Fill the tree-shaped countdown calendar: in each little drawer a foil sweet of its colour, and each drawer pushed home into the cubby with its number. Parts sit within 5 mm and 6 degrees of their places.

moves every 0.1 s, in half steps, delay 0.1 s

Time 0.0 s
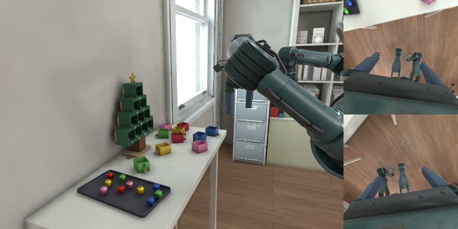C514 R621559508500600501573500569110e693518526 L556549449500600500572500569110e540506377

hold
L496500493
L491500482
L481500458
L470500432
L458498406e490538409
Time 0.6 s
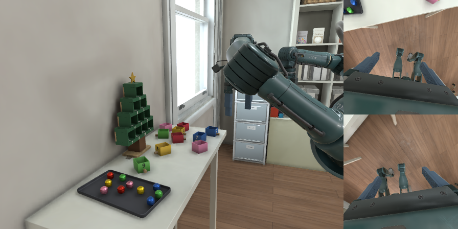C514 R621559508500600501573500569110e693518526 L553549443500600500572500569110e539508373

L448498388e494550395
L449500390e499556402
L454500399e503558418
L465500423e505546440
L477500449
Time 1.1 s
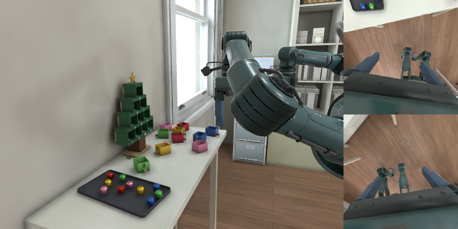C514 R621559508500600501573500569110e693518526 L541549416500600501572500569110e537521349

L488498474
hold
L499500498
hold
hold
R500496500 L498496501
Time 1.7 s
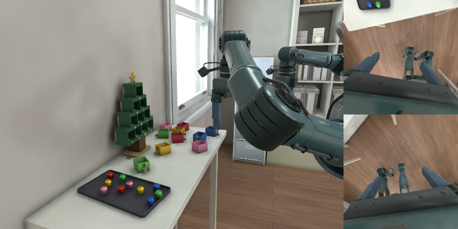C514 R621559508500600501573500569110e693518526 L539549411500600500572500569110e538526344

R500488500e500488500 L500488500e500488500
R500476500e500474500 L500476500e500474500
R500464500e500462500 L500464500e500462500
R500456500e500458500 L500454500e501458502
R500448500e499456498 L500448500e501454502
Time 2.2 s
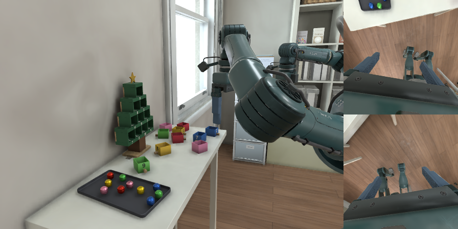C514 R621554508500600501573500569110e693513525 L539544411500600500572500569110e538521344

R500452500e500458500 L500452500e501456502
R500456500e500458500 L500458500e500458500
R500460500e500458500 L500460500e500460500
R500462500e500458500 L500462500e500460500
R500460500e500458500 L500460500e500458500
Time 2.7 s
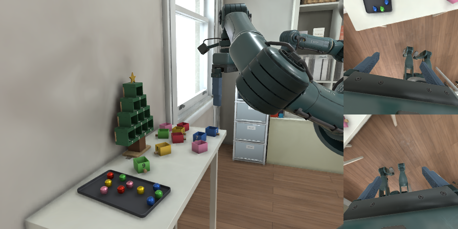C514 R621542508500600501573500569110e693502525 L539532412500600500572500569110e538509344

R500458500e500460500 L500458500e500458500
R500458500e500460500 L500458500e500460500
R500460500e500460500 L500458500e500460500
R500462500e500460500 L500462500e500460500
R500462500e500462500 L500462500e500460500
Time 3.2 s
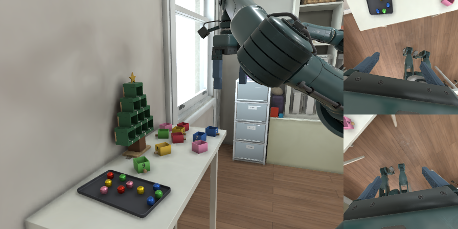C514 R621531508500600501573500569110e693491525 L539521411500600500572500569110e538499344

R500462500e500462500 L500462500e500462500
R500462500e500462500 L500462500e500462500
R500462500e500462500 L500464500e500462500
R500462500e500462500 L500462500e500462500
R500464500e500462500 L500462500e500462500
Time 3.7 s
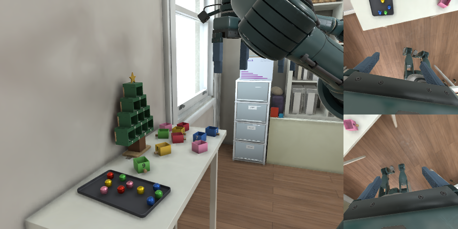C514 R621521508500600501573500569110e693481525 L539511412500600500572500569110e538489344

R500468500e501462502 L500466500e499464498
R500478500e501468504 L500480500e499470496
L500492500
hold
hold
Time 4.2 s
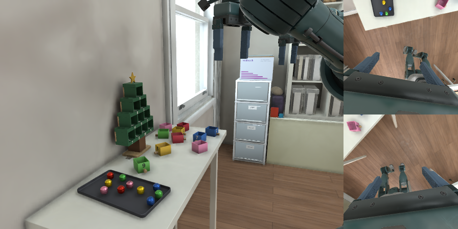C514 R621514508500600501573500569110e693473526 L539505411500600500572500569110e538481344

hold
hold
hold
R498500499
R494502493496504501500
R487506485493508504500
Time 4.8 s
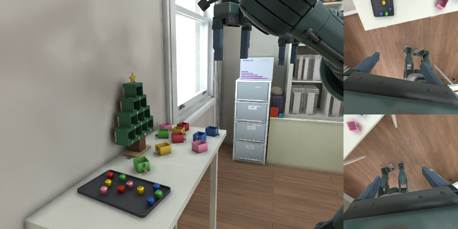C514 R621514507500600501573500569110e693473526 L539505412500600500572500569110e538481344

R478508475489512505500
R471512467485516506500
R465514458479522506500e484500501
R460514449475526507500e481500499
R453514441469530507500e478502502
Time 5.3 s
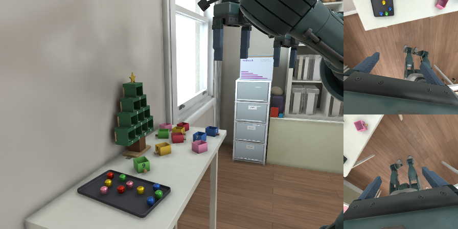C514 R614517499494599487582512556110e690474526 L539505412500600500572500569110e538481344

R447512434464536506500e474506503
R443510425459542502500e470508505
R439506420454548499500e466510504
R436502417449552496500e466512504
R432498416443558490500e463514502
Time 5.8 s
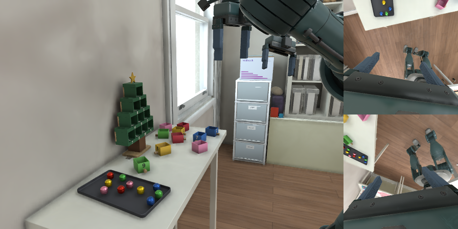C514 R599520481481589458595528516110e682475527 L539505412500600500572500569110e538481344

R428492417439562483500e459516502
R422488419433566478500e457518502
R419484424429568473500
R415482431425570464500
R413482444421572457500
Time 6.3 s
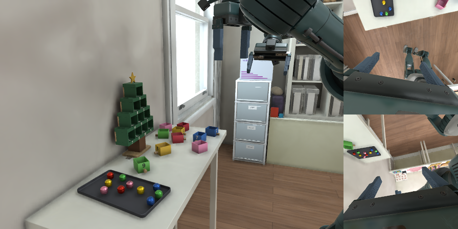C514 R580517460462561430587499451110e671479527 L539505412500600500572500569110e538481344

R410488457417574451500
R410494470414574448500
R409504483411574445500
R410516497409574439500
R415530510409574439500
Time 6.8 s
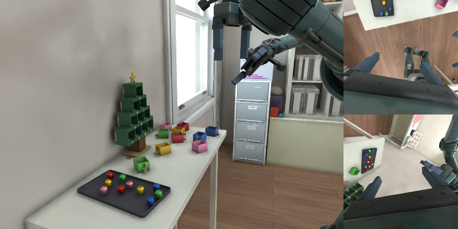C514 R556516451434529430528424442110e658486526 L539505412500600500572500569110e538481344

R423540521409574439500
R435550527410574443500e459538487
R444558535413574444500e457532481
R455564540414574450500e461530482
R469568543420574455500e466526483
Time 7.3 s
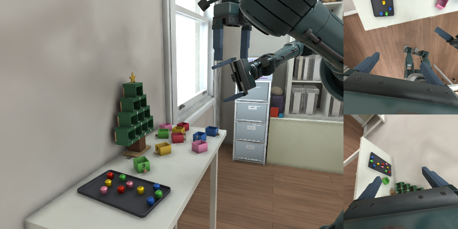C514 R538528458411526463465409522110e646495523 L539505411500600500572500569110e538481344

R483572542423574458500e468526482
R495576541428576461500e470524482
R507578540436574467500e472522481
R518576534443572471500e471522479
R530574531448572473500e473522481
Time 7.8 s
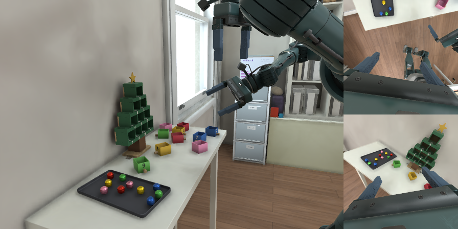C514 R536547468411545502481459589110e638502518 L539505411500600500572500569110e538481344

R536568525454568478500e475520480
R542566523461566480500e480522481
R545558520468562482500e480520483
R548550513475556485500e483518484
R547540511480552487500e482514482
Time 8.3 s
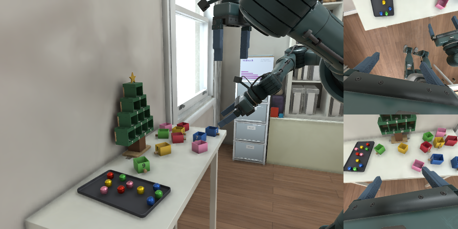C514 R546564474430565529533493594110e632508514 L539505412500600500572500569110e538481344

R544538508484546488500e485512486
R540530507487540491500e488510487
R537522504491534492500e491510490
R532516503494528493500e490512488
R525514501496522495500e494506493
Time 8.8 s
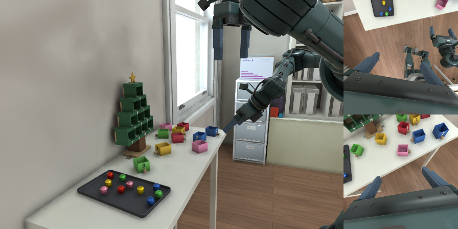C514 R557572476450575543565500576110e629511510 L539505412500600500572500569110e538481344

R517508501498516499500
R511506501499510498500
hold
hold
hold
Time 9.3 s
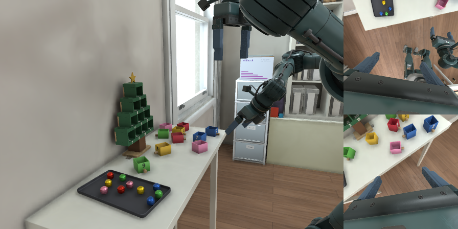C514 R561574476456577547573500569110e628513509 L539505412500600500572500569110e538481344

B501500502
B505502509
B513506521
B521510535
B528513547
B533516557
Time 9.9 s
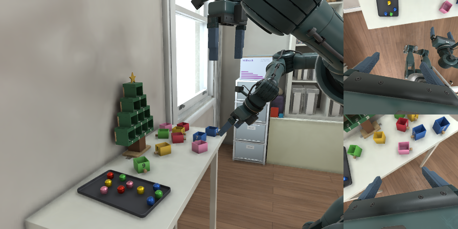C514 R550574472453577544568500574110e618513509 L533505406500600500567500574110e537481340

B538519566
B541521572
B544523578
B546524580
B546524580
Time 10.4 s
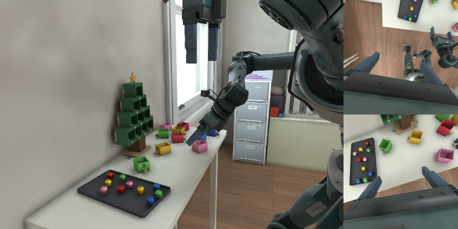C514 R515574451443577530547500588110e573513504 L515505383500600500546500589110e535481320

B544523577
B541521573
B538519566
B533516557
B527513547
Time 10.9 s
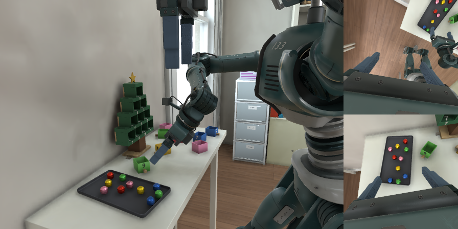C514 R485574420437577515522499598110e526513486 L503505354500600500522500598110e539481299

B521510536
B514506524
B506502510
hold
hold
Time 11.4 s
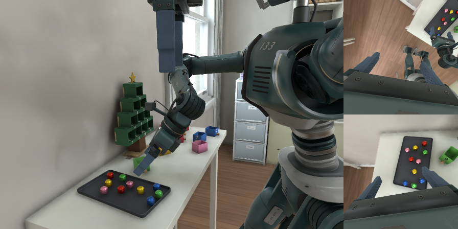C514 R476574407436577509513499599110e507513475 L500505343500600500512500599110e543481290

hold
hold
hold
hold
R494504508499498496460
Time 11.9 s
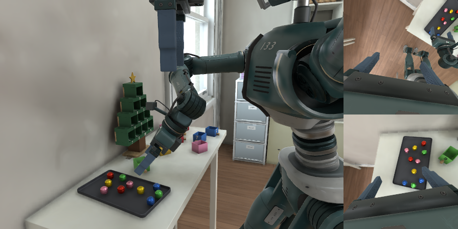C514 R476574407436577509513500599110e508513475 L501505343500600500512500599110e543481290

R486512517499494490460
R475522535498488480460
R463532551497484470460
R449542567498478459460
R441550578500474452460
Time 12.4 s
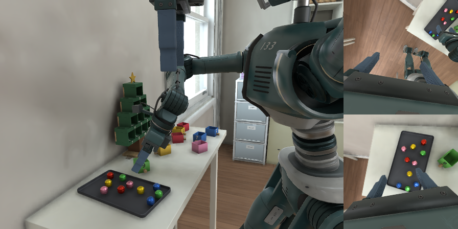C514 R470579415450587502503499600075e509514484 L501505343500600500512500599110e542481290

R439552584502472449463
R441550584504472451500
R447542576506474457500
R458534562506478465500
R470524546505484476500
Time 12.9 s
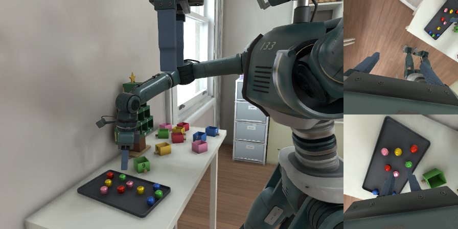C514 R455591436490599498481500598034e511519491 L501505343500600500512500599110e542481290

R481514528504490484500
R491506513504494493500
hold
hold
R500510500
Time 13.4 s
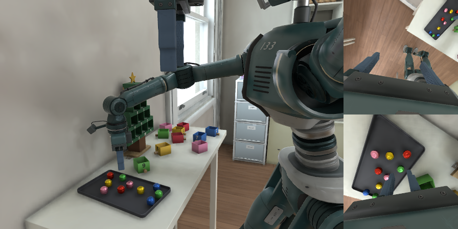C514 R452594441500600500474500597034e510522485 L501505343500600500512500599110e542481290

R501522502
R500542500
R500552500
R500548500e501520483
R500532500
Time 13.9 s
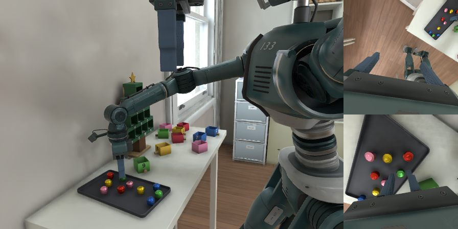C514 R452603441500600501474499597034e511526483 L501505343500600500512500599110e542481290

R500514500
hold
R500500500
R499500498500500500497
R500500500500500500496
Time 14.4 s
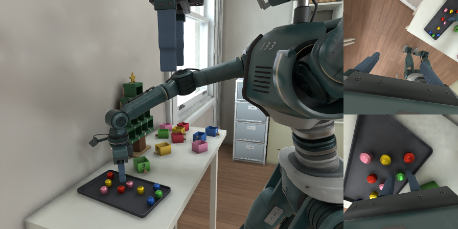C514 R452606441500600501474499597033e511528482 L501505343500600500512500599110e542481290

hold
R500500500500500500497
hold
R500500500500500500497
hold
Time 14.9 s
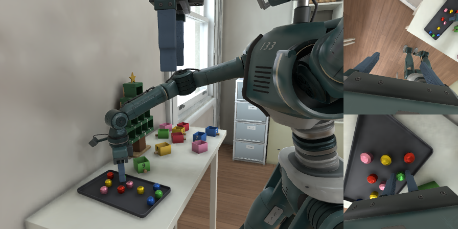C514 R452606441500600501474499597024e511528482 L501505343500600500512500599110e542481290

R500500500500500500497
hold
hold
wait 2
R500492500
R500482500
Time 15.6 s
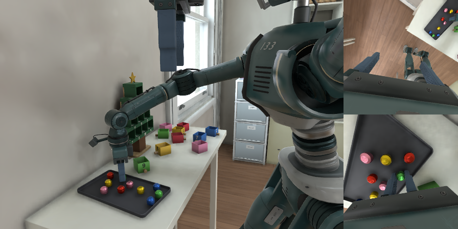C514 R452606441500600501474499597022e511528482 L501505343500600500512500599110e542481290

R499464502
R502452506
R509448516500496500500
R520450534500492500500
R533464557499486498500
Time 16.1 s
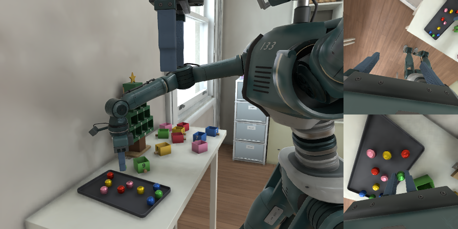C514 R453595443500600501472499596022e510523487 L501505343500600500512500599110e542481290

R543480575498480499500e527474592
R546496578500478500500
R544500572500480500500
R534502551499486498500
R520502532499492498500
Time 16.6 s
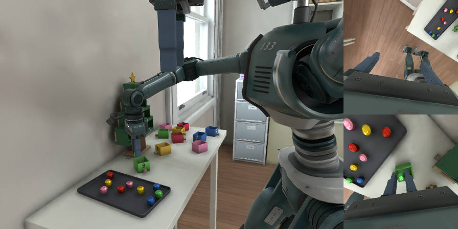C514 R464591461499600500457500590022e518518508 L501505343500600500512500599110e542481290

R508502514
hold
hold
hold
R500506500
R500516500
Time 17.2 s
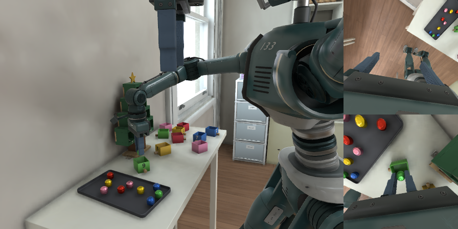C514 R466592464500600500455500589022e520517512 L501505343500600500512500599110e542481290

R502530499
R502542499
R502548499
R500546500
R500536500
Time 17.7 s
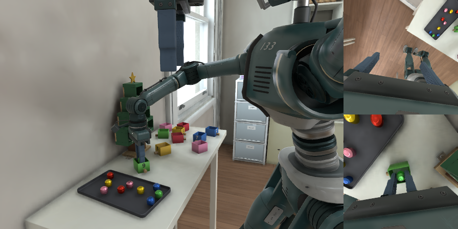C514 R466601464500600500455500589022e520522511 L501505343500600500512500599110e542481290

R502522499501500502506
R500510500
R500504500500500500500
hold
hold
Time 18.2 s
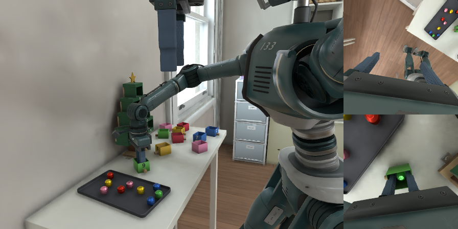C514 R466605464500600500455500589028e520525510 L501505343500600500512500599110e542481290

hold
R500492500
R500484500
R500468500e497478505
R500454500
R499444498500504500500
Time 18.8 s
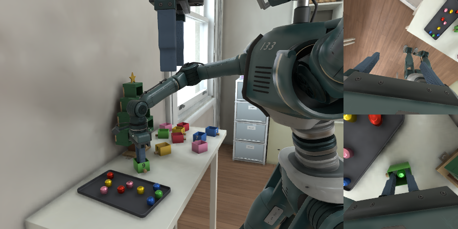C514 R466601464500600500455500589028e520523510 L501505343500600500512500599110e542481290

R499442496499508502528
R500450492496522507500
R502464487496538514500
R503482482497554520500
R505494480497568524500e508492512
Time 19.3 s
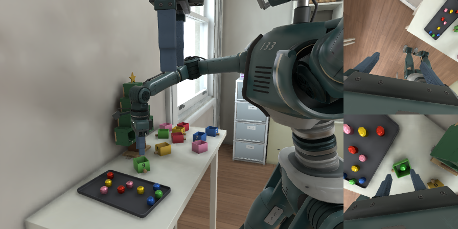C514 R466589462493600499473499596054e521517514 L501505343500600500512500599110e542481290

R506502477500576527500e500498500
R506504479502578529500e492504488
R508504479506578527500e484508475
R509502483510578526500e476508459
R510502485514580525500
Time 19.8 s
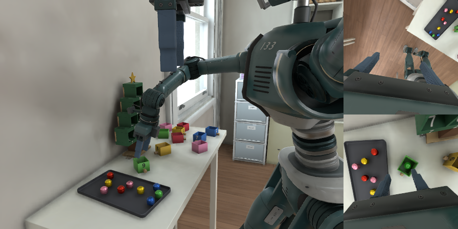C514 R468589457472595513540499592056e520517513 L501505343500600500512500599110e542481290

R513502486517578524500
R513502486518570520500
R513500488517560514500
R510500493513542509500e483506451
R507500496508526506500e491504469
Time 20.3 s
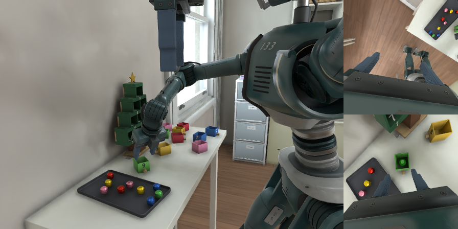C514 R471589453474586544585499552056e513522497 L501505343500600500512500599110e542481290

Re495502485
R502502499500504500500
hold
R500500500
R498500501
R497506503
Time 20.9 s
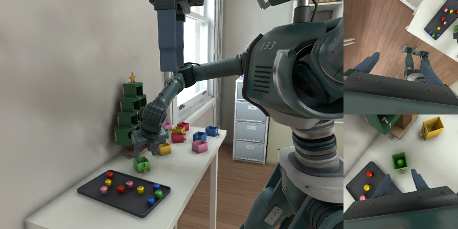C514 R472589453476584548589500545056e512522493 L501505343500600500512500599110e542481290

R496516507
R494532514
R492546521
R492554523
R492550521
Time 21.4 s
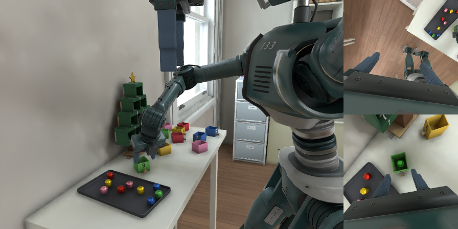C514 R470595455476584548589500545056e513525494 L501505343500600500512500599110e542481290

R494540514
R495526510
R497512505e499502498
Re498494499
hold
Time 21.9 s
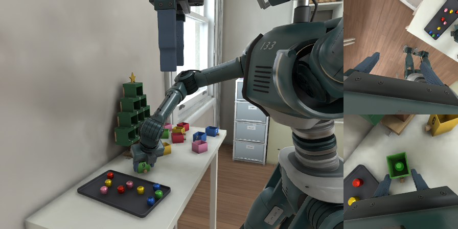C514 R469604459476584548589499545056e514530494 L501505343500600500512500599110e542481290

R499500498500500500497
R500500500
R502500499500500500497
hold
R500500500500500500497
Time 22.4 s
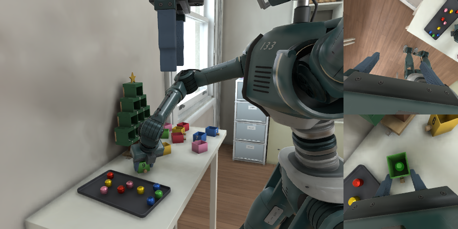C514 R469604459476584548589500545050e514529494 L501505343500600500512500599110e542481290

hold
R500500500500500500497
R500500500
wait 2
R500496500
R500490500
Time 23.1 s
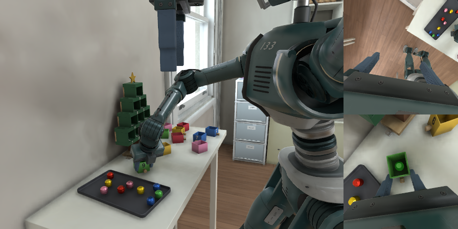C514 R469604459476584548589500545048e514529494 L501505343500600500512500599110e542481290

R500478500
R500468500
R501458504
R502450508500496500500
R506444519502490499500
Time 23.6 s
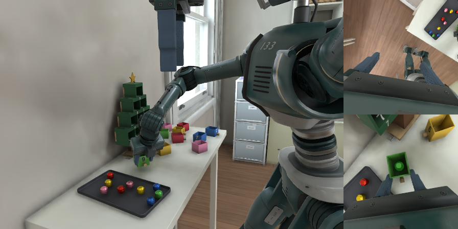C514 R469597460476584548589500546048e514526496 L501505343500600500512500599110e542481290

R508440527500484500500e509454543
R514442540500480500500
R517446549500474500500
R521452558500468500500
R524458566500464500500
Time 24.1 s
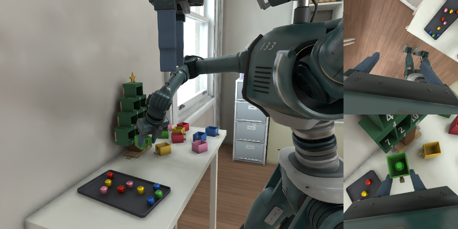C514 R472582469467584543579500561048e518516509 L501505343500600500512500599110e542481290

R527462571500462500500
R527462571500462500500e582464588 Le498500501
R523462570500464500500
R515466564502466499500
R505472559502470499500
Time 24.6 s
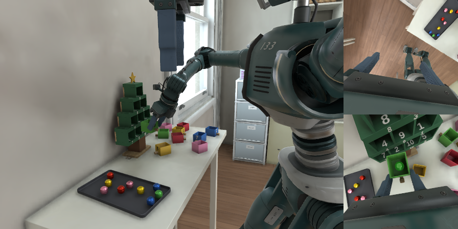C514 R479572487454584530555500584048e537507532 L501505343500600500512500599110e542481290

R500476550500476500500
R495484541500482500500
R492488529500488500500
R489494520
R489496512500498500500
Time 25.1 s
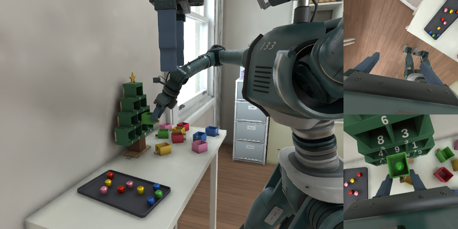C514 R478567498450584521539500592048e553505542 L501505343500600500512500599110e542481290

hold
hold
hold
R492502502
R485504505
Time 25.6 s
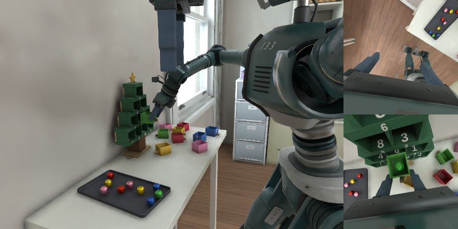C514 R477567499450584521538500592048e554505542 L501505343500600500512500599110e542481290

R483502507
R485500506
R487500506
R487500504
hold
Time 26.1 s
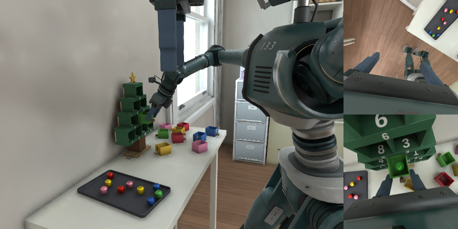C514 R473567500450584521538500592048e552505541 L501505343500600500512500599110e542481290

R496498501502500499500
R498498501
hold
R498500501501500502495
R492500502e498492499
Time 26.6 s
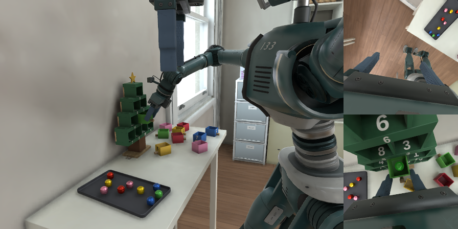C514 R473567500451584522538499592048e551505541 L501505343500600500512500599110e542481290

R487500506
R478500509
R468500513
R470500513
R479500508500500500510
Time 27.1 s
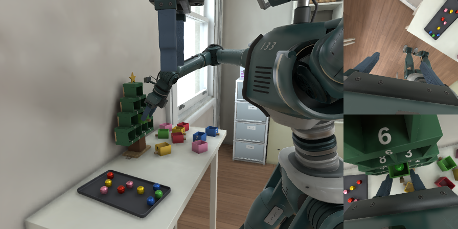C514 R468567503450584522538499592047e550504540 L501505343500600500512500599110e542481290

R490500503500500500509
R496500501
hold
R504502499
R519508492
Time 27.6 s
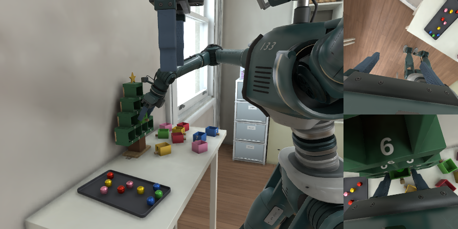C514 R466567503450584522538499592056e549504539 L501505343500600500512500599110e542481290

R533514486499500502500
R535514485
R528512490
R515506494
hold
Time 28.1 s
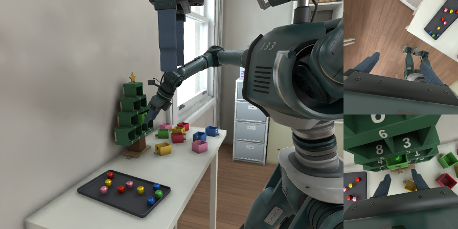C514 R473570500449583521538500592056e551506541 L501505343500600500512500599110e542481290

hold
R500500500500500500468
hold
hold
hold
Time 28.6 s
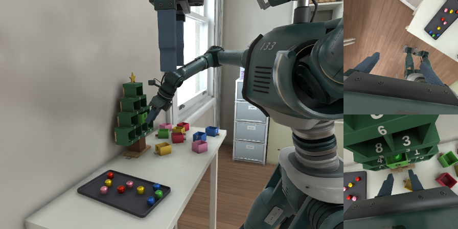C514 R473570500449583521538500592037e552506541 L501505343500600500512500599110e542481290

hold
hold
R498500501
R489500505
R481500508
R481500508
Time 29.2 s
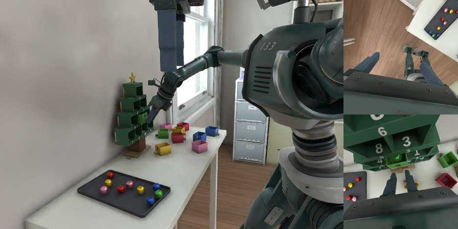C514 R472570501449583521538500592024e551506541 L501505343500600500512500599110e542481290

R485500506
R487500506
R485500506
R485500506
R485500506
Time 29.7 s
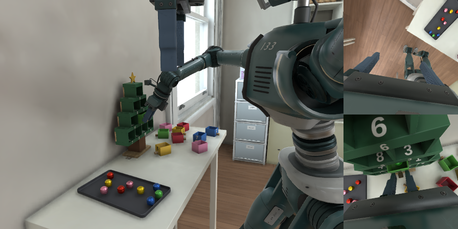C514 R468570502449584521538500592024e550506540 L501505343500600500512500599110e542481290

R487500506e495492497
R487500504
R487500506
R487500506
R487500504
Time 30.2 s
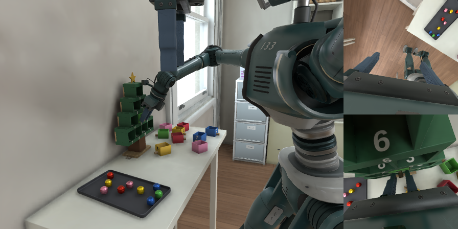C514 R465570504449584521538500592024e548505539 L501505343500600500512500599110e542481290

R487498504
R487498506
hold
hold
R493498504
R501498502
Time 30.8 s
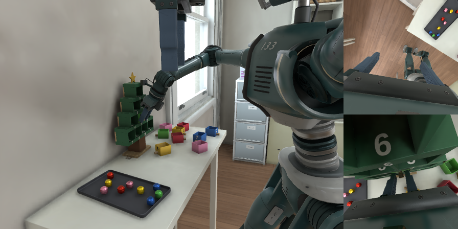C514 R465570504450584521538500592024e548505539 L501505343500600500512500599110e542481290

R515498495
R533498484
R550502464499504498500
R557510446498506492509
R557522423494510487500e462502478
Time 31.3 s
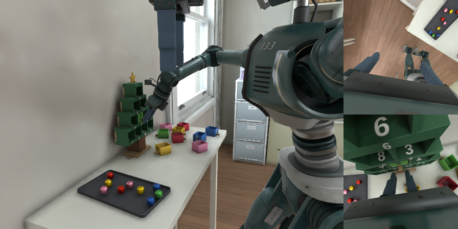C514 R470570500450584521539500592024e550506540 L501505343500600500512500599110e542481290

R552532406491512482500e441504463
R541538392489514478500e422506446
R526542384489516476500
R506540377487516477500
R489540376487514477500
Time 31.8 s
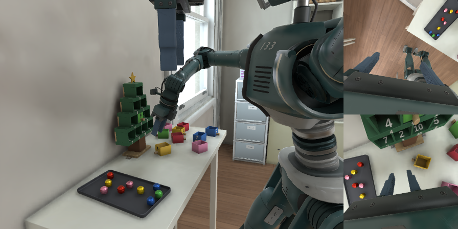C514 R482578475466592519549500587033e534507529 L501504343500600500512500599110e542481290

R478536375485512477500e425530401
R472536375485512477500e434528394
R470536375484512480500
R468534376484510480500
R473532387484510482500
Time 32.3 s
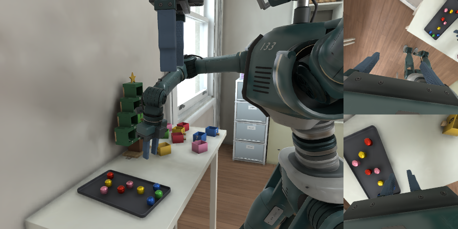C514 R476588443488599510560499580033e515516503 L501505343500600500512500599110e542481290

R477526407488508487500
R483518436491506492500
R488512460494504495500
R492504481
R496502495498500499500
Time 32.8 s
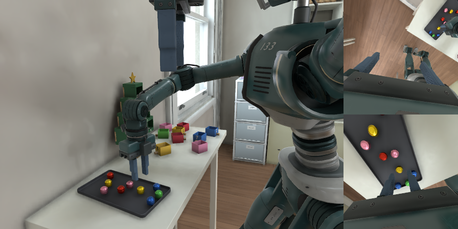C514 R471594421500600501565499576033e510524483 L501505343500600500512500599110e542481290

hold
hold
R500510500
R501522502e501506498
R501540502e502512493
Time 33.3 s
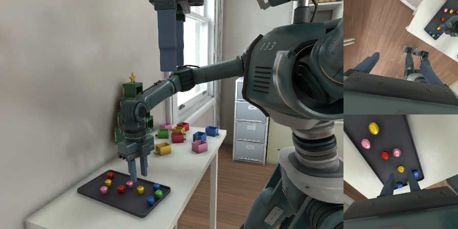C514 R470595421501600500565500576033e510525483 L501505343500600500512500599110e542481290

R500550500
R500546500
R500530500
R500516500
hold
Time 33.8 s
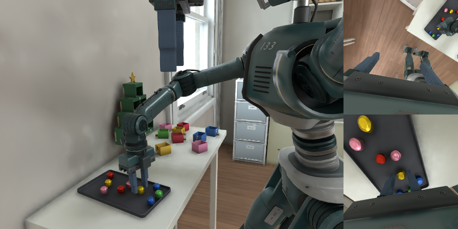C514 R470605421501600500565499576033e511529481 L501505343500600500512500599110e542481290

hold
R500500500501500502497
hold
R501500502500500500497
hold
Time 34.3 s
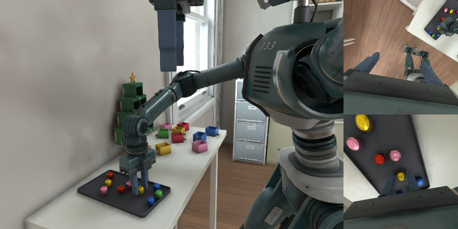C514 R470606421500600500565500576030e511530480 L501505343500600500512500599110e542481290

R500500500500500500497
hold
R500500500500500500497
hold
hold
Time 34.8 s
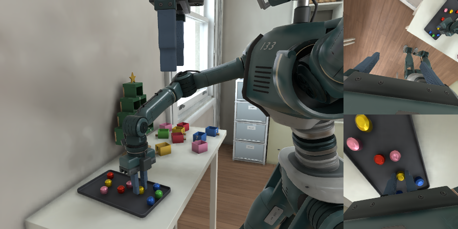C514 R470606421500600500565500576023e511530481 L501505343500600500512500599110e542481290

hold
R500490500
R500476500
R499458502
R501444510500502500500
R505442532500504500500
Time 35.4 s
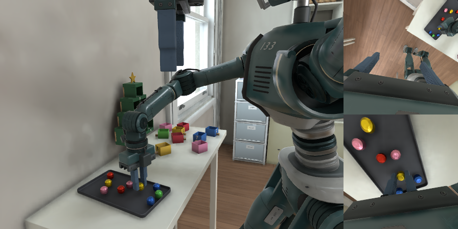C514 R470601421500600500565500576022e511528482 L501505343500600500512500599110e542481290

R511452559500506500500e506466565
R515470594500510500500e521474592
R522486619499512498500e533482607
R524498631499514498500e544490608
R525502636502514499500e557488610
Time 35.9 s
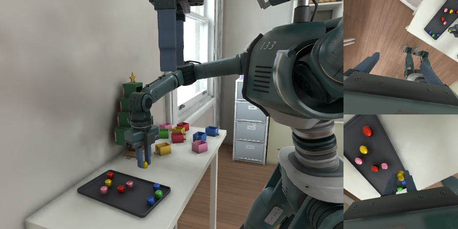C514 R474591439500600500570500571022e514521501 L501505343500600500512500599110e542481290

R525502636502514499500e563490600
R525502636500514500500e569488592
R525502634499516498500
R525502636502516499500
R524502626502514499500
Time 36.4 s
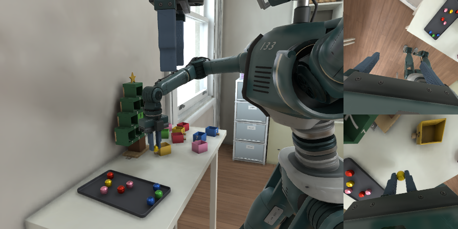C514 R481591475500600500579500561022e532518527 L501505343500600500512500599110e542481290

R521502615500512500500
R515502587499508498500
R511502559502506499500
R504500528502504499500
R501500510
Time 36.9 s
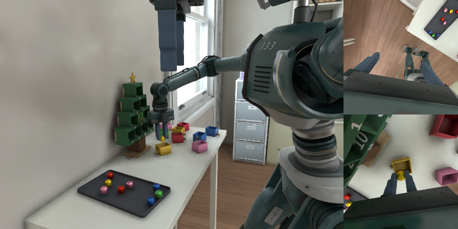C514 R485591500500600500584500554022e547517538 L501505343500600500512500599110e542481290

hold
hold
R499506498
R502516499
R502532499e493502496
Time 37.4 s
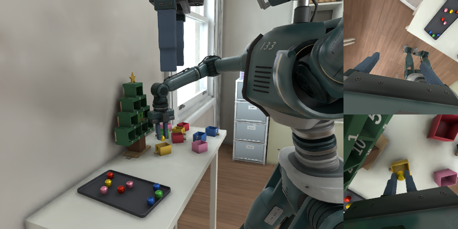C514 R486592502500600500585500553022e548517539 L501505343500600500512500599110e542481290

R500542500e492508494
R498548501
R500548500
R502538499
R502522499500500500510
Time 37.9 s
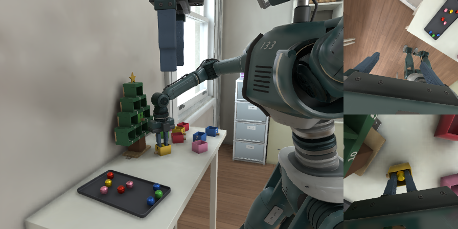C514 R486603502501600500585499553022e546520537 L501505343500600500512500599110e542481290

R500510500
hold
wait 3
R500502500500494500500
R500502500500484500500
R500502500500470500500
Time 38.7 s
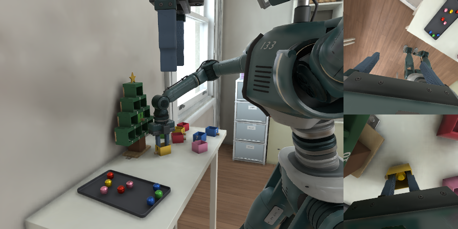C514 R486605502500600500584499554030e546521537 L501505343500600500512500599110e542481290

R500502500500456500500
R500502500498440501500
R500502500498428501500e498494501
R501502502498424501500
R500504500500424500500
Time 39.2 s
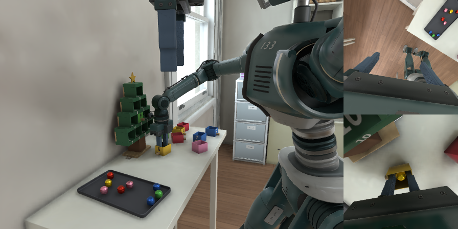C514 R486605502500600500554500584030e546521537 L501505343500600500512500599110e542481290

R500504500499424498500
R500502500499424498500
R500502500498432499500
R500504500498444501500e498496499
R500504500498460501500
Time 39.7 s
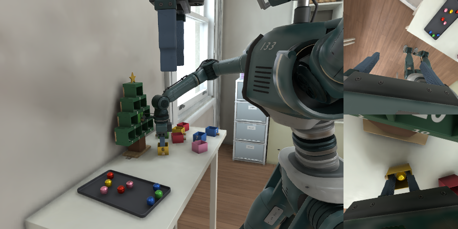C514 R486605502500600501491499600030e545521537 L501505343500600500512500599110e542481290

R499504498500476500497
R501504498499488498500
hold
R500498500
hold
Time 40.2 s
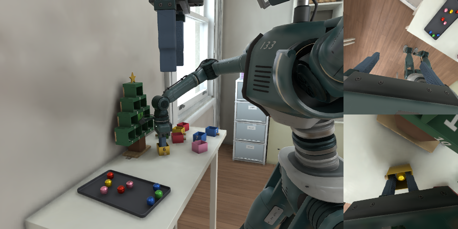C514 R486606502500600501471499596027e545520536 L501505343500600500512500599110e542481290

hold
hold
R500494500
R500484500
R500468500
R500456500
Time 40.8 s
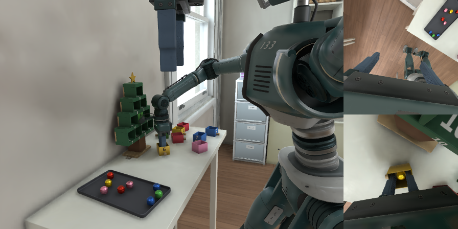C514 R486604502500600500471500596027e545519537 L501505343500600500512500599110e542481290

R500444500501504502500
R499442498499510502529
R500450492498522507500
R500466485498536513500
R501482481500554521500e517492509
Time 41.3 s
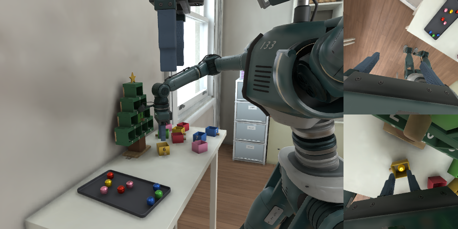C514 R486591501497600500479500598037e549515539 L501505343500600500512500599110e542481290

R500494479501568525500e512496507
R501502477504576528500e505504503
R502504479508578527500e493512496
R505502480512578526500e475516485
R505502482514578525500e459516474
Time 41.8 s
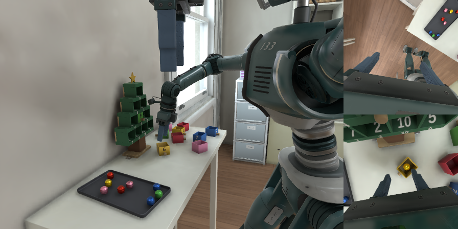C514 R486589496479598508530499595056e551515540 L501505343500600500512500599110e542481290

R507502481517580524500
R509502483521578521500
R510502485521570515500
R511502486520560511500
R508500491514542506500
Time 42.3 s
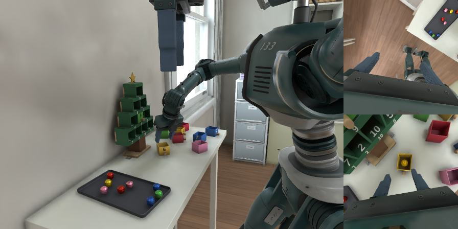C514 R488590491477588542587499549056e537521531 L501505343500600500512500599110e542481290

R507500494509526504500
hold
R502500499501504502500
R500500500
R500500500500500500500e498492501
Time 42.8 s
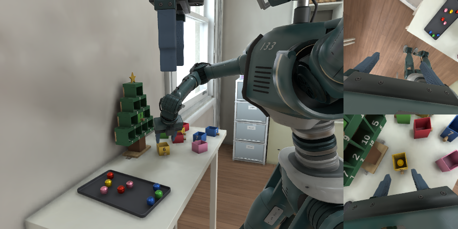C514 R489590490485584552596500529056e532524525 L501505343500600500512500599110e542481290

hold
hold
R499508502
R496518507500502500500
R494532516500504500500
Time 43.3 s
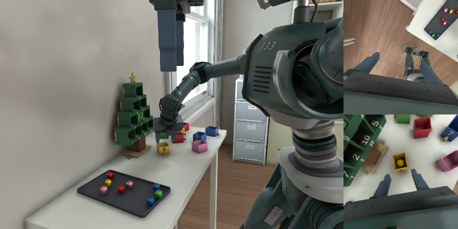C514 R489590490485584552596500529056e532523525 L501505343500600500512500599110e542481290

R494544523500504500500
R493550525
R494550523
R496538516500500500500
R497524511
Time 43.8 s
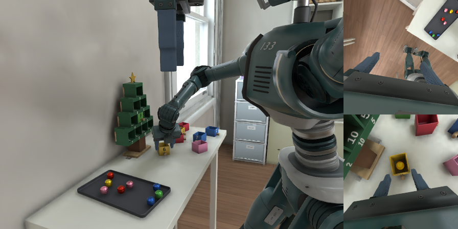C514 R487601495486584553596500526056e533528525 L501505343500600500512500599110e542481290

R497512505
hold
hold
R500498500500500500497
hold
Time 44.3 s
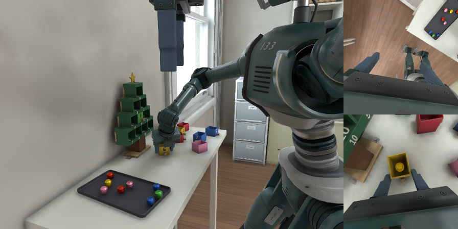C514 R487604497486584553596500526056e534529525 L501505343500600500512500599110e542481290

R500500500500500500497
hold
R500500500500500500497
hold
R500500500500500500497
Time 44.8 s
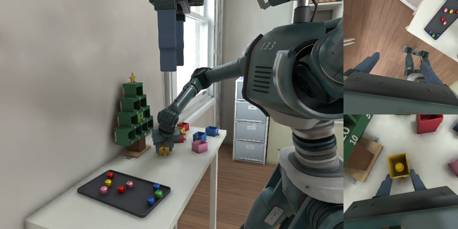C514 R487604497486584553596500526048e534529525 L501505343500600500512500599110e542481290

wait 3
R500496500
R500490500
R500480500e497484503
R499470498
R500460500
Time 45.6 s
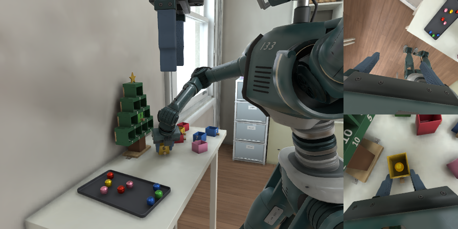C514 R487602497486584553596500526048e534528526 L501505343500600500512500599110e542481290

R500452500500498500500
R498440501500492500500
R498434499500486500500
R496428501500482500500
R496426501500478500500e517456522
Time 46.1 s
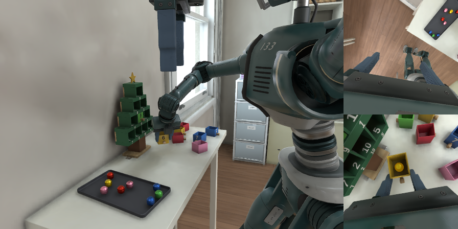C514 R487589497483584552595500531048e535522529 L501505343500600500512500599110e542481290

R496426501500472500500
R496430499500468500500
R494430500502464499500
R494428500500462500500
R496430499500462500500
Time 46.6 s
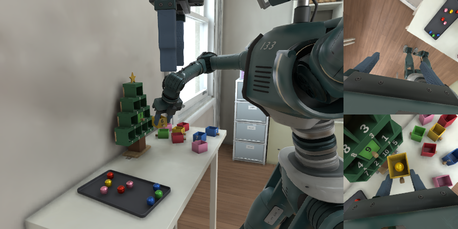C514 R486570497470584546584500555048e541512535 L501505343500600500512500599110e542481290

R496432499500462500500
R494430500500462500500e537466518
R491430498501462502500
R488436501501466502500
R483442505500470500500
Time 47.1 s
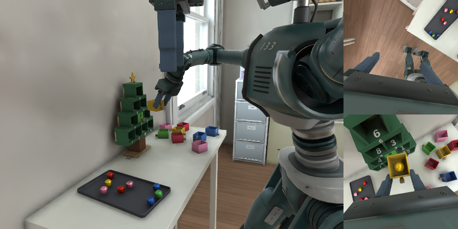C514 R485551496456584533560500580048e551504541 L501505343500600500512500599110e542481290

R479452506500474500500
R479462506500478500500
R481472506500484500500
R481480508500490500500
R483490507
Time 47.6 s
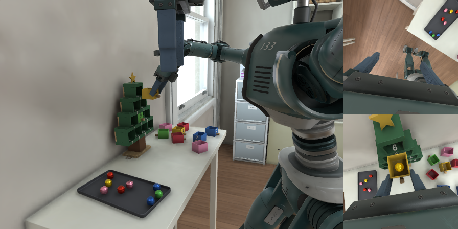C514 R480539498450583522541500591048e556501543 L501505343500600500512500599110e542481290

R485496506
hold
hold
hold
hold
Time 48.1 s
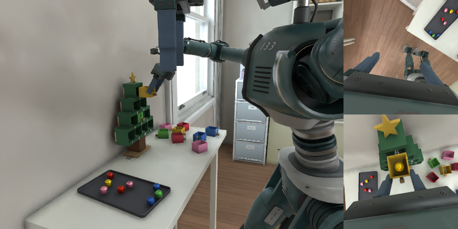C514 R477538499449583522539500592048e555501542 L501505343500600500512500599110e542481290

R492500502502498499500
R485500505
R483500505
R487500506
R489500505
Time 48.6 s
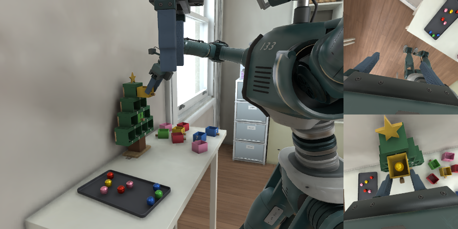C514 R475538499449583522538499592048e554501542 L501505343500600500512500599110e542481290

R487500506
hold
hold
hold
hold
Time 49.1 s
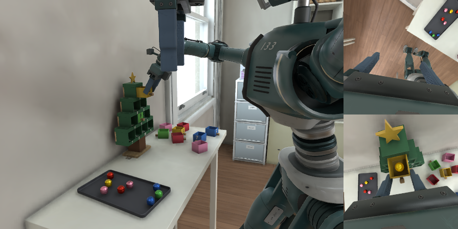C514 R474538500450584522538499593048e553501541 L501505343500600500512500599110e542481290

R489500505501500502495
R482500509
R470500513
R465500515
R468500513
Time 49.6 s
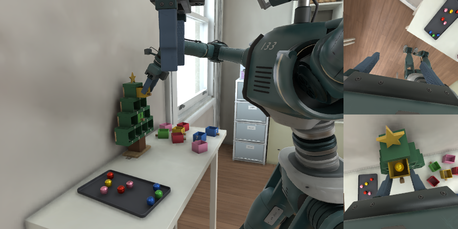C514 R470538501450584521538499593047e553501541 L501505343500600500512500599110e542481290

R476500511501500502510
R483500507501500502509
hold
R500500500
R504502499e502490499
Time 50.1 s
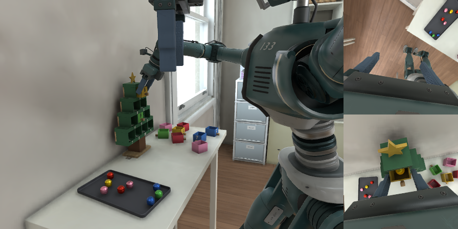C514 R466538503449583522538499593056e551501540 L501505343500600500512500599110e542481290

R519508492e512496507
R533512486499502502500
R537514485
R528512488
R515506494
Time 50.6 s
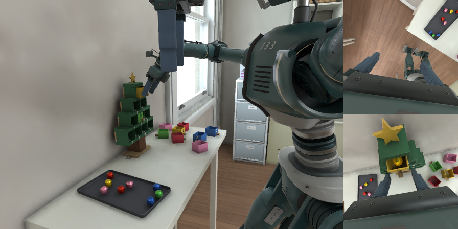C514 R472541501449583522539500592056e553501541 L501505343500600500512500599110e542481290

R506504498
hold
R500500500500500500468
hold
hold
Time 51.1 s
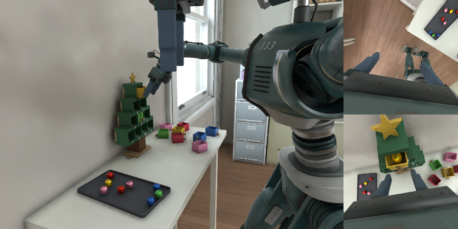C514 R474541500449583522539500592048e554502542 L501505343500600500512500599110e542481290

hold
hold
hold
R498500501
R489500505
R481500508
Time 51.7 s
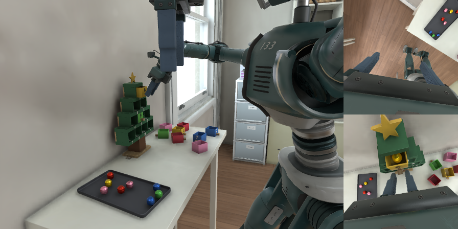C514 R473541500449583522539500592024e554502542 L501505343500600500512500599110e542481290

R479500508
R483500507
R481500508
R479500508
R479500508
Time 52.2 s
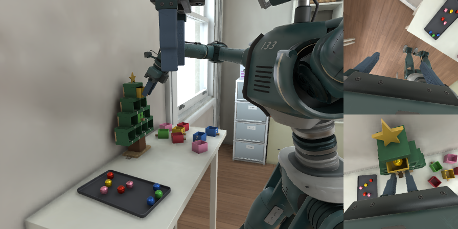C514 R470541501449583522539500592024e552502541 L501505343500600500512500599110e542481290

R480498510
R480500510
R480500510
R480500510
R479498508
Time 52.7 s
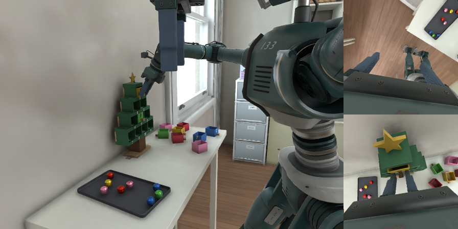C514 R467542503449584521539500592024e551502540 L501505343500600500512500599110e542481290

R481498508
R483498507
R486498508
hold
hold
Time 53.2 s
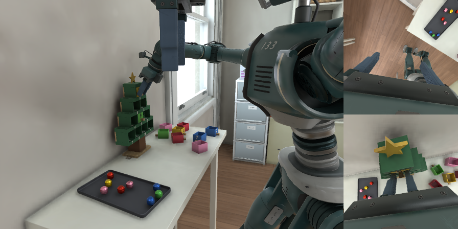C514 R465541503450584521538500592024e550502540 L501505343500600500512500599110e542481290

R491498505
R501498502
R517496495
R537496483500498500500e517494508
R551502468499494496500e519490509
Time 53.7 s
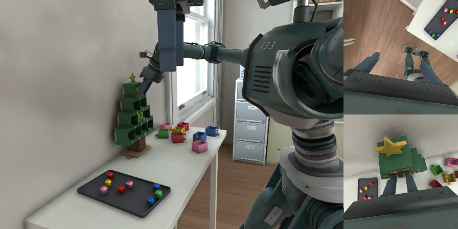C514 R466541503449583522539500592024e551502540 L500505343500600500512500599110e542481290

R553512453496488493509e512496505
R537534433494480487500
R517552416494474481500
R494570402495470476500
R479582394495468474500
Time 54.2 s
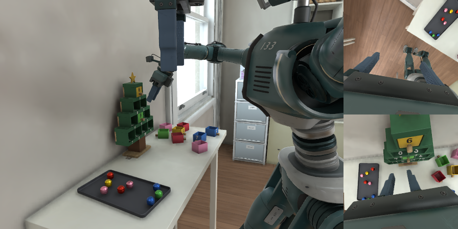C514 R476547489454588512526500597033e550502540 L501505343500600500512500599110e542481290

R472586389497466474500
R472584391499466475500e414524427
R470584392499466475500e417528416
R471584394501466475500e422536406
R471584394501466475500e427542392
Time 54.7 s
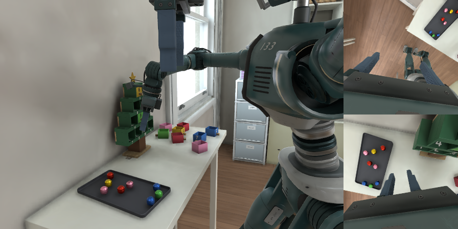C514 R469569461474597500496499600033e527509522 L501505343500600500512500599110e542481290

R472582396503466476500e437544383
R474576403505468480500e448544380
R479570413505472482500e461542380
R483552436504480486500
R488534458504486491500
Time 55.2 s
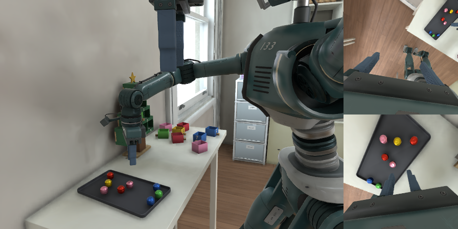C514 R462589435496600499468500595033e511520493 L501505343500600500512500599110e542481290

R492516481
hold
hold
hold
hold
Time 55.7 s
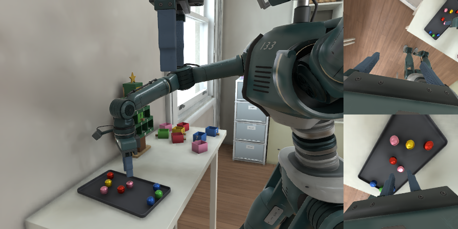C514 R460594429500600500462500592033e510523483 L501505343500600500512500599110e542481290

R500510500
R500522500
R500540500
R500550500
R500546500
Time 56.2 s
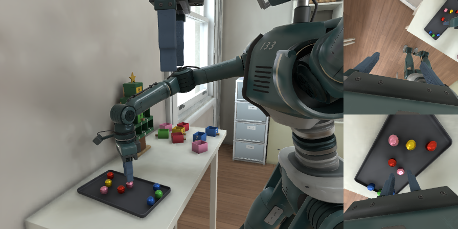C514 R460600429500600500462500592033e510526483 L501505343500600500512500599110e542481290

R501532502
R501516502
hold
hold
R499500498500498500497
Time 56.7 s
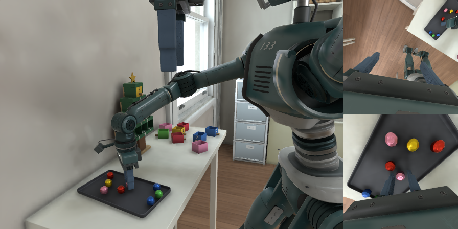C514 R460606430500600500462500592033e511530481 L501505343500600500512500599110e542481290

hold
R500500500500500500500
R500498500500502500497
hold
R500500500500500500497
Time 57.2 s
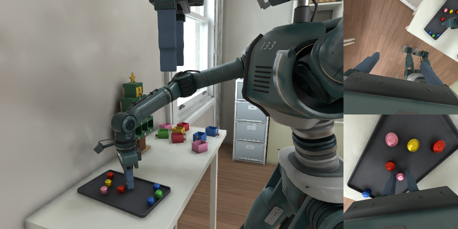C514 R460605429500600500462500592027e511530481 L501505343500600500512500599110e542481290

hold
R500500500500500500497
R500500500
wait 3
R500490500
R500480500
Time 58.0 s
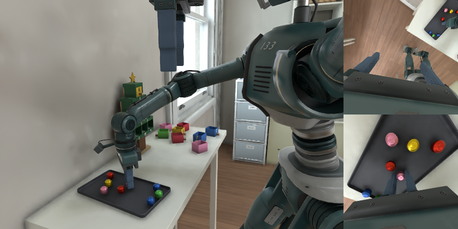C514 R460605429500600500462500592023e511530481 L501505343500600500512500599110e542481290

R501462502
R506448507500502500500e494466523
R517442522500510500500
R532450539500520500500
R554466563500532500500
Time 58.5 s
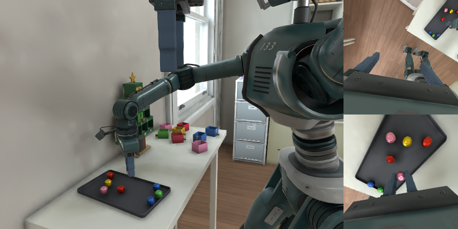C514 R463594432499600500466499594023e510523486 L501505343500600500512500599110e542481290

R570482582500540500500
R582496595501546498500e547488611
R585500598501550498500e560488612
R588502601499552498500e568490605
R589502603500552500500
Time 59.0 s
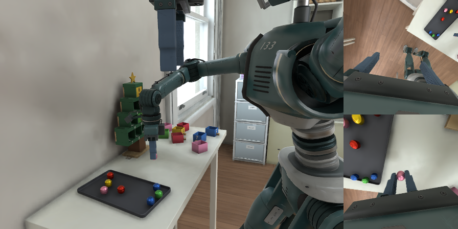C514 R482591454500600500504500600023e520519513 L501505343500600500512500599110e542481290

R588502601502550499500
R588504601501550498500
R589504603501550498500
R588502601502550499500
R588502599502550499500
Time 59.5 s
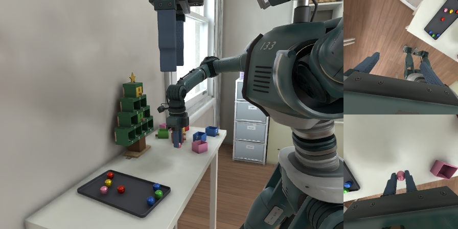C514 R505591481500600500548500588023e546518537 L501505343500600500512500599110e542481290

R588502599499550498500
R578502590499544498500
R566500576502538499500
R545500554502526499500
R529500533502516499500
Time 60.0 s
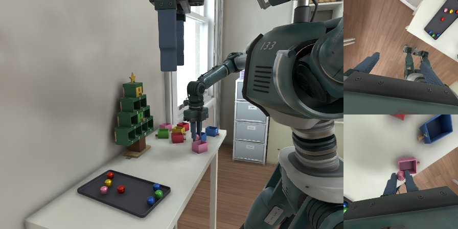C514 R525592503500600500578500562023e578514548 L501505343500600500512500599110e542481290

R513502515
hold
hold
hold
R500506500500502500500
R499516498
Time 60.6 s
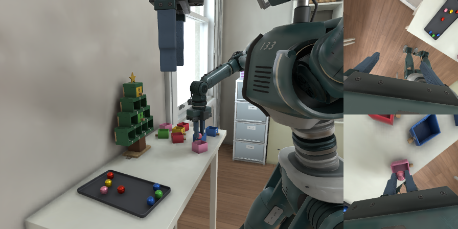C514 R528592506500600501581499559023e584512549 L501505343500600500512500599110e542481290

R499530498500502500500
R499542498500502500500
R499550498
R500548500
R500536500
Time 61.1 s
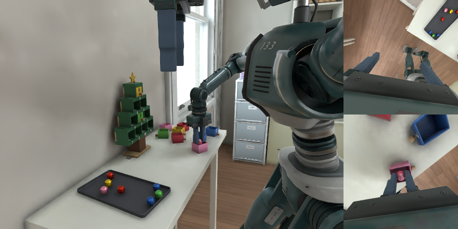C514 R527600506500600500582499557023e581514548 L501505343500600500512500599110e542481290

R502522499500500500505
R500510500
hold
hold
hold
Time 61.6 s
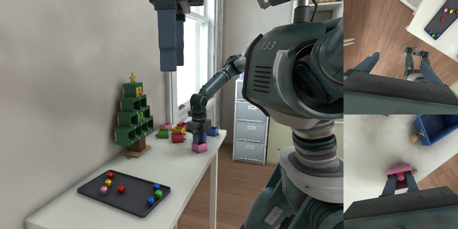C514 R527606506500600501582499557028e579516548 L501505343500600500512500599110e542481290

hold
R500494500
R500484500
R500468500
R500454500
R500444500500496500500
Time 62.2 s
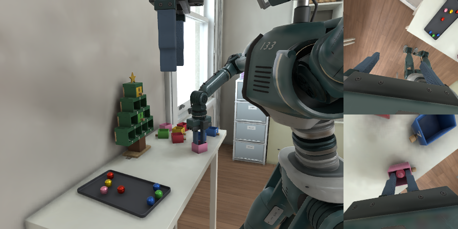C514 R528601506500600501582499557028e580515548 L501505343500600500512500599110e542481290

R502442501500490500529
R505450503502476501500
R511464503504460505500
R516482506507442508500
R517496509508430512500
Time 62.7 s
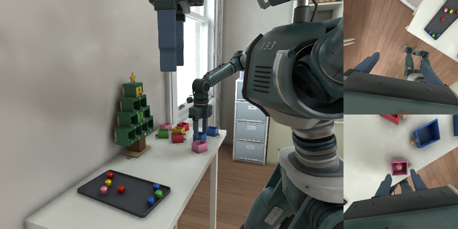C514 R529589506497600502568500574056e587512549 L501505343500600500512500599110e542481290

R518502511509424518500
R517504514510422526500e578486490 Le500500500
R515504516507422531500e599482481
R513502517502424535500
R515504516497424534500
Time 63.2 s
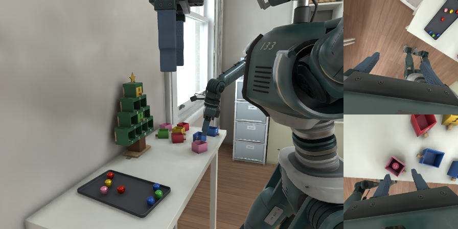C514 R533590510474596501506500600057e604508546 L501505343500600500512500599110e542481290

R516504512495426533500e566450470
R513502509493440527500e530446481
R509498508492454521500e500448492
R506498507492462517500e491460496
R504498505495470512500
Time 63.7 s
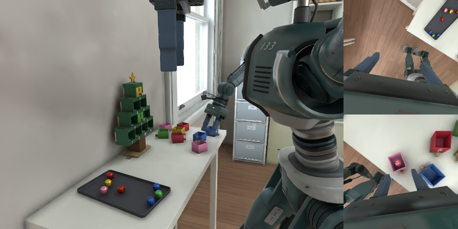C514 R537590512456587477454500589057e618496540 L501505343500600500512500599110e542481290

R505500503496478507500
R504500499497488505500
hold
R499500498
hold
hold
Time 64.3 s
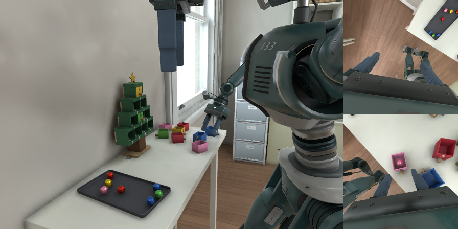C514 R538590513455584470443499582057e618494540 L501505343500600500512500599110e542481290

R498506499
R494516495
R487532491
R482544487
R481552485
R482550487
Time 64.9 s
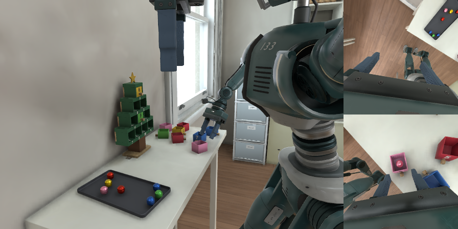C514 R535596511455584470443499582057e612497543 L501505343500600500512500599110e542481290

R486538489
R492524494
hold
R498502501
R500500500
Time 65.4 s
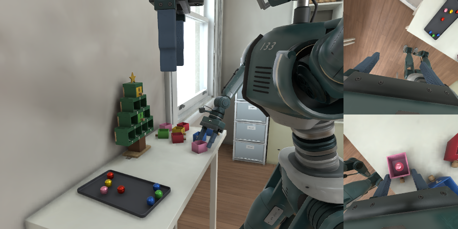C514 R532604509455584469443500582057e604503546 L501505343500600500512500599110e542481290

R500500500500498500497
hold
R500500500500500500497
hold
R500500500500500500497
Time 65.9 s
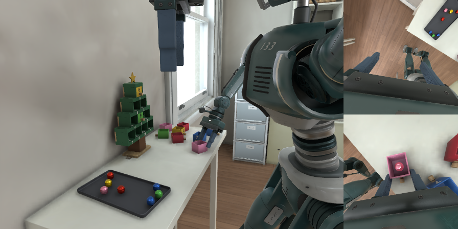C514 R532604509455584469442499582051e604503546 L501505343500600500512500599110e542481290

hold
R500500500500500500497
hold
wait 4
R500496500
R500490500
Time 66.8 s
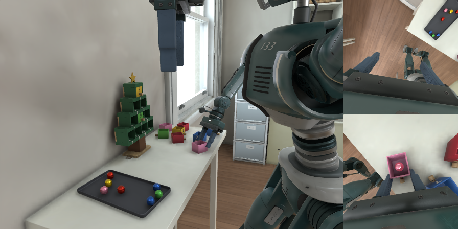C514 R532604509455584469442499582048e604503546 L501505343500600500512500599110e542481290

R500480500
R500470500
R498460499500502500500
R494452500500504500500
R487448498500508500500
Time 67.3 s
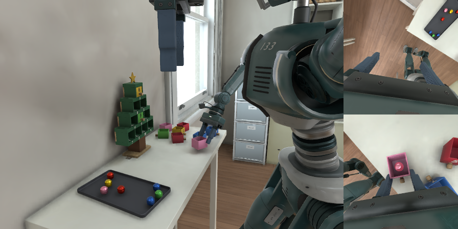C514 R532598509455584470443499582048e607500545 L501505343500600500512500599110e542481290

R480448497500510500500
R476450497500514500500
R474454495499516502500
R472460496499518502500
R470466496500518500500
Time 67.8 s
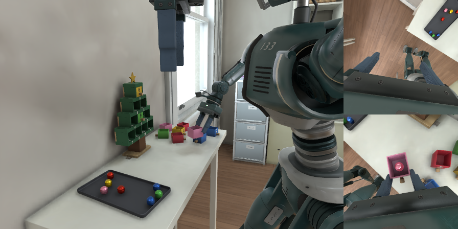C514 R527585508452584474452499588048e612497543 L501505343500600500512500599110e542481290

R467470495500520500500
R467474493500520500500
R467474495500520500500
R463474496501522502500
R463472494501524502500
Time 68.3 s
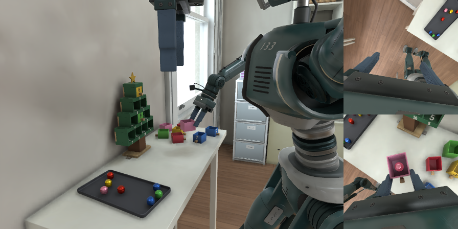C514 R519577507448584483468500595048e610500544 L501505343500600500512500599110e542481290

R460472493498524501500
R458470493498526501500
R455468495500528500500
R452464493501530502500
R450462492501532502500
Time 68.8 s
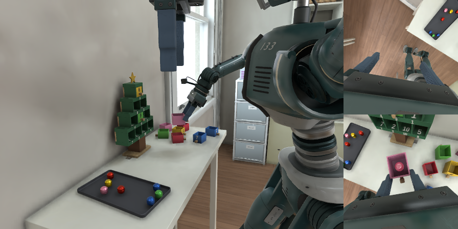C514 R509570505446584494490500599048e601506547 L501505343500600500512500599110e542481290

R448462492500534500500
R444460494500536500500
R440460495501534502500e408516498
R439464497501530502500
R442468500501526502500
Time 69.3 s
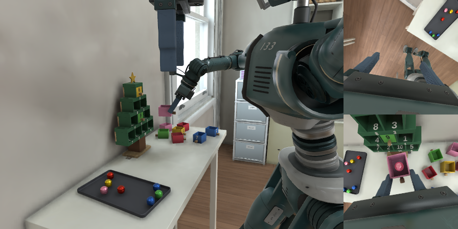C514 R495559504446583511520500598048e580512548 L501505343500600500512500599110e542481290

R451476502500522500500
R457480504500518500500
R464486504500512500500
R473492506
R483496505501502502500
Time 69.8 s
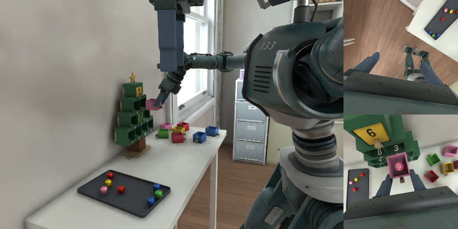C514 R482553504449583521538500593048e564513545 L501505343500600500512500599110e542481290

R491498505
hold
hold
hold
R494500502499500498500
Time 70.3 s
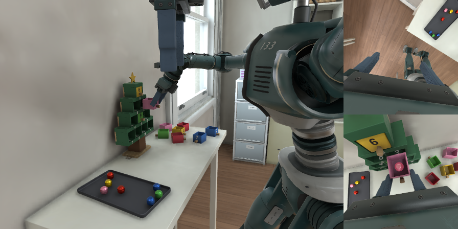C514 R480553505448583521538500592048e562514545 L501505343500600500512500599110e542481290

R487500504499500496500
R483500505
R485500506
R485500506
R485498506
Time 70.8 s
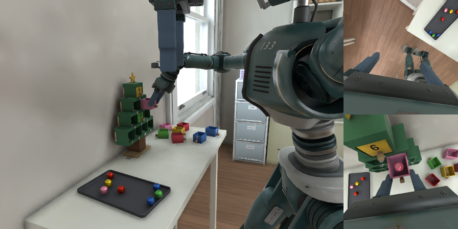C514 R477553506450584521538500592048e560514544 L501505343500600500512500599110e542481290

hold
R492498502
hold
hold
R490500503501500502495
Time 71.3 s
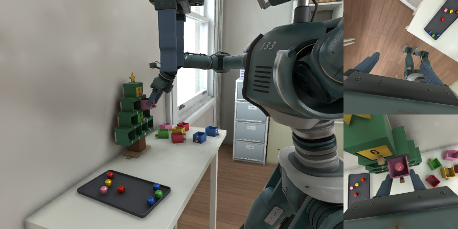C514 R475553507450584521538500592048e559514544 L501505343500600500512500599110e542481290

R485500506
R476500509
R470500511
R472500510
R479500508500500500510
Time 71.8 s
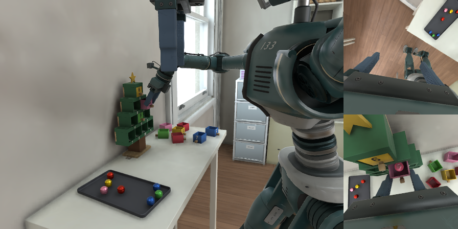C514 R472553508450584521539500592047e558514543 L501505343500600500512500599110e542481290

R487500506500500500509
hold
hold
R504502499
R519508492501500502500
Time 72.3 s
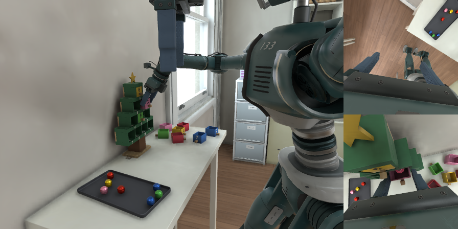C514 R469553510450584521539500592056e556514543 L501505343500600500512500599110e542481290

R533514486
R537514485501500502500
R528512488501500502500e519494509
R515508494
hold
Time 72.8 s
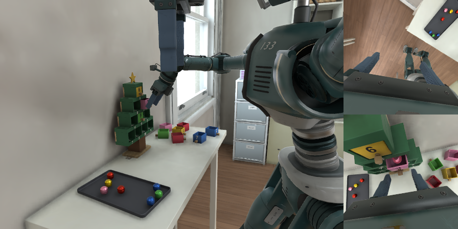C514 R475556507449583521539500592056e560515544 L501505343500600500512500599110e542481290

hold
R500500500500500500468
hold
hold
hold
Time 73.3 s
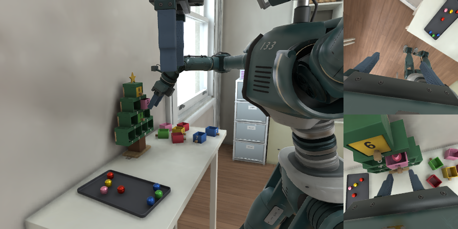C514 R476556506449583521539500592038e561514544 L501505343500600500512500599110e542481290

hold
hold
R498500501
R488500503
R479500508
R479500508
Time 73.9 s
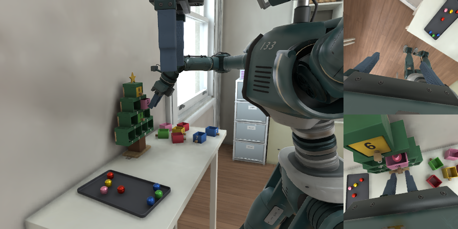C514 R475556507449583521539500592024e560514544 L501505343500600500512500599110e542481290

R485500506
R485498506
R483498507
R483498507
R483498507
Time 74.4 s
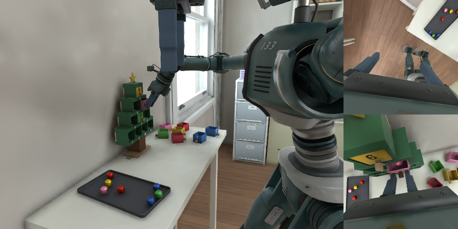C514 R471556508449584521539500592024e558515543 L501505343500600500512500599110e542481290

R483498507
R481500508
R483500507
R483500507
R485498506
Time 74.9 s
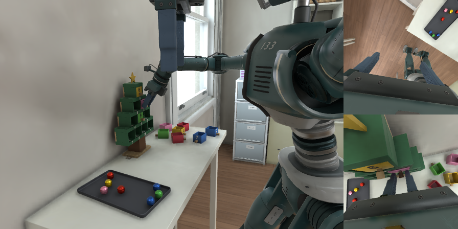C514 R468556510449584521538500592024e556515543 L501505343500600500512500599110e542481290

R485498506
hold
hold
hold
R493498506
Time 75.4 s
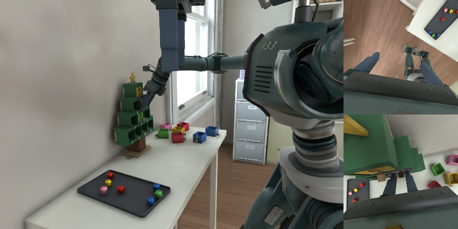C514 R467556510450584521538500592024e555515542 L501505343500600500512500599110e542481290

R501498502
R515498495
R533496484
R548490465499498498500
R551488446498494492509
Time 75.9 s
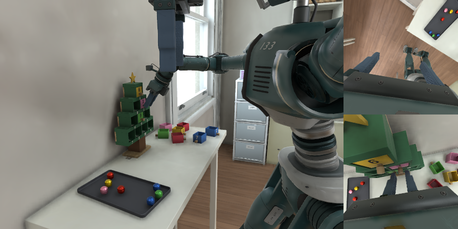C514 R472555508449583521538500592024e558515543 L501505343500600500512500599110e542481290

R536496425496488487500
R519508407493482483500e450502477
R496530393494474481500e430504466
R478548388494468479500e417518451
R466560385495464476500e412524440
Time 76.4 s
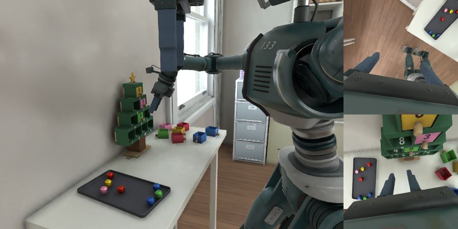C514 R477558485458590511523499597033e549515539 L501505343500600500512500599110e542481290

R462564386497462476500
R461564388500460477500
R461566388500460479500
R462564390500462479500
R462564390502462479500
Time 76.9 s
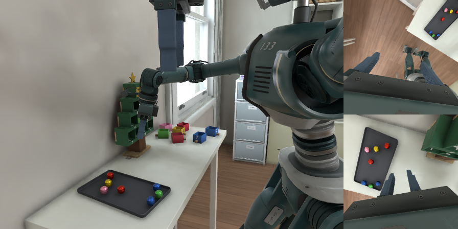C514 R467574456477597498489499599033e526522520 L501505343500600500512500599110e542481290

R460564391505462480500
R460564393506462479500
R466558404507464481500
R470550419506470486500
R479534444504480491500
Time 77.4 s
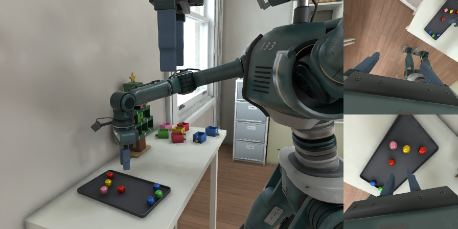C514 R457590429496600499457500590033e512529487 L501505343500600500512500599110e542481290

R486520467503488495500
R492510488502494499500
R497504497
hold
R499500502500500500500
hold
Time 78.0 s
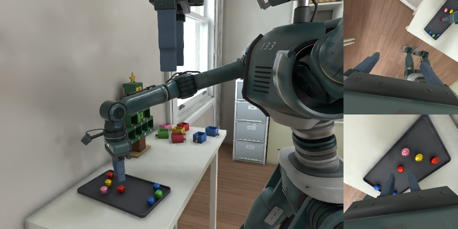C514 R454594422500600500450499586033e510530472 L501505343500600500512500599110e542481290

hold
R499508498
R500522500
R500540500e503510489
R500550500
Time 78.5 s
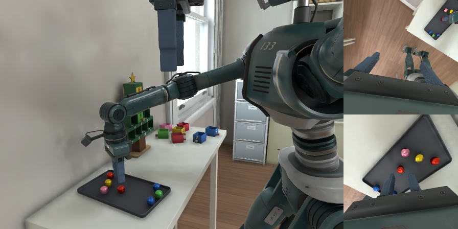C514 R454596423500600500450500586033e511531471 L501505343500600500512500599110e542481290

R500546500
R500532500
R500514500
hold
R500502500
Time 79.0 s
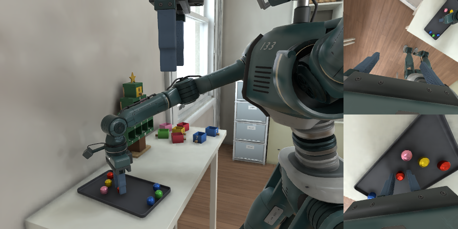C514 R454605423500600500450500586033e512534468 L501505343500600500512500599110e542481290

R500500500500500500497
R500500500
R500500500500500500496
hold
R500500500500500500497
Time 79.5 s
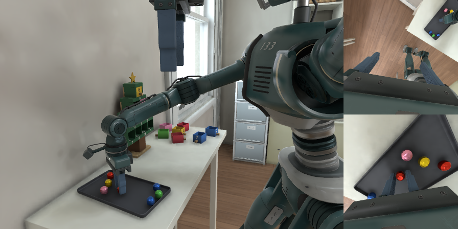C514 R454605423500600500450499586029e512534468 L501505343500600500512500599110e542481290

hold
R500500500500500500497
hold
hold
hold
R500490500
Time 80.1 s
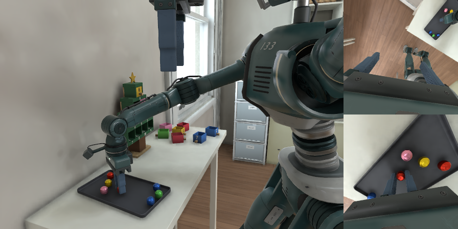C514 R454606423500600500450499586024e512534468 L501505343500600500512500599110e542481290

R500478500
R501458504
R503444510500496500500
R511440532500490500500
R523450556500484500500
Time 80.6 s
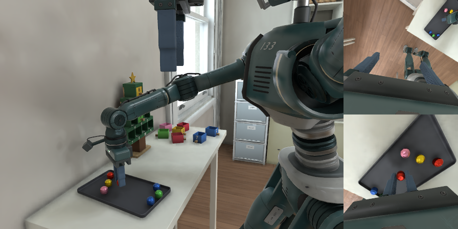C514 R454598423500600501449499586024e511531472 L501505343500600500512500599110e542481290

R534470586500476500500e514484613
R544488608499468498500e526488624
R551498623499462498500
R552502628499460498500
R555504632499460498500
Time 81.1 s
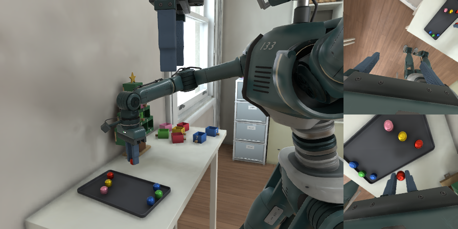C514 R464591446499600500430499572024e516527500 L501505343500600500512500599110e542481290

R554502628499462498500
R555502630500462500500e578480602
R552502628500460500500
R553502630501460498500
R553502630499462498500
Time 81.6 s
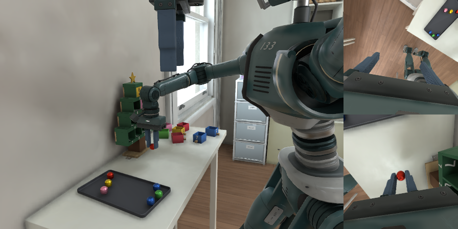C514 R478591479499600500410499543024e535524528 L501505343500600500512500599110e542481290

R554502628500462500500
R554502628500460500500
R555502630500460500500
R552502628500462500500
R548502615502464499500
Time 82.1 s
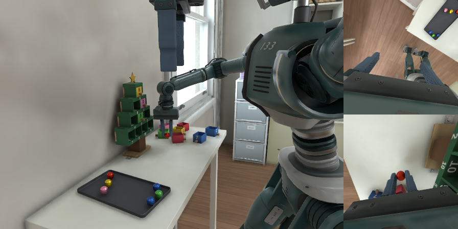C514 R492592513499600499400499509024e560520543 L501505343500600500512500599110e542481290

R541500598501468498500
R530500573499476498500
R518500547500486500500
R509500522
R502500508
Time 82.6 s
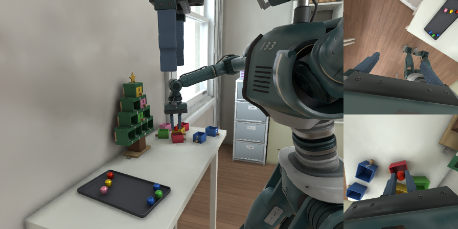C514 R502592536500600499401500485024e574516547 L501505343500600500512500599110e542481290

hold
hold
R500506500
R501516498
R503530497500498500500
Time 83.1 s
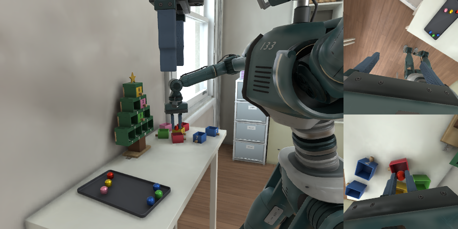C514 R502592537500600500401500485024e574516547 L501505343500600500512500599110e542481290

R503542497e487504498
R502548499
R500546500
R502536499
R500522500500500500504
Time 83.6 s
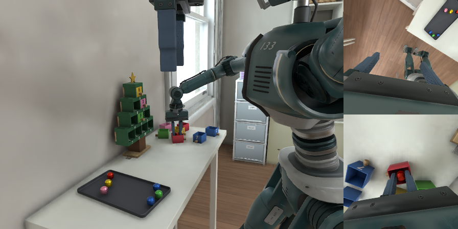C514 R503603536500600500401500484024e571518547 L501505343500600500512500599110e542481290

R500510500
hold
hold
R500500500
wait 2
R500494500
R500484500
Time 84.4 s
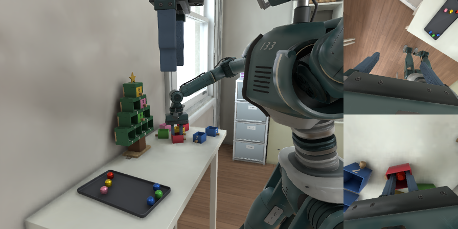C514 R503606536500600500401500484028e570519546 L501505343500600500512500599110e542481290

R500468500
R500454500500502500500
R500444500498504501500
R502442499496508499529
R506452500493522498500
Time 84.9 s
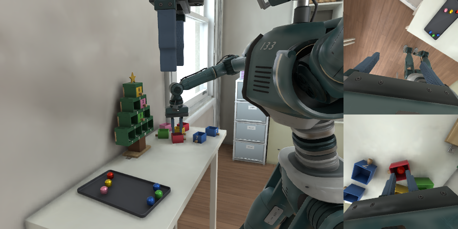C514 R503595536499600499401499486028e573516547 L501505343500600500512500599110e542481290

R514464498487538500500
R518482499482554501500
R523494500476568503500
R523502500473574508500
R521504500474578512500
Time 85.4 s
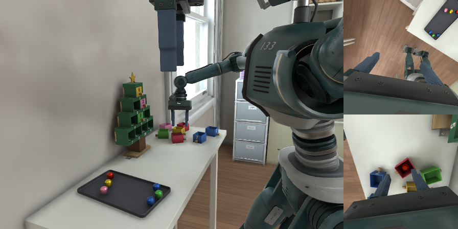C514 R507589536495599485405499530057e581513548 L501505343500600500512500599110e542481290

R521504500475578516500
R520502503478578517500
R518502505481578520500
R519502507484576523500e568478490
R517502509488568522500e559476487
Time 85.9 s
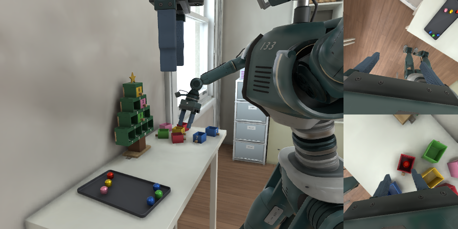C514 R512590537465591479447499585057e597507548 L501505343500600500512500599110e542481290

R513500509492558521500e545482489
R510500505496542514500
R505498503498526509500
R502500501499512504500
hold
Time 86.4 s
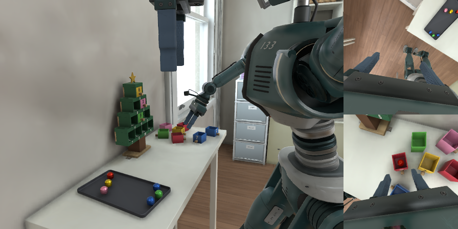C514 R515590538447584492484499599057e608503545 L501505343500600500512500599110e542481290

hold
R496508499
R491516498
R485532498
R479544498
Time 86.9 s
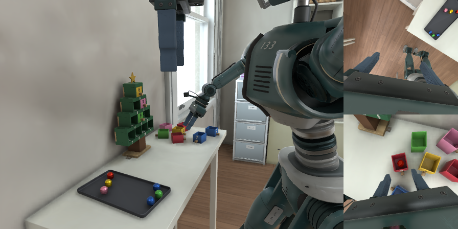C514 R514592538446584492484500599057e607504545 L501505343500600500512500599110e542481290

R474552497
R476550497
R484540496
R489524499
hold
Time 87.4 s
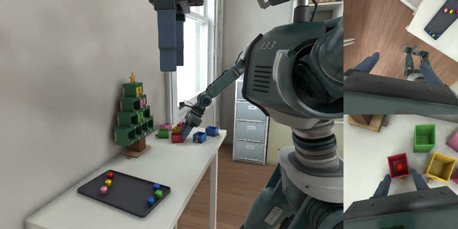C514 R508603537446584492484500599057e596509548 L501505343500600500512500599110e542481290

hold
R500500500
R500500500500500500497
hold
R500500500500500500497
R500500500500500500497
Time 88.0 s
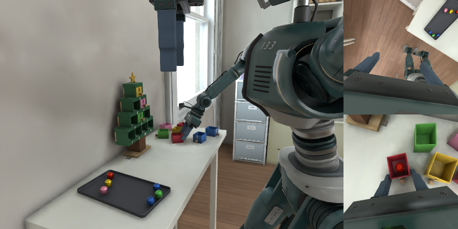C514 R508604537446584492484500599054e595510548 L501505343500600500512500599110e542481290

R500500500500500500497
R500500500500500500497
R500500500500500500497
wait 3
R500496500
R500490500
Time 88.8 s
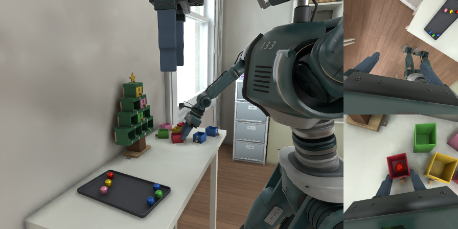C514 R508604537446584492484500599048e595510548 L501505343500600500512500599110e542481290

R500480500
R500472500
R498464499500502500500
R494458495500504500500
R491456492500506500500
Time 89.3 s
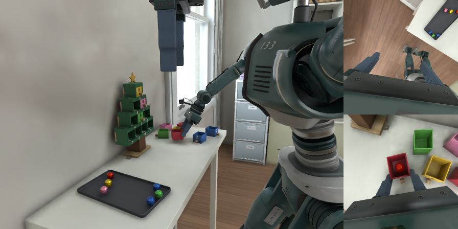C514 R508599537446584492485499599048e598508548 L501505343500600500512500599110e542481290

R490456488500510500500
R487462483500512500500
R486470479500514500500
R483476478501514502500
R483480476501516502500
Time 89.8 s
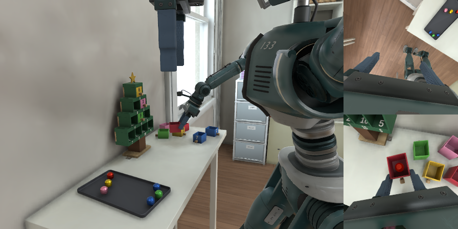C514 R505588534446584497494500600048e600507547 L501505343500600500512500599110e542481290

R483484476500516500500
R482488474498518501500
R480490475499518502500
R479492473501520502500
R476492474500520500500
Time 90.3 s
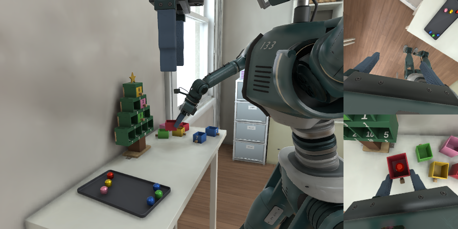C514 R500584527445583505509500600048e596508548 L501505343500600500512500599110e542481290

R471492471500522500500
R467494472500522500500
R467494472500522500500
R467494479501520502500
R466494483501516502500
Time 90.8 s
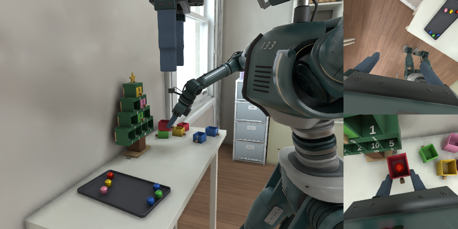C514 R493583520447583515528500596048e583513548 L501505343500600500512500599110e542481290

R468496489500514500500
R473496493500510500500
R480498497
R486498502500502500500
R492500502
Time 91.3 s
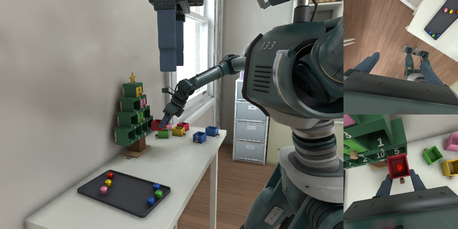C514 R485581517449583521538500592048e574516547 L501505343500600500512500599110e542481290

hold
hold
hold
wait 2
R501500502
hold
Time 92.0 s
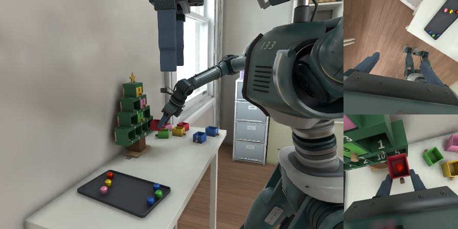C514 R484581518449583521538500592048e573516547 L501505343500600500512500599110e542481290

hold
hold
R495500504499500498500
R487498506499500496500
R483498507
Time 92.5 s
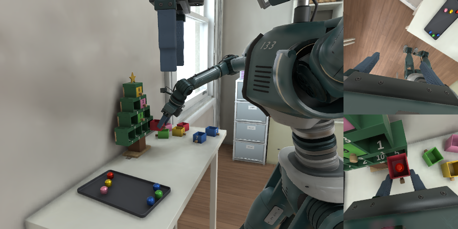C514 R484582519450584521539500592048e573516547 L501505343500600500512500599110e542481290

R485500505
R487500504
R487498506
hold
hold
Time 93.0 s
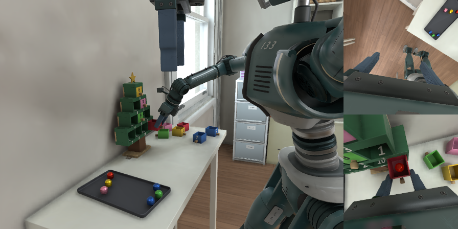C514 R481581520451585521538500592048e570517547 L501505343500600500512500599110e542481290

hold
R491500505501502502495
R485500506
R476500511e482494497
R469500515e480498495
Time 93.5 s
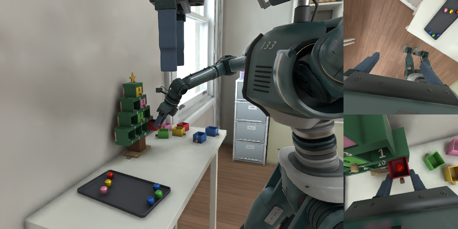C514 R479581520451584521539500592047e569517546 L501505343500600500512500599110e542481290

R470500513502500499500e482498497
R478500511502500499510
R487500506501500502509
hold
R501500502500500500500
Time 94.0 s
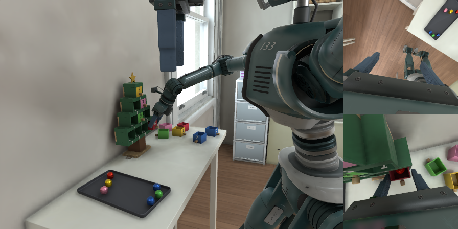C514 R474581522450584521539500592056e565517546 L500505343500600500512500599110e542481290

R504500499
R515506495
R526512490501500502500
R528512488
R522510489501500502500
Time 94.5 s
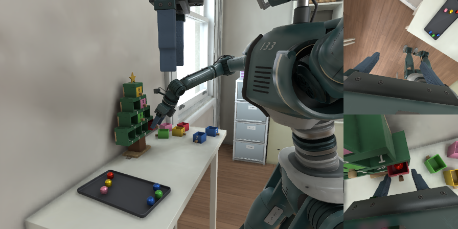C514 R478583521450584521539500592056e567517546 L501505343500600500512500599110e542481290

R519508492501500502500
R517508493
R511504495
hold
hold
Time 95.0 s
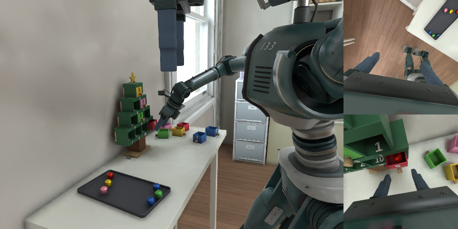C514 R482585519449583521539500592056e570517547 L501505343500600500512500599110e542481290

R500500500500500500468
hold
hold
hold
hold
hold
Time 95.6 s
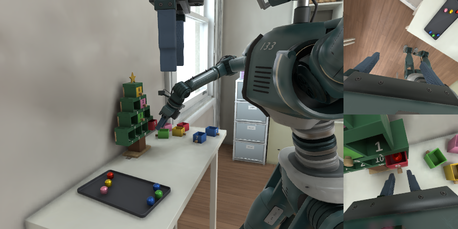C514 R482585519449583521539500592029e570517547 L501505343500600500512500599110e542481290

R499500502
R489500505
R479500508
R477500507
R483500507
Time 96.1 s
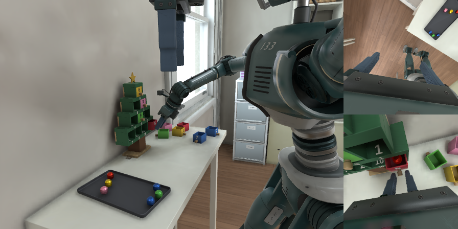C514 R480585520449583522539500592024e569517546 L501505343500600500512500599110e542481290

R485498506
R483498507
R481498508
R481498508
R481498508
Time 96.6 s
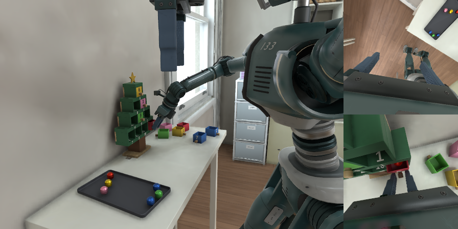C514 R476585521450584521539500592024e567518546 L501505343500600500512500599110e542481290

R481498508
R481498508
R483498507
R485498506
R485498506
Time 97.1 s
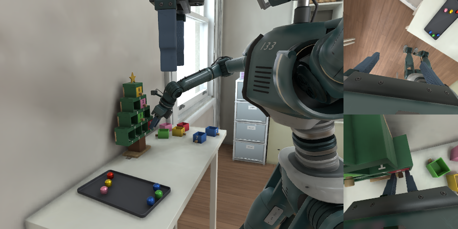C514 R473585523450584521539500592024e564518545 L501505343500600500512500599110e542481290

hold
hold
R488498508
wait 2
R493496504
R501494502
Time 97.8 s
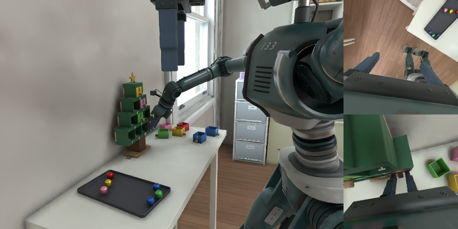C514 R473585523450584521539500592024e564518545 L501505343500600500512500599110e542481290

R515496495
R533498484501498502500
R551498466499492498500
R558498450498484494509
R563502425497472490500
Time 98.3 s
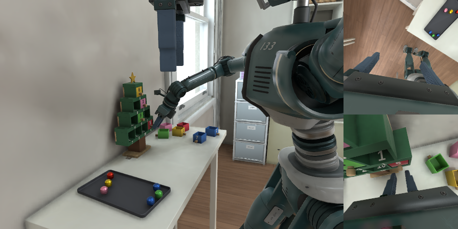C514 R479584519449584520536500593024e568518546 L501505343500600500512500599110e542481290

R568506405496460487500
R568508392497452482500
R564510383498446480500e478500496
R546512380500446479500e446506487
R527512378500446479500e419516474
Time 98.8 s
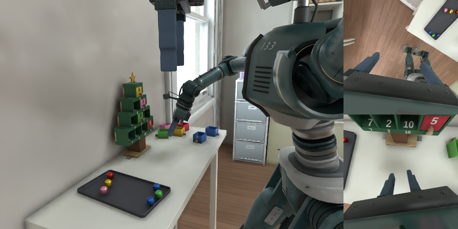C514 R496586495456590501501499600033e570517547 L501505343500600500512500599110e542481290

R507514373502444479500e394522458
R488512372505446480500e376520440
R477514373507446481500e372516425
R474514370509444483500
R475514372512444484500
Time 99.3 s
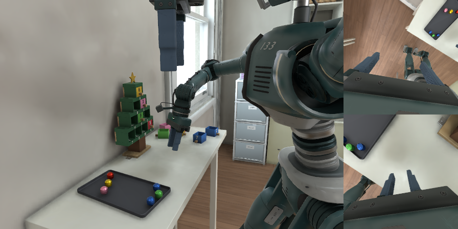C514 R496589462477597488454500589033e543522535 L501505343500600500512500599110e542481290

R474512374513446486500
R472512377513446486500
R473512381513448488500
R477510392512452492500e442498373
R481510406511458495500
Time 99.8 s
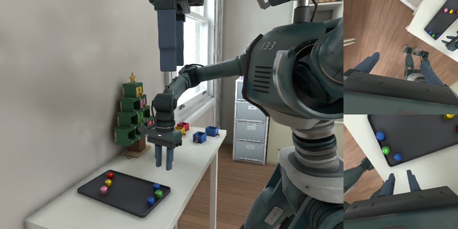C514 R489593430495600493417500556033e517525504 L501505343500600500512500599110e542481290

R485506436509472495500
R491504461506482498500
R495502483
hold
hold
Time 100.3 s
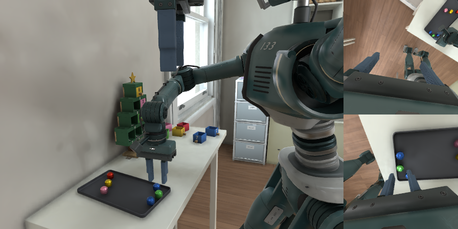C514 R486594415500600500406500535033e510525484 L501505343500600500512500599110e542481290

hold
hold
R500510500
R500522500
R502540499
R502552499
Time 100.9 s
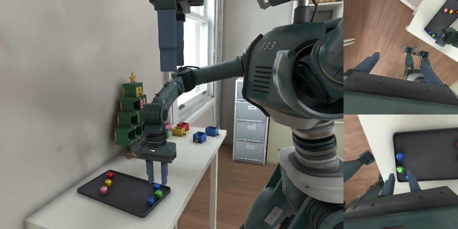C514 R486596415499600500406499535033e511526484 L501505343500600500512500599110e542481290

R502546499
R500532500
R500514500
hold
R500500500
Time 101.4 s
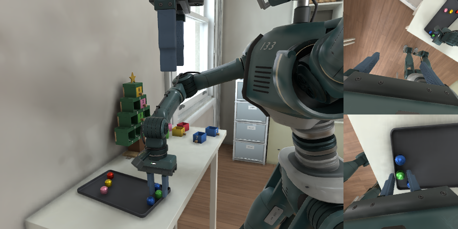C514 R486606415499600500406499535033e512531483 L501505343500600500512500599110e542481290

R500500500500500500497
hold
R500500500500500500497
hold
R500500500500500500497
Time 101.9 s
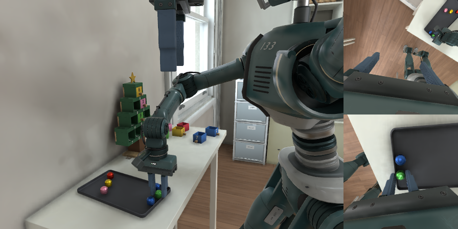C514 R486606415499600500406499535027e512531483 L501505343500600500512500599110e542481290

hold
R500500500500500500497
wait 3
R500490500
R500478500
R499458502
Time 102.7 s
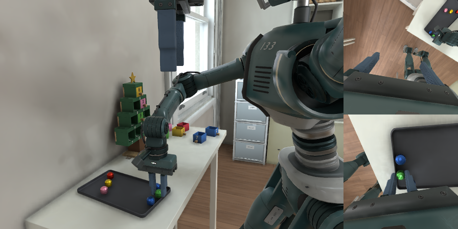C514 R486604415499600500406499535023e512531483 L501505343500600500512500599110e542481290

R499444511e495468520
R499440534500498500500e499462540
R503450562e505462559
R505468594499496498500
R505484617499494498500
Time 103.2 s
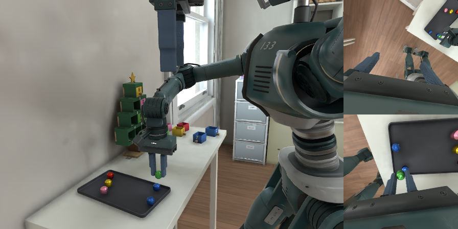C514 R486591424499600500406499534023e512523491 L501505343500600500512500599110e542481290

R506494634500494500500
R507498638502494499500
R508500640502494499500e565482602
R508500640502494499500e571480594
R508498640500494500500e577484584
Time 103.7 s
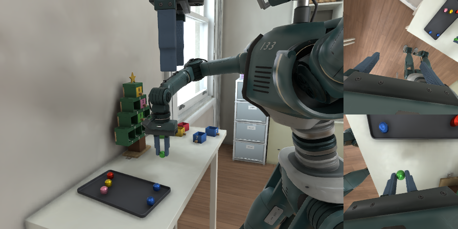C514 R488590459499600500404499529023e525519519 L501505343500600500512500599110e542481290

R507498638500494500500e580486574
R506498640500494500500e582484566
R507500638500494500500
R507498638502494499500
R507498638502494499500
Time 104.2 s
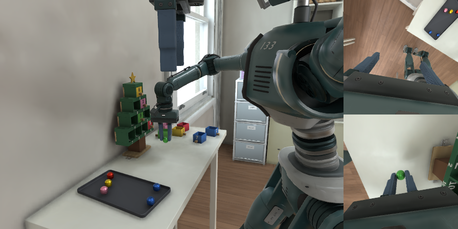C514 R490590495499600499403499524023e546515538 L501505343500600500512500599110e542481290

R505498638501492498500
R503500639499492498500
R497502638500492500500
R487506633501490502500e514492506
R477510621501488502500e493498498
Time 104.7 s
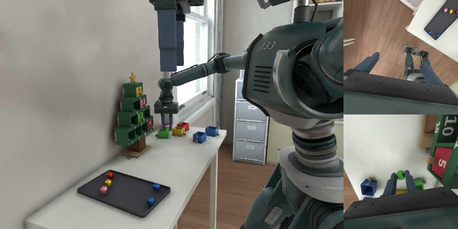C514 R491590531500600499401500517023e561514545 L501505343500600500512500599110e542481290

R471510608502488499500
R474510583502490499500
R480506554
R490504524500496500500
R495502506
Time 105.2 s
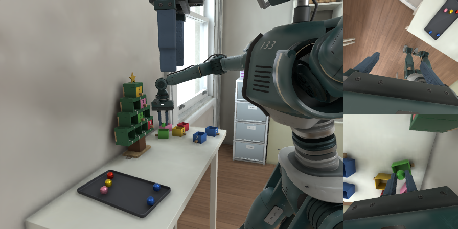C514 R485592553500600500400500509023e557515543 L501505343500600500512500599110e542481290

hold
R500500500
hold
R500506500
R500514500500498500500
R500530500
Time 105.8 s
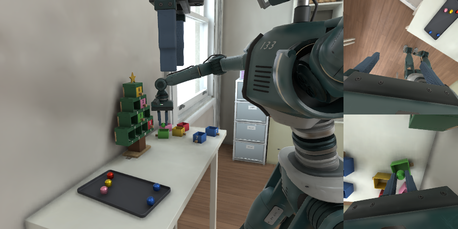C514 R485592553500600500400500509023e556516543 L501505343500600500512500599110e542481290

R498542501
R499548498500498500500
R499546498
R500536500
R500522500501500502509
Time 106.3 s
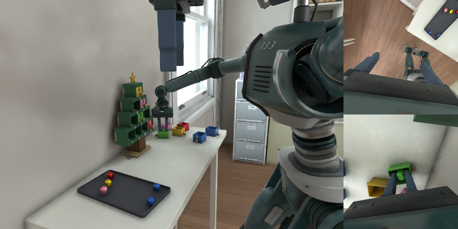C514 R485602553500600500400500507023e554520541 L501505343500600500512500599110e542481290

R500510500
hold
hold
hold
hold
R500500500500508500500
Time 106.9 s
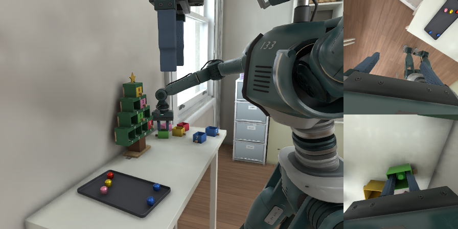C514 R485605553499600500400499507030e553521541 L501505343500600500512500599110e542481290

R500500500500520500500
R500500500502536499500e494492500
R500500500502552499500
R500500500500566500500
R500500500500576500500
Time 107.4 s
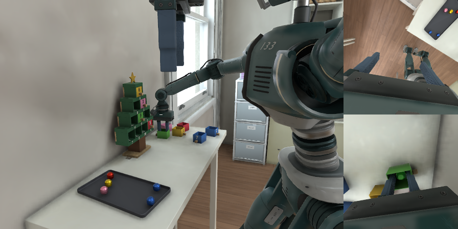C514 R485605553499600500407499536030e553520541 L501505343500600500512500599110e542481290

R500500500500580500500
R500500500502580499500
R500500500502582499500
R500500500500582500500e496494499
R500500500500580500500
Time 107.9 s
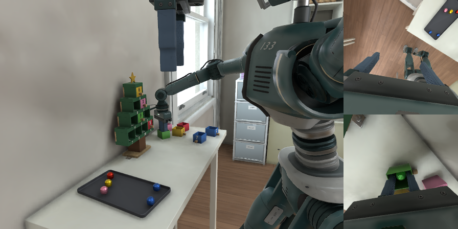C514 R485605553500600501454499589030e553521540 L501505343500600500512500599110e542481290

R500500500502580499500
R500502500502582499500
R500500500500582500500
R500500500500582500500
R500500500500582500500
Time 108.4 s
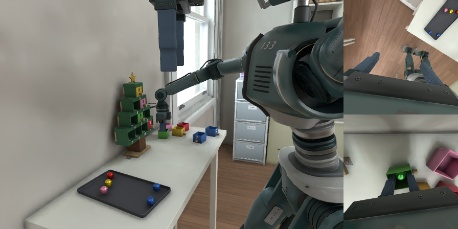C514 R485605553500600500525500597030e552520540 L501505343500600500512500599110e542481290

R500500500502580499500e496494499
R501500502502578499500
R500502500502572499500
R500502500500562500500
R500502500500544500500
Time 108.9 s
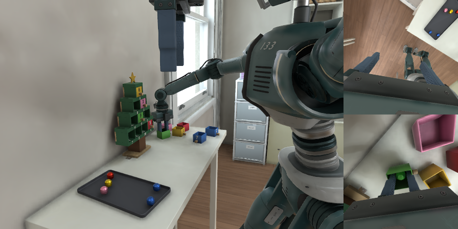C514 R485605553500600500581499559030e552520540 L501505343500600500512500599110e542481290

R500502500500528500497
R500500500500514500500
hold
R500500500500500500496
R500500500500500500509
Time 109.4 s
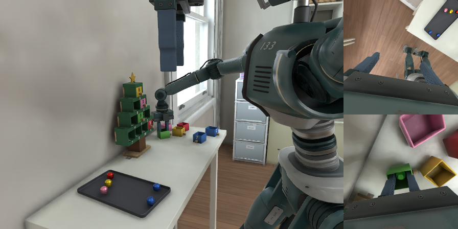C514 R485605553500600500590500543027e552520540 L501505343500600500512500599110e542481290

hold
hold
R500500500500500500497
hold
hold
hold
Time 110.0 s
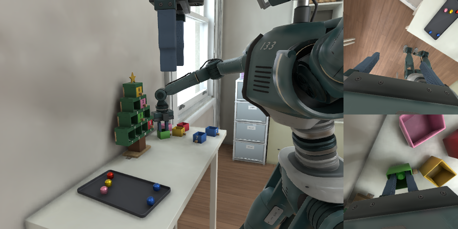C514 R485605553500600500590500543026e552520540 L501505343500600500512500599110e542481290

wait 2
R500494500
R500484500
R500468500
R500456500500498500500
R499444502502496499500
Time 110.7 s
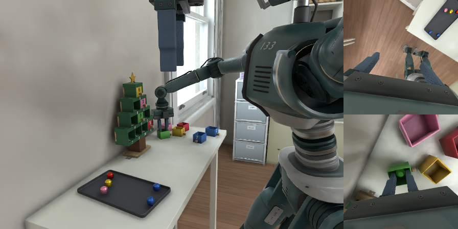C514 R485601553500600500590500543026e553519541 L501505343500600500512500599110e542481290

R501442502502490501530e515470510
R506450507507478504500
R511464509510464507500
R514482513514446513500
R517494514518432518500
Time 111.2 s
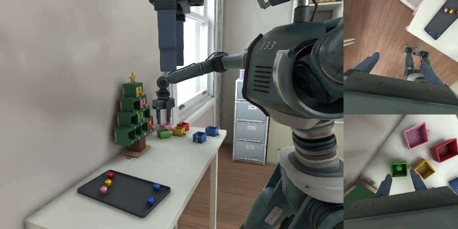C514 R486589555496600506580500561055e559513544 L501505343500600500512500599110e542481290

R519502515516424520500
R518504513513422523500
R516504512510422526500
R517502508508424527500
R516502506503426526500
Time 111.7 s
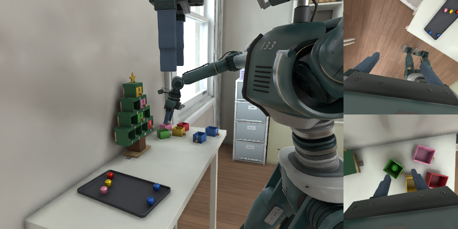C514 R491589558469595507523500597056e577512548 L501505343500600500512500599110e542481290

R518502503499430525500
R516502504497436524500
R516500504496440522500
R513500500495452518500
R508500500495468512500
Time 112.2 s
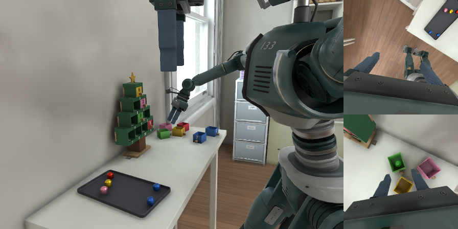C514 R495590559452586483466500594056e587511549 L501505343500600500512500599110e542481290

R504500499497484505500
R501500498501494502500
hold
R500500500500500500500
hold
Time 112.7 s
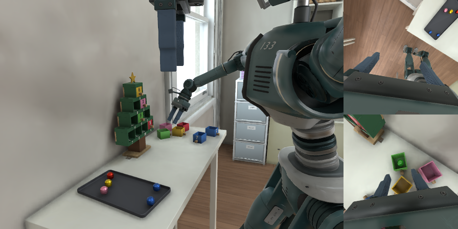C514 R496589559451584477457499590056e587512549 L501505343500600500512500599110e542481290

hold
R498506499
R495512497
R490528493
R484542488
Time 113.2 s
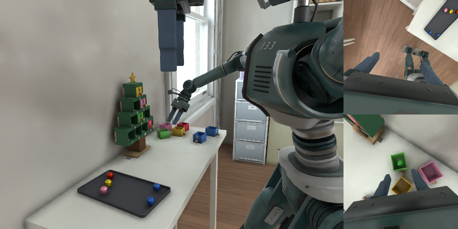C514 R495591558451584477457499590056e586512549 L501505343500600500512500599110e542481290

R480552487
R478552490
R483542492e468512497
R488528495e476506497
R493512498
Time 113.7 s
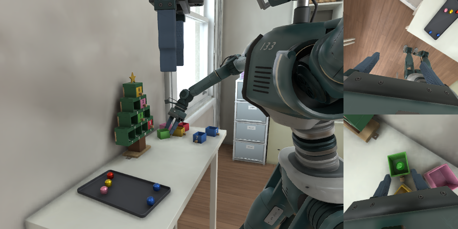C514 R490603556451584477457500590056e578516548 L501505343500600500512500599110e542481290

hold
hold
R500500500500502500497
hold
R500500500500500500497
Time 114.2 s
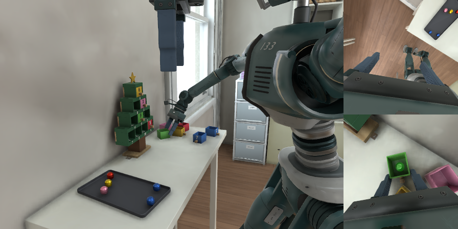C514 R490604555451584477457500590053e576517548 L501505343500600500512500599110e542481290

hold
R500500500500500500497
hold
R500500500500500500497
hold
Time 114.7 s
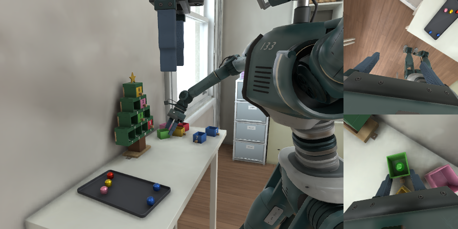C514 R490604555451584477457499590048e576517548 L501505343500600500512500599110e542481290

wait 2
R500496500
R500490500
R500480500
R500470500
R501462496
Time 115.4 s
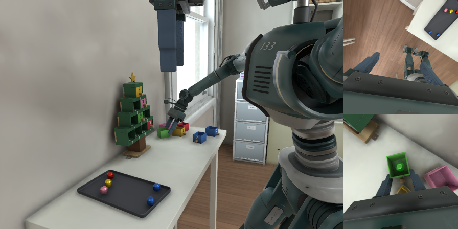C514 R490602555451584477457499590048e577516548 L501505343500600500512500599110e542481290

R504456493500502500500
R506456484500506500500
R508458479500508500500
R510462470500510500500
R511468468500510500500
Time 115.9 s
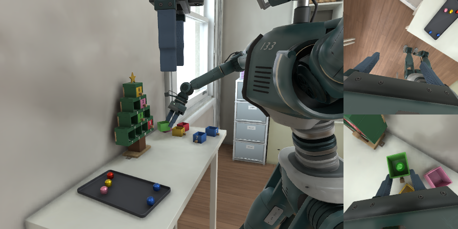C514 R491592552450584479460499592048e584512549 L501505343500600500512500599110e542481290

R513472465500510500500
R515476464498512501500
R514480463498512501500
R512484461500512500500
R510488464500512500500
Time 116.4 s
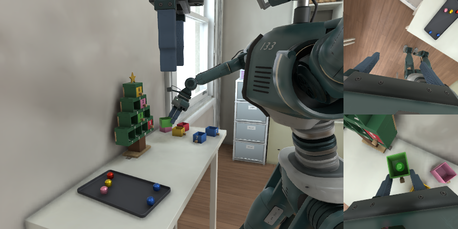C514 R494585544448584483469500595048e593510548 L501505343500600500512500599110e542481290

R508490464500512500500
R506492465500512500500
R506492463500512500500
R504492463498512501500
R504490463498512501500
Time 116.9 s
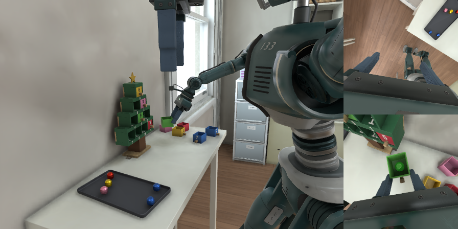C514 R496582535446584489479499598048e596510548 L501505343500600500512500599110e542481290

R501490462500512500500
R499490463500512500500
R495490460500512500500
R492490459500514500500
R491488457500514500500
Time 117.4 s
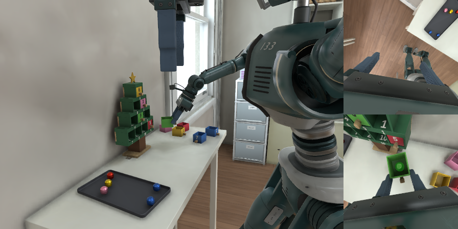C514 R496579524445584495491500600048e595510548 L501505343500600500512500599110e542481290

R490488457500516500500
R486486454500516500500
R482486451498516501500
R478484446498518501500
R473484443500520500500e424502497
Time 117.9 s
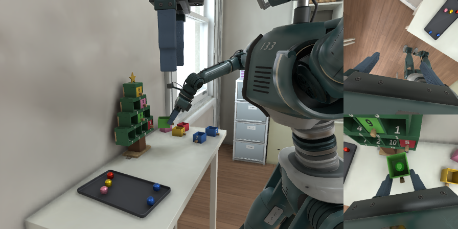C514 R493576512445584503505500600048e586511549 L501505343500600500512500599110e542481290

R469482438500520500500e412496490
R464480440501520502500e405496482
R461480438500522500500e401504475
R457480440500522500500e398508465
R456484444500520500500e405504461
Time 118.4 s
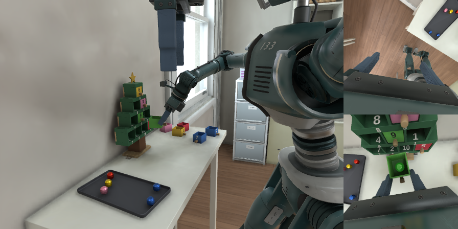C514 R485571497446583513523500597048e563511545 L501505343500600500512500599110e542481290

R457484452501518502500e418496462
R461486466501514502500
R468490476500510500500
R474494491500506500500
R479496500
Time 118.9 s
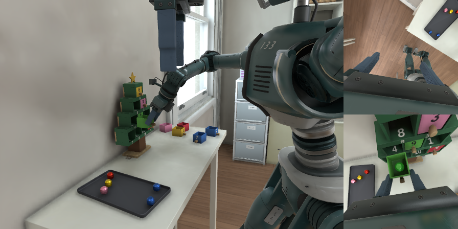C514 R474567486449583521537500593048e544511537 L501505343500600500512500599110e542481290

hold
hold
R499500498
hold
R498500501
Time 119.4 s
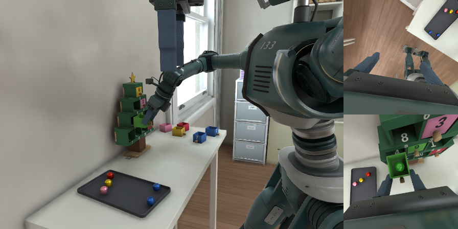C514 R472567486449583521538500592048e542511535 L501505343500600500512500599110e542481290

R493502504499500498500
R488502508
R485502506499500498500
R487500506
R487498506
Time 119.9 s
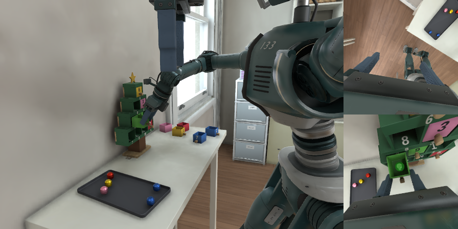C514 R470567487450584521538500592048e542512535 L501505343500600500512500599110e542481290

R487498506
R485498506
hold
hold
hold
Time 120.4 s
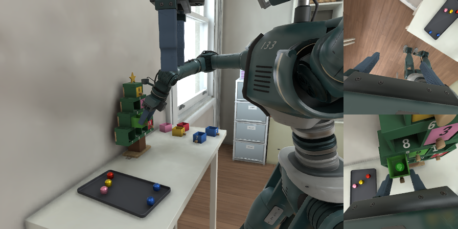C514 R468567487451584521538499592048e541512535 L501505343500600500512500599110e542481290

R487500506501502502495
R479500508
R470500513
R465500516
R467500514
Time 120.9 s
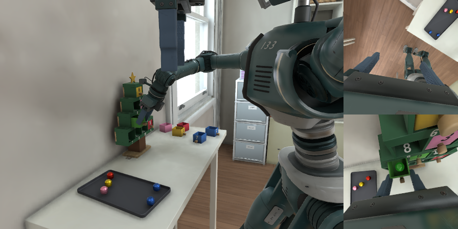C514 R465567489451585521539499592047e540512534 L501505343500600500512500599110e542481290

R474502512501500502510
R483502507501500502509
hold
hold
R504500499
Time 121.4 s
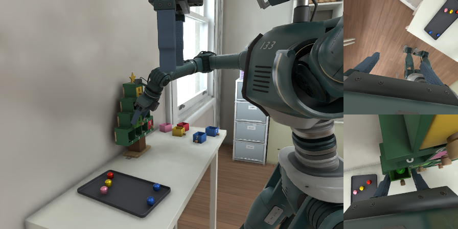C514 R461567490450584521539500592056e539512533 L500505343500600500512500599110e542481290

R519506494501500502500
R534514488
R535514485501498502500
R528510488
R515506494
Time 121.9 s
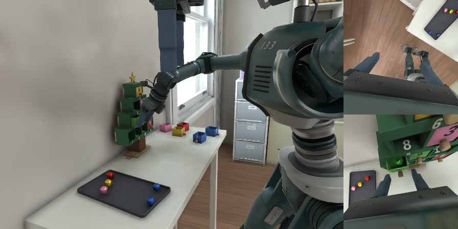C514 R467570488449583521538500593056e541513535 L501505343500600500512500599110e542481290

hold
R500500500
R500500500500500500468
hold
hold
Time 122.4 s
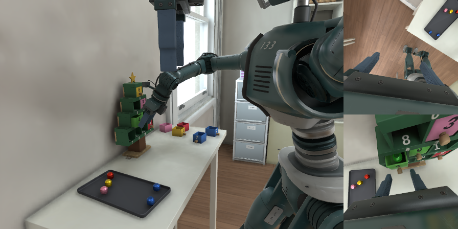C514 R468570487449583521538500592046e541514535 L501505343500600500512500599110e542481290

hold
hold
hold
R498500501
R489500505e498490501
R481500508
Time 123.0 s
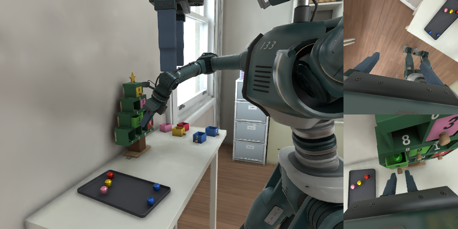C514 R468570487449583521538500592024e541514535 L501505343500600500512500599110e542481290

R479500508
R483500505
R483498507
R482498509
R480498510
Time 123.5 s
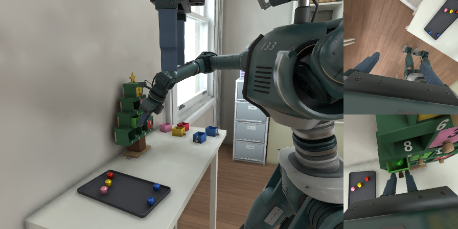C514 R465570489450584521538500593024e540513534 L501505343500600500512500599110e542481290

R478498511
R478500509
R478500511
R480500510
R480498510
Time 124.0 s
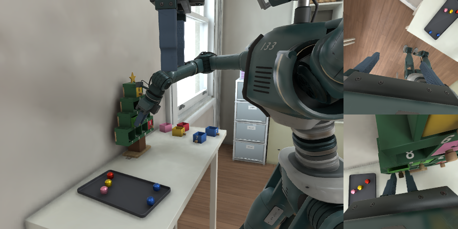C514 R461570490450584521538500593024e539513533 L501505343500600500512500599110e542481290

R481498508
R483498507
R486500508
hold
hold
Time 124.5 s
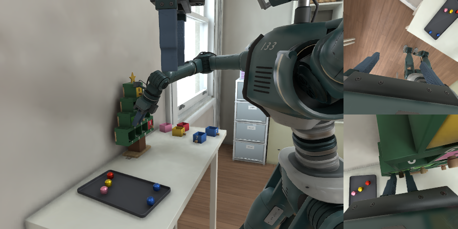C514 R459570491450584521538500593024e538513533 L501505343500600500512500599110e542481290

hold
R493496506
R501496502
R515496495
R533498484
R548502465498500499500
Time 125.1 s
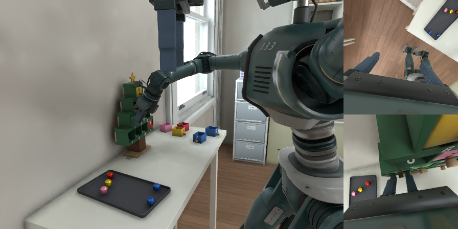C514 R460570490449584521538500592024e539513533 L500505343500600500512500599110e542481290

R551506447496502493509
R552516422494502487500e467502474
R550524402492502481500e450506458
R546532388491504478500e436516438
R542536381491504476500e432524424
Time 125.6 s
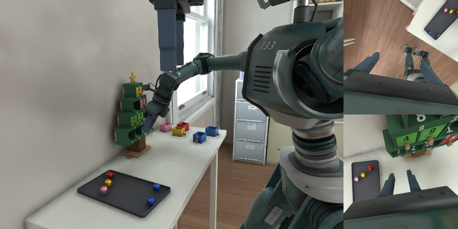C514 R473573474456588518539501592033e534514529 L501505343500600500512500599110e542481290

R532538376491504476500e433528415
R521538373489502476500e440532409
R511540374489502476500e446532401
R505542374489504476500e455536396
R502542370489504476500e464538392
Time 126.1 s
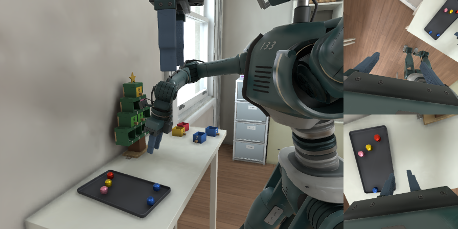C514 R480583442477597511542499591033e517521507 L501505343500600500512500599110e542481290

R501540375487504477500e474536391
R500536387488502481500e483530401
R500530402491502482500e493526410
R499520434494502487500e498518436
R498512459496500493500e502510464
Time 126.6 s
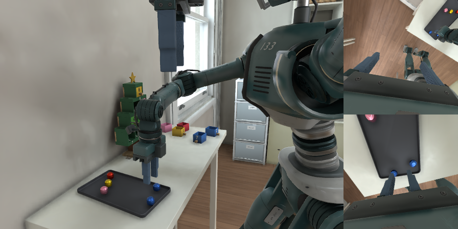C514 R480592412497600503545499589033e511530479 L501505343500600500512500599110e542481290

R499506484e500504485
R500502494498500501500
hold
hold
R499500502
hold
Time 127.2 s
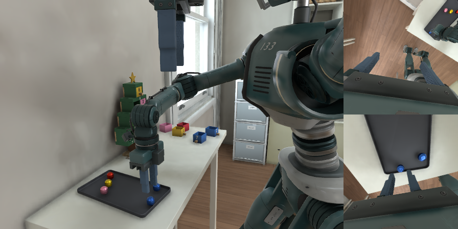C514 R480594406500600500545500589033e511531474 L501505343500600500512500599110e542481290

hold
R498500501
hold
R498500501
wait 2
R500510500
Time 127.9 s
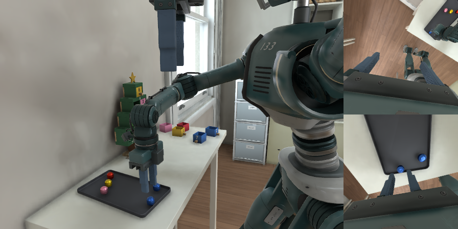C514 R480594407500600500545500589033e511531474 L501505343500600500512500599110e542481290

R500522500
R500540500
R500550500
R500548500
R500532500
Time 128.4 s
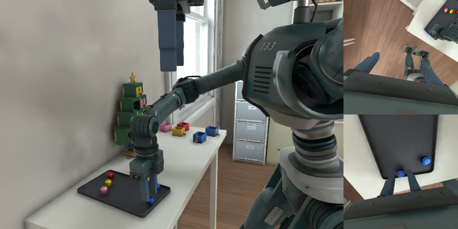C514 R480603407500600500545500589033e512535473 L501505343500600500512500599110e542481290

R500516500
hold
hold
R502498499500500500497
hold
R500500500500500500496
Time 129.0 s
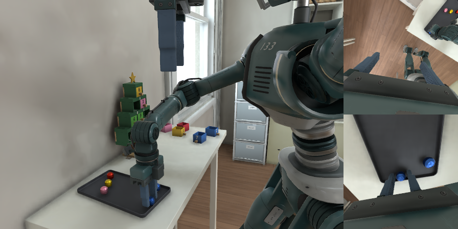C514 R480606406500600500545500589033e513537472 L501505343500600500512500599110e542481290

hold
R500500500500500500497
hold
R500500500500500500497
hold
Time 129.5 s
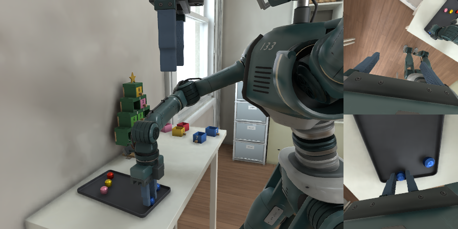C514 R480606406500600500545500589026e513537473 L501505343500600500512500599110e542481290

R500500500500500500497
R500500500
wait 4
R501500498
hold
hold
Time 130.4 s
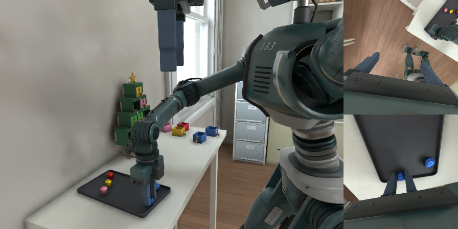C514 R480606406500600500545500589022e513537472 L501505343500600500512500599110e542481290

hold
R500490500
R500478500
R499458504
R503444510e489466520
R511442530e491466542
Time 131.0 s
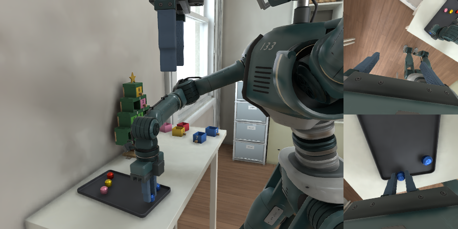C514 R480601406500600500545500589022e512535473 L501505343500600500512500599110e542481290

R521452556500502500500
R532468589
R541486611500504500500
R547498624
R550502629501504498500e551490625
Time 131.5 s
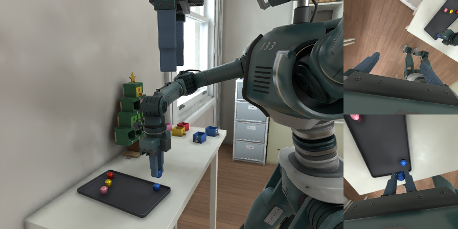C514 R486591423499600500547500588022e514530493 L501505343500600500512500599110e542481290

R553502630e563484621
R550502629501504498500e576486617
R551502631e586482610
R550502629500502500500
R550502629500504500500
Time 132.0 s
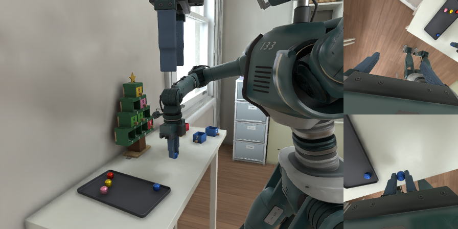C514 R500591457500600500549500587022e532527524 L501505343500600500512500599110e542481290

R551502631
R551502631502504499500
R550502629
R551502631501504498500
R550500629
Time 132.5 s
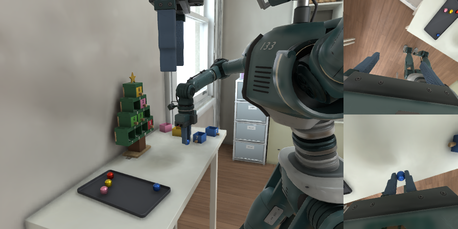C514 R513591491499600500552500586022e563520545 L501505343500600500512500599110e542481290

R550500629502504499500
R550500627500504500500
R548502619500504500500
R540502607
R530500581
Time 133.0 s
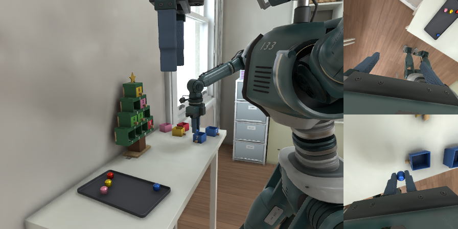C514 R526592524500600500555500584022e592510548 L501505343500600500512500599110e542481290

R519500551
R509500524502502499500
hold
hold
hold
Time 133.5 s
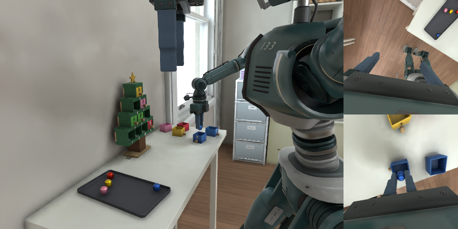C514 R531592536500600500556500583022e599507547 L501505343500600500512500599110e542481290

R500506500
R500516500
R499532502
R499544502500502500500
R500550500
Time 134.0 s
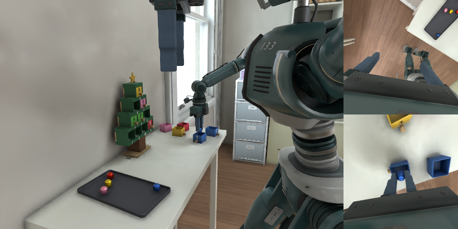C514 R531596536500600501556499583022e598508548 L501505343500600500512500599110e542481290

R500548500
R500536500
R500522500500500500511
R500510500
hold
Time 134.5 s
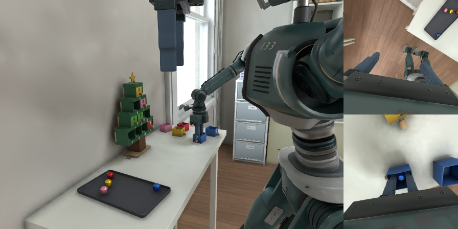C514 R531606536500600500556499583029e593510548 L501505343500600500512500599110e542481290

hold
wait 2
R500500500500492500500
R500500500500482500500
R500500500500468500500
R500500500500454500500
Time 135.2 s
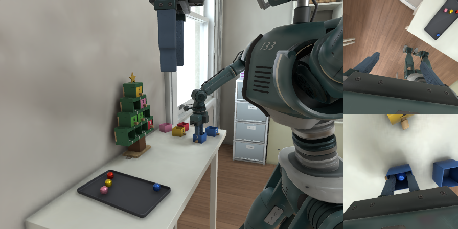C514 R531606536500600500551500586031e593510548 L501505343500600500512500599110e542481290

R500500500500446500500
R500500500500448500500
R500500500500460500500
R500500500500474500497
hold
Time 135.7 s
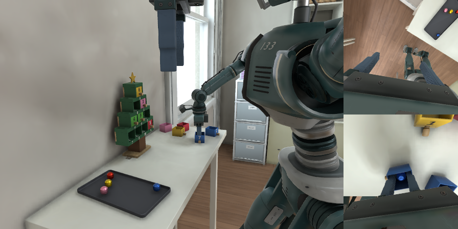C514 R531606536500600501513499599031e593510548 L501505343500600500512500599110e542481290

hold
R500500500500500500500
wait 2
R500494500
R498484501
R498468501
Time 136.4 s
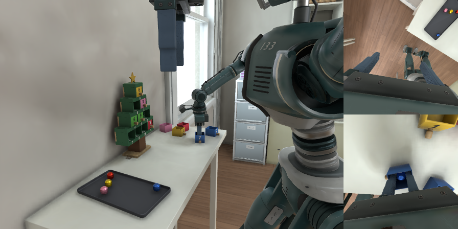C514 R531605536500600501508499600028e593510548 L501505343500600500512500599110e542481290

R499456498
R501446498498504501500
R499442496499508502529
R496450493502522508500
R494466487504538513500
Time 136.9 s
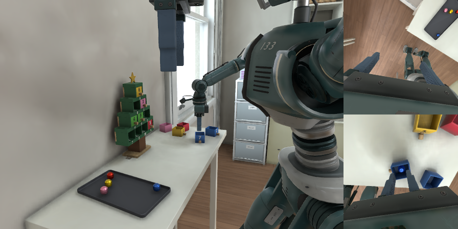C514 R531592536498600500512500599035e598507547 L501505343500600500512500599110e542481290

R493482483506554519500
R494494481509566522500
R496502478513574523500
R496504478517578524500
R496504478521580521500
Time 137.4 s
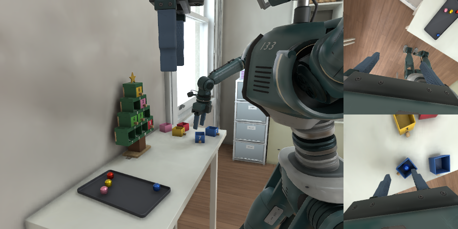C514 R529589531484598514562499578057e603504546 L501505343500600500512500599110e542481290

R498504480524580518500
R499502482525580515500
R501502481527576513500
R503502482525568507500
R506500484522560504500e419540495
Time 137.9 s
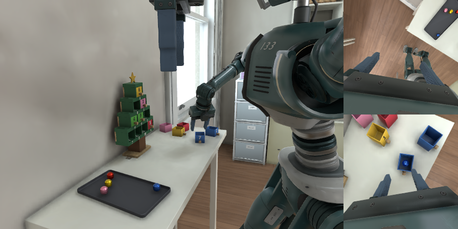C514 R529590526491589545598499521057e588513548 L501505343500600500512500599110e542481290

R505500490515544502500
R502500493511526501500
hold
R502500499502504499500
hold
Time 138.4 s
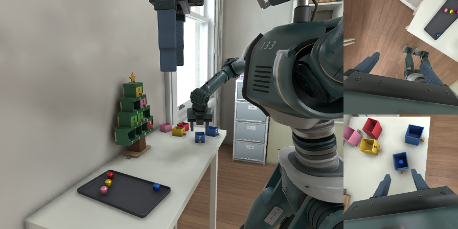C514 R530590524504584554600500493057e575520547 L501505343500600500512500599110e542481290

hold
R501508504
R500516508500502500500
R503530516500504500500
R503544524500504500500
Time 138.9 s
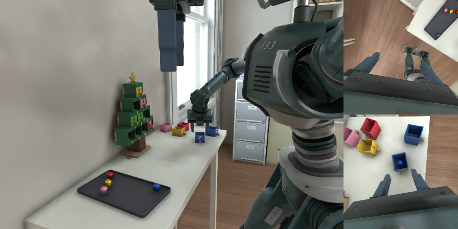C514 R530592525505584554600500491057e575520547 L501505343500600500512500599110e542481290

R505552526
R505550524498502501500
R503538516
R501524510
R499512504
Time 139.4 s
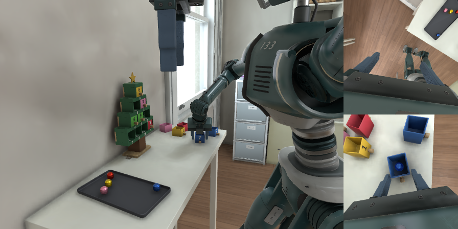C514 R531604530506584554599500489057e576522547 L501505343500600500512500599110e542481290

hold
hold
R500498500500500500497
hold
R500500500500500500497
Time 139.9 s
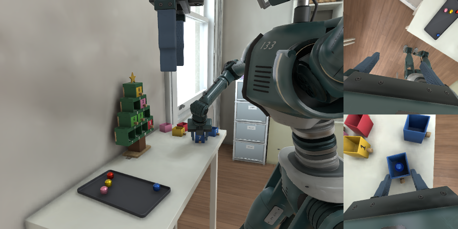C514 R531605531506584554599500489054e576522547 L501505343500600500512500599110e542481290

hold
R500500500500500500497
hold
R500500500500500500497
hold
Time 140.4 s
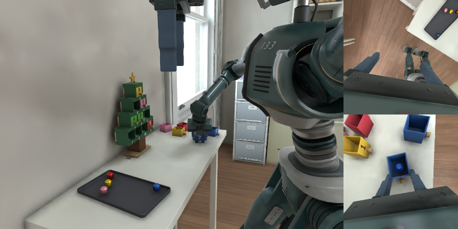C514 R531605531506584554599500489048e576522547 L501505343500600500512500599110e542481290

hold
hold
R500496500
R500490500
R500478500
R500468500
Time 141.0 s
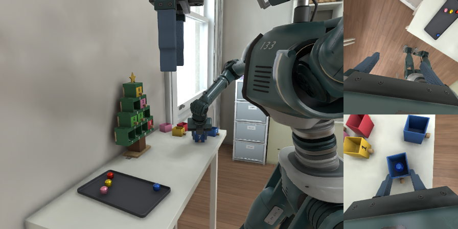C514 R531603531506584553599500489048e576522547 L501505343500600500512500599110e542481290

R497460497500498500500
R491456492500496500500
R486452487502490499500
R478454481502486499500
R468460470500480500500
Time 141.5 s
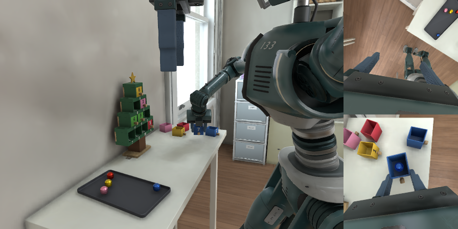C514 R529592529503584554600500494048e578519548 L501505343500600500512500599110e542481290

R460468462500474500500
R451478454500468500500e458506493
R444488450500464500500
R440492445500460500500
R441494442500460500500
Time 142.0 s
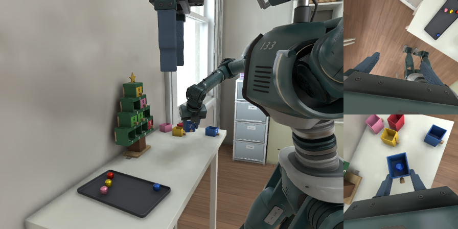C514 R517586518489584553598500521048e569520546 L501505343500600500512500599110e542481290

R439494441500460500500
R439494441501460502500
R439494441501460502500
R441494440498460501500e455504480
R440494438498458501500e454498478
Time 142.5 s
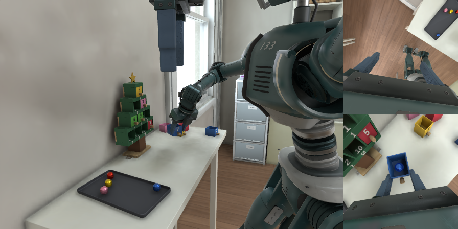C514 R501584502470583546584500554048e556524541 L501505343500600500512500599110e542481290

R440494438500460500500
R440494438500460500500
R441496442500460500500
R439494447499462502500
R438494453499466502500
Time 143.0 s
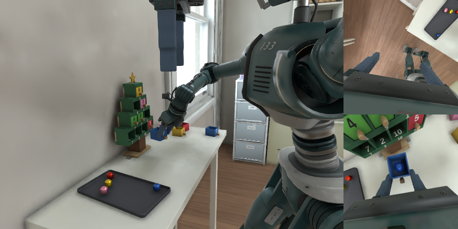C514 R485583487456584533559499581048e545525535 L501505343500600500512500599110e542481290

R443496462498472501500
R448496472500476500500
R455496482500482500500
R466498489500488500500e488492493
R475500499e493492498
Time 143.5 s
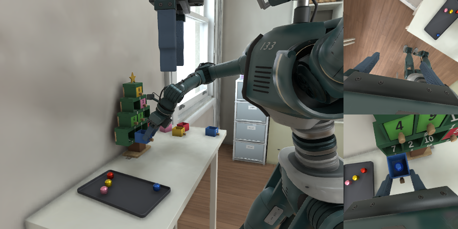C514 R472581479450583522540500592048e538525531 L501505343500600500512500599110e542481290

R484500503e495494497
R492500502
hold
R500500500
hold
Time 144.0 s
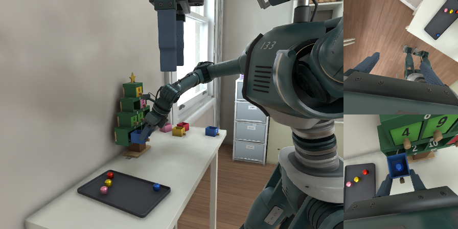C514 R469581479449583521539500592048e537524530 L501505343500600500512500599110e542481290

R498500501
R493500504
R485500506
R485500506
R487498504
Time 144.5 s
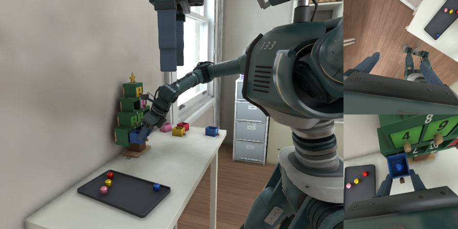C514 R467581480449583521539500592048e537524530 L501505343500600500512500599110e542481290

R487498506
R487498506500500500500
R487498506
hold
hold
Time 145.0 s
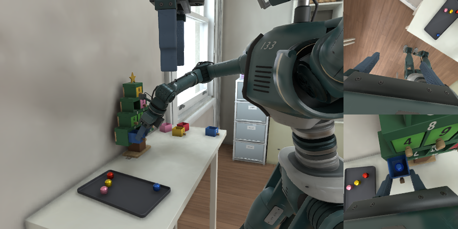C514 R465581481450584521539500592048e536523529 L501505343500600500512500599110e542481290

hold
R489500505501500502495
R481500508
R472500510
R467500514
R470500513
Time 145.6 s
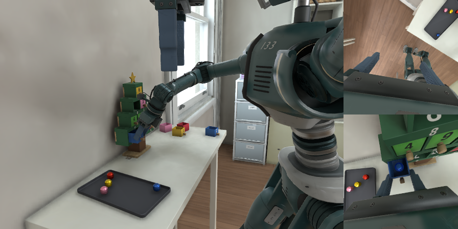C514 R463581482450584521539500592047e536523529 L501505343500600500512500599110e542481290

R476500509501500502510
R485500506501500502509
hold
hold
R504502499
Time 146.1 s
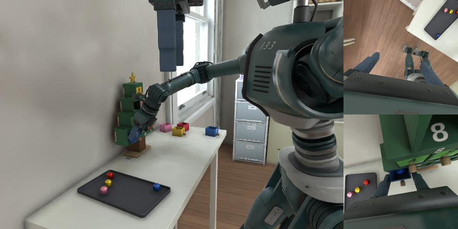C514 R458581484450584521539500592056e535523528 L500505343500600500512500599110e542481290

R519508492
R533514486
R535514485
R528512488
R517508493
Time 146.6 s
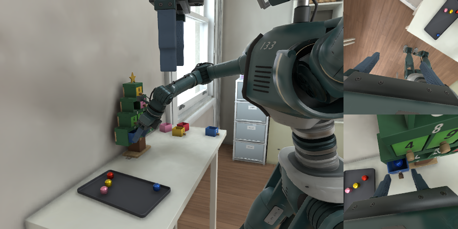C514 R463583482449584521539500592056e536525529 L501505343500600500512500599110e542481290

hold
hold
R500500500501500502468
Re499492502
R500500500
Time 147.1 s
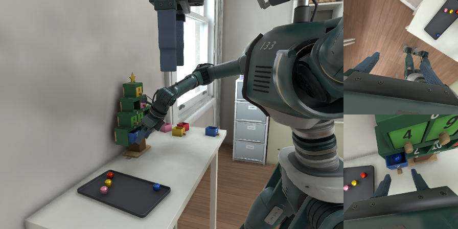C514 R465584481449583521539500592052e537526529 L501505343500600500512500599110e542481290

hold
hold
hold
R498500501
R488500503
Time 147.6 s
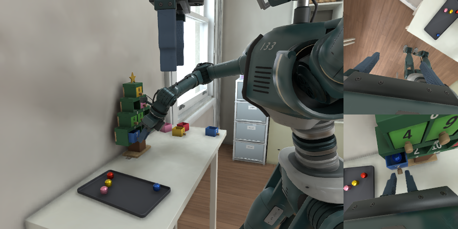C514 R465584481449583522539500592024e536525529 L501505343500600500512500599110e542481290

R479500508
R479500508
R483500507
R483498507
R480498510
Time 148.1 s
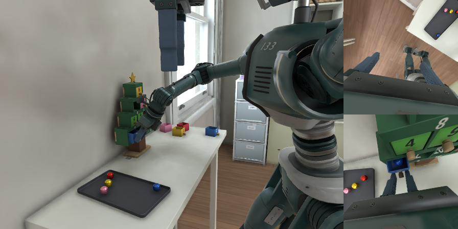C514 R462585482449584521538500592024e535525528 L501505343500600500512500599110e542481290

R480498510
R480498510
R479498508
R479498508
R479498508
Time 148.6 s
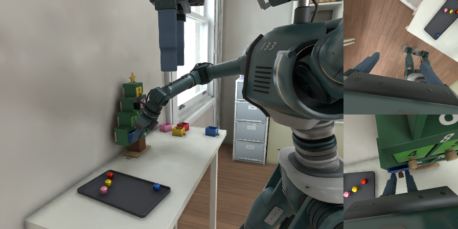C514 R458585483449584521538500592024e535525528 L501505343500600500512500599110e542481290

R482498509
R482498509
R483498507
R484496509501500502500
R486496508
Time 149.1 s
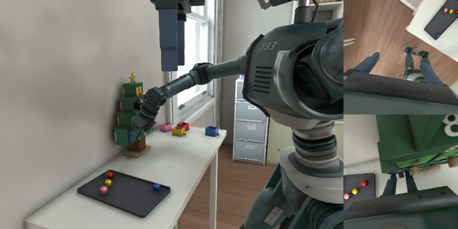C514 R456585484450584521538500592024e534525527 L501505343500600500512500599110e542481290

hold
hold
R492496507
R499496502
R517496495
R535496485501496502500
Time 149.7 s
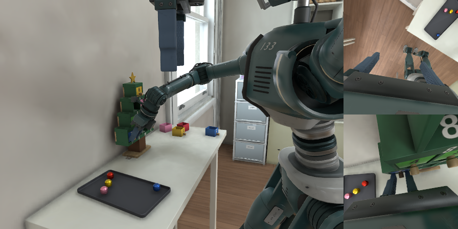C514 R457584484449584521538500592024e534525527 L501505343500600500512500599110e542481290

R549498469499486496500
R547500455498474492509e509492510
R524508433496456487500e493490496
R495516412496440480500e470492475
R461522397500430477500e444500445
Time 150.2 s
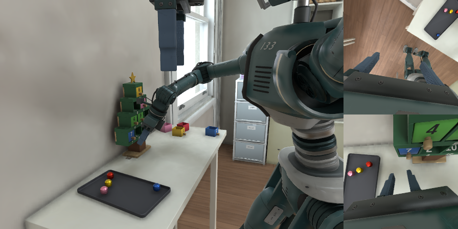C514 R465585472452587508515500599033e536524529 L501505343500600500512500599110e542481290

R440526388501424477500e429502421
R429524387503424476500e422502398
R429526392506426477500e425506378
R433522401509430481500
R441520413510438485500
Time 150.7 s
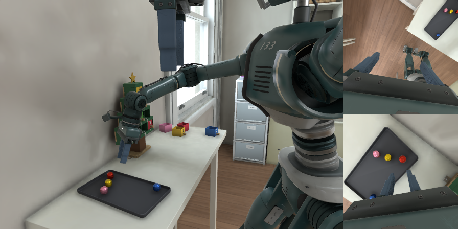C514 R449591444474596486451500587033e518524507 L501505343500600500512500599110e542481290

R459516439507454490500
R476510461505470494500
R489506484
R496502495
hold
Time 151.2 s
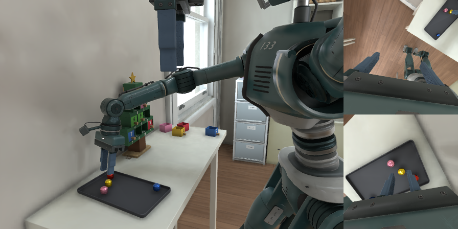C514 R441594432486598485428500569033e510527482 L501505343500600500512500599110e542481290

hold
R499510502
R499522502
R500540500
R500550500
R502544499
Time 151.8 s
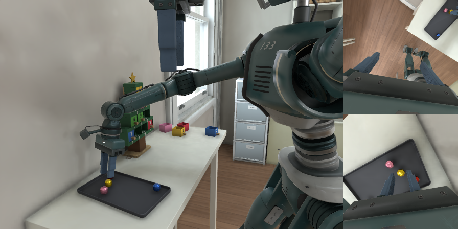C514 R441598433485598485428500569033e511529481 L501505343500600500512500599110e542481290

R502530499500498500500
R500514500
hold
hold
R500500500500500500497
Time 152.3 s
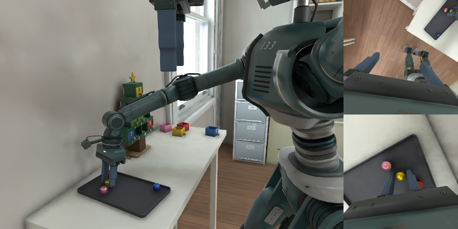C514 R441605432485598485427500569033e512533478 L501505343500600500512500599110e542481290

R500500500500500500496
hold
R500500500500500500497
hold
R500500500500500500497
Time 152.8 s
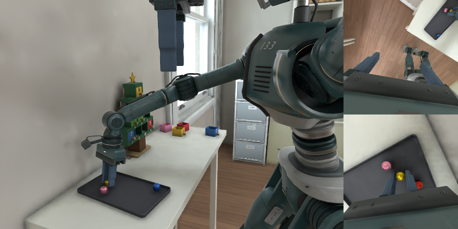C514 R441605432485598485427500569026e512533478 L501505343500600500512500599110e542481290

hold
R500500500500500500497
hold
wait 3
R500490500
R500478500
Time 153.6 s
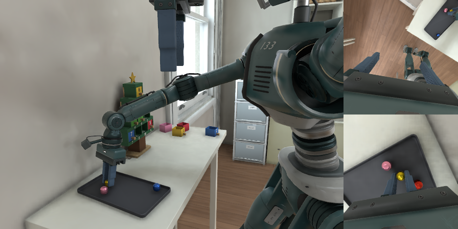C514 R441605432485598485427500569022e512533478 L501505343500600500512500599110e542481290

R501460502
R504448507e494468531
R519442522
R537448539500498500500
R558466562500494500500
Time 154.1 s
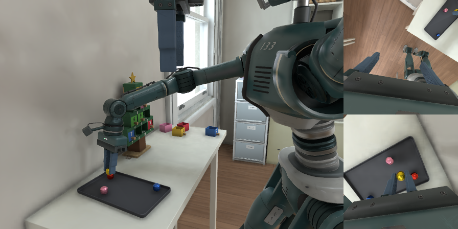C514 R444594435485598485427500569022e511527486 L501505343500600500512500599110e542481290

R576484582500492500500
R588496595499492498500
R588500599499490498500e565484616
R583502607499490498500
R574502612499490498500
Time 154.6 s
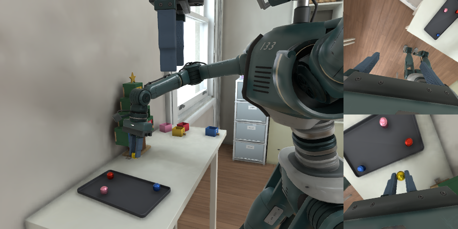C514 R464590457486598484422499563022e523523515 L501505343500600500512500599110e542481290

R563502617499490498500
R557502623500492500500
R553502624502492499500
R554502626501490498500e587480556
R551502625499490498500
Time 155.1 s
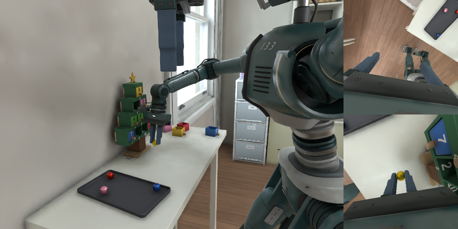C514 R480591488487598483418499557022e546520537 L501505343500600500512500599110e542481290

R551502625500492500500
R551502625500492500500
R549500625500492500500
R545500624500490500500
R543502627501490498500
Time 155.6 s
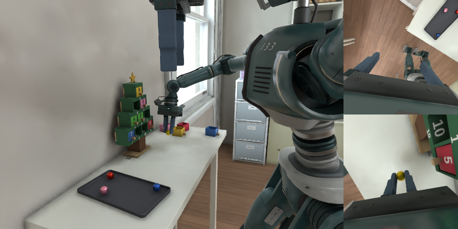C514 R493591521489598482414499550022e568516546 L501505343500600500512500599110e542481291

R538500629502490499500
R533502628500492500500
R528502617500492500500
R521500600500492500500e498494501
R515500571
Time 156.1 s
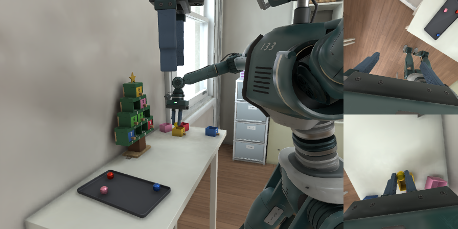C514 R503591553491598481410500543022e578515548 L501505343500600500512500599110e542481290

R506500542
R504502520502498499500
hold
hold
hold
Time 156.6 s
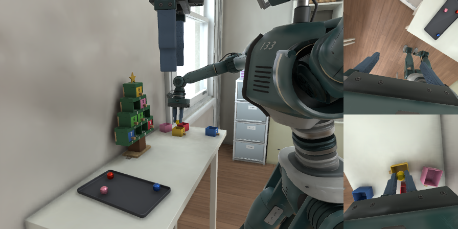C514 R504592561491598481409500541022e577514548 L501505343500600500512500599110e542481290

R501506498
R501516498
R502530499
R500542500500502500500
R502548499
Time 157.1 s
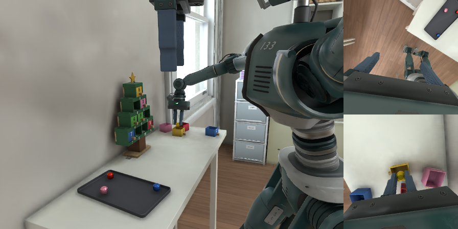C514 R504596561491598481409500541022e576515548 L501505343500600500512500599110e542481290

R502548499
R502536499
R500522500500500500506
R500510500
R500504500
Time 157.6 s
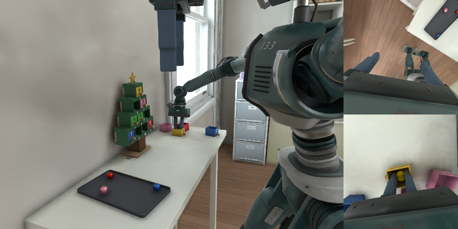C514 R504605561491598481409500542026e573518547 L501505343500600500512500599110e542481290

hold
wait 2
R500492500
R500482500
R500464500
R500450500
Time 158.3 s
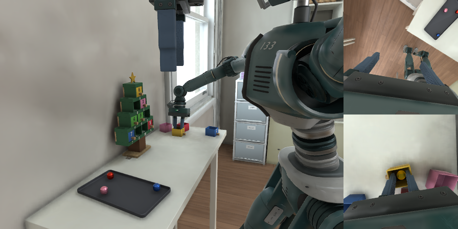C514 R504604561491598481409500542028e573518547 L501505343500600500512500599110e542481290

R500440500500506500500
R501440498498514501528
R504452493495530504500
R509470487492548507500
R512488484490568509500
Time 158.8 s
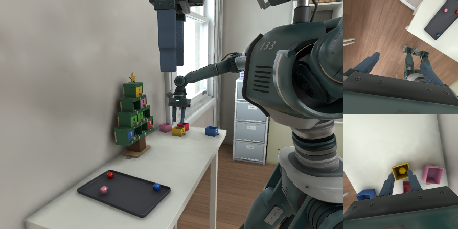C514 R505590560488597481414499552041e580514548 L501505343500600500512500599110e542481290

R514498483489580512500
R514502485490584515500
R517504487492586517500
R520504490495582518500e560482493
R522504496497578518500e556484492
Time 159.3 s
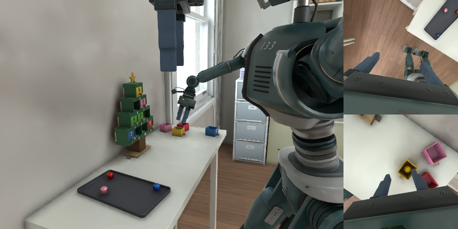C514 R509589556465593489467498594056e596508548 L501505343500600500512500599110e542481290

R523502500499572519500e545488491
R521502500501566518500e535488492
R521504500503558516500e527498494
R517502501501548512500
R511500503503534510500
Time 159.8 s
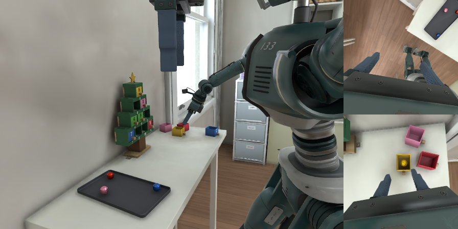C514 R514590555452586515528499596056e607506546 L501505343500600500512500599110e542481290

hold
R502500501501506502500
R501500502
hold
R498504501
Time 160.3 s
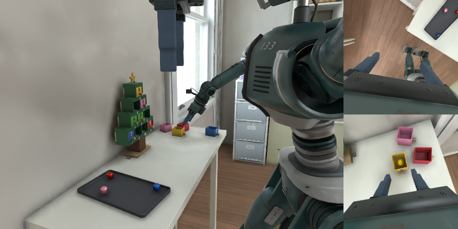C514 R516590555451584523542500591056e608506545 L501505343500600500512500599110e542481290

R496510501
R491520505
R486534508
R479546508500502500500
R478552511
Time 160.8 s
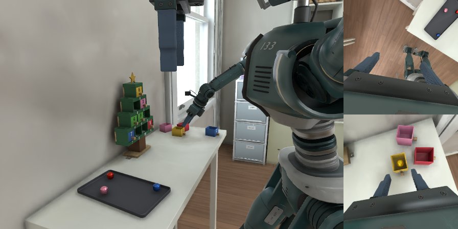C514 R514594556451584523542500591056e604507546 L501505343500600500512500599110e542481290

R480546510
R487534506
R492520502
hold
hold
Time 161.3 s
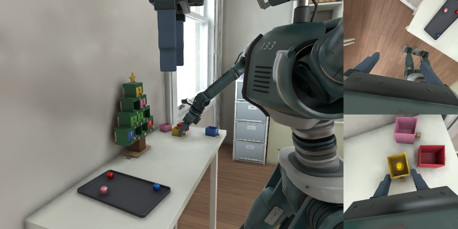C514 R510604558451584524543499590056e595510548 L501505343500600500512500599110e542481290

R500498500500500500497
hold
R500500500500500500497
R500500500500500500497
R500500500500500500497
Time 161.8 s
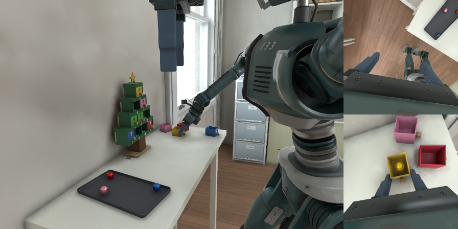C514 R510604558451584524543499590051e595510548 L501505343500600500512500599110e542481290

R500500500500500500497
R500500500500500500497
hold
hold
hold
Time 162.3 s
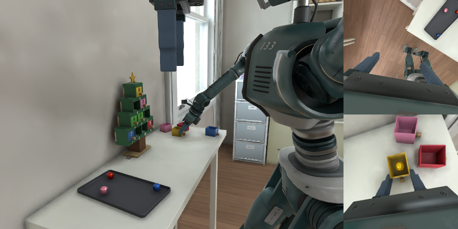C514 R510604558451584524543499590048e595510548 L501505343500600500512500599110e542481290

R500496500
R500490500
R500478500
R500470500
R497458497
R495452489
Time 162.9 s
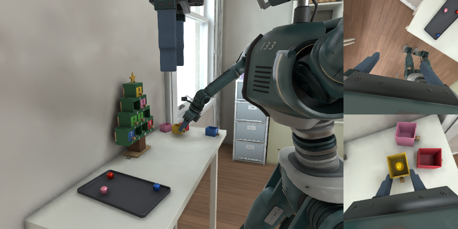C514 R510599558451584524543499590048e597509548 L501505343500600500512500599110e542481290

R489444476
R485442465500498500500
R478442448
R473448437500498500500
R466452420
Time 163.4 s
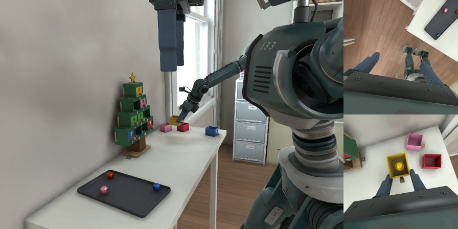C514 R506585549451584523542499591048e601508547 L501505343500600500512500599110e542481290

R463458409501498502500
R459460404499496502500
R457460402
R455464409500496500500
R454470422
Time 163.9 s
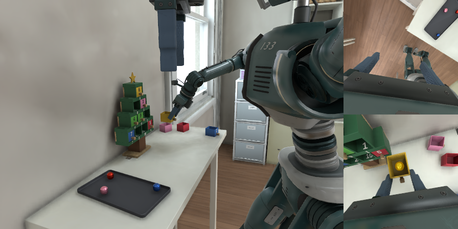C514 R496574525450584522540500592048e590510548 L501505343500600500512500599110e542481290

R454474436e424504497
R456478450499498502500e433498492
R463482467
R471490479
R476494490
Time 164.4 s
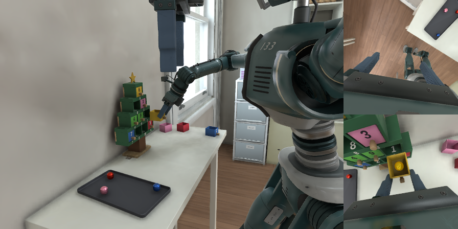C514 R485568512449583521538500592048e572511547 L501505343500600500512500599110e542481290

R483498499
R492498502
hold
hold
R492500502499500498500
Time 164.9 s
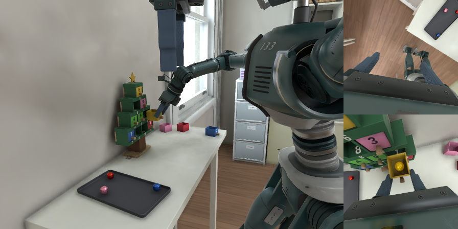C514 R482567511449583521538500592048e569512547 L501505343500600500512500599110e542481290

R485498505501500496500
R483498505
R485500506
R487500506
R483500507
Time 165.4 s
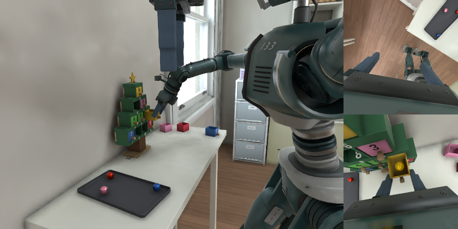C514 R479567513451584521538499592048e566512546 L501505343500600500512500599110e542481290

hold
hold
hold
R490500503501500502495
R483500507
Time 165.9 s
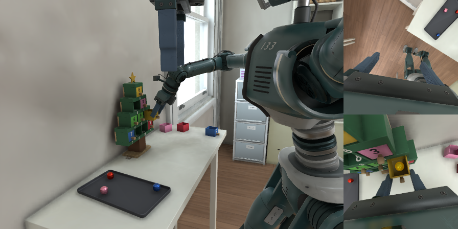C514 R478567513451584521538499592048e565512546 L501505343500600500512500599110e542481290

R474500510
R466500512
R468500511
R478500509501500502510
R487500506501500502509
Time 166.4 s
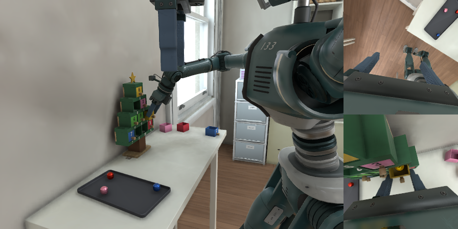C514 R473567515451584521539499592047e562512545 L501505343500600500512500599110e542481290

hold
R498502501
R503502497
R518508491
R533514486499500502500
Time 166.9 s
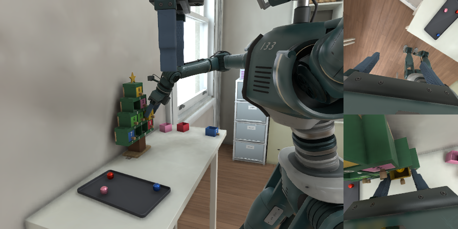C514 R472567516450584522539499592056e561512545 L501505343500600500512500599110e542481290

R536516487
R528512490501500502500
R515508494
hold
hold
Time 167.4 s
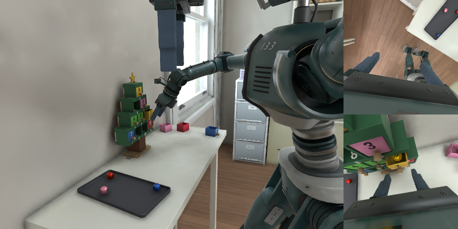C514 R478570513449583522539500592056e566513546 L501505343500600500512500599110e542481290

R500500500500500500468
hold
hold
hold
hold
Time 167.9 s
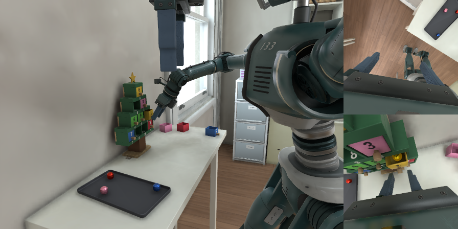C514 R478570513449583522539500592032e566513546 L501505343500600500512500599110e542481290

hold
R498500501
R488500503
R479500508
R479500508
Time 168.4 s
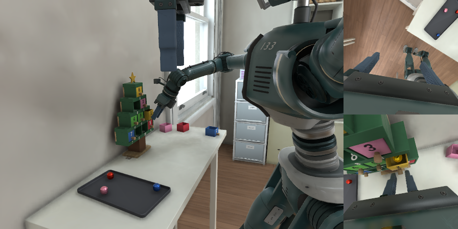C514 R477570513449583522539500592024e565513546 L501505343500600500512500599110e542481290

R485500506
R485498506
R482498509
R482498509
R482498509
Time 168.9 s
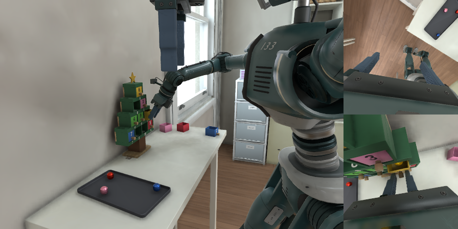C514 R474570515450584521539500592024e563513545 L501505343500600500512500599110e542481290

R481498508
R481498508
R481498508
R481498508
R481498508
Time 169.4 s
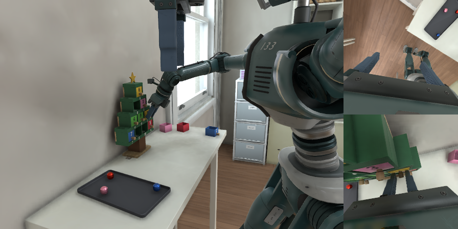C514 R470570516450584521539500592024e561514545 L501505343500600500512500599110e542481290

R484498509e493494498
Re496492499
hold
R484498509501500504500
hold
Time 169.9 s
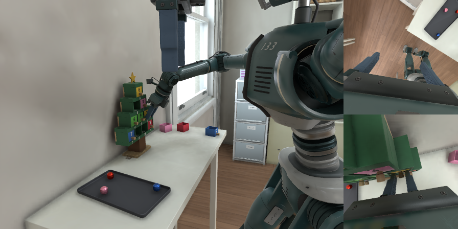C514 R470571516451584521538500592024e560513544 L501505343500600500512500599110e542481290

hold
R489496505
R497496503
R512496497
R530496487
R549500469500498500500
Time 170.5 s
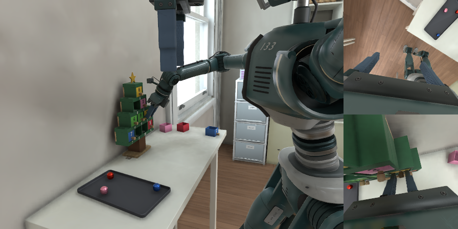C514 R470570516449584521538500592024e561513545 L500505343500600500512500599110e542481290

R559504453499496496509
R558516433498492492500
R548524415497490490500
R525530401497486490500
R498530394497482488500e422514469
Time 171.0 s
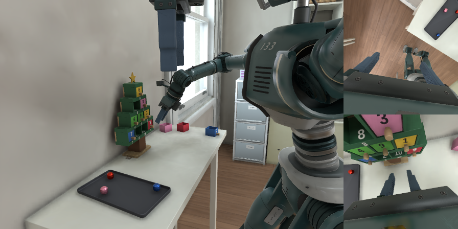C514 R484573502452586518534500594033e563514545 L501505343500600500512500599110e542481290

R466530391496478487500e404512455
R443528392496476487500e395514439
R433530392496476487500e398514430
R430530389497474488500e401516417
R431528391499474488500e412516413
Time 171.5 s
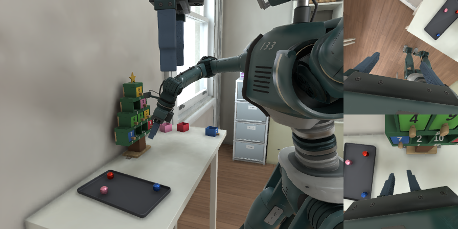C514 R475580474460591507515500599033e538518532 L501505343500600500512500599110e542481290

R431528391499474488500e417518401
R429528392499476488500e425514395
R429528392500476487500
R429528392500474487500
R432526397501474489500
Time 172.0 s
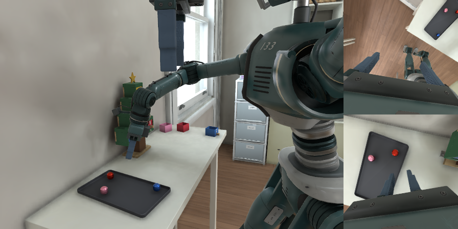C514 R456588446470595499493499600033e517522506 L501505343500600500512500599110e542481290

R440524409502478491500
R448520422502482491500
R463516446500488494500
R476510467499492498500
R486504489500496500500
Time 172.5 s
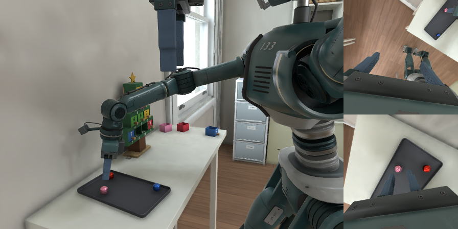C514 R442593423480598495475500597033e510527474 L501505343500600500512500599110e542481290

hold
hold
hold
R500500500
R500502500
R500510500
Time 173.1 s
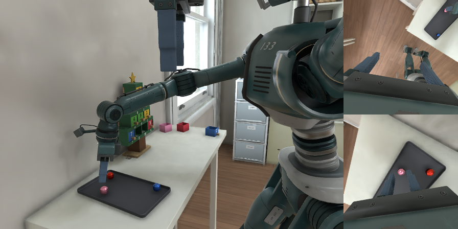C514 R440594422480598495473500596033e510527471 L501505343500600500512500599110e542481290

R500522500
R500540500
R500550500
R501546502
R500530500
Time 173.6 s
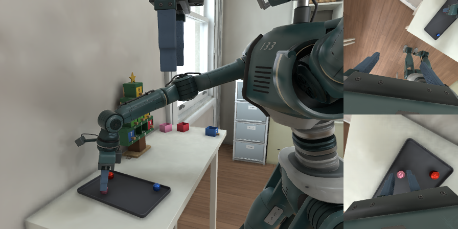C514 R440602422480598495473500596033e511531468 L501505343500600500512500599110e542481290

R501516502
hold
hold
R500498500500500500497
hold
hold
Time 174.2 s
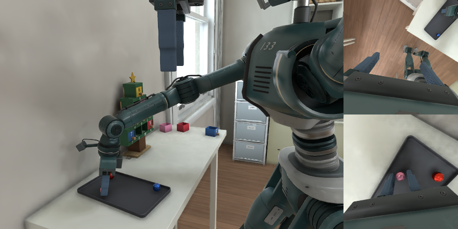C514 R440605422480598495473500596032e512533466 L501505343500600500512500599110e542481290

R498500501500500500497
hold
R499500498500500500497
hold
R502500499500500500497
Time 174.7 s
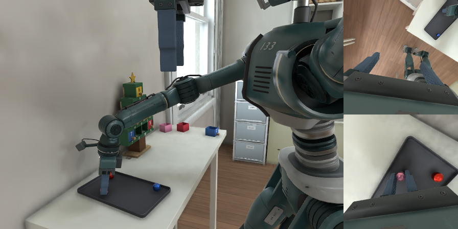C514 R440605422480598495473500596024e512533466 L501505343500600500512500599110e542481290

hold
hold
hold
hold
R498490501
R498478501
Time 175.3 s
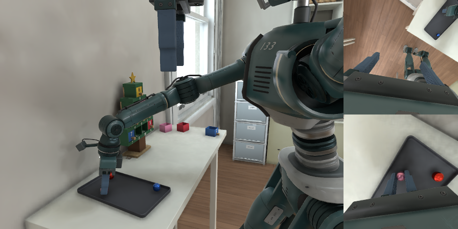C514 R440605422480598495473500596022e512533466 L501505343500600500512500599110e542481290

R501458502e492474523
R505446509500502500500e490466538
R515442531500506500500
R528450554500512500500
R543468583500518500500
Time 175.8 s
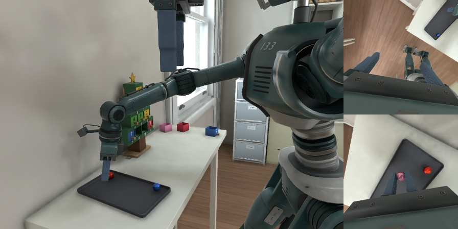C514 R443594426480598495476500597022e510527475 L501505343500600500512500599110e542481290

R556484605500522500500e525484628
R564498619499524498500e538488629
R568500624499524498500e552490627
R570502623502526499500e562492617
R570502625502526499500e569492609
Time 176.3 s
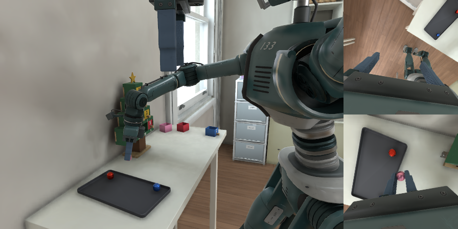C514 R458590454479598499496500600022e518523506 L501505343500600500512500599110e542481290

R568502624501526498500e577490600
R568502626499526498500e583492590
R566502625500526500500e589488582
R560502626500526500500e592486573
R550502627501526498500e588486560
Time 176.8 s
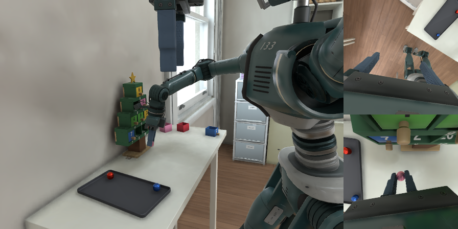C514 R476591486479598504519500598022e539520532 L501505343500600500512500599110e542481290

R537502633501526498500e581484547
R523502635500524500500
R514502640500524500500
R508500640502526499500
R506500640502526499500
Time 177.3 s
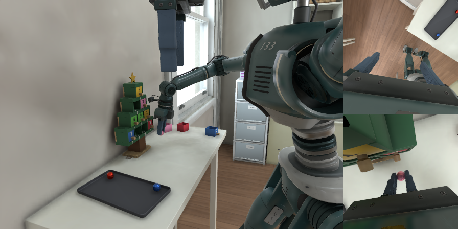C514 R483591521481598508541500591022e559517544 L501505343500600500512500599110e542481290

R506500640500526500500
R507500638500526500500
R507502638502526499500
R507502638502524499500e498496499
R507500625500522500500
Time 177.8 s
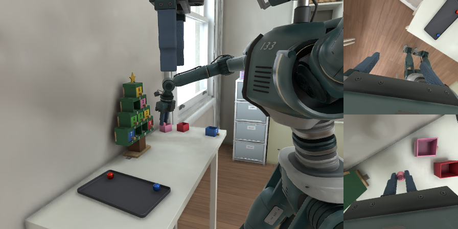C514 R485591558484598513561500579022e566517546 L501505343500600500512500599110e542481290

R505498611500520500500
R505502580502516499500
R502502549502510499500
R500500523
hold
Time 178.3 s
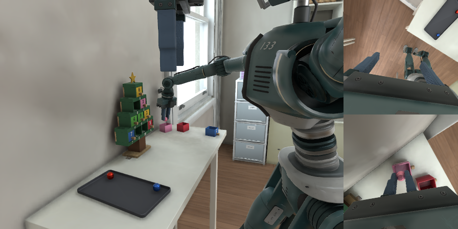C514 R487591580486598515572500570022e562518544 L501505343500600500512500599110e542481290

hold
R500506500
R501516502
R501530502
R498542501501502502500
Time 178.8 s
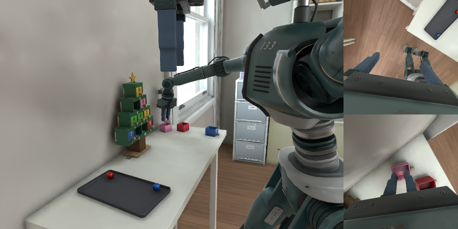C514 R487594580486598515572499570022e561518544 L501505343500600500512500599110e542481290

R498548499
R499546498
R502534499
R500522500500500500510
R501510502
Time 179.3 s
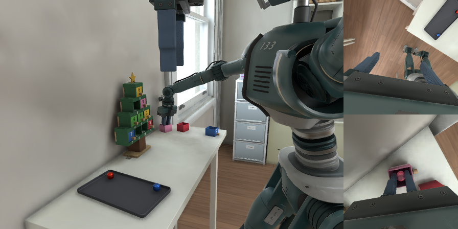C514 R486604580486598515572500569022e558523542 L501505343500600500512500599110e542481290

hold
hold
hold
hold
R500500500500506500500
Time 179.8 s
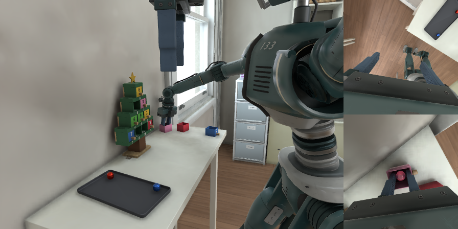C514 R486605580486598515572500569030e558524542 L501505343500600500512500599110e542481290

R500500500500516500500
R500500500500532500500
R500500500500546500500e480494495
R498500499500552500500
R500500500502552499500
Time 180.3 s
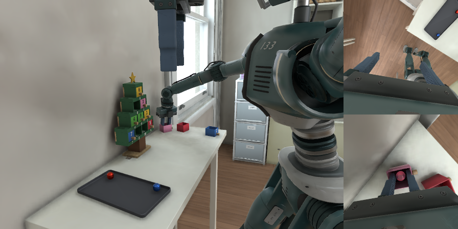C514 R486605580490598518588500548030e556523541 L501505343500600500512500599110e542481290

R502502499502540499500
R500500500500526500497
hold
R500502500500504500500
hold
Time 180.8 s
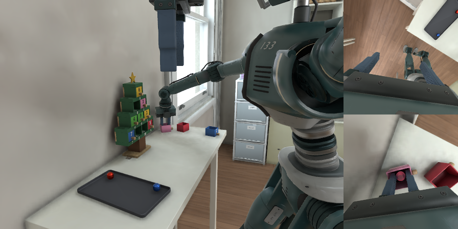C514 R486605580495598520597500524027e553523540 L501505343500600500512500599110e542481290

R500500500
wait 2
R500492500
R500482500
R500464500
R500450500
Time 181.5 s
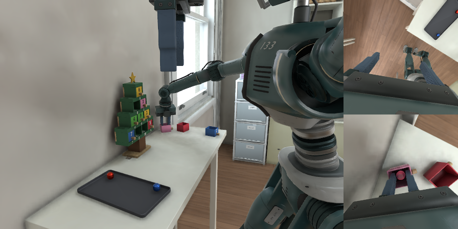C514 R486602580495598520597500524027e553523540 L501505343500600500512500599110e542481290

R501440502502494499500
R503440503502486499529
R507454504505470503500
R512470507510452505500
R517488509513432509500
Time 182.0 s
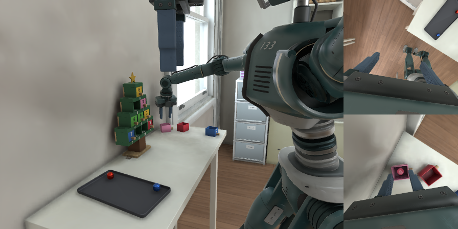C514 R488589581491597522592500539046e560517544 L501505343500600500512500599110e542481290

R520498511514420511500
R522504510512416513500
R523504506511416516500
R522504504509420516500
R520504503507422517500
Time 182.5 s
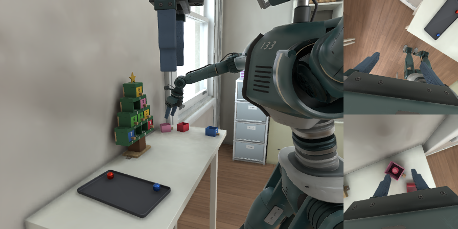C514 R493589583464592518545500589056e578514548 L501505343500600500512500599110e542481290

R519504501503426516500
R519504501500430515500
R517502501500438515500
R512500499500452513500
R508500498498468509500
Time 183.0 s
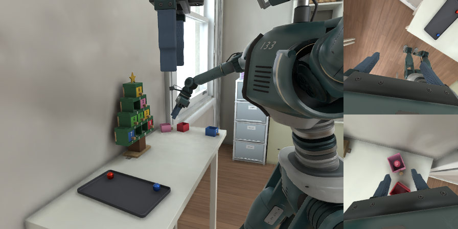C514 R498590583448585493487500599056e584514548 L501505343500600500512500599110e542481290

R503500497499484504500
hold
hold
hold
R496506499500498500500
R493516498500496500500
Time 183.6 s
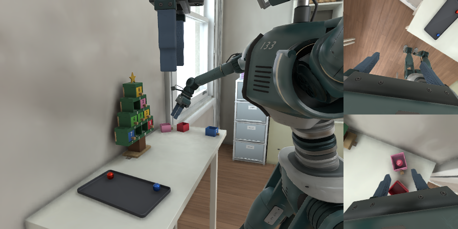C514 R498590583447584488477500597056e584515548 L501505343500600500512500599110e542481290

R486532494500496500500
R479544492500496500500e462520497
R477552492
R477548494500498500500
R484540494
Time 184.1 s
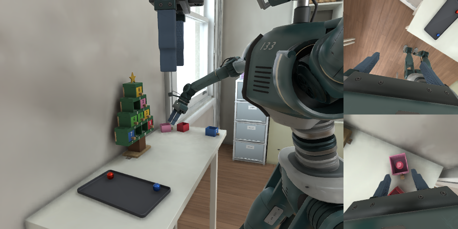C514 R494599581447584486473500596056e576519547 L501505343500600500512500599110e542481290

R489524497
R496512499
hold
hold
R500500500500500500497
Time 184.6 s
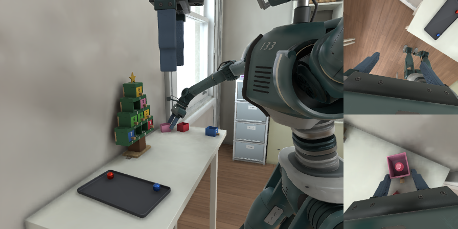C514 R492604581448584485473500596056e572523546 L501505343500600500512500599110e542481290

hold
R500500500500500500497
hold
R500500500500500500497
hold
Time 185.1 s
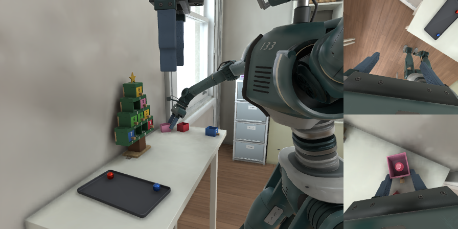C514 R492604581448584485473500596048e572523546 L501505343500600500512500599110e542481290

R500500500500500500497
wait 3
R500494500
R500488500
R500478500
R500470500
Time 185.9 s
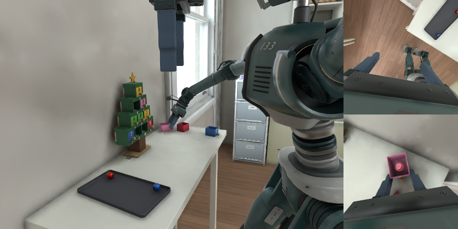C514 R492603581448584485473500596048e572522546 L501505343500600500512500599110e542481290

R501458496
R499452488500502500500
R500448477500504500500
R499448467500506500500
R498452459500506500500
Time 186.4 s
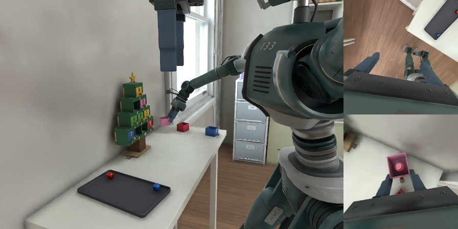C514 R492592578447584486474500597048e579516548 L501505343500600500512500599110e542481290

R497456453500508500500
R497464449500508500500
R497470447500508500500
R497476447498508501500
R498478444498510501500
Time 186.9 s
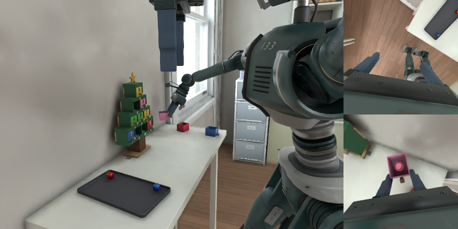C514 R491582566447584490481499598048e588511549 L501505343500600500512500599110e542481290

R498480444500510500500
R496480445500508500500
R497482447498508501500
R499482446498510501500
R498480444500510500500
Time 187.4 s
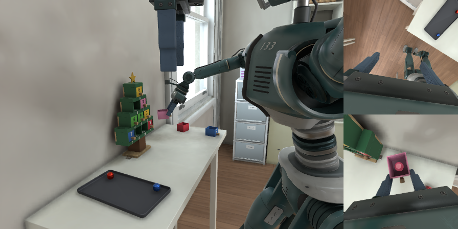C514 R491576552446584494489500599048e592509548 L501505343500600500512500599110e542481290

R498480442500508500500
R498480442500508500500
R498480442498510501500
R497478438498512501500
R497478438500512500500
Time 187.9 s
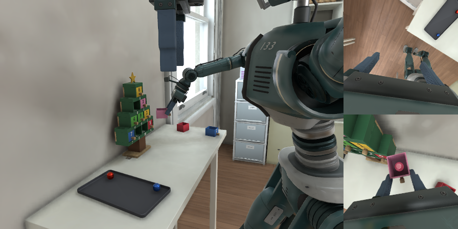C514 R490571537445584499497500600048e593509548 L501505343500600500512500599110e542481290

R496478437500512500500
R495478435500514500500
R497476432500514500500
R497476432500514500500
R496474430498516501500e448504501
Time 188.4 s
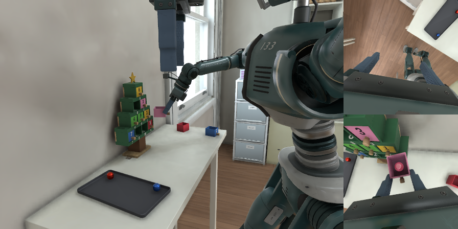C514 R489565520446584505509500600048e587510549 L501505343500600500512500599110e542481290

R493472427499518502500e436500496
R491472426501520502500
R489474426500520500500
R480472433500520500500
R470474442500518500500
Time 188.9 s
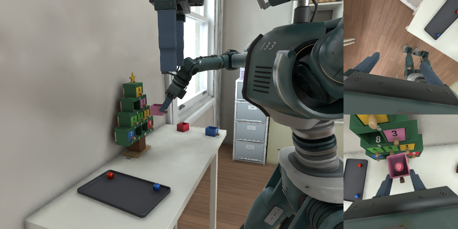C514 R487558502446583514525500597048e570511547 L501505343500600500512500599110e542481290

R466480456500516500500
R464484469500512500500
R464488483500508500500
R465492496500504500500
R472496504
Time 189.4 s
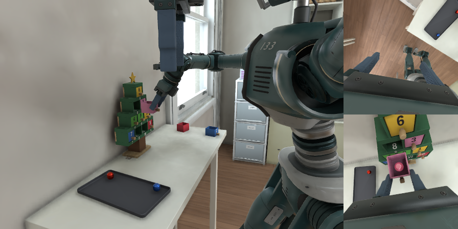C514 R479553491449583521537500593048e551512541 L501505343500600500512500599110e542481290

R479498506
R489500505
hold
hold
R500500500
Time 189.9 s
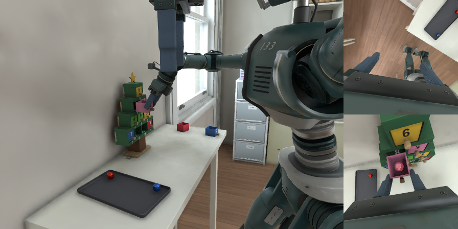C514 R474553492449583521538500593048e549512540 L501505343500600500512500599110e542481290

R498500501500502500500
R492500502
R487500506499500498500
R485500506
R485500506
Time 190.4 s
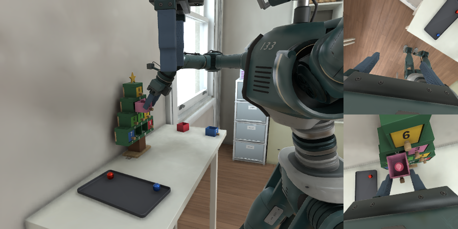C514 R473553493450584522539500592048e548512539 L501505343500600500512500599110e542481290

R487500504
R485500506
hold
hold
hold
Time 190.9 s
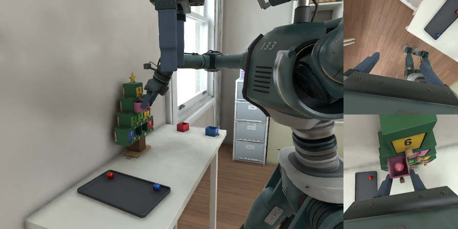C514 R470553494450584521538499592048e547512539 L501505343500600500512500599110e542481290

R491500505501500502495
R483500507
R474500512
R467500514
R470500513e493494496
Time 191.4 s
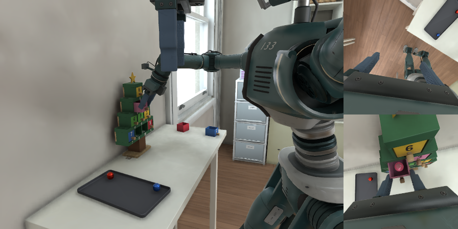C514 R467553495450584521538499592047e547512538 L501505343500600500512500599110e542481290

R478502509501500502510
R485502506501500502509
R494502502
hold
R504500499
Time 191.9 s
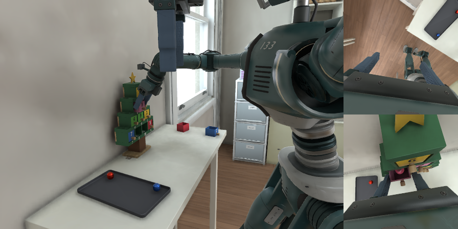C514 R463553497450584521538500592056e545512537 L501505343500600500512500599110e542481290

R519506492
R533514486
R537516485501500502500
R528512490
R515508494
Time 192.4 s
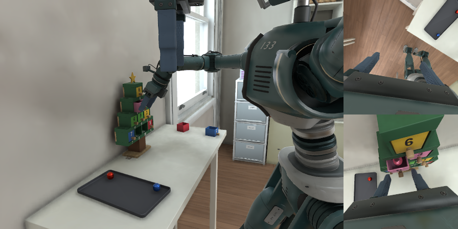C514 R470555494449583521538500592056e547513539 L501505343500600500512500599110e542481290

hold
R500500500
R500500500500500500468
hold
R500500500
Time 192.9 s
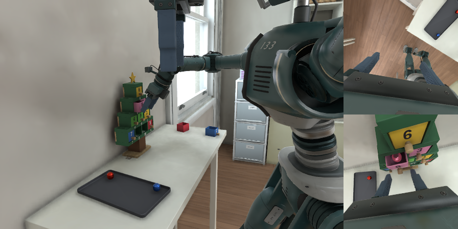C514 R471556494449583521538500592047e548513539 L501505343500600500512500599110e542481290

hold
hold
hold
R498500501
R489500505
R479500508
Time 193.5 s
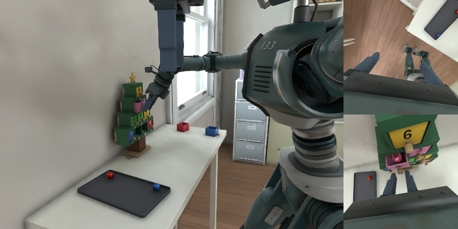C514 R471556494449583521538500592024e548513539 L501505343500600500512500599110e542481290

R479500508
R483500507
R483498507
R481498508
R481498508
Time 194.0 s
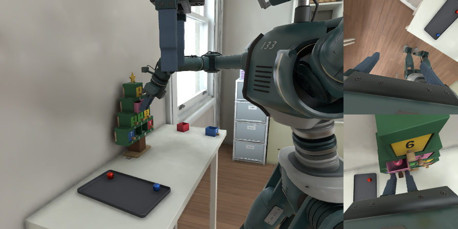C514 R467556495449584521538500592024e547513538 L501505343500600500512500599110e542481290

R481498508
R482500509
R482500509
R481500508
R481498508
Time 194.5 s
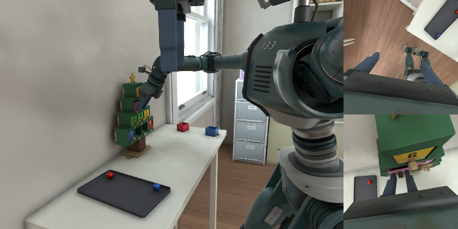C514 R464556497449584521538500592024e545513537 L501505343500600500512500599110e542481290

R483498507
R486500508
R486500508
hold
hold
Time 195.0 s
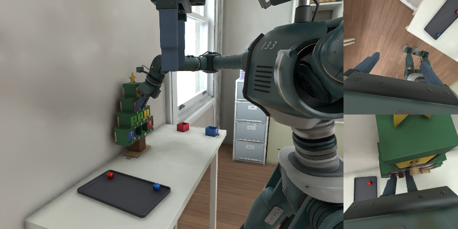C514 R462556497450584521538500592024e544513537 L501505343500600500512500599110e542481290

R493498504
R501496502
R517496495e510492507
R537498485500500500500
R557500467499496496500
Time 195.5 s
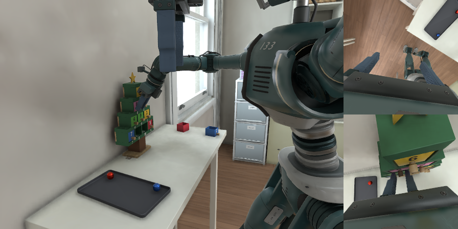C514 R464555496449583521538500592024e545513537 L500505343500600500512500599110e542481290

R563510450495492491509
R556528429493488483500
R544544410493484477500
R529560392493482475500e436518454
R518568382492480473500e426526438
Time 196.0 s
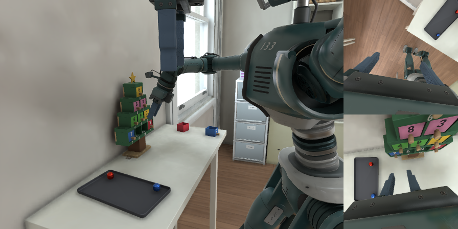C514 R478562479459590513529500596033e543514536 L501505343500600500512500599110e542481290

R512572378493480471500e422532427
R514572377493480471500e426536418
R513572375496478472500e432538410
R513572380496478472500e440540403
R514568383496480472500
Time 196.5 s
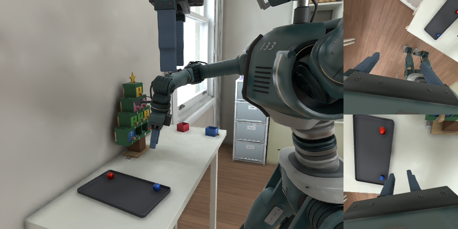C514 R481581447482598503511499599033e524523517 L501505343500600500512500599110e542481290

R513562394497482476500
R511548416499486482500
R506534442500490485500
R504518470
hold
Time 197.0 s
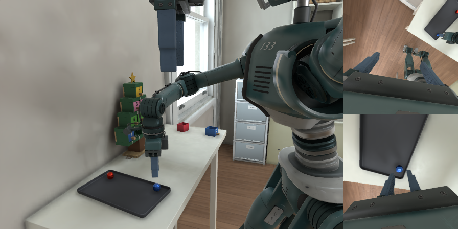C514 R483594425500600501498499600033e515531494 L501505343500600500512500599110e542481290

hold
hold
hold
R500510500
R500522500
R500540500
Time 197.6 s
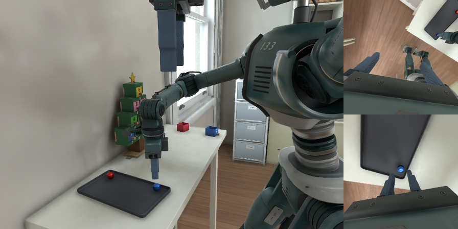C514 R483595425500600500498500600033e514532493 L501505343500600500512500599110e542481290

R500552500
R500546500
R500532500
R500516500
hold
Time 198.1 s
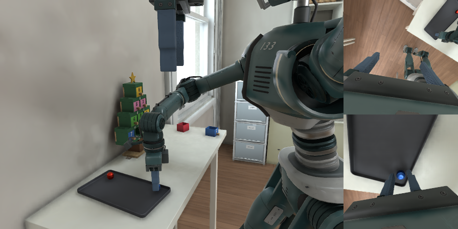C514 R483605425500600500498500600033e516537491 L501505343500600500512500599110e542481290

hold
R500500500500500500497
hold
R500500500500500500496
hold
R500500500500500500497
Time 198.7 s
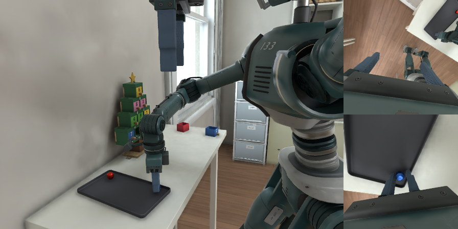C514 R483606425500600501498499600029e516538491 L501505343500600500512500599110e542481290

hold
R500500500500500500497
hold
hold
R500500500500500500497
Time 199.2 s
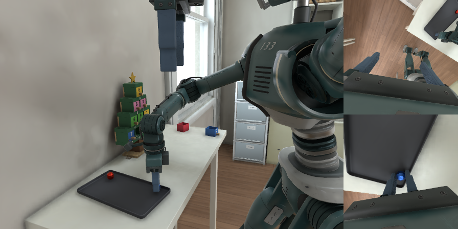C514 R483606425500600501498499600024e516538491 L501505343500600500512500599110e542481290

hold
R500500500500500500496
R500500500500500500509
hold
R500500500500500500497
R500500500500500500509
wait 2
R500490500e497488503
R500478500
R501460502
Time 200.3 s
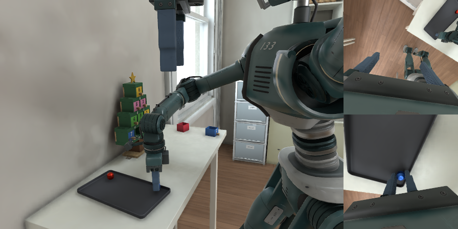C514 R483604425500600501498499600023e516537491 L501505343500600500512500599110e542481290

R505446509500504500500
R510440528500512500500
R523452551500524500500
R538468581500538500500
R551486604501548498500e549490602
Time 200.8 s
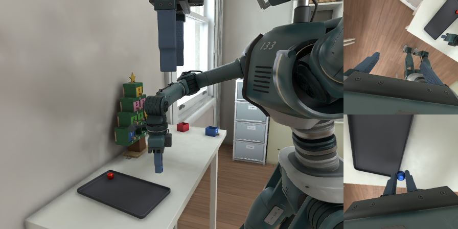C514 R487592432499600500510500599023e516532499 L501505343500600500512500599110e542481290

R557498617499554498500e566492610
R560500620500556500500e580492610
R561502622502556499500e593492604
R561502624501558498500e603484597
R561502624501558498500e611476588
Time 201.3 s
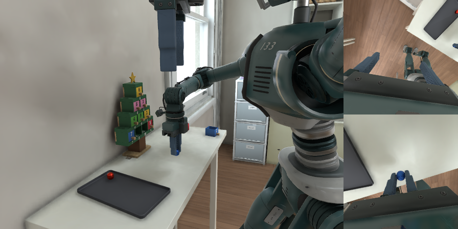C514 R502591463500600500556500583023e535529526 L501505343500600500512500599110e542481290

R559500622502556499500e619470578
R561500624502558499500e628464567
R559502624502558499500e630456553
R561502624502558499500
R561502624502558499500
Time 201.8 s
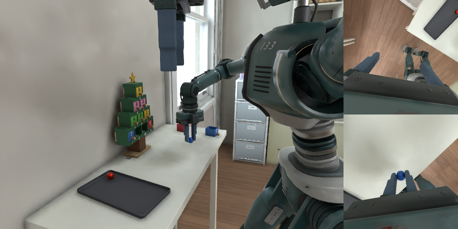C514 R518591495500600500590500544023e567521545 L501505343500600500512500599110e542481290

R561500622500556500500
R559500624500556500500
R559500624502558499500
R561500624502558499500
R561500622502556499500e574464482
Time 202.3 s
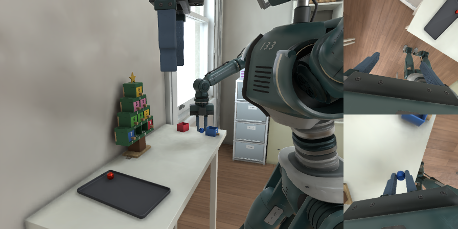C514 R534592527500600500600500493023e597507548 L501505343500600500512500599110e542481290

R561500622502556499500
R553500610500550500500
R547502595500544500500
R532502566502530499500
R520500540502518499500
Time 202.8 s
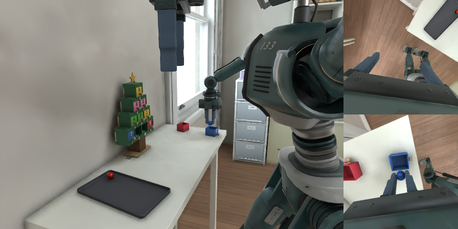C514 R548592555500600500587500450023e612499543 L501505343500600500512500599110e542481290

R509500518500510500500
R504500505500504500500
hold
hold
R500506500
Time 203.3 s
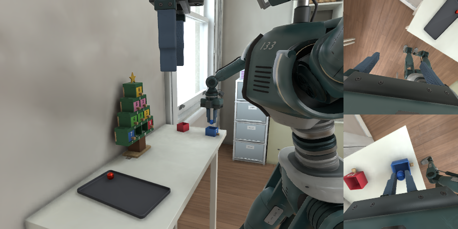C514 R550592558500600500583500445023e613499543 L501505343500600500512500599110e542481290

R500516500
R501532502
R502544501
R500550500
R500550500
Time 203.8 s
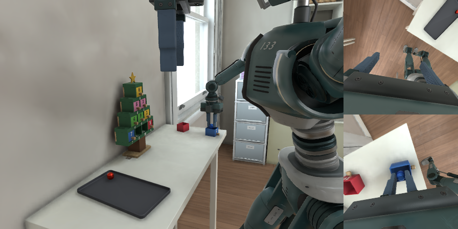C514 R550599558500600500584500445023e610500544 L501505343500600500512500599110e542481290

R499538498
R500524500500502500510
R502510499500502500504
R500502500500500500500
hold
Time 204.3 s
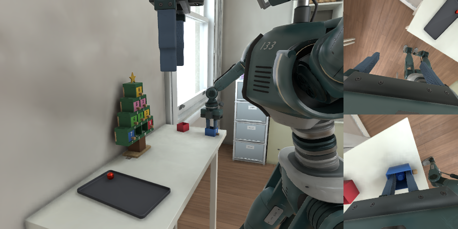C514 R550606558500600500583500444027e606502546 L501505343500600500512500599110e542481290

hold
hold
R500492500
R500484500
R500468500
R500456500e524490491
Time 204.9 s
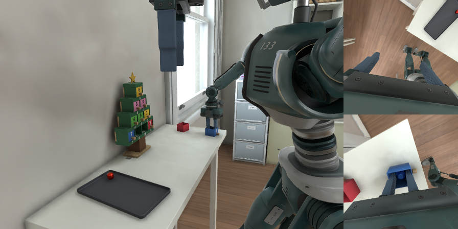C514 R550604558500600500583500445027e606502545 L501505343500600500512500599110e542481290

R500446500500496500500e530488489
R504442499501490498529e532492489
R508448498507478496500e526486490
R513466494513464494500
R517484495519446492500
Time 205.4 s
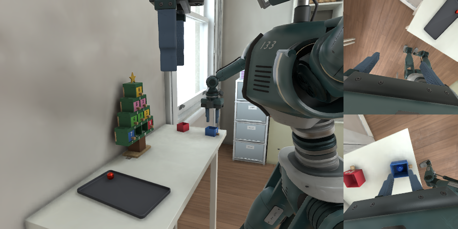C514 R551591558502600504589500454044e614499543 L501505343500600500512500599110e542481290

R521496494523432493500
R521500494526424495500
R521502492527422498500
R518504491528422502500
R516502489527422507500e538472472
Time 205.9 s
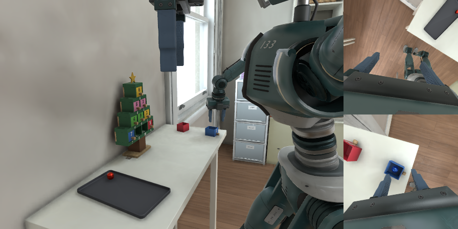C514 R556590556496596526599500516056e618493540 L501505343500600500512500599110e542481290

R513502488526422511500
R513502486523424514500
R511500486519432515500
R509500487515442514500
R505500490510460512500
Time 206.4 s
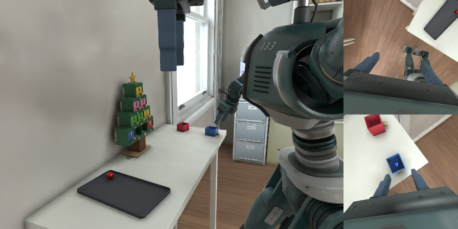C514 R560590553465587534568499573056e628487532 L501505343500600500512500599110e542481290

R505500494505474509500
R502500499501488504500
hold
hold
hold
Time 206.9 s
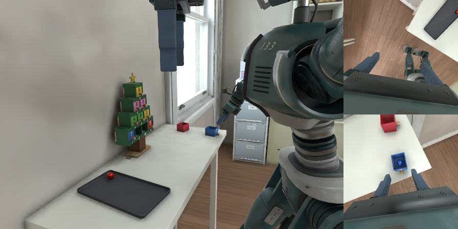C514 R560590551455584530555500583056e633486528 L501505343500600500512500599110e542481290

R496508501
R492516502
R485530506
R482544511
R479552513
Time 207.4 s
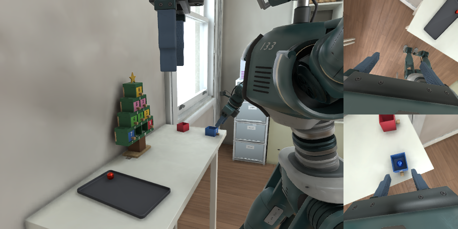C514 R558595552455584530556500583056e632490530 L501505343500600500512500599110e542481290

R481548512
R486536508502502499500
R492524507
R497512503500500500500
hold
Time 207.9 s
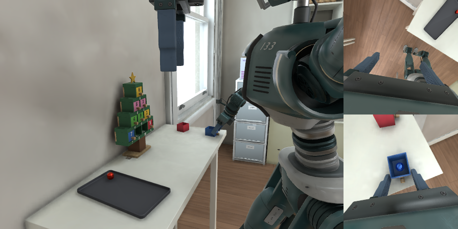C514 R554605555455584531556499583056e628501535 L501505343500600500512500599110e542481290

hold
R499498498500500500497
hold
R500500500500500500497
R500500500500500500497
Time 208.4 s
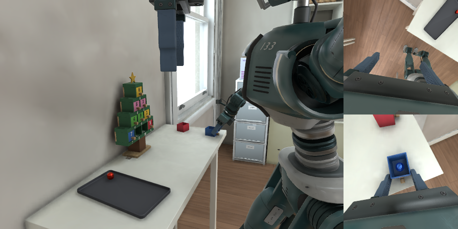C514 R554605555455584531556499583052e627501536 L501505343500600500512500599110e542481290

R500500500500500500497
R500500500500500500497
R500500500500500500497
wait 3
R500496500
R500490500
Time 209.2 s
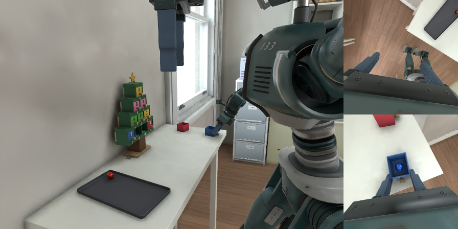C514 R554605555455584531556499583048e627501536 L501505343500600500512500599110e542481290

R500480500
R500470500
R495460497
R489454491
R478452481500498500500
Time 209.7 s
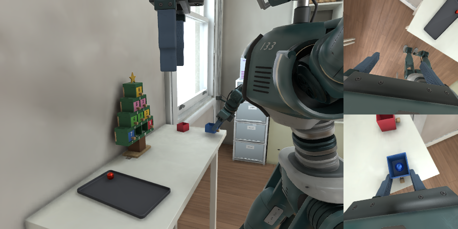C514 R554599555455584531556499583048e628495534 L501505343500600500512500599110e542481290

R466452470
R452460458501496502500
R444468450501496502500
R430478437500494500500
R421486429500494500500
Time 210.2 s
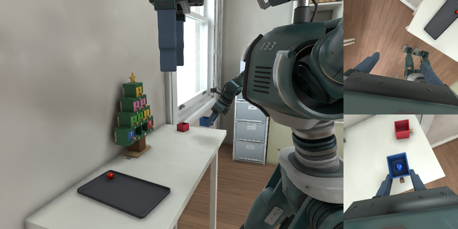C514 R544588546454584530554500584048e625491535 L501505343500600500512500599110e542481290

R412492421501492502500
R412494421501492502500
R412494420501492502500
R412494421498494501500
R412494420498494501500
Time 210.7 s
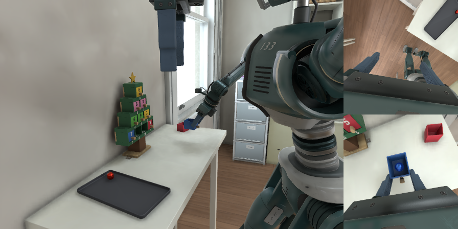C514 R523585526452583527548499587048e606503546 L501505343500600500512500599110e542481290

R410494420501492502500
R412494420501492502500
R412494421500492500500e375542487
R412494428500494500500e381534477
R412492434501494502500e392524471
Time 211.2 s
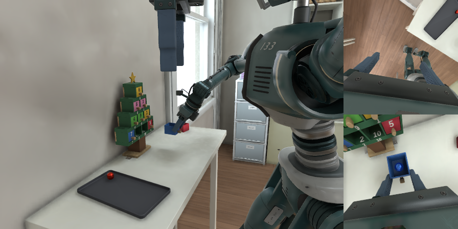C514 R500583506450584524543500590048e575518547 L501505343500600500512500599110e542481290

R419496445499494502500
R427496457
R440496472500496500500
R451496481
R464498492
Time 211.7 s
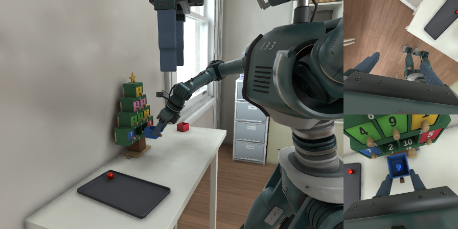C514 R480582493449583522539500592048e552523540 L501505343500600500512500599110e542481290

R477500499
R488500501
hold
hold
hold
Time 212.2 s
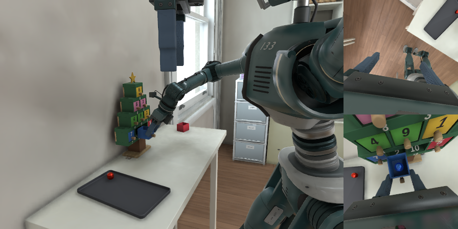C514 R474581492449583522539500592048e549523538 L501505343500600500512500599110e542481290

R495500504499500498500
R488498508
R483498507499500498500
R485500506
R487500504
R485498506
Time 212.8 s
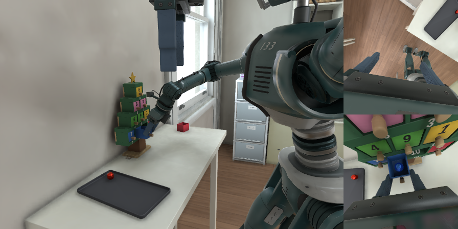C514 R471581493450584521538500592048e548523538 L501505343500600500512500599110e542481290

hold
hold
hold
R491500505501500502495
R483500507
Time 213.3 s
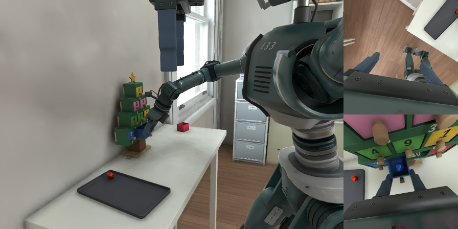C514 R470581494450584521538499592048e547523537 L501505343500600500512500599110e542481290

R474500510
R470500513500500500500
R472500512
R478500509500500500510
R487500506501500502509
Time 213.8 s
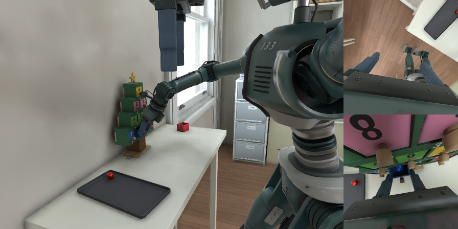C514 R465581496451584521538499592047e546523536 L501505343500600500512500599110e542481290

R494502502
hold
R504502499
R519508492e506496505
R533514486501500502500
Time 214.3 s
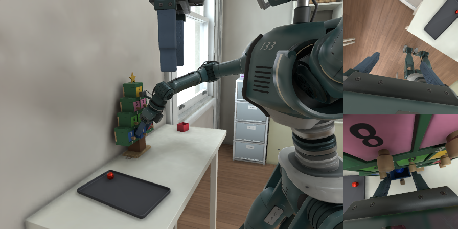C514 R464582496450584521538500592056e545523536 L501505343500600500512500599110e542481290

R535512485
R528512490
R515508494498500501500
hold
R500498500
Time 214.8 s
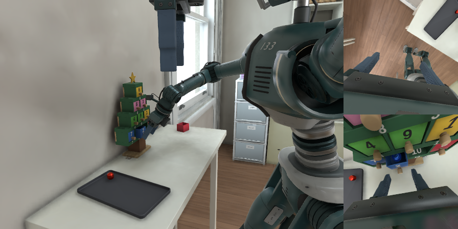C514 R470585494449583521538501592056e548524537 L501505343500600500512500599110e542481290

R500498500500500500468
hold
hold
hold
hold
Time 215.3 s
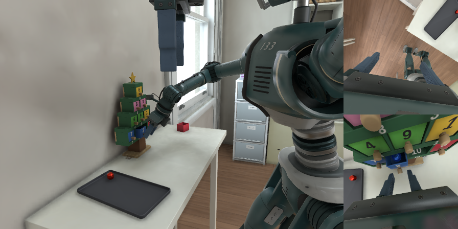C514 R470584494449583521538501592031e548524537 L501505343500600500512500599110e542481290

hold
R498500501
R489500505
R479500508
R479500508
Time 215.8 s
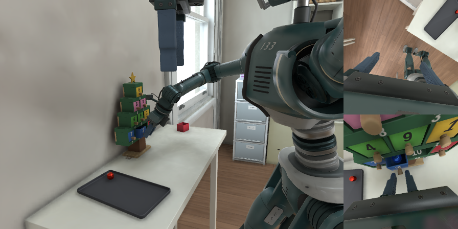C514 R469584494449583521538501592024e548524537 L501505343500600500512500599110e542481290

R483500507
R486500508
R483500507
R483500507
R483498507
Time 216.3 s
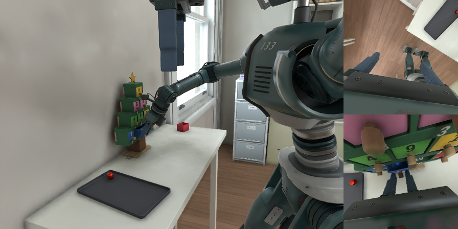C514 R465585496449584520538501592024e546524536 L501505343500600500512500599110e542481290

R483498507
R483500507
R484500509
R484500509
R484498509
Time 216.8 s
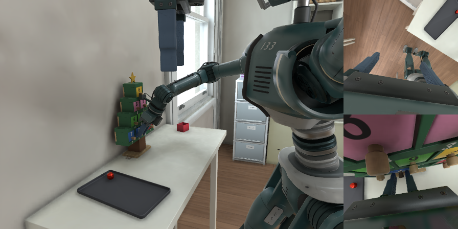C514 R462585497449584520538501592024e545524536 L501505343500600500512500599110e542481290

R485498506
hold
R486498508
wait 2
R492498507
R501496502
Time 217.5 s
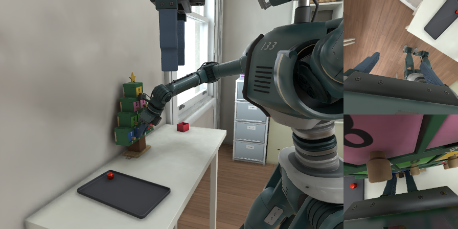C514 R462585497450584520538501592024e544524535 L501505343500600500512500599110e542481290

R518496497
R537496485502498501500e514492511
R549498469499490496500
R545500454498478492509
R519508436496466487500
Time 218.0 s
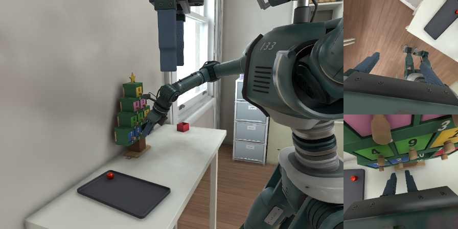C514 R469584492449584518534500594024e547523537 L501505343500600500512500599110e542481290

R488516418497454482500
R450520402498446480500
R425524395500442477500e410502426
R414526392501442477500
R415524396502442479500
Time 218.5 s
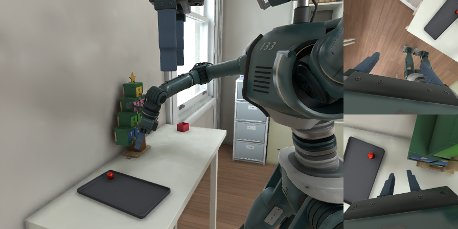C514 R460588470462592497490499600033e534524527 L501505343500600500512500599110e542481290

R421524400505444480500
R428520411507450481500
R442516430506460486500
R461512453504472491500
R479508479503486497500
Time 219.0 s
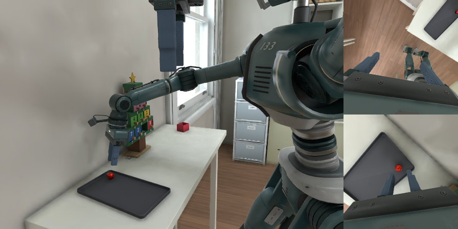C514 R441593447481598489449500586033e514527497 L500505343500600500512500599110e542481290

hold
R498500501
R500500500500500500500
hold
hold
R502510499
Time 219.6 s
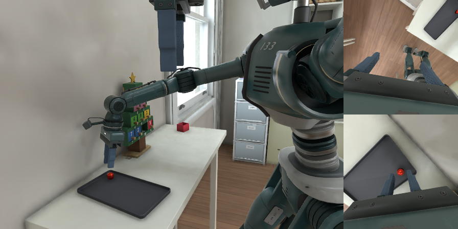C514 R439594445482598489446500584033e512527490 L501505343500600500512500599110e542481290

R502522499
R501540498
R501550498
R501546498
R500530500
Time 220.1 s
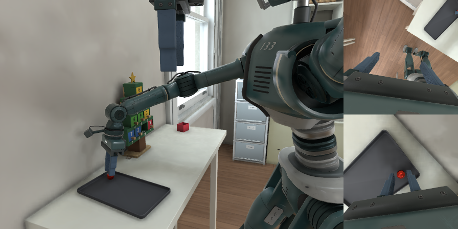C514 R440603445483598489446500584033e513531488 L501505343500600500512500599110e542481290

R500514500
hold
hold
R500500500500500500497
R500500500500500500496
hold
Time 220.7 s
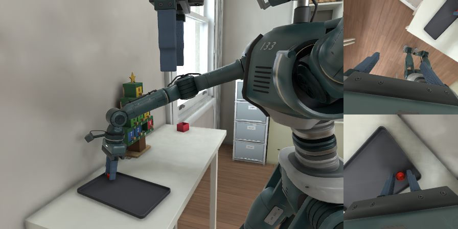C514 R440605445482598489446500584033e513533487 L501505343500600500512500599110e542481290

R500500500500500500497
hold
R500500500500500500497
hold
R500500500500500500497
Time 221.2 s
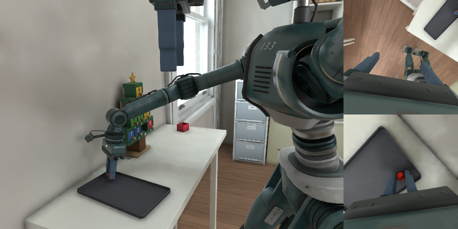C514 R440605445482598489446500584023e513533487 L501505343500600500512500599110e542481290

hold
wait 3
R500490500
R500480500e496482507
R501460502
R506448505
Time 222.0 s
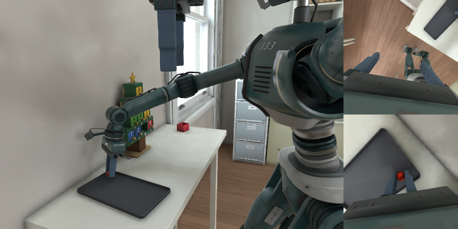C514 R440603445482598489446500584022e513532487 L501505343500600500512500599110e542481290

R522444517500504500500
R540452530500508500500
R565468550500512500500
R586484565500516500500
R596498578500520500500e559490608
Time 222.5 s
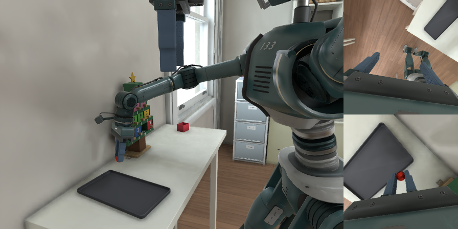C514 R450591453481598490451499587022e516525502 L501505343500600500512500599110e542481290

R596504585499522498500e567488601
R584504596499526498500e573488591
R573502606499528498500
R562502617499530498500
R553502624502532499500
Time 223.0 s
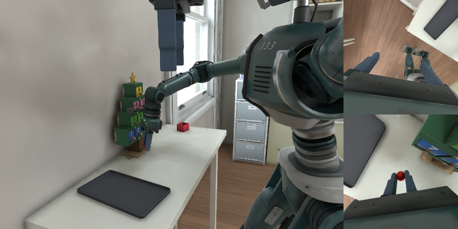C514 R472592477480598494472500596022e535523528 L501505343500600500512500599110e542481290

R545502626502534499500
R543500625500534500500
R545500626499534498500e585480542
R548500628501534498500e579476533
R545500626502534499500e579480527
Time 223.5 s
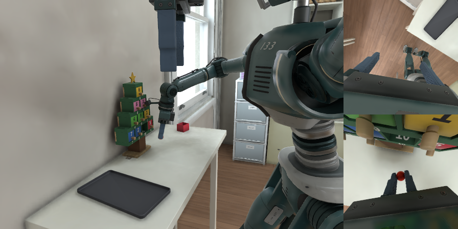C514 R485592510479598500502500600022e558519543 L501505343500600500512500599110e542481290

R543500625500534500500e573482520
R545500626500534500500
R547500626502534499500
R547500626502532499500
R545500624502532499500
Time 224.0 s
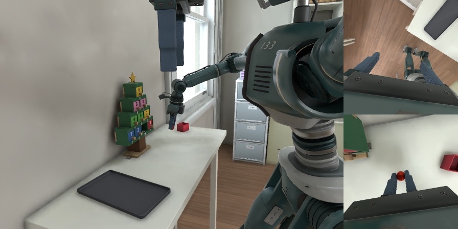C514 R497592542480598507532500595022e577514548 L501505343500600500512500599110e542481290

R545500626500534500500
R545498624500534500500
R541498613502530499500
R535500592502524499500
R525500565500518500500
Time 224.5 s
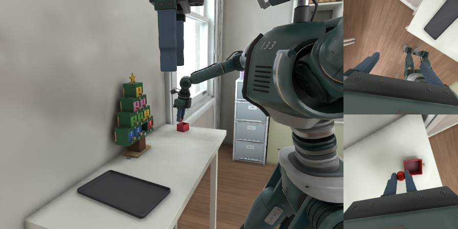C514 R508592573483598512558499582022e586512549 L501505343500600500512500599110e542481290

R516500541500512500500
R506500519
hold
hold
hold
R499506498
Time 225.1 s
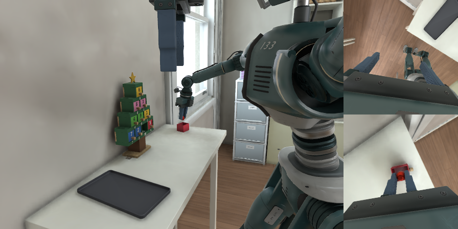C514 R511592581484598513563500577022e586512548 L501505343500600500512500599110e542481290

R501514496500502500500
R501530496
R501542496500502500500
R501548498
R501546498
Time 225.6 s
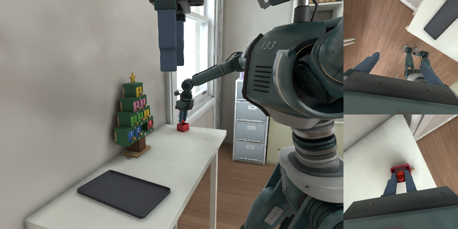C514 R511597580485598513564500577022e584513548 L501505343500600500512500599110e542481290

R499536498
R500522500500500500511
R500510500
hold
hold
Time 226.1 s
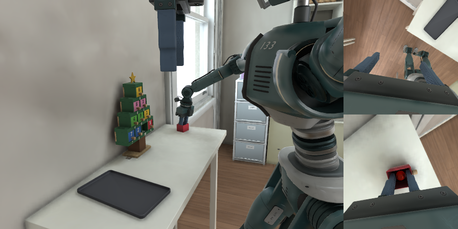C514 R511605580485598513565500576030e581516548 L501505343500600500512500599110e542481290

hold
hold
R501502502500508500500
R501502502500516500500
R500502500502526499500
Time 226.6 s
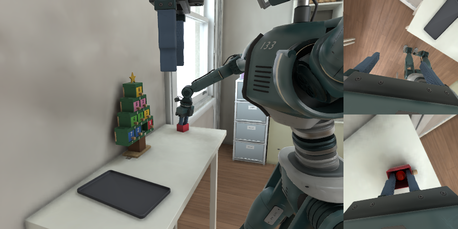C514 R511605580485598513566500575031e581516548 L501505343500600500512500599110e542481290

R500502500502530499500
R498502501500528500500
R498502501501522502500
hold
R500502500502504499500
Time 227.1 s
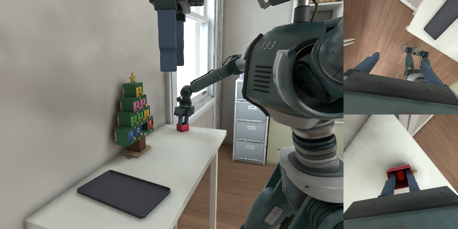C514 R511605580488598517581500559031e580516548 L501505343500600500512500599110e542481290

hold
R500502500500500500497
hold
hold
hold
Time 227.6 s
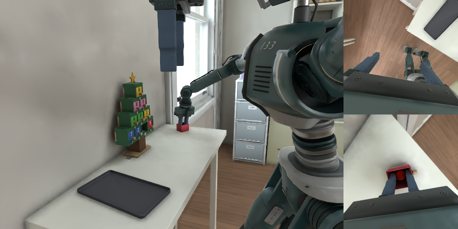C514 R511605580488598517582500557028e580516548 L501505343500600500512500599110e542481290

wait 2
R499492498
R499482498
R500464500
R501450502
R501442502500494500500
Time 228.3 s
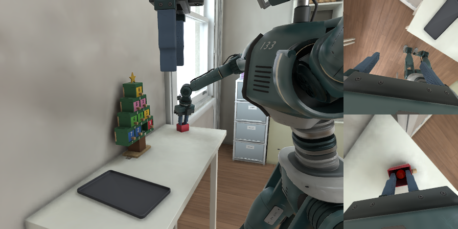C514 R511602580488598517582500557028e582515548 L501505343500600500512500599110e542481290

R501440504502486501529
R506454507506470505500
R510470512507452508500
R513488515508434512500
R515498516509422516500
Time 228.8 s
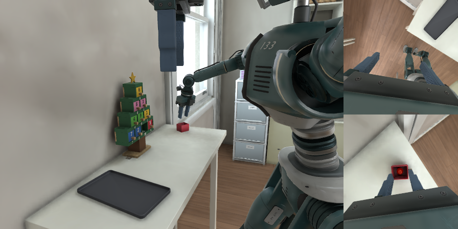C514 R513589581482597518569500573046e590510548 L501505343500600500512500599110e542481290

R517504516507420517500e536494496 Le502500499
R515504514505424515500
R512502511503426518500
R517504509501428516500
R519504507498428515500
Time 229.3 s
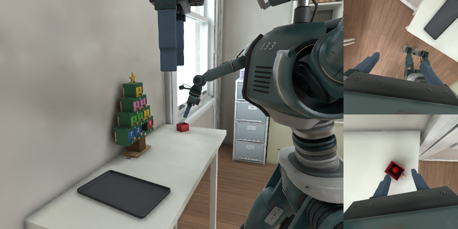C514 R516589585460592503508500600057e597509548 L501505343500600500512500599110e543481290

R516504506496428516500
R516502506494430516500
R514502504494442514500
R509500502496460509500
R504500501499480504500
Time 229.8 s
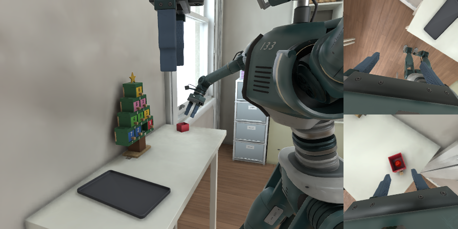C514 R521590587455585474451500587057e589512548 L501505343500600500512500599110e543481290

hold
hold
R499502498
R497506497
R494516495
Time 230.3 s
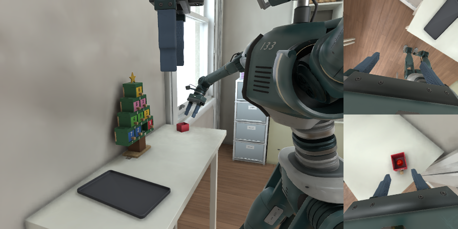C514 R522590587455584470443500582057e587513548 L501505343500600500512500599110e543481290

R489532491
R484546488
R481550485500498500500
R482548487
R486538489
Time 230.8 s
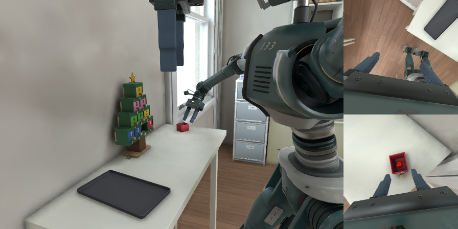C514 R518599585455584469443500582057e582516548 L501505343500600500512500599110e543481290

R492524494
R497512497
hold
hold
R501500502500500500497
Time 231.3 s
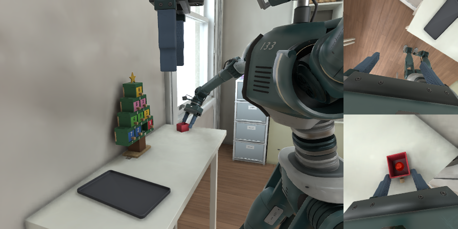C514 R516605583456584469442499582057e578519548 L501505343500600500512500599110e543481290

hold
R500500500500500500497
hold
R500498500500500500497
hold
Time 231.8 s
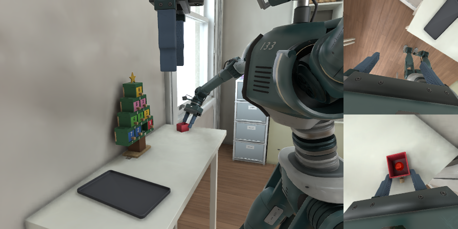C514 R516605583456584469442499582051e578520548 L501505343500600500512500599110e542481290

R500500500500500500497
hold
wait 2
R500496500
R500490500
R500478500
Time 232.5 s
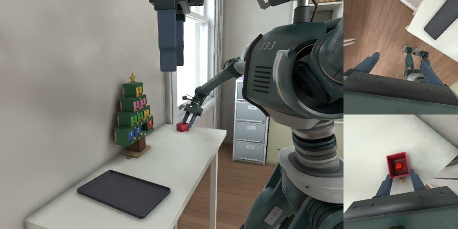C514 R516604583456584469442499582048e578519548 L501505343500600500512500599110e542481290

R499470498
R499462496500502500500
R495458491498504501500
R494456481498508501500
R492458471500510500500
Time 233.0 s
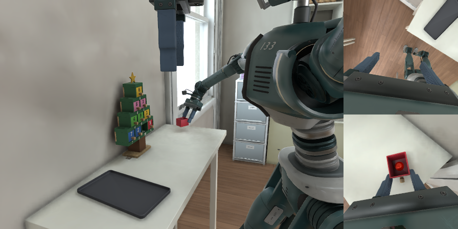C514 R516595582455584470444500583048e584515548 L501505343500600500512500599110e542481290

R489462462500512500500
R488470458500514500500
R486478454500516500500
R486484452500516500500
R485488448498516501500
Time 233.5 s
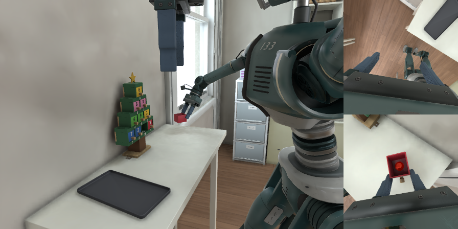C514 R513587571452584476455500589048e596509548 L501505343500600500512500599110e542481290

R485492450498518501500
R486494452500518500500
R488496453500516500500
R489496455501514502500
R488496458499514502500
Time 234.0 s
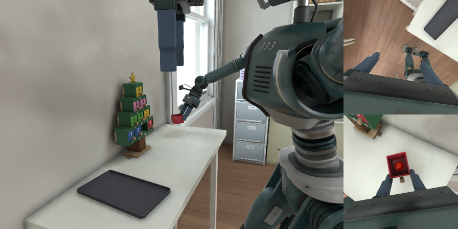C514 R509585559448584483469500595048e602506547 L501505343500600500512500599110e542481290

R488498460498514501500
R489498464500514500500
R491498463500512500500
R492498465500512500500
R490498467500512500500
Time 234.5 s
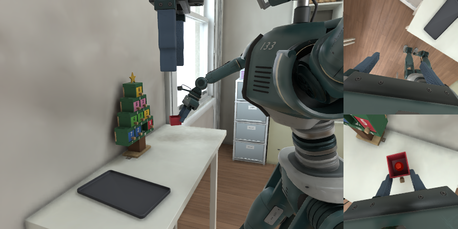C514 R506585548446583489480500598048e603505546 L501505343500600500512500599110e542481290

R490498467500512500500
R491496469500510500500
R491498469500510500500
R489498468500512500500
R489498468498512501500
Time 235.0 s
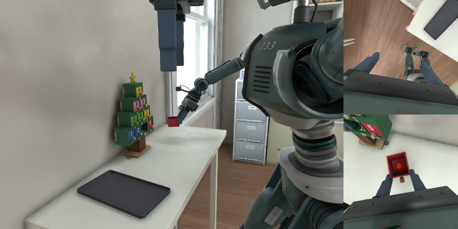C514 R504584540445584495490499600048e602505547 L501505343500600500512500599110e542481290

R489498468498512501500
R489498468500512500500
R487498464500512500500
R487498464500514500500
R487498462500514500500
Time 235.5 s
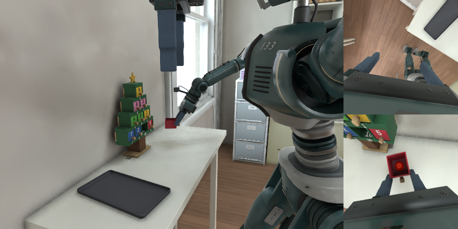C514 R501584531445584500501500600048e598507547 L501505343500600500512500599110e542481290

R484498459500514500500
R481498456500516500500
R480496452500518500500
R475496449500518500500
R469496451500520500500
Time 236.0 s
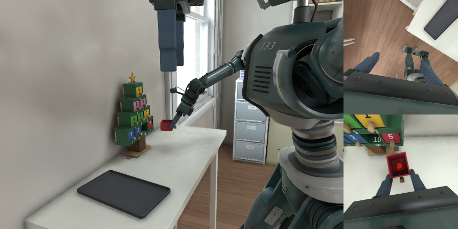C514 R496583520446584509515500599048e590511548 L501505343500600500512500599110e542481290

R463496452501520502500
R461496453501520502500
R458496456500518500500
R457496460498518501500e426524482
R462498471500514500500
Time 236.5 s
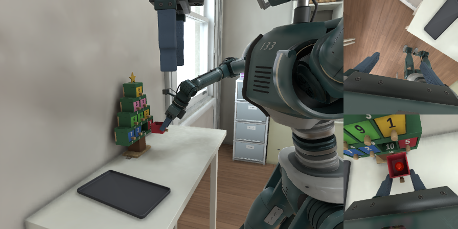C514 R486582508448583518532500595048e573520547 L501505343500600500512500599110e542481290

R470498482500510500500
R477500492
R484500501
R492500502
hold
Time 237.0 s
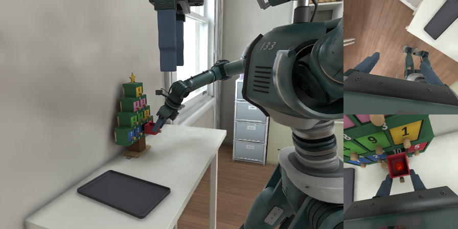C514 R480582505449583521538500592048e562522544 L501505343500600500512500599110e542481290

hold
R492500502499500498500
R487502504
R485500505499502498500
R485500506
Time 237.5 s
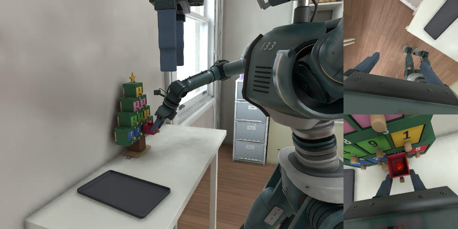C514 R478582505450584521538500592048e561523543 L501505343500600500512500599110e542481290

R487500506
R487500506
R487500506
hold
hold
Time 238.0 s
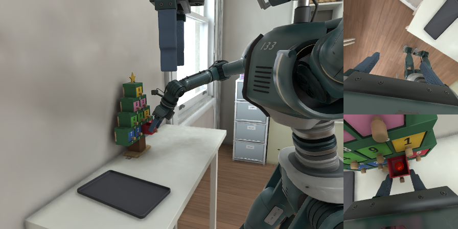C514 R476582507451585521539500592048e560523543 L501505343500600500512500599110e543481290

hold
R491500505501500502495
R483500507
R472500512
R467502514
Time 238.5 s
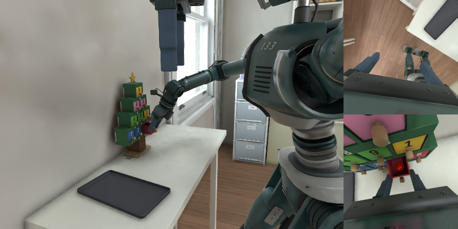C514 R474582507451585521539500592047e559523543 L501505343500600500512500599110e542481290

R468502513
R478502509500500500510
R485502506500500500509
hold
hold
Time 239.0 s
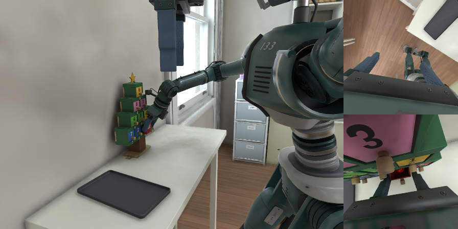C514 R468582509451585521539500592056e556524541 L500505343500600500512500599110e543481290

R504500499
R519506492501498502500
R533512486
R535514485501500502500
R526512490
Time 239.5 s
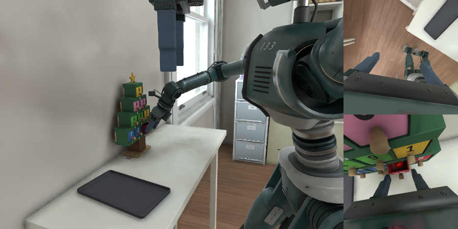C514 R473583508450584521538500593056e558524542 L501505343500600500512500599110e542481290

R515508494
hold
hold
R500500500500500500468
hold
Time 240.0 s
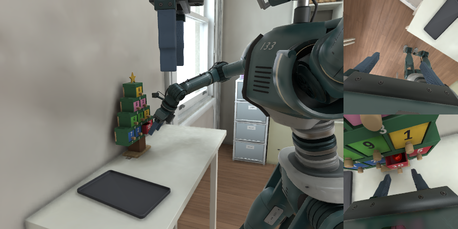C514 R476585506449584521538500592056e560524543 L501505343500600500512500599110e542481290

hold
hold
hold
hold
R498500501
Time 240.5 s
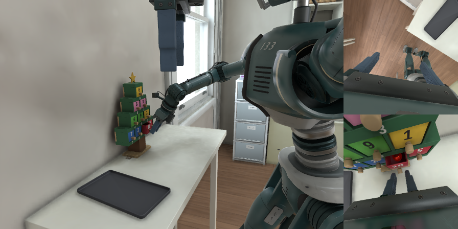C514 R476585506449584521538500592024e560524543 L501505343500600500512500599110e542481290

R489500505
R479500508
R479500508
R485500505e491494498
R485498506
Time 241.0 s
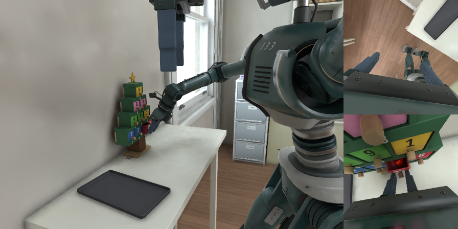C514 R473585508450584521538500592024e559525542 L501505343500600500512500599110e542481290

R482498509
R482498509
R481498508
R481498508
R481498508
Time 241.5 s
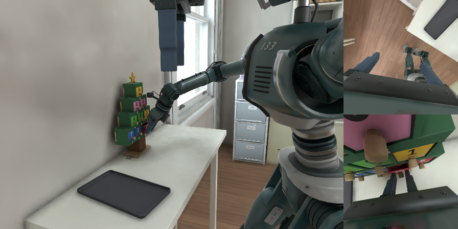C514 R470585509450584521538500592024e557524542 L501505343500600500512500599110e542481290

R482498509
R482498509
R482498509
R483498507
hold
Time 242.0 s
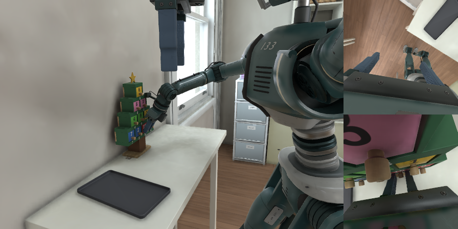C514 R467585510450584520538500592024e555524541 L501505343500600500512500599110e542481290

hold
hold
R491496505
R499496502
R513496496
R532496489
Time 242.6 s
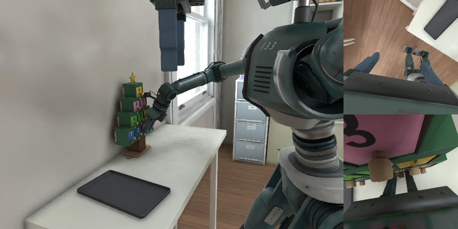C514 R467584510450584521538500592024e555524541 L501505343500600500512500599110e543481290

R556496477
R571494473501500502540
R576496469500500500540
R573498470500500500540
R555500475500500500535
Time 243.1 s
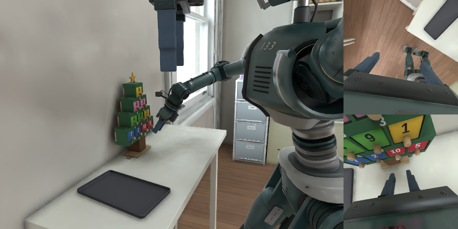C514 R481583504449583521538500592035e563524544 L501505343500600500512500599110e542481290

R537502485
R519500492
hold
R500500500
hold
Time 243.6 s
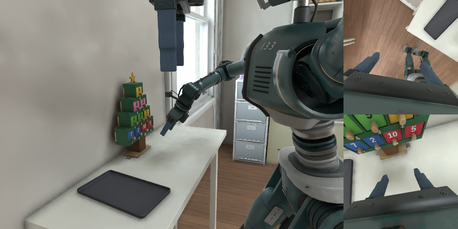C514 R490583500449583521538500592070e566523545 L501505343500600500512500599110e542481290

hold
hold
hold
hold
hold
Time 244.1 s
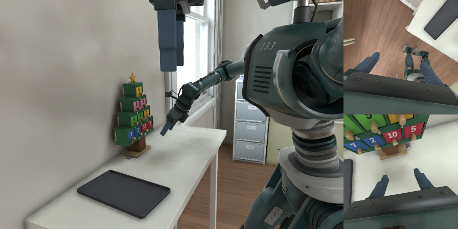C514 R490583500449583521538500592070e566523545 L501505343500600500512500599110e542481290

hold
hold
hold
hold
hold
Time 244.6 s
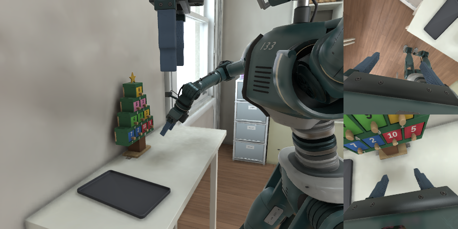C514 R490583500449583521538500592070e566523545 L501505343500600500512500599110e542481290

done
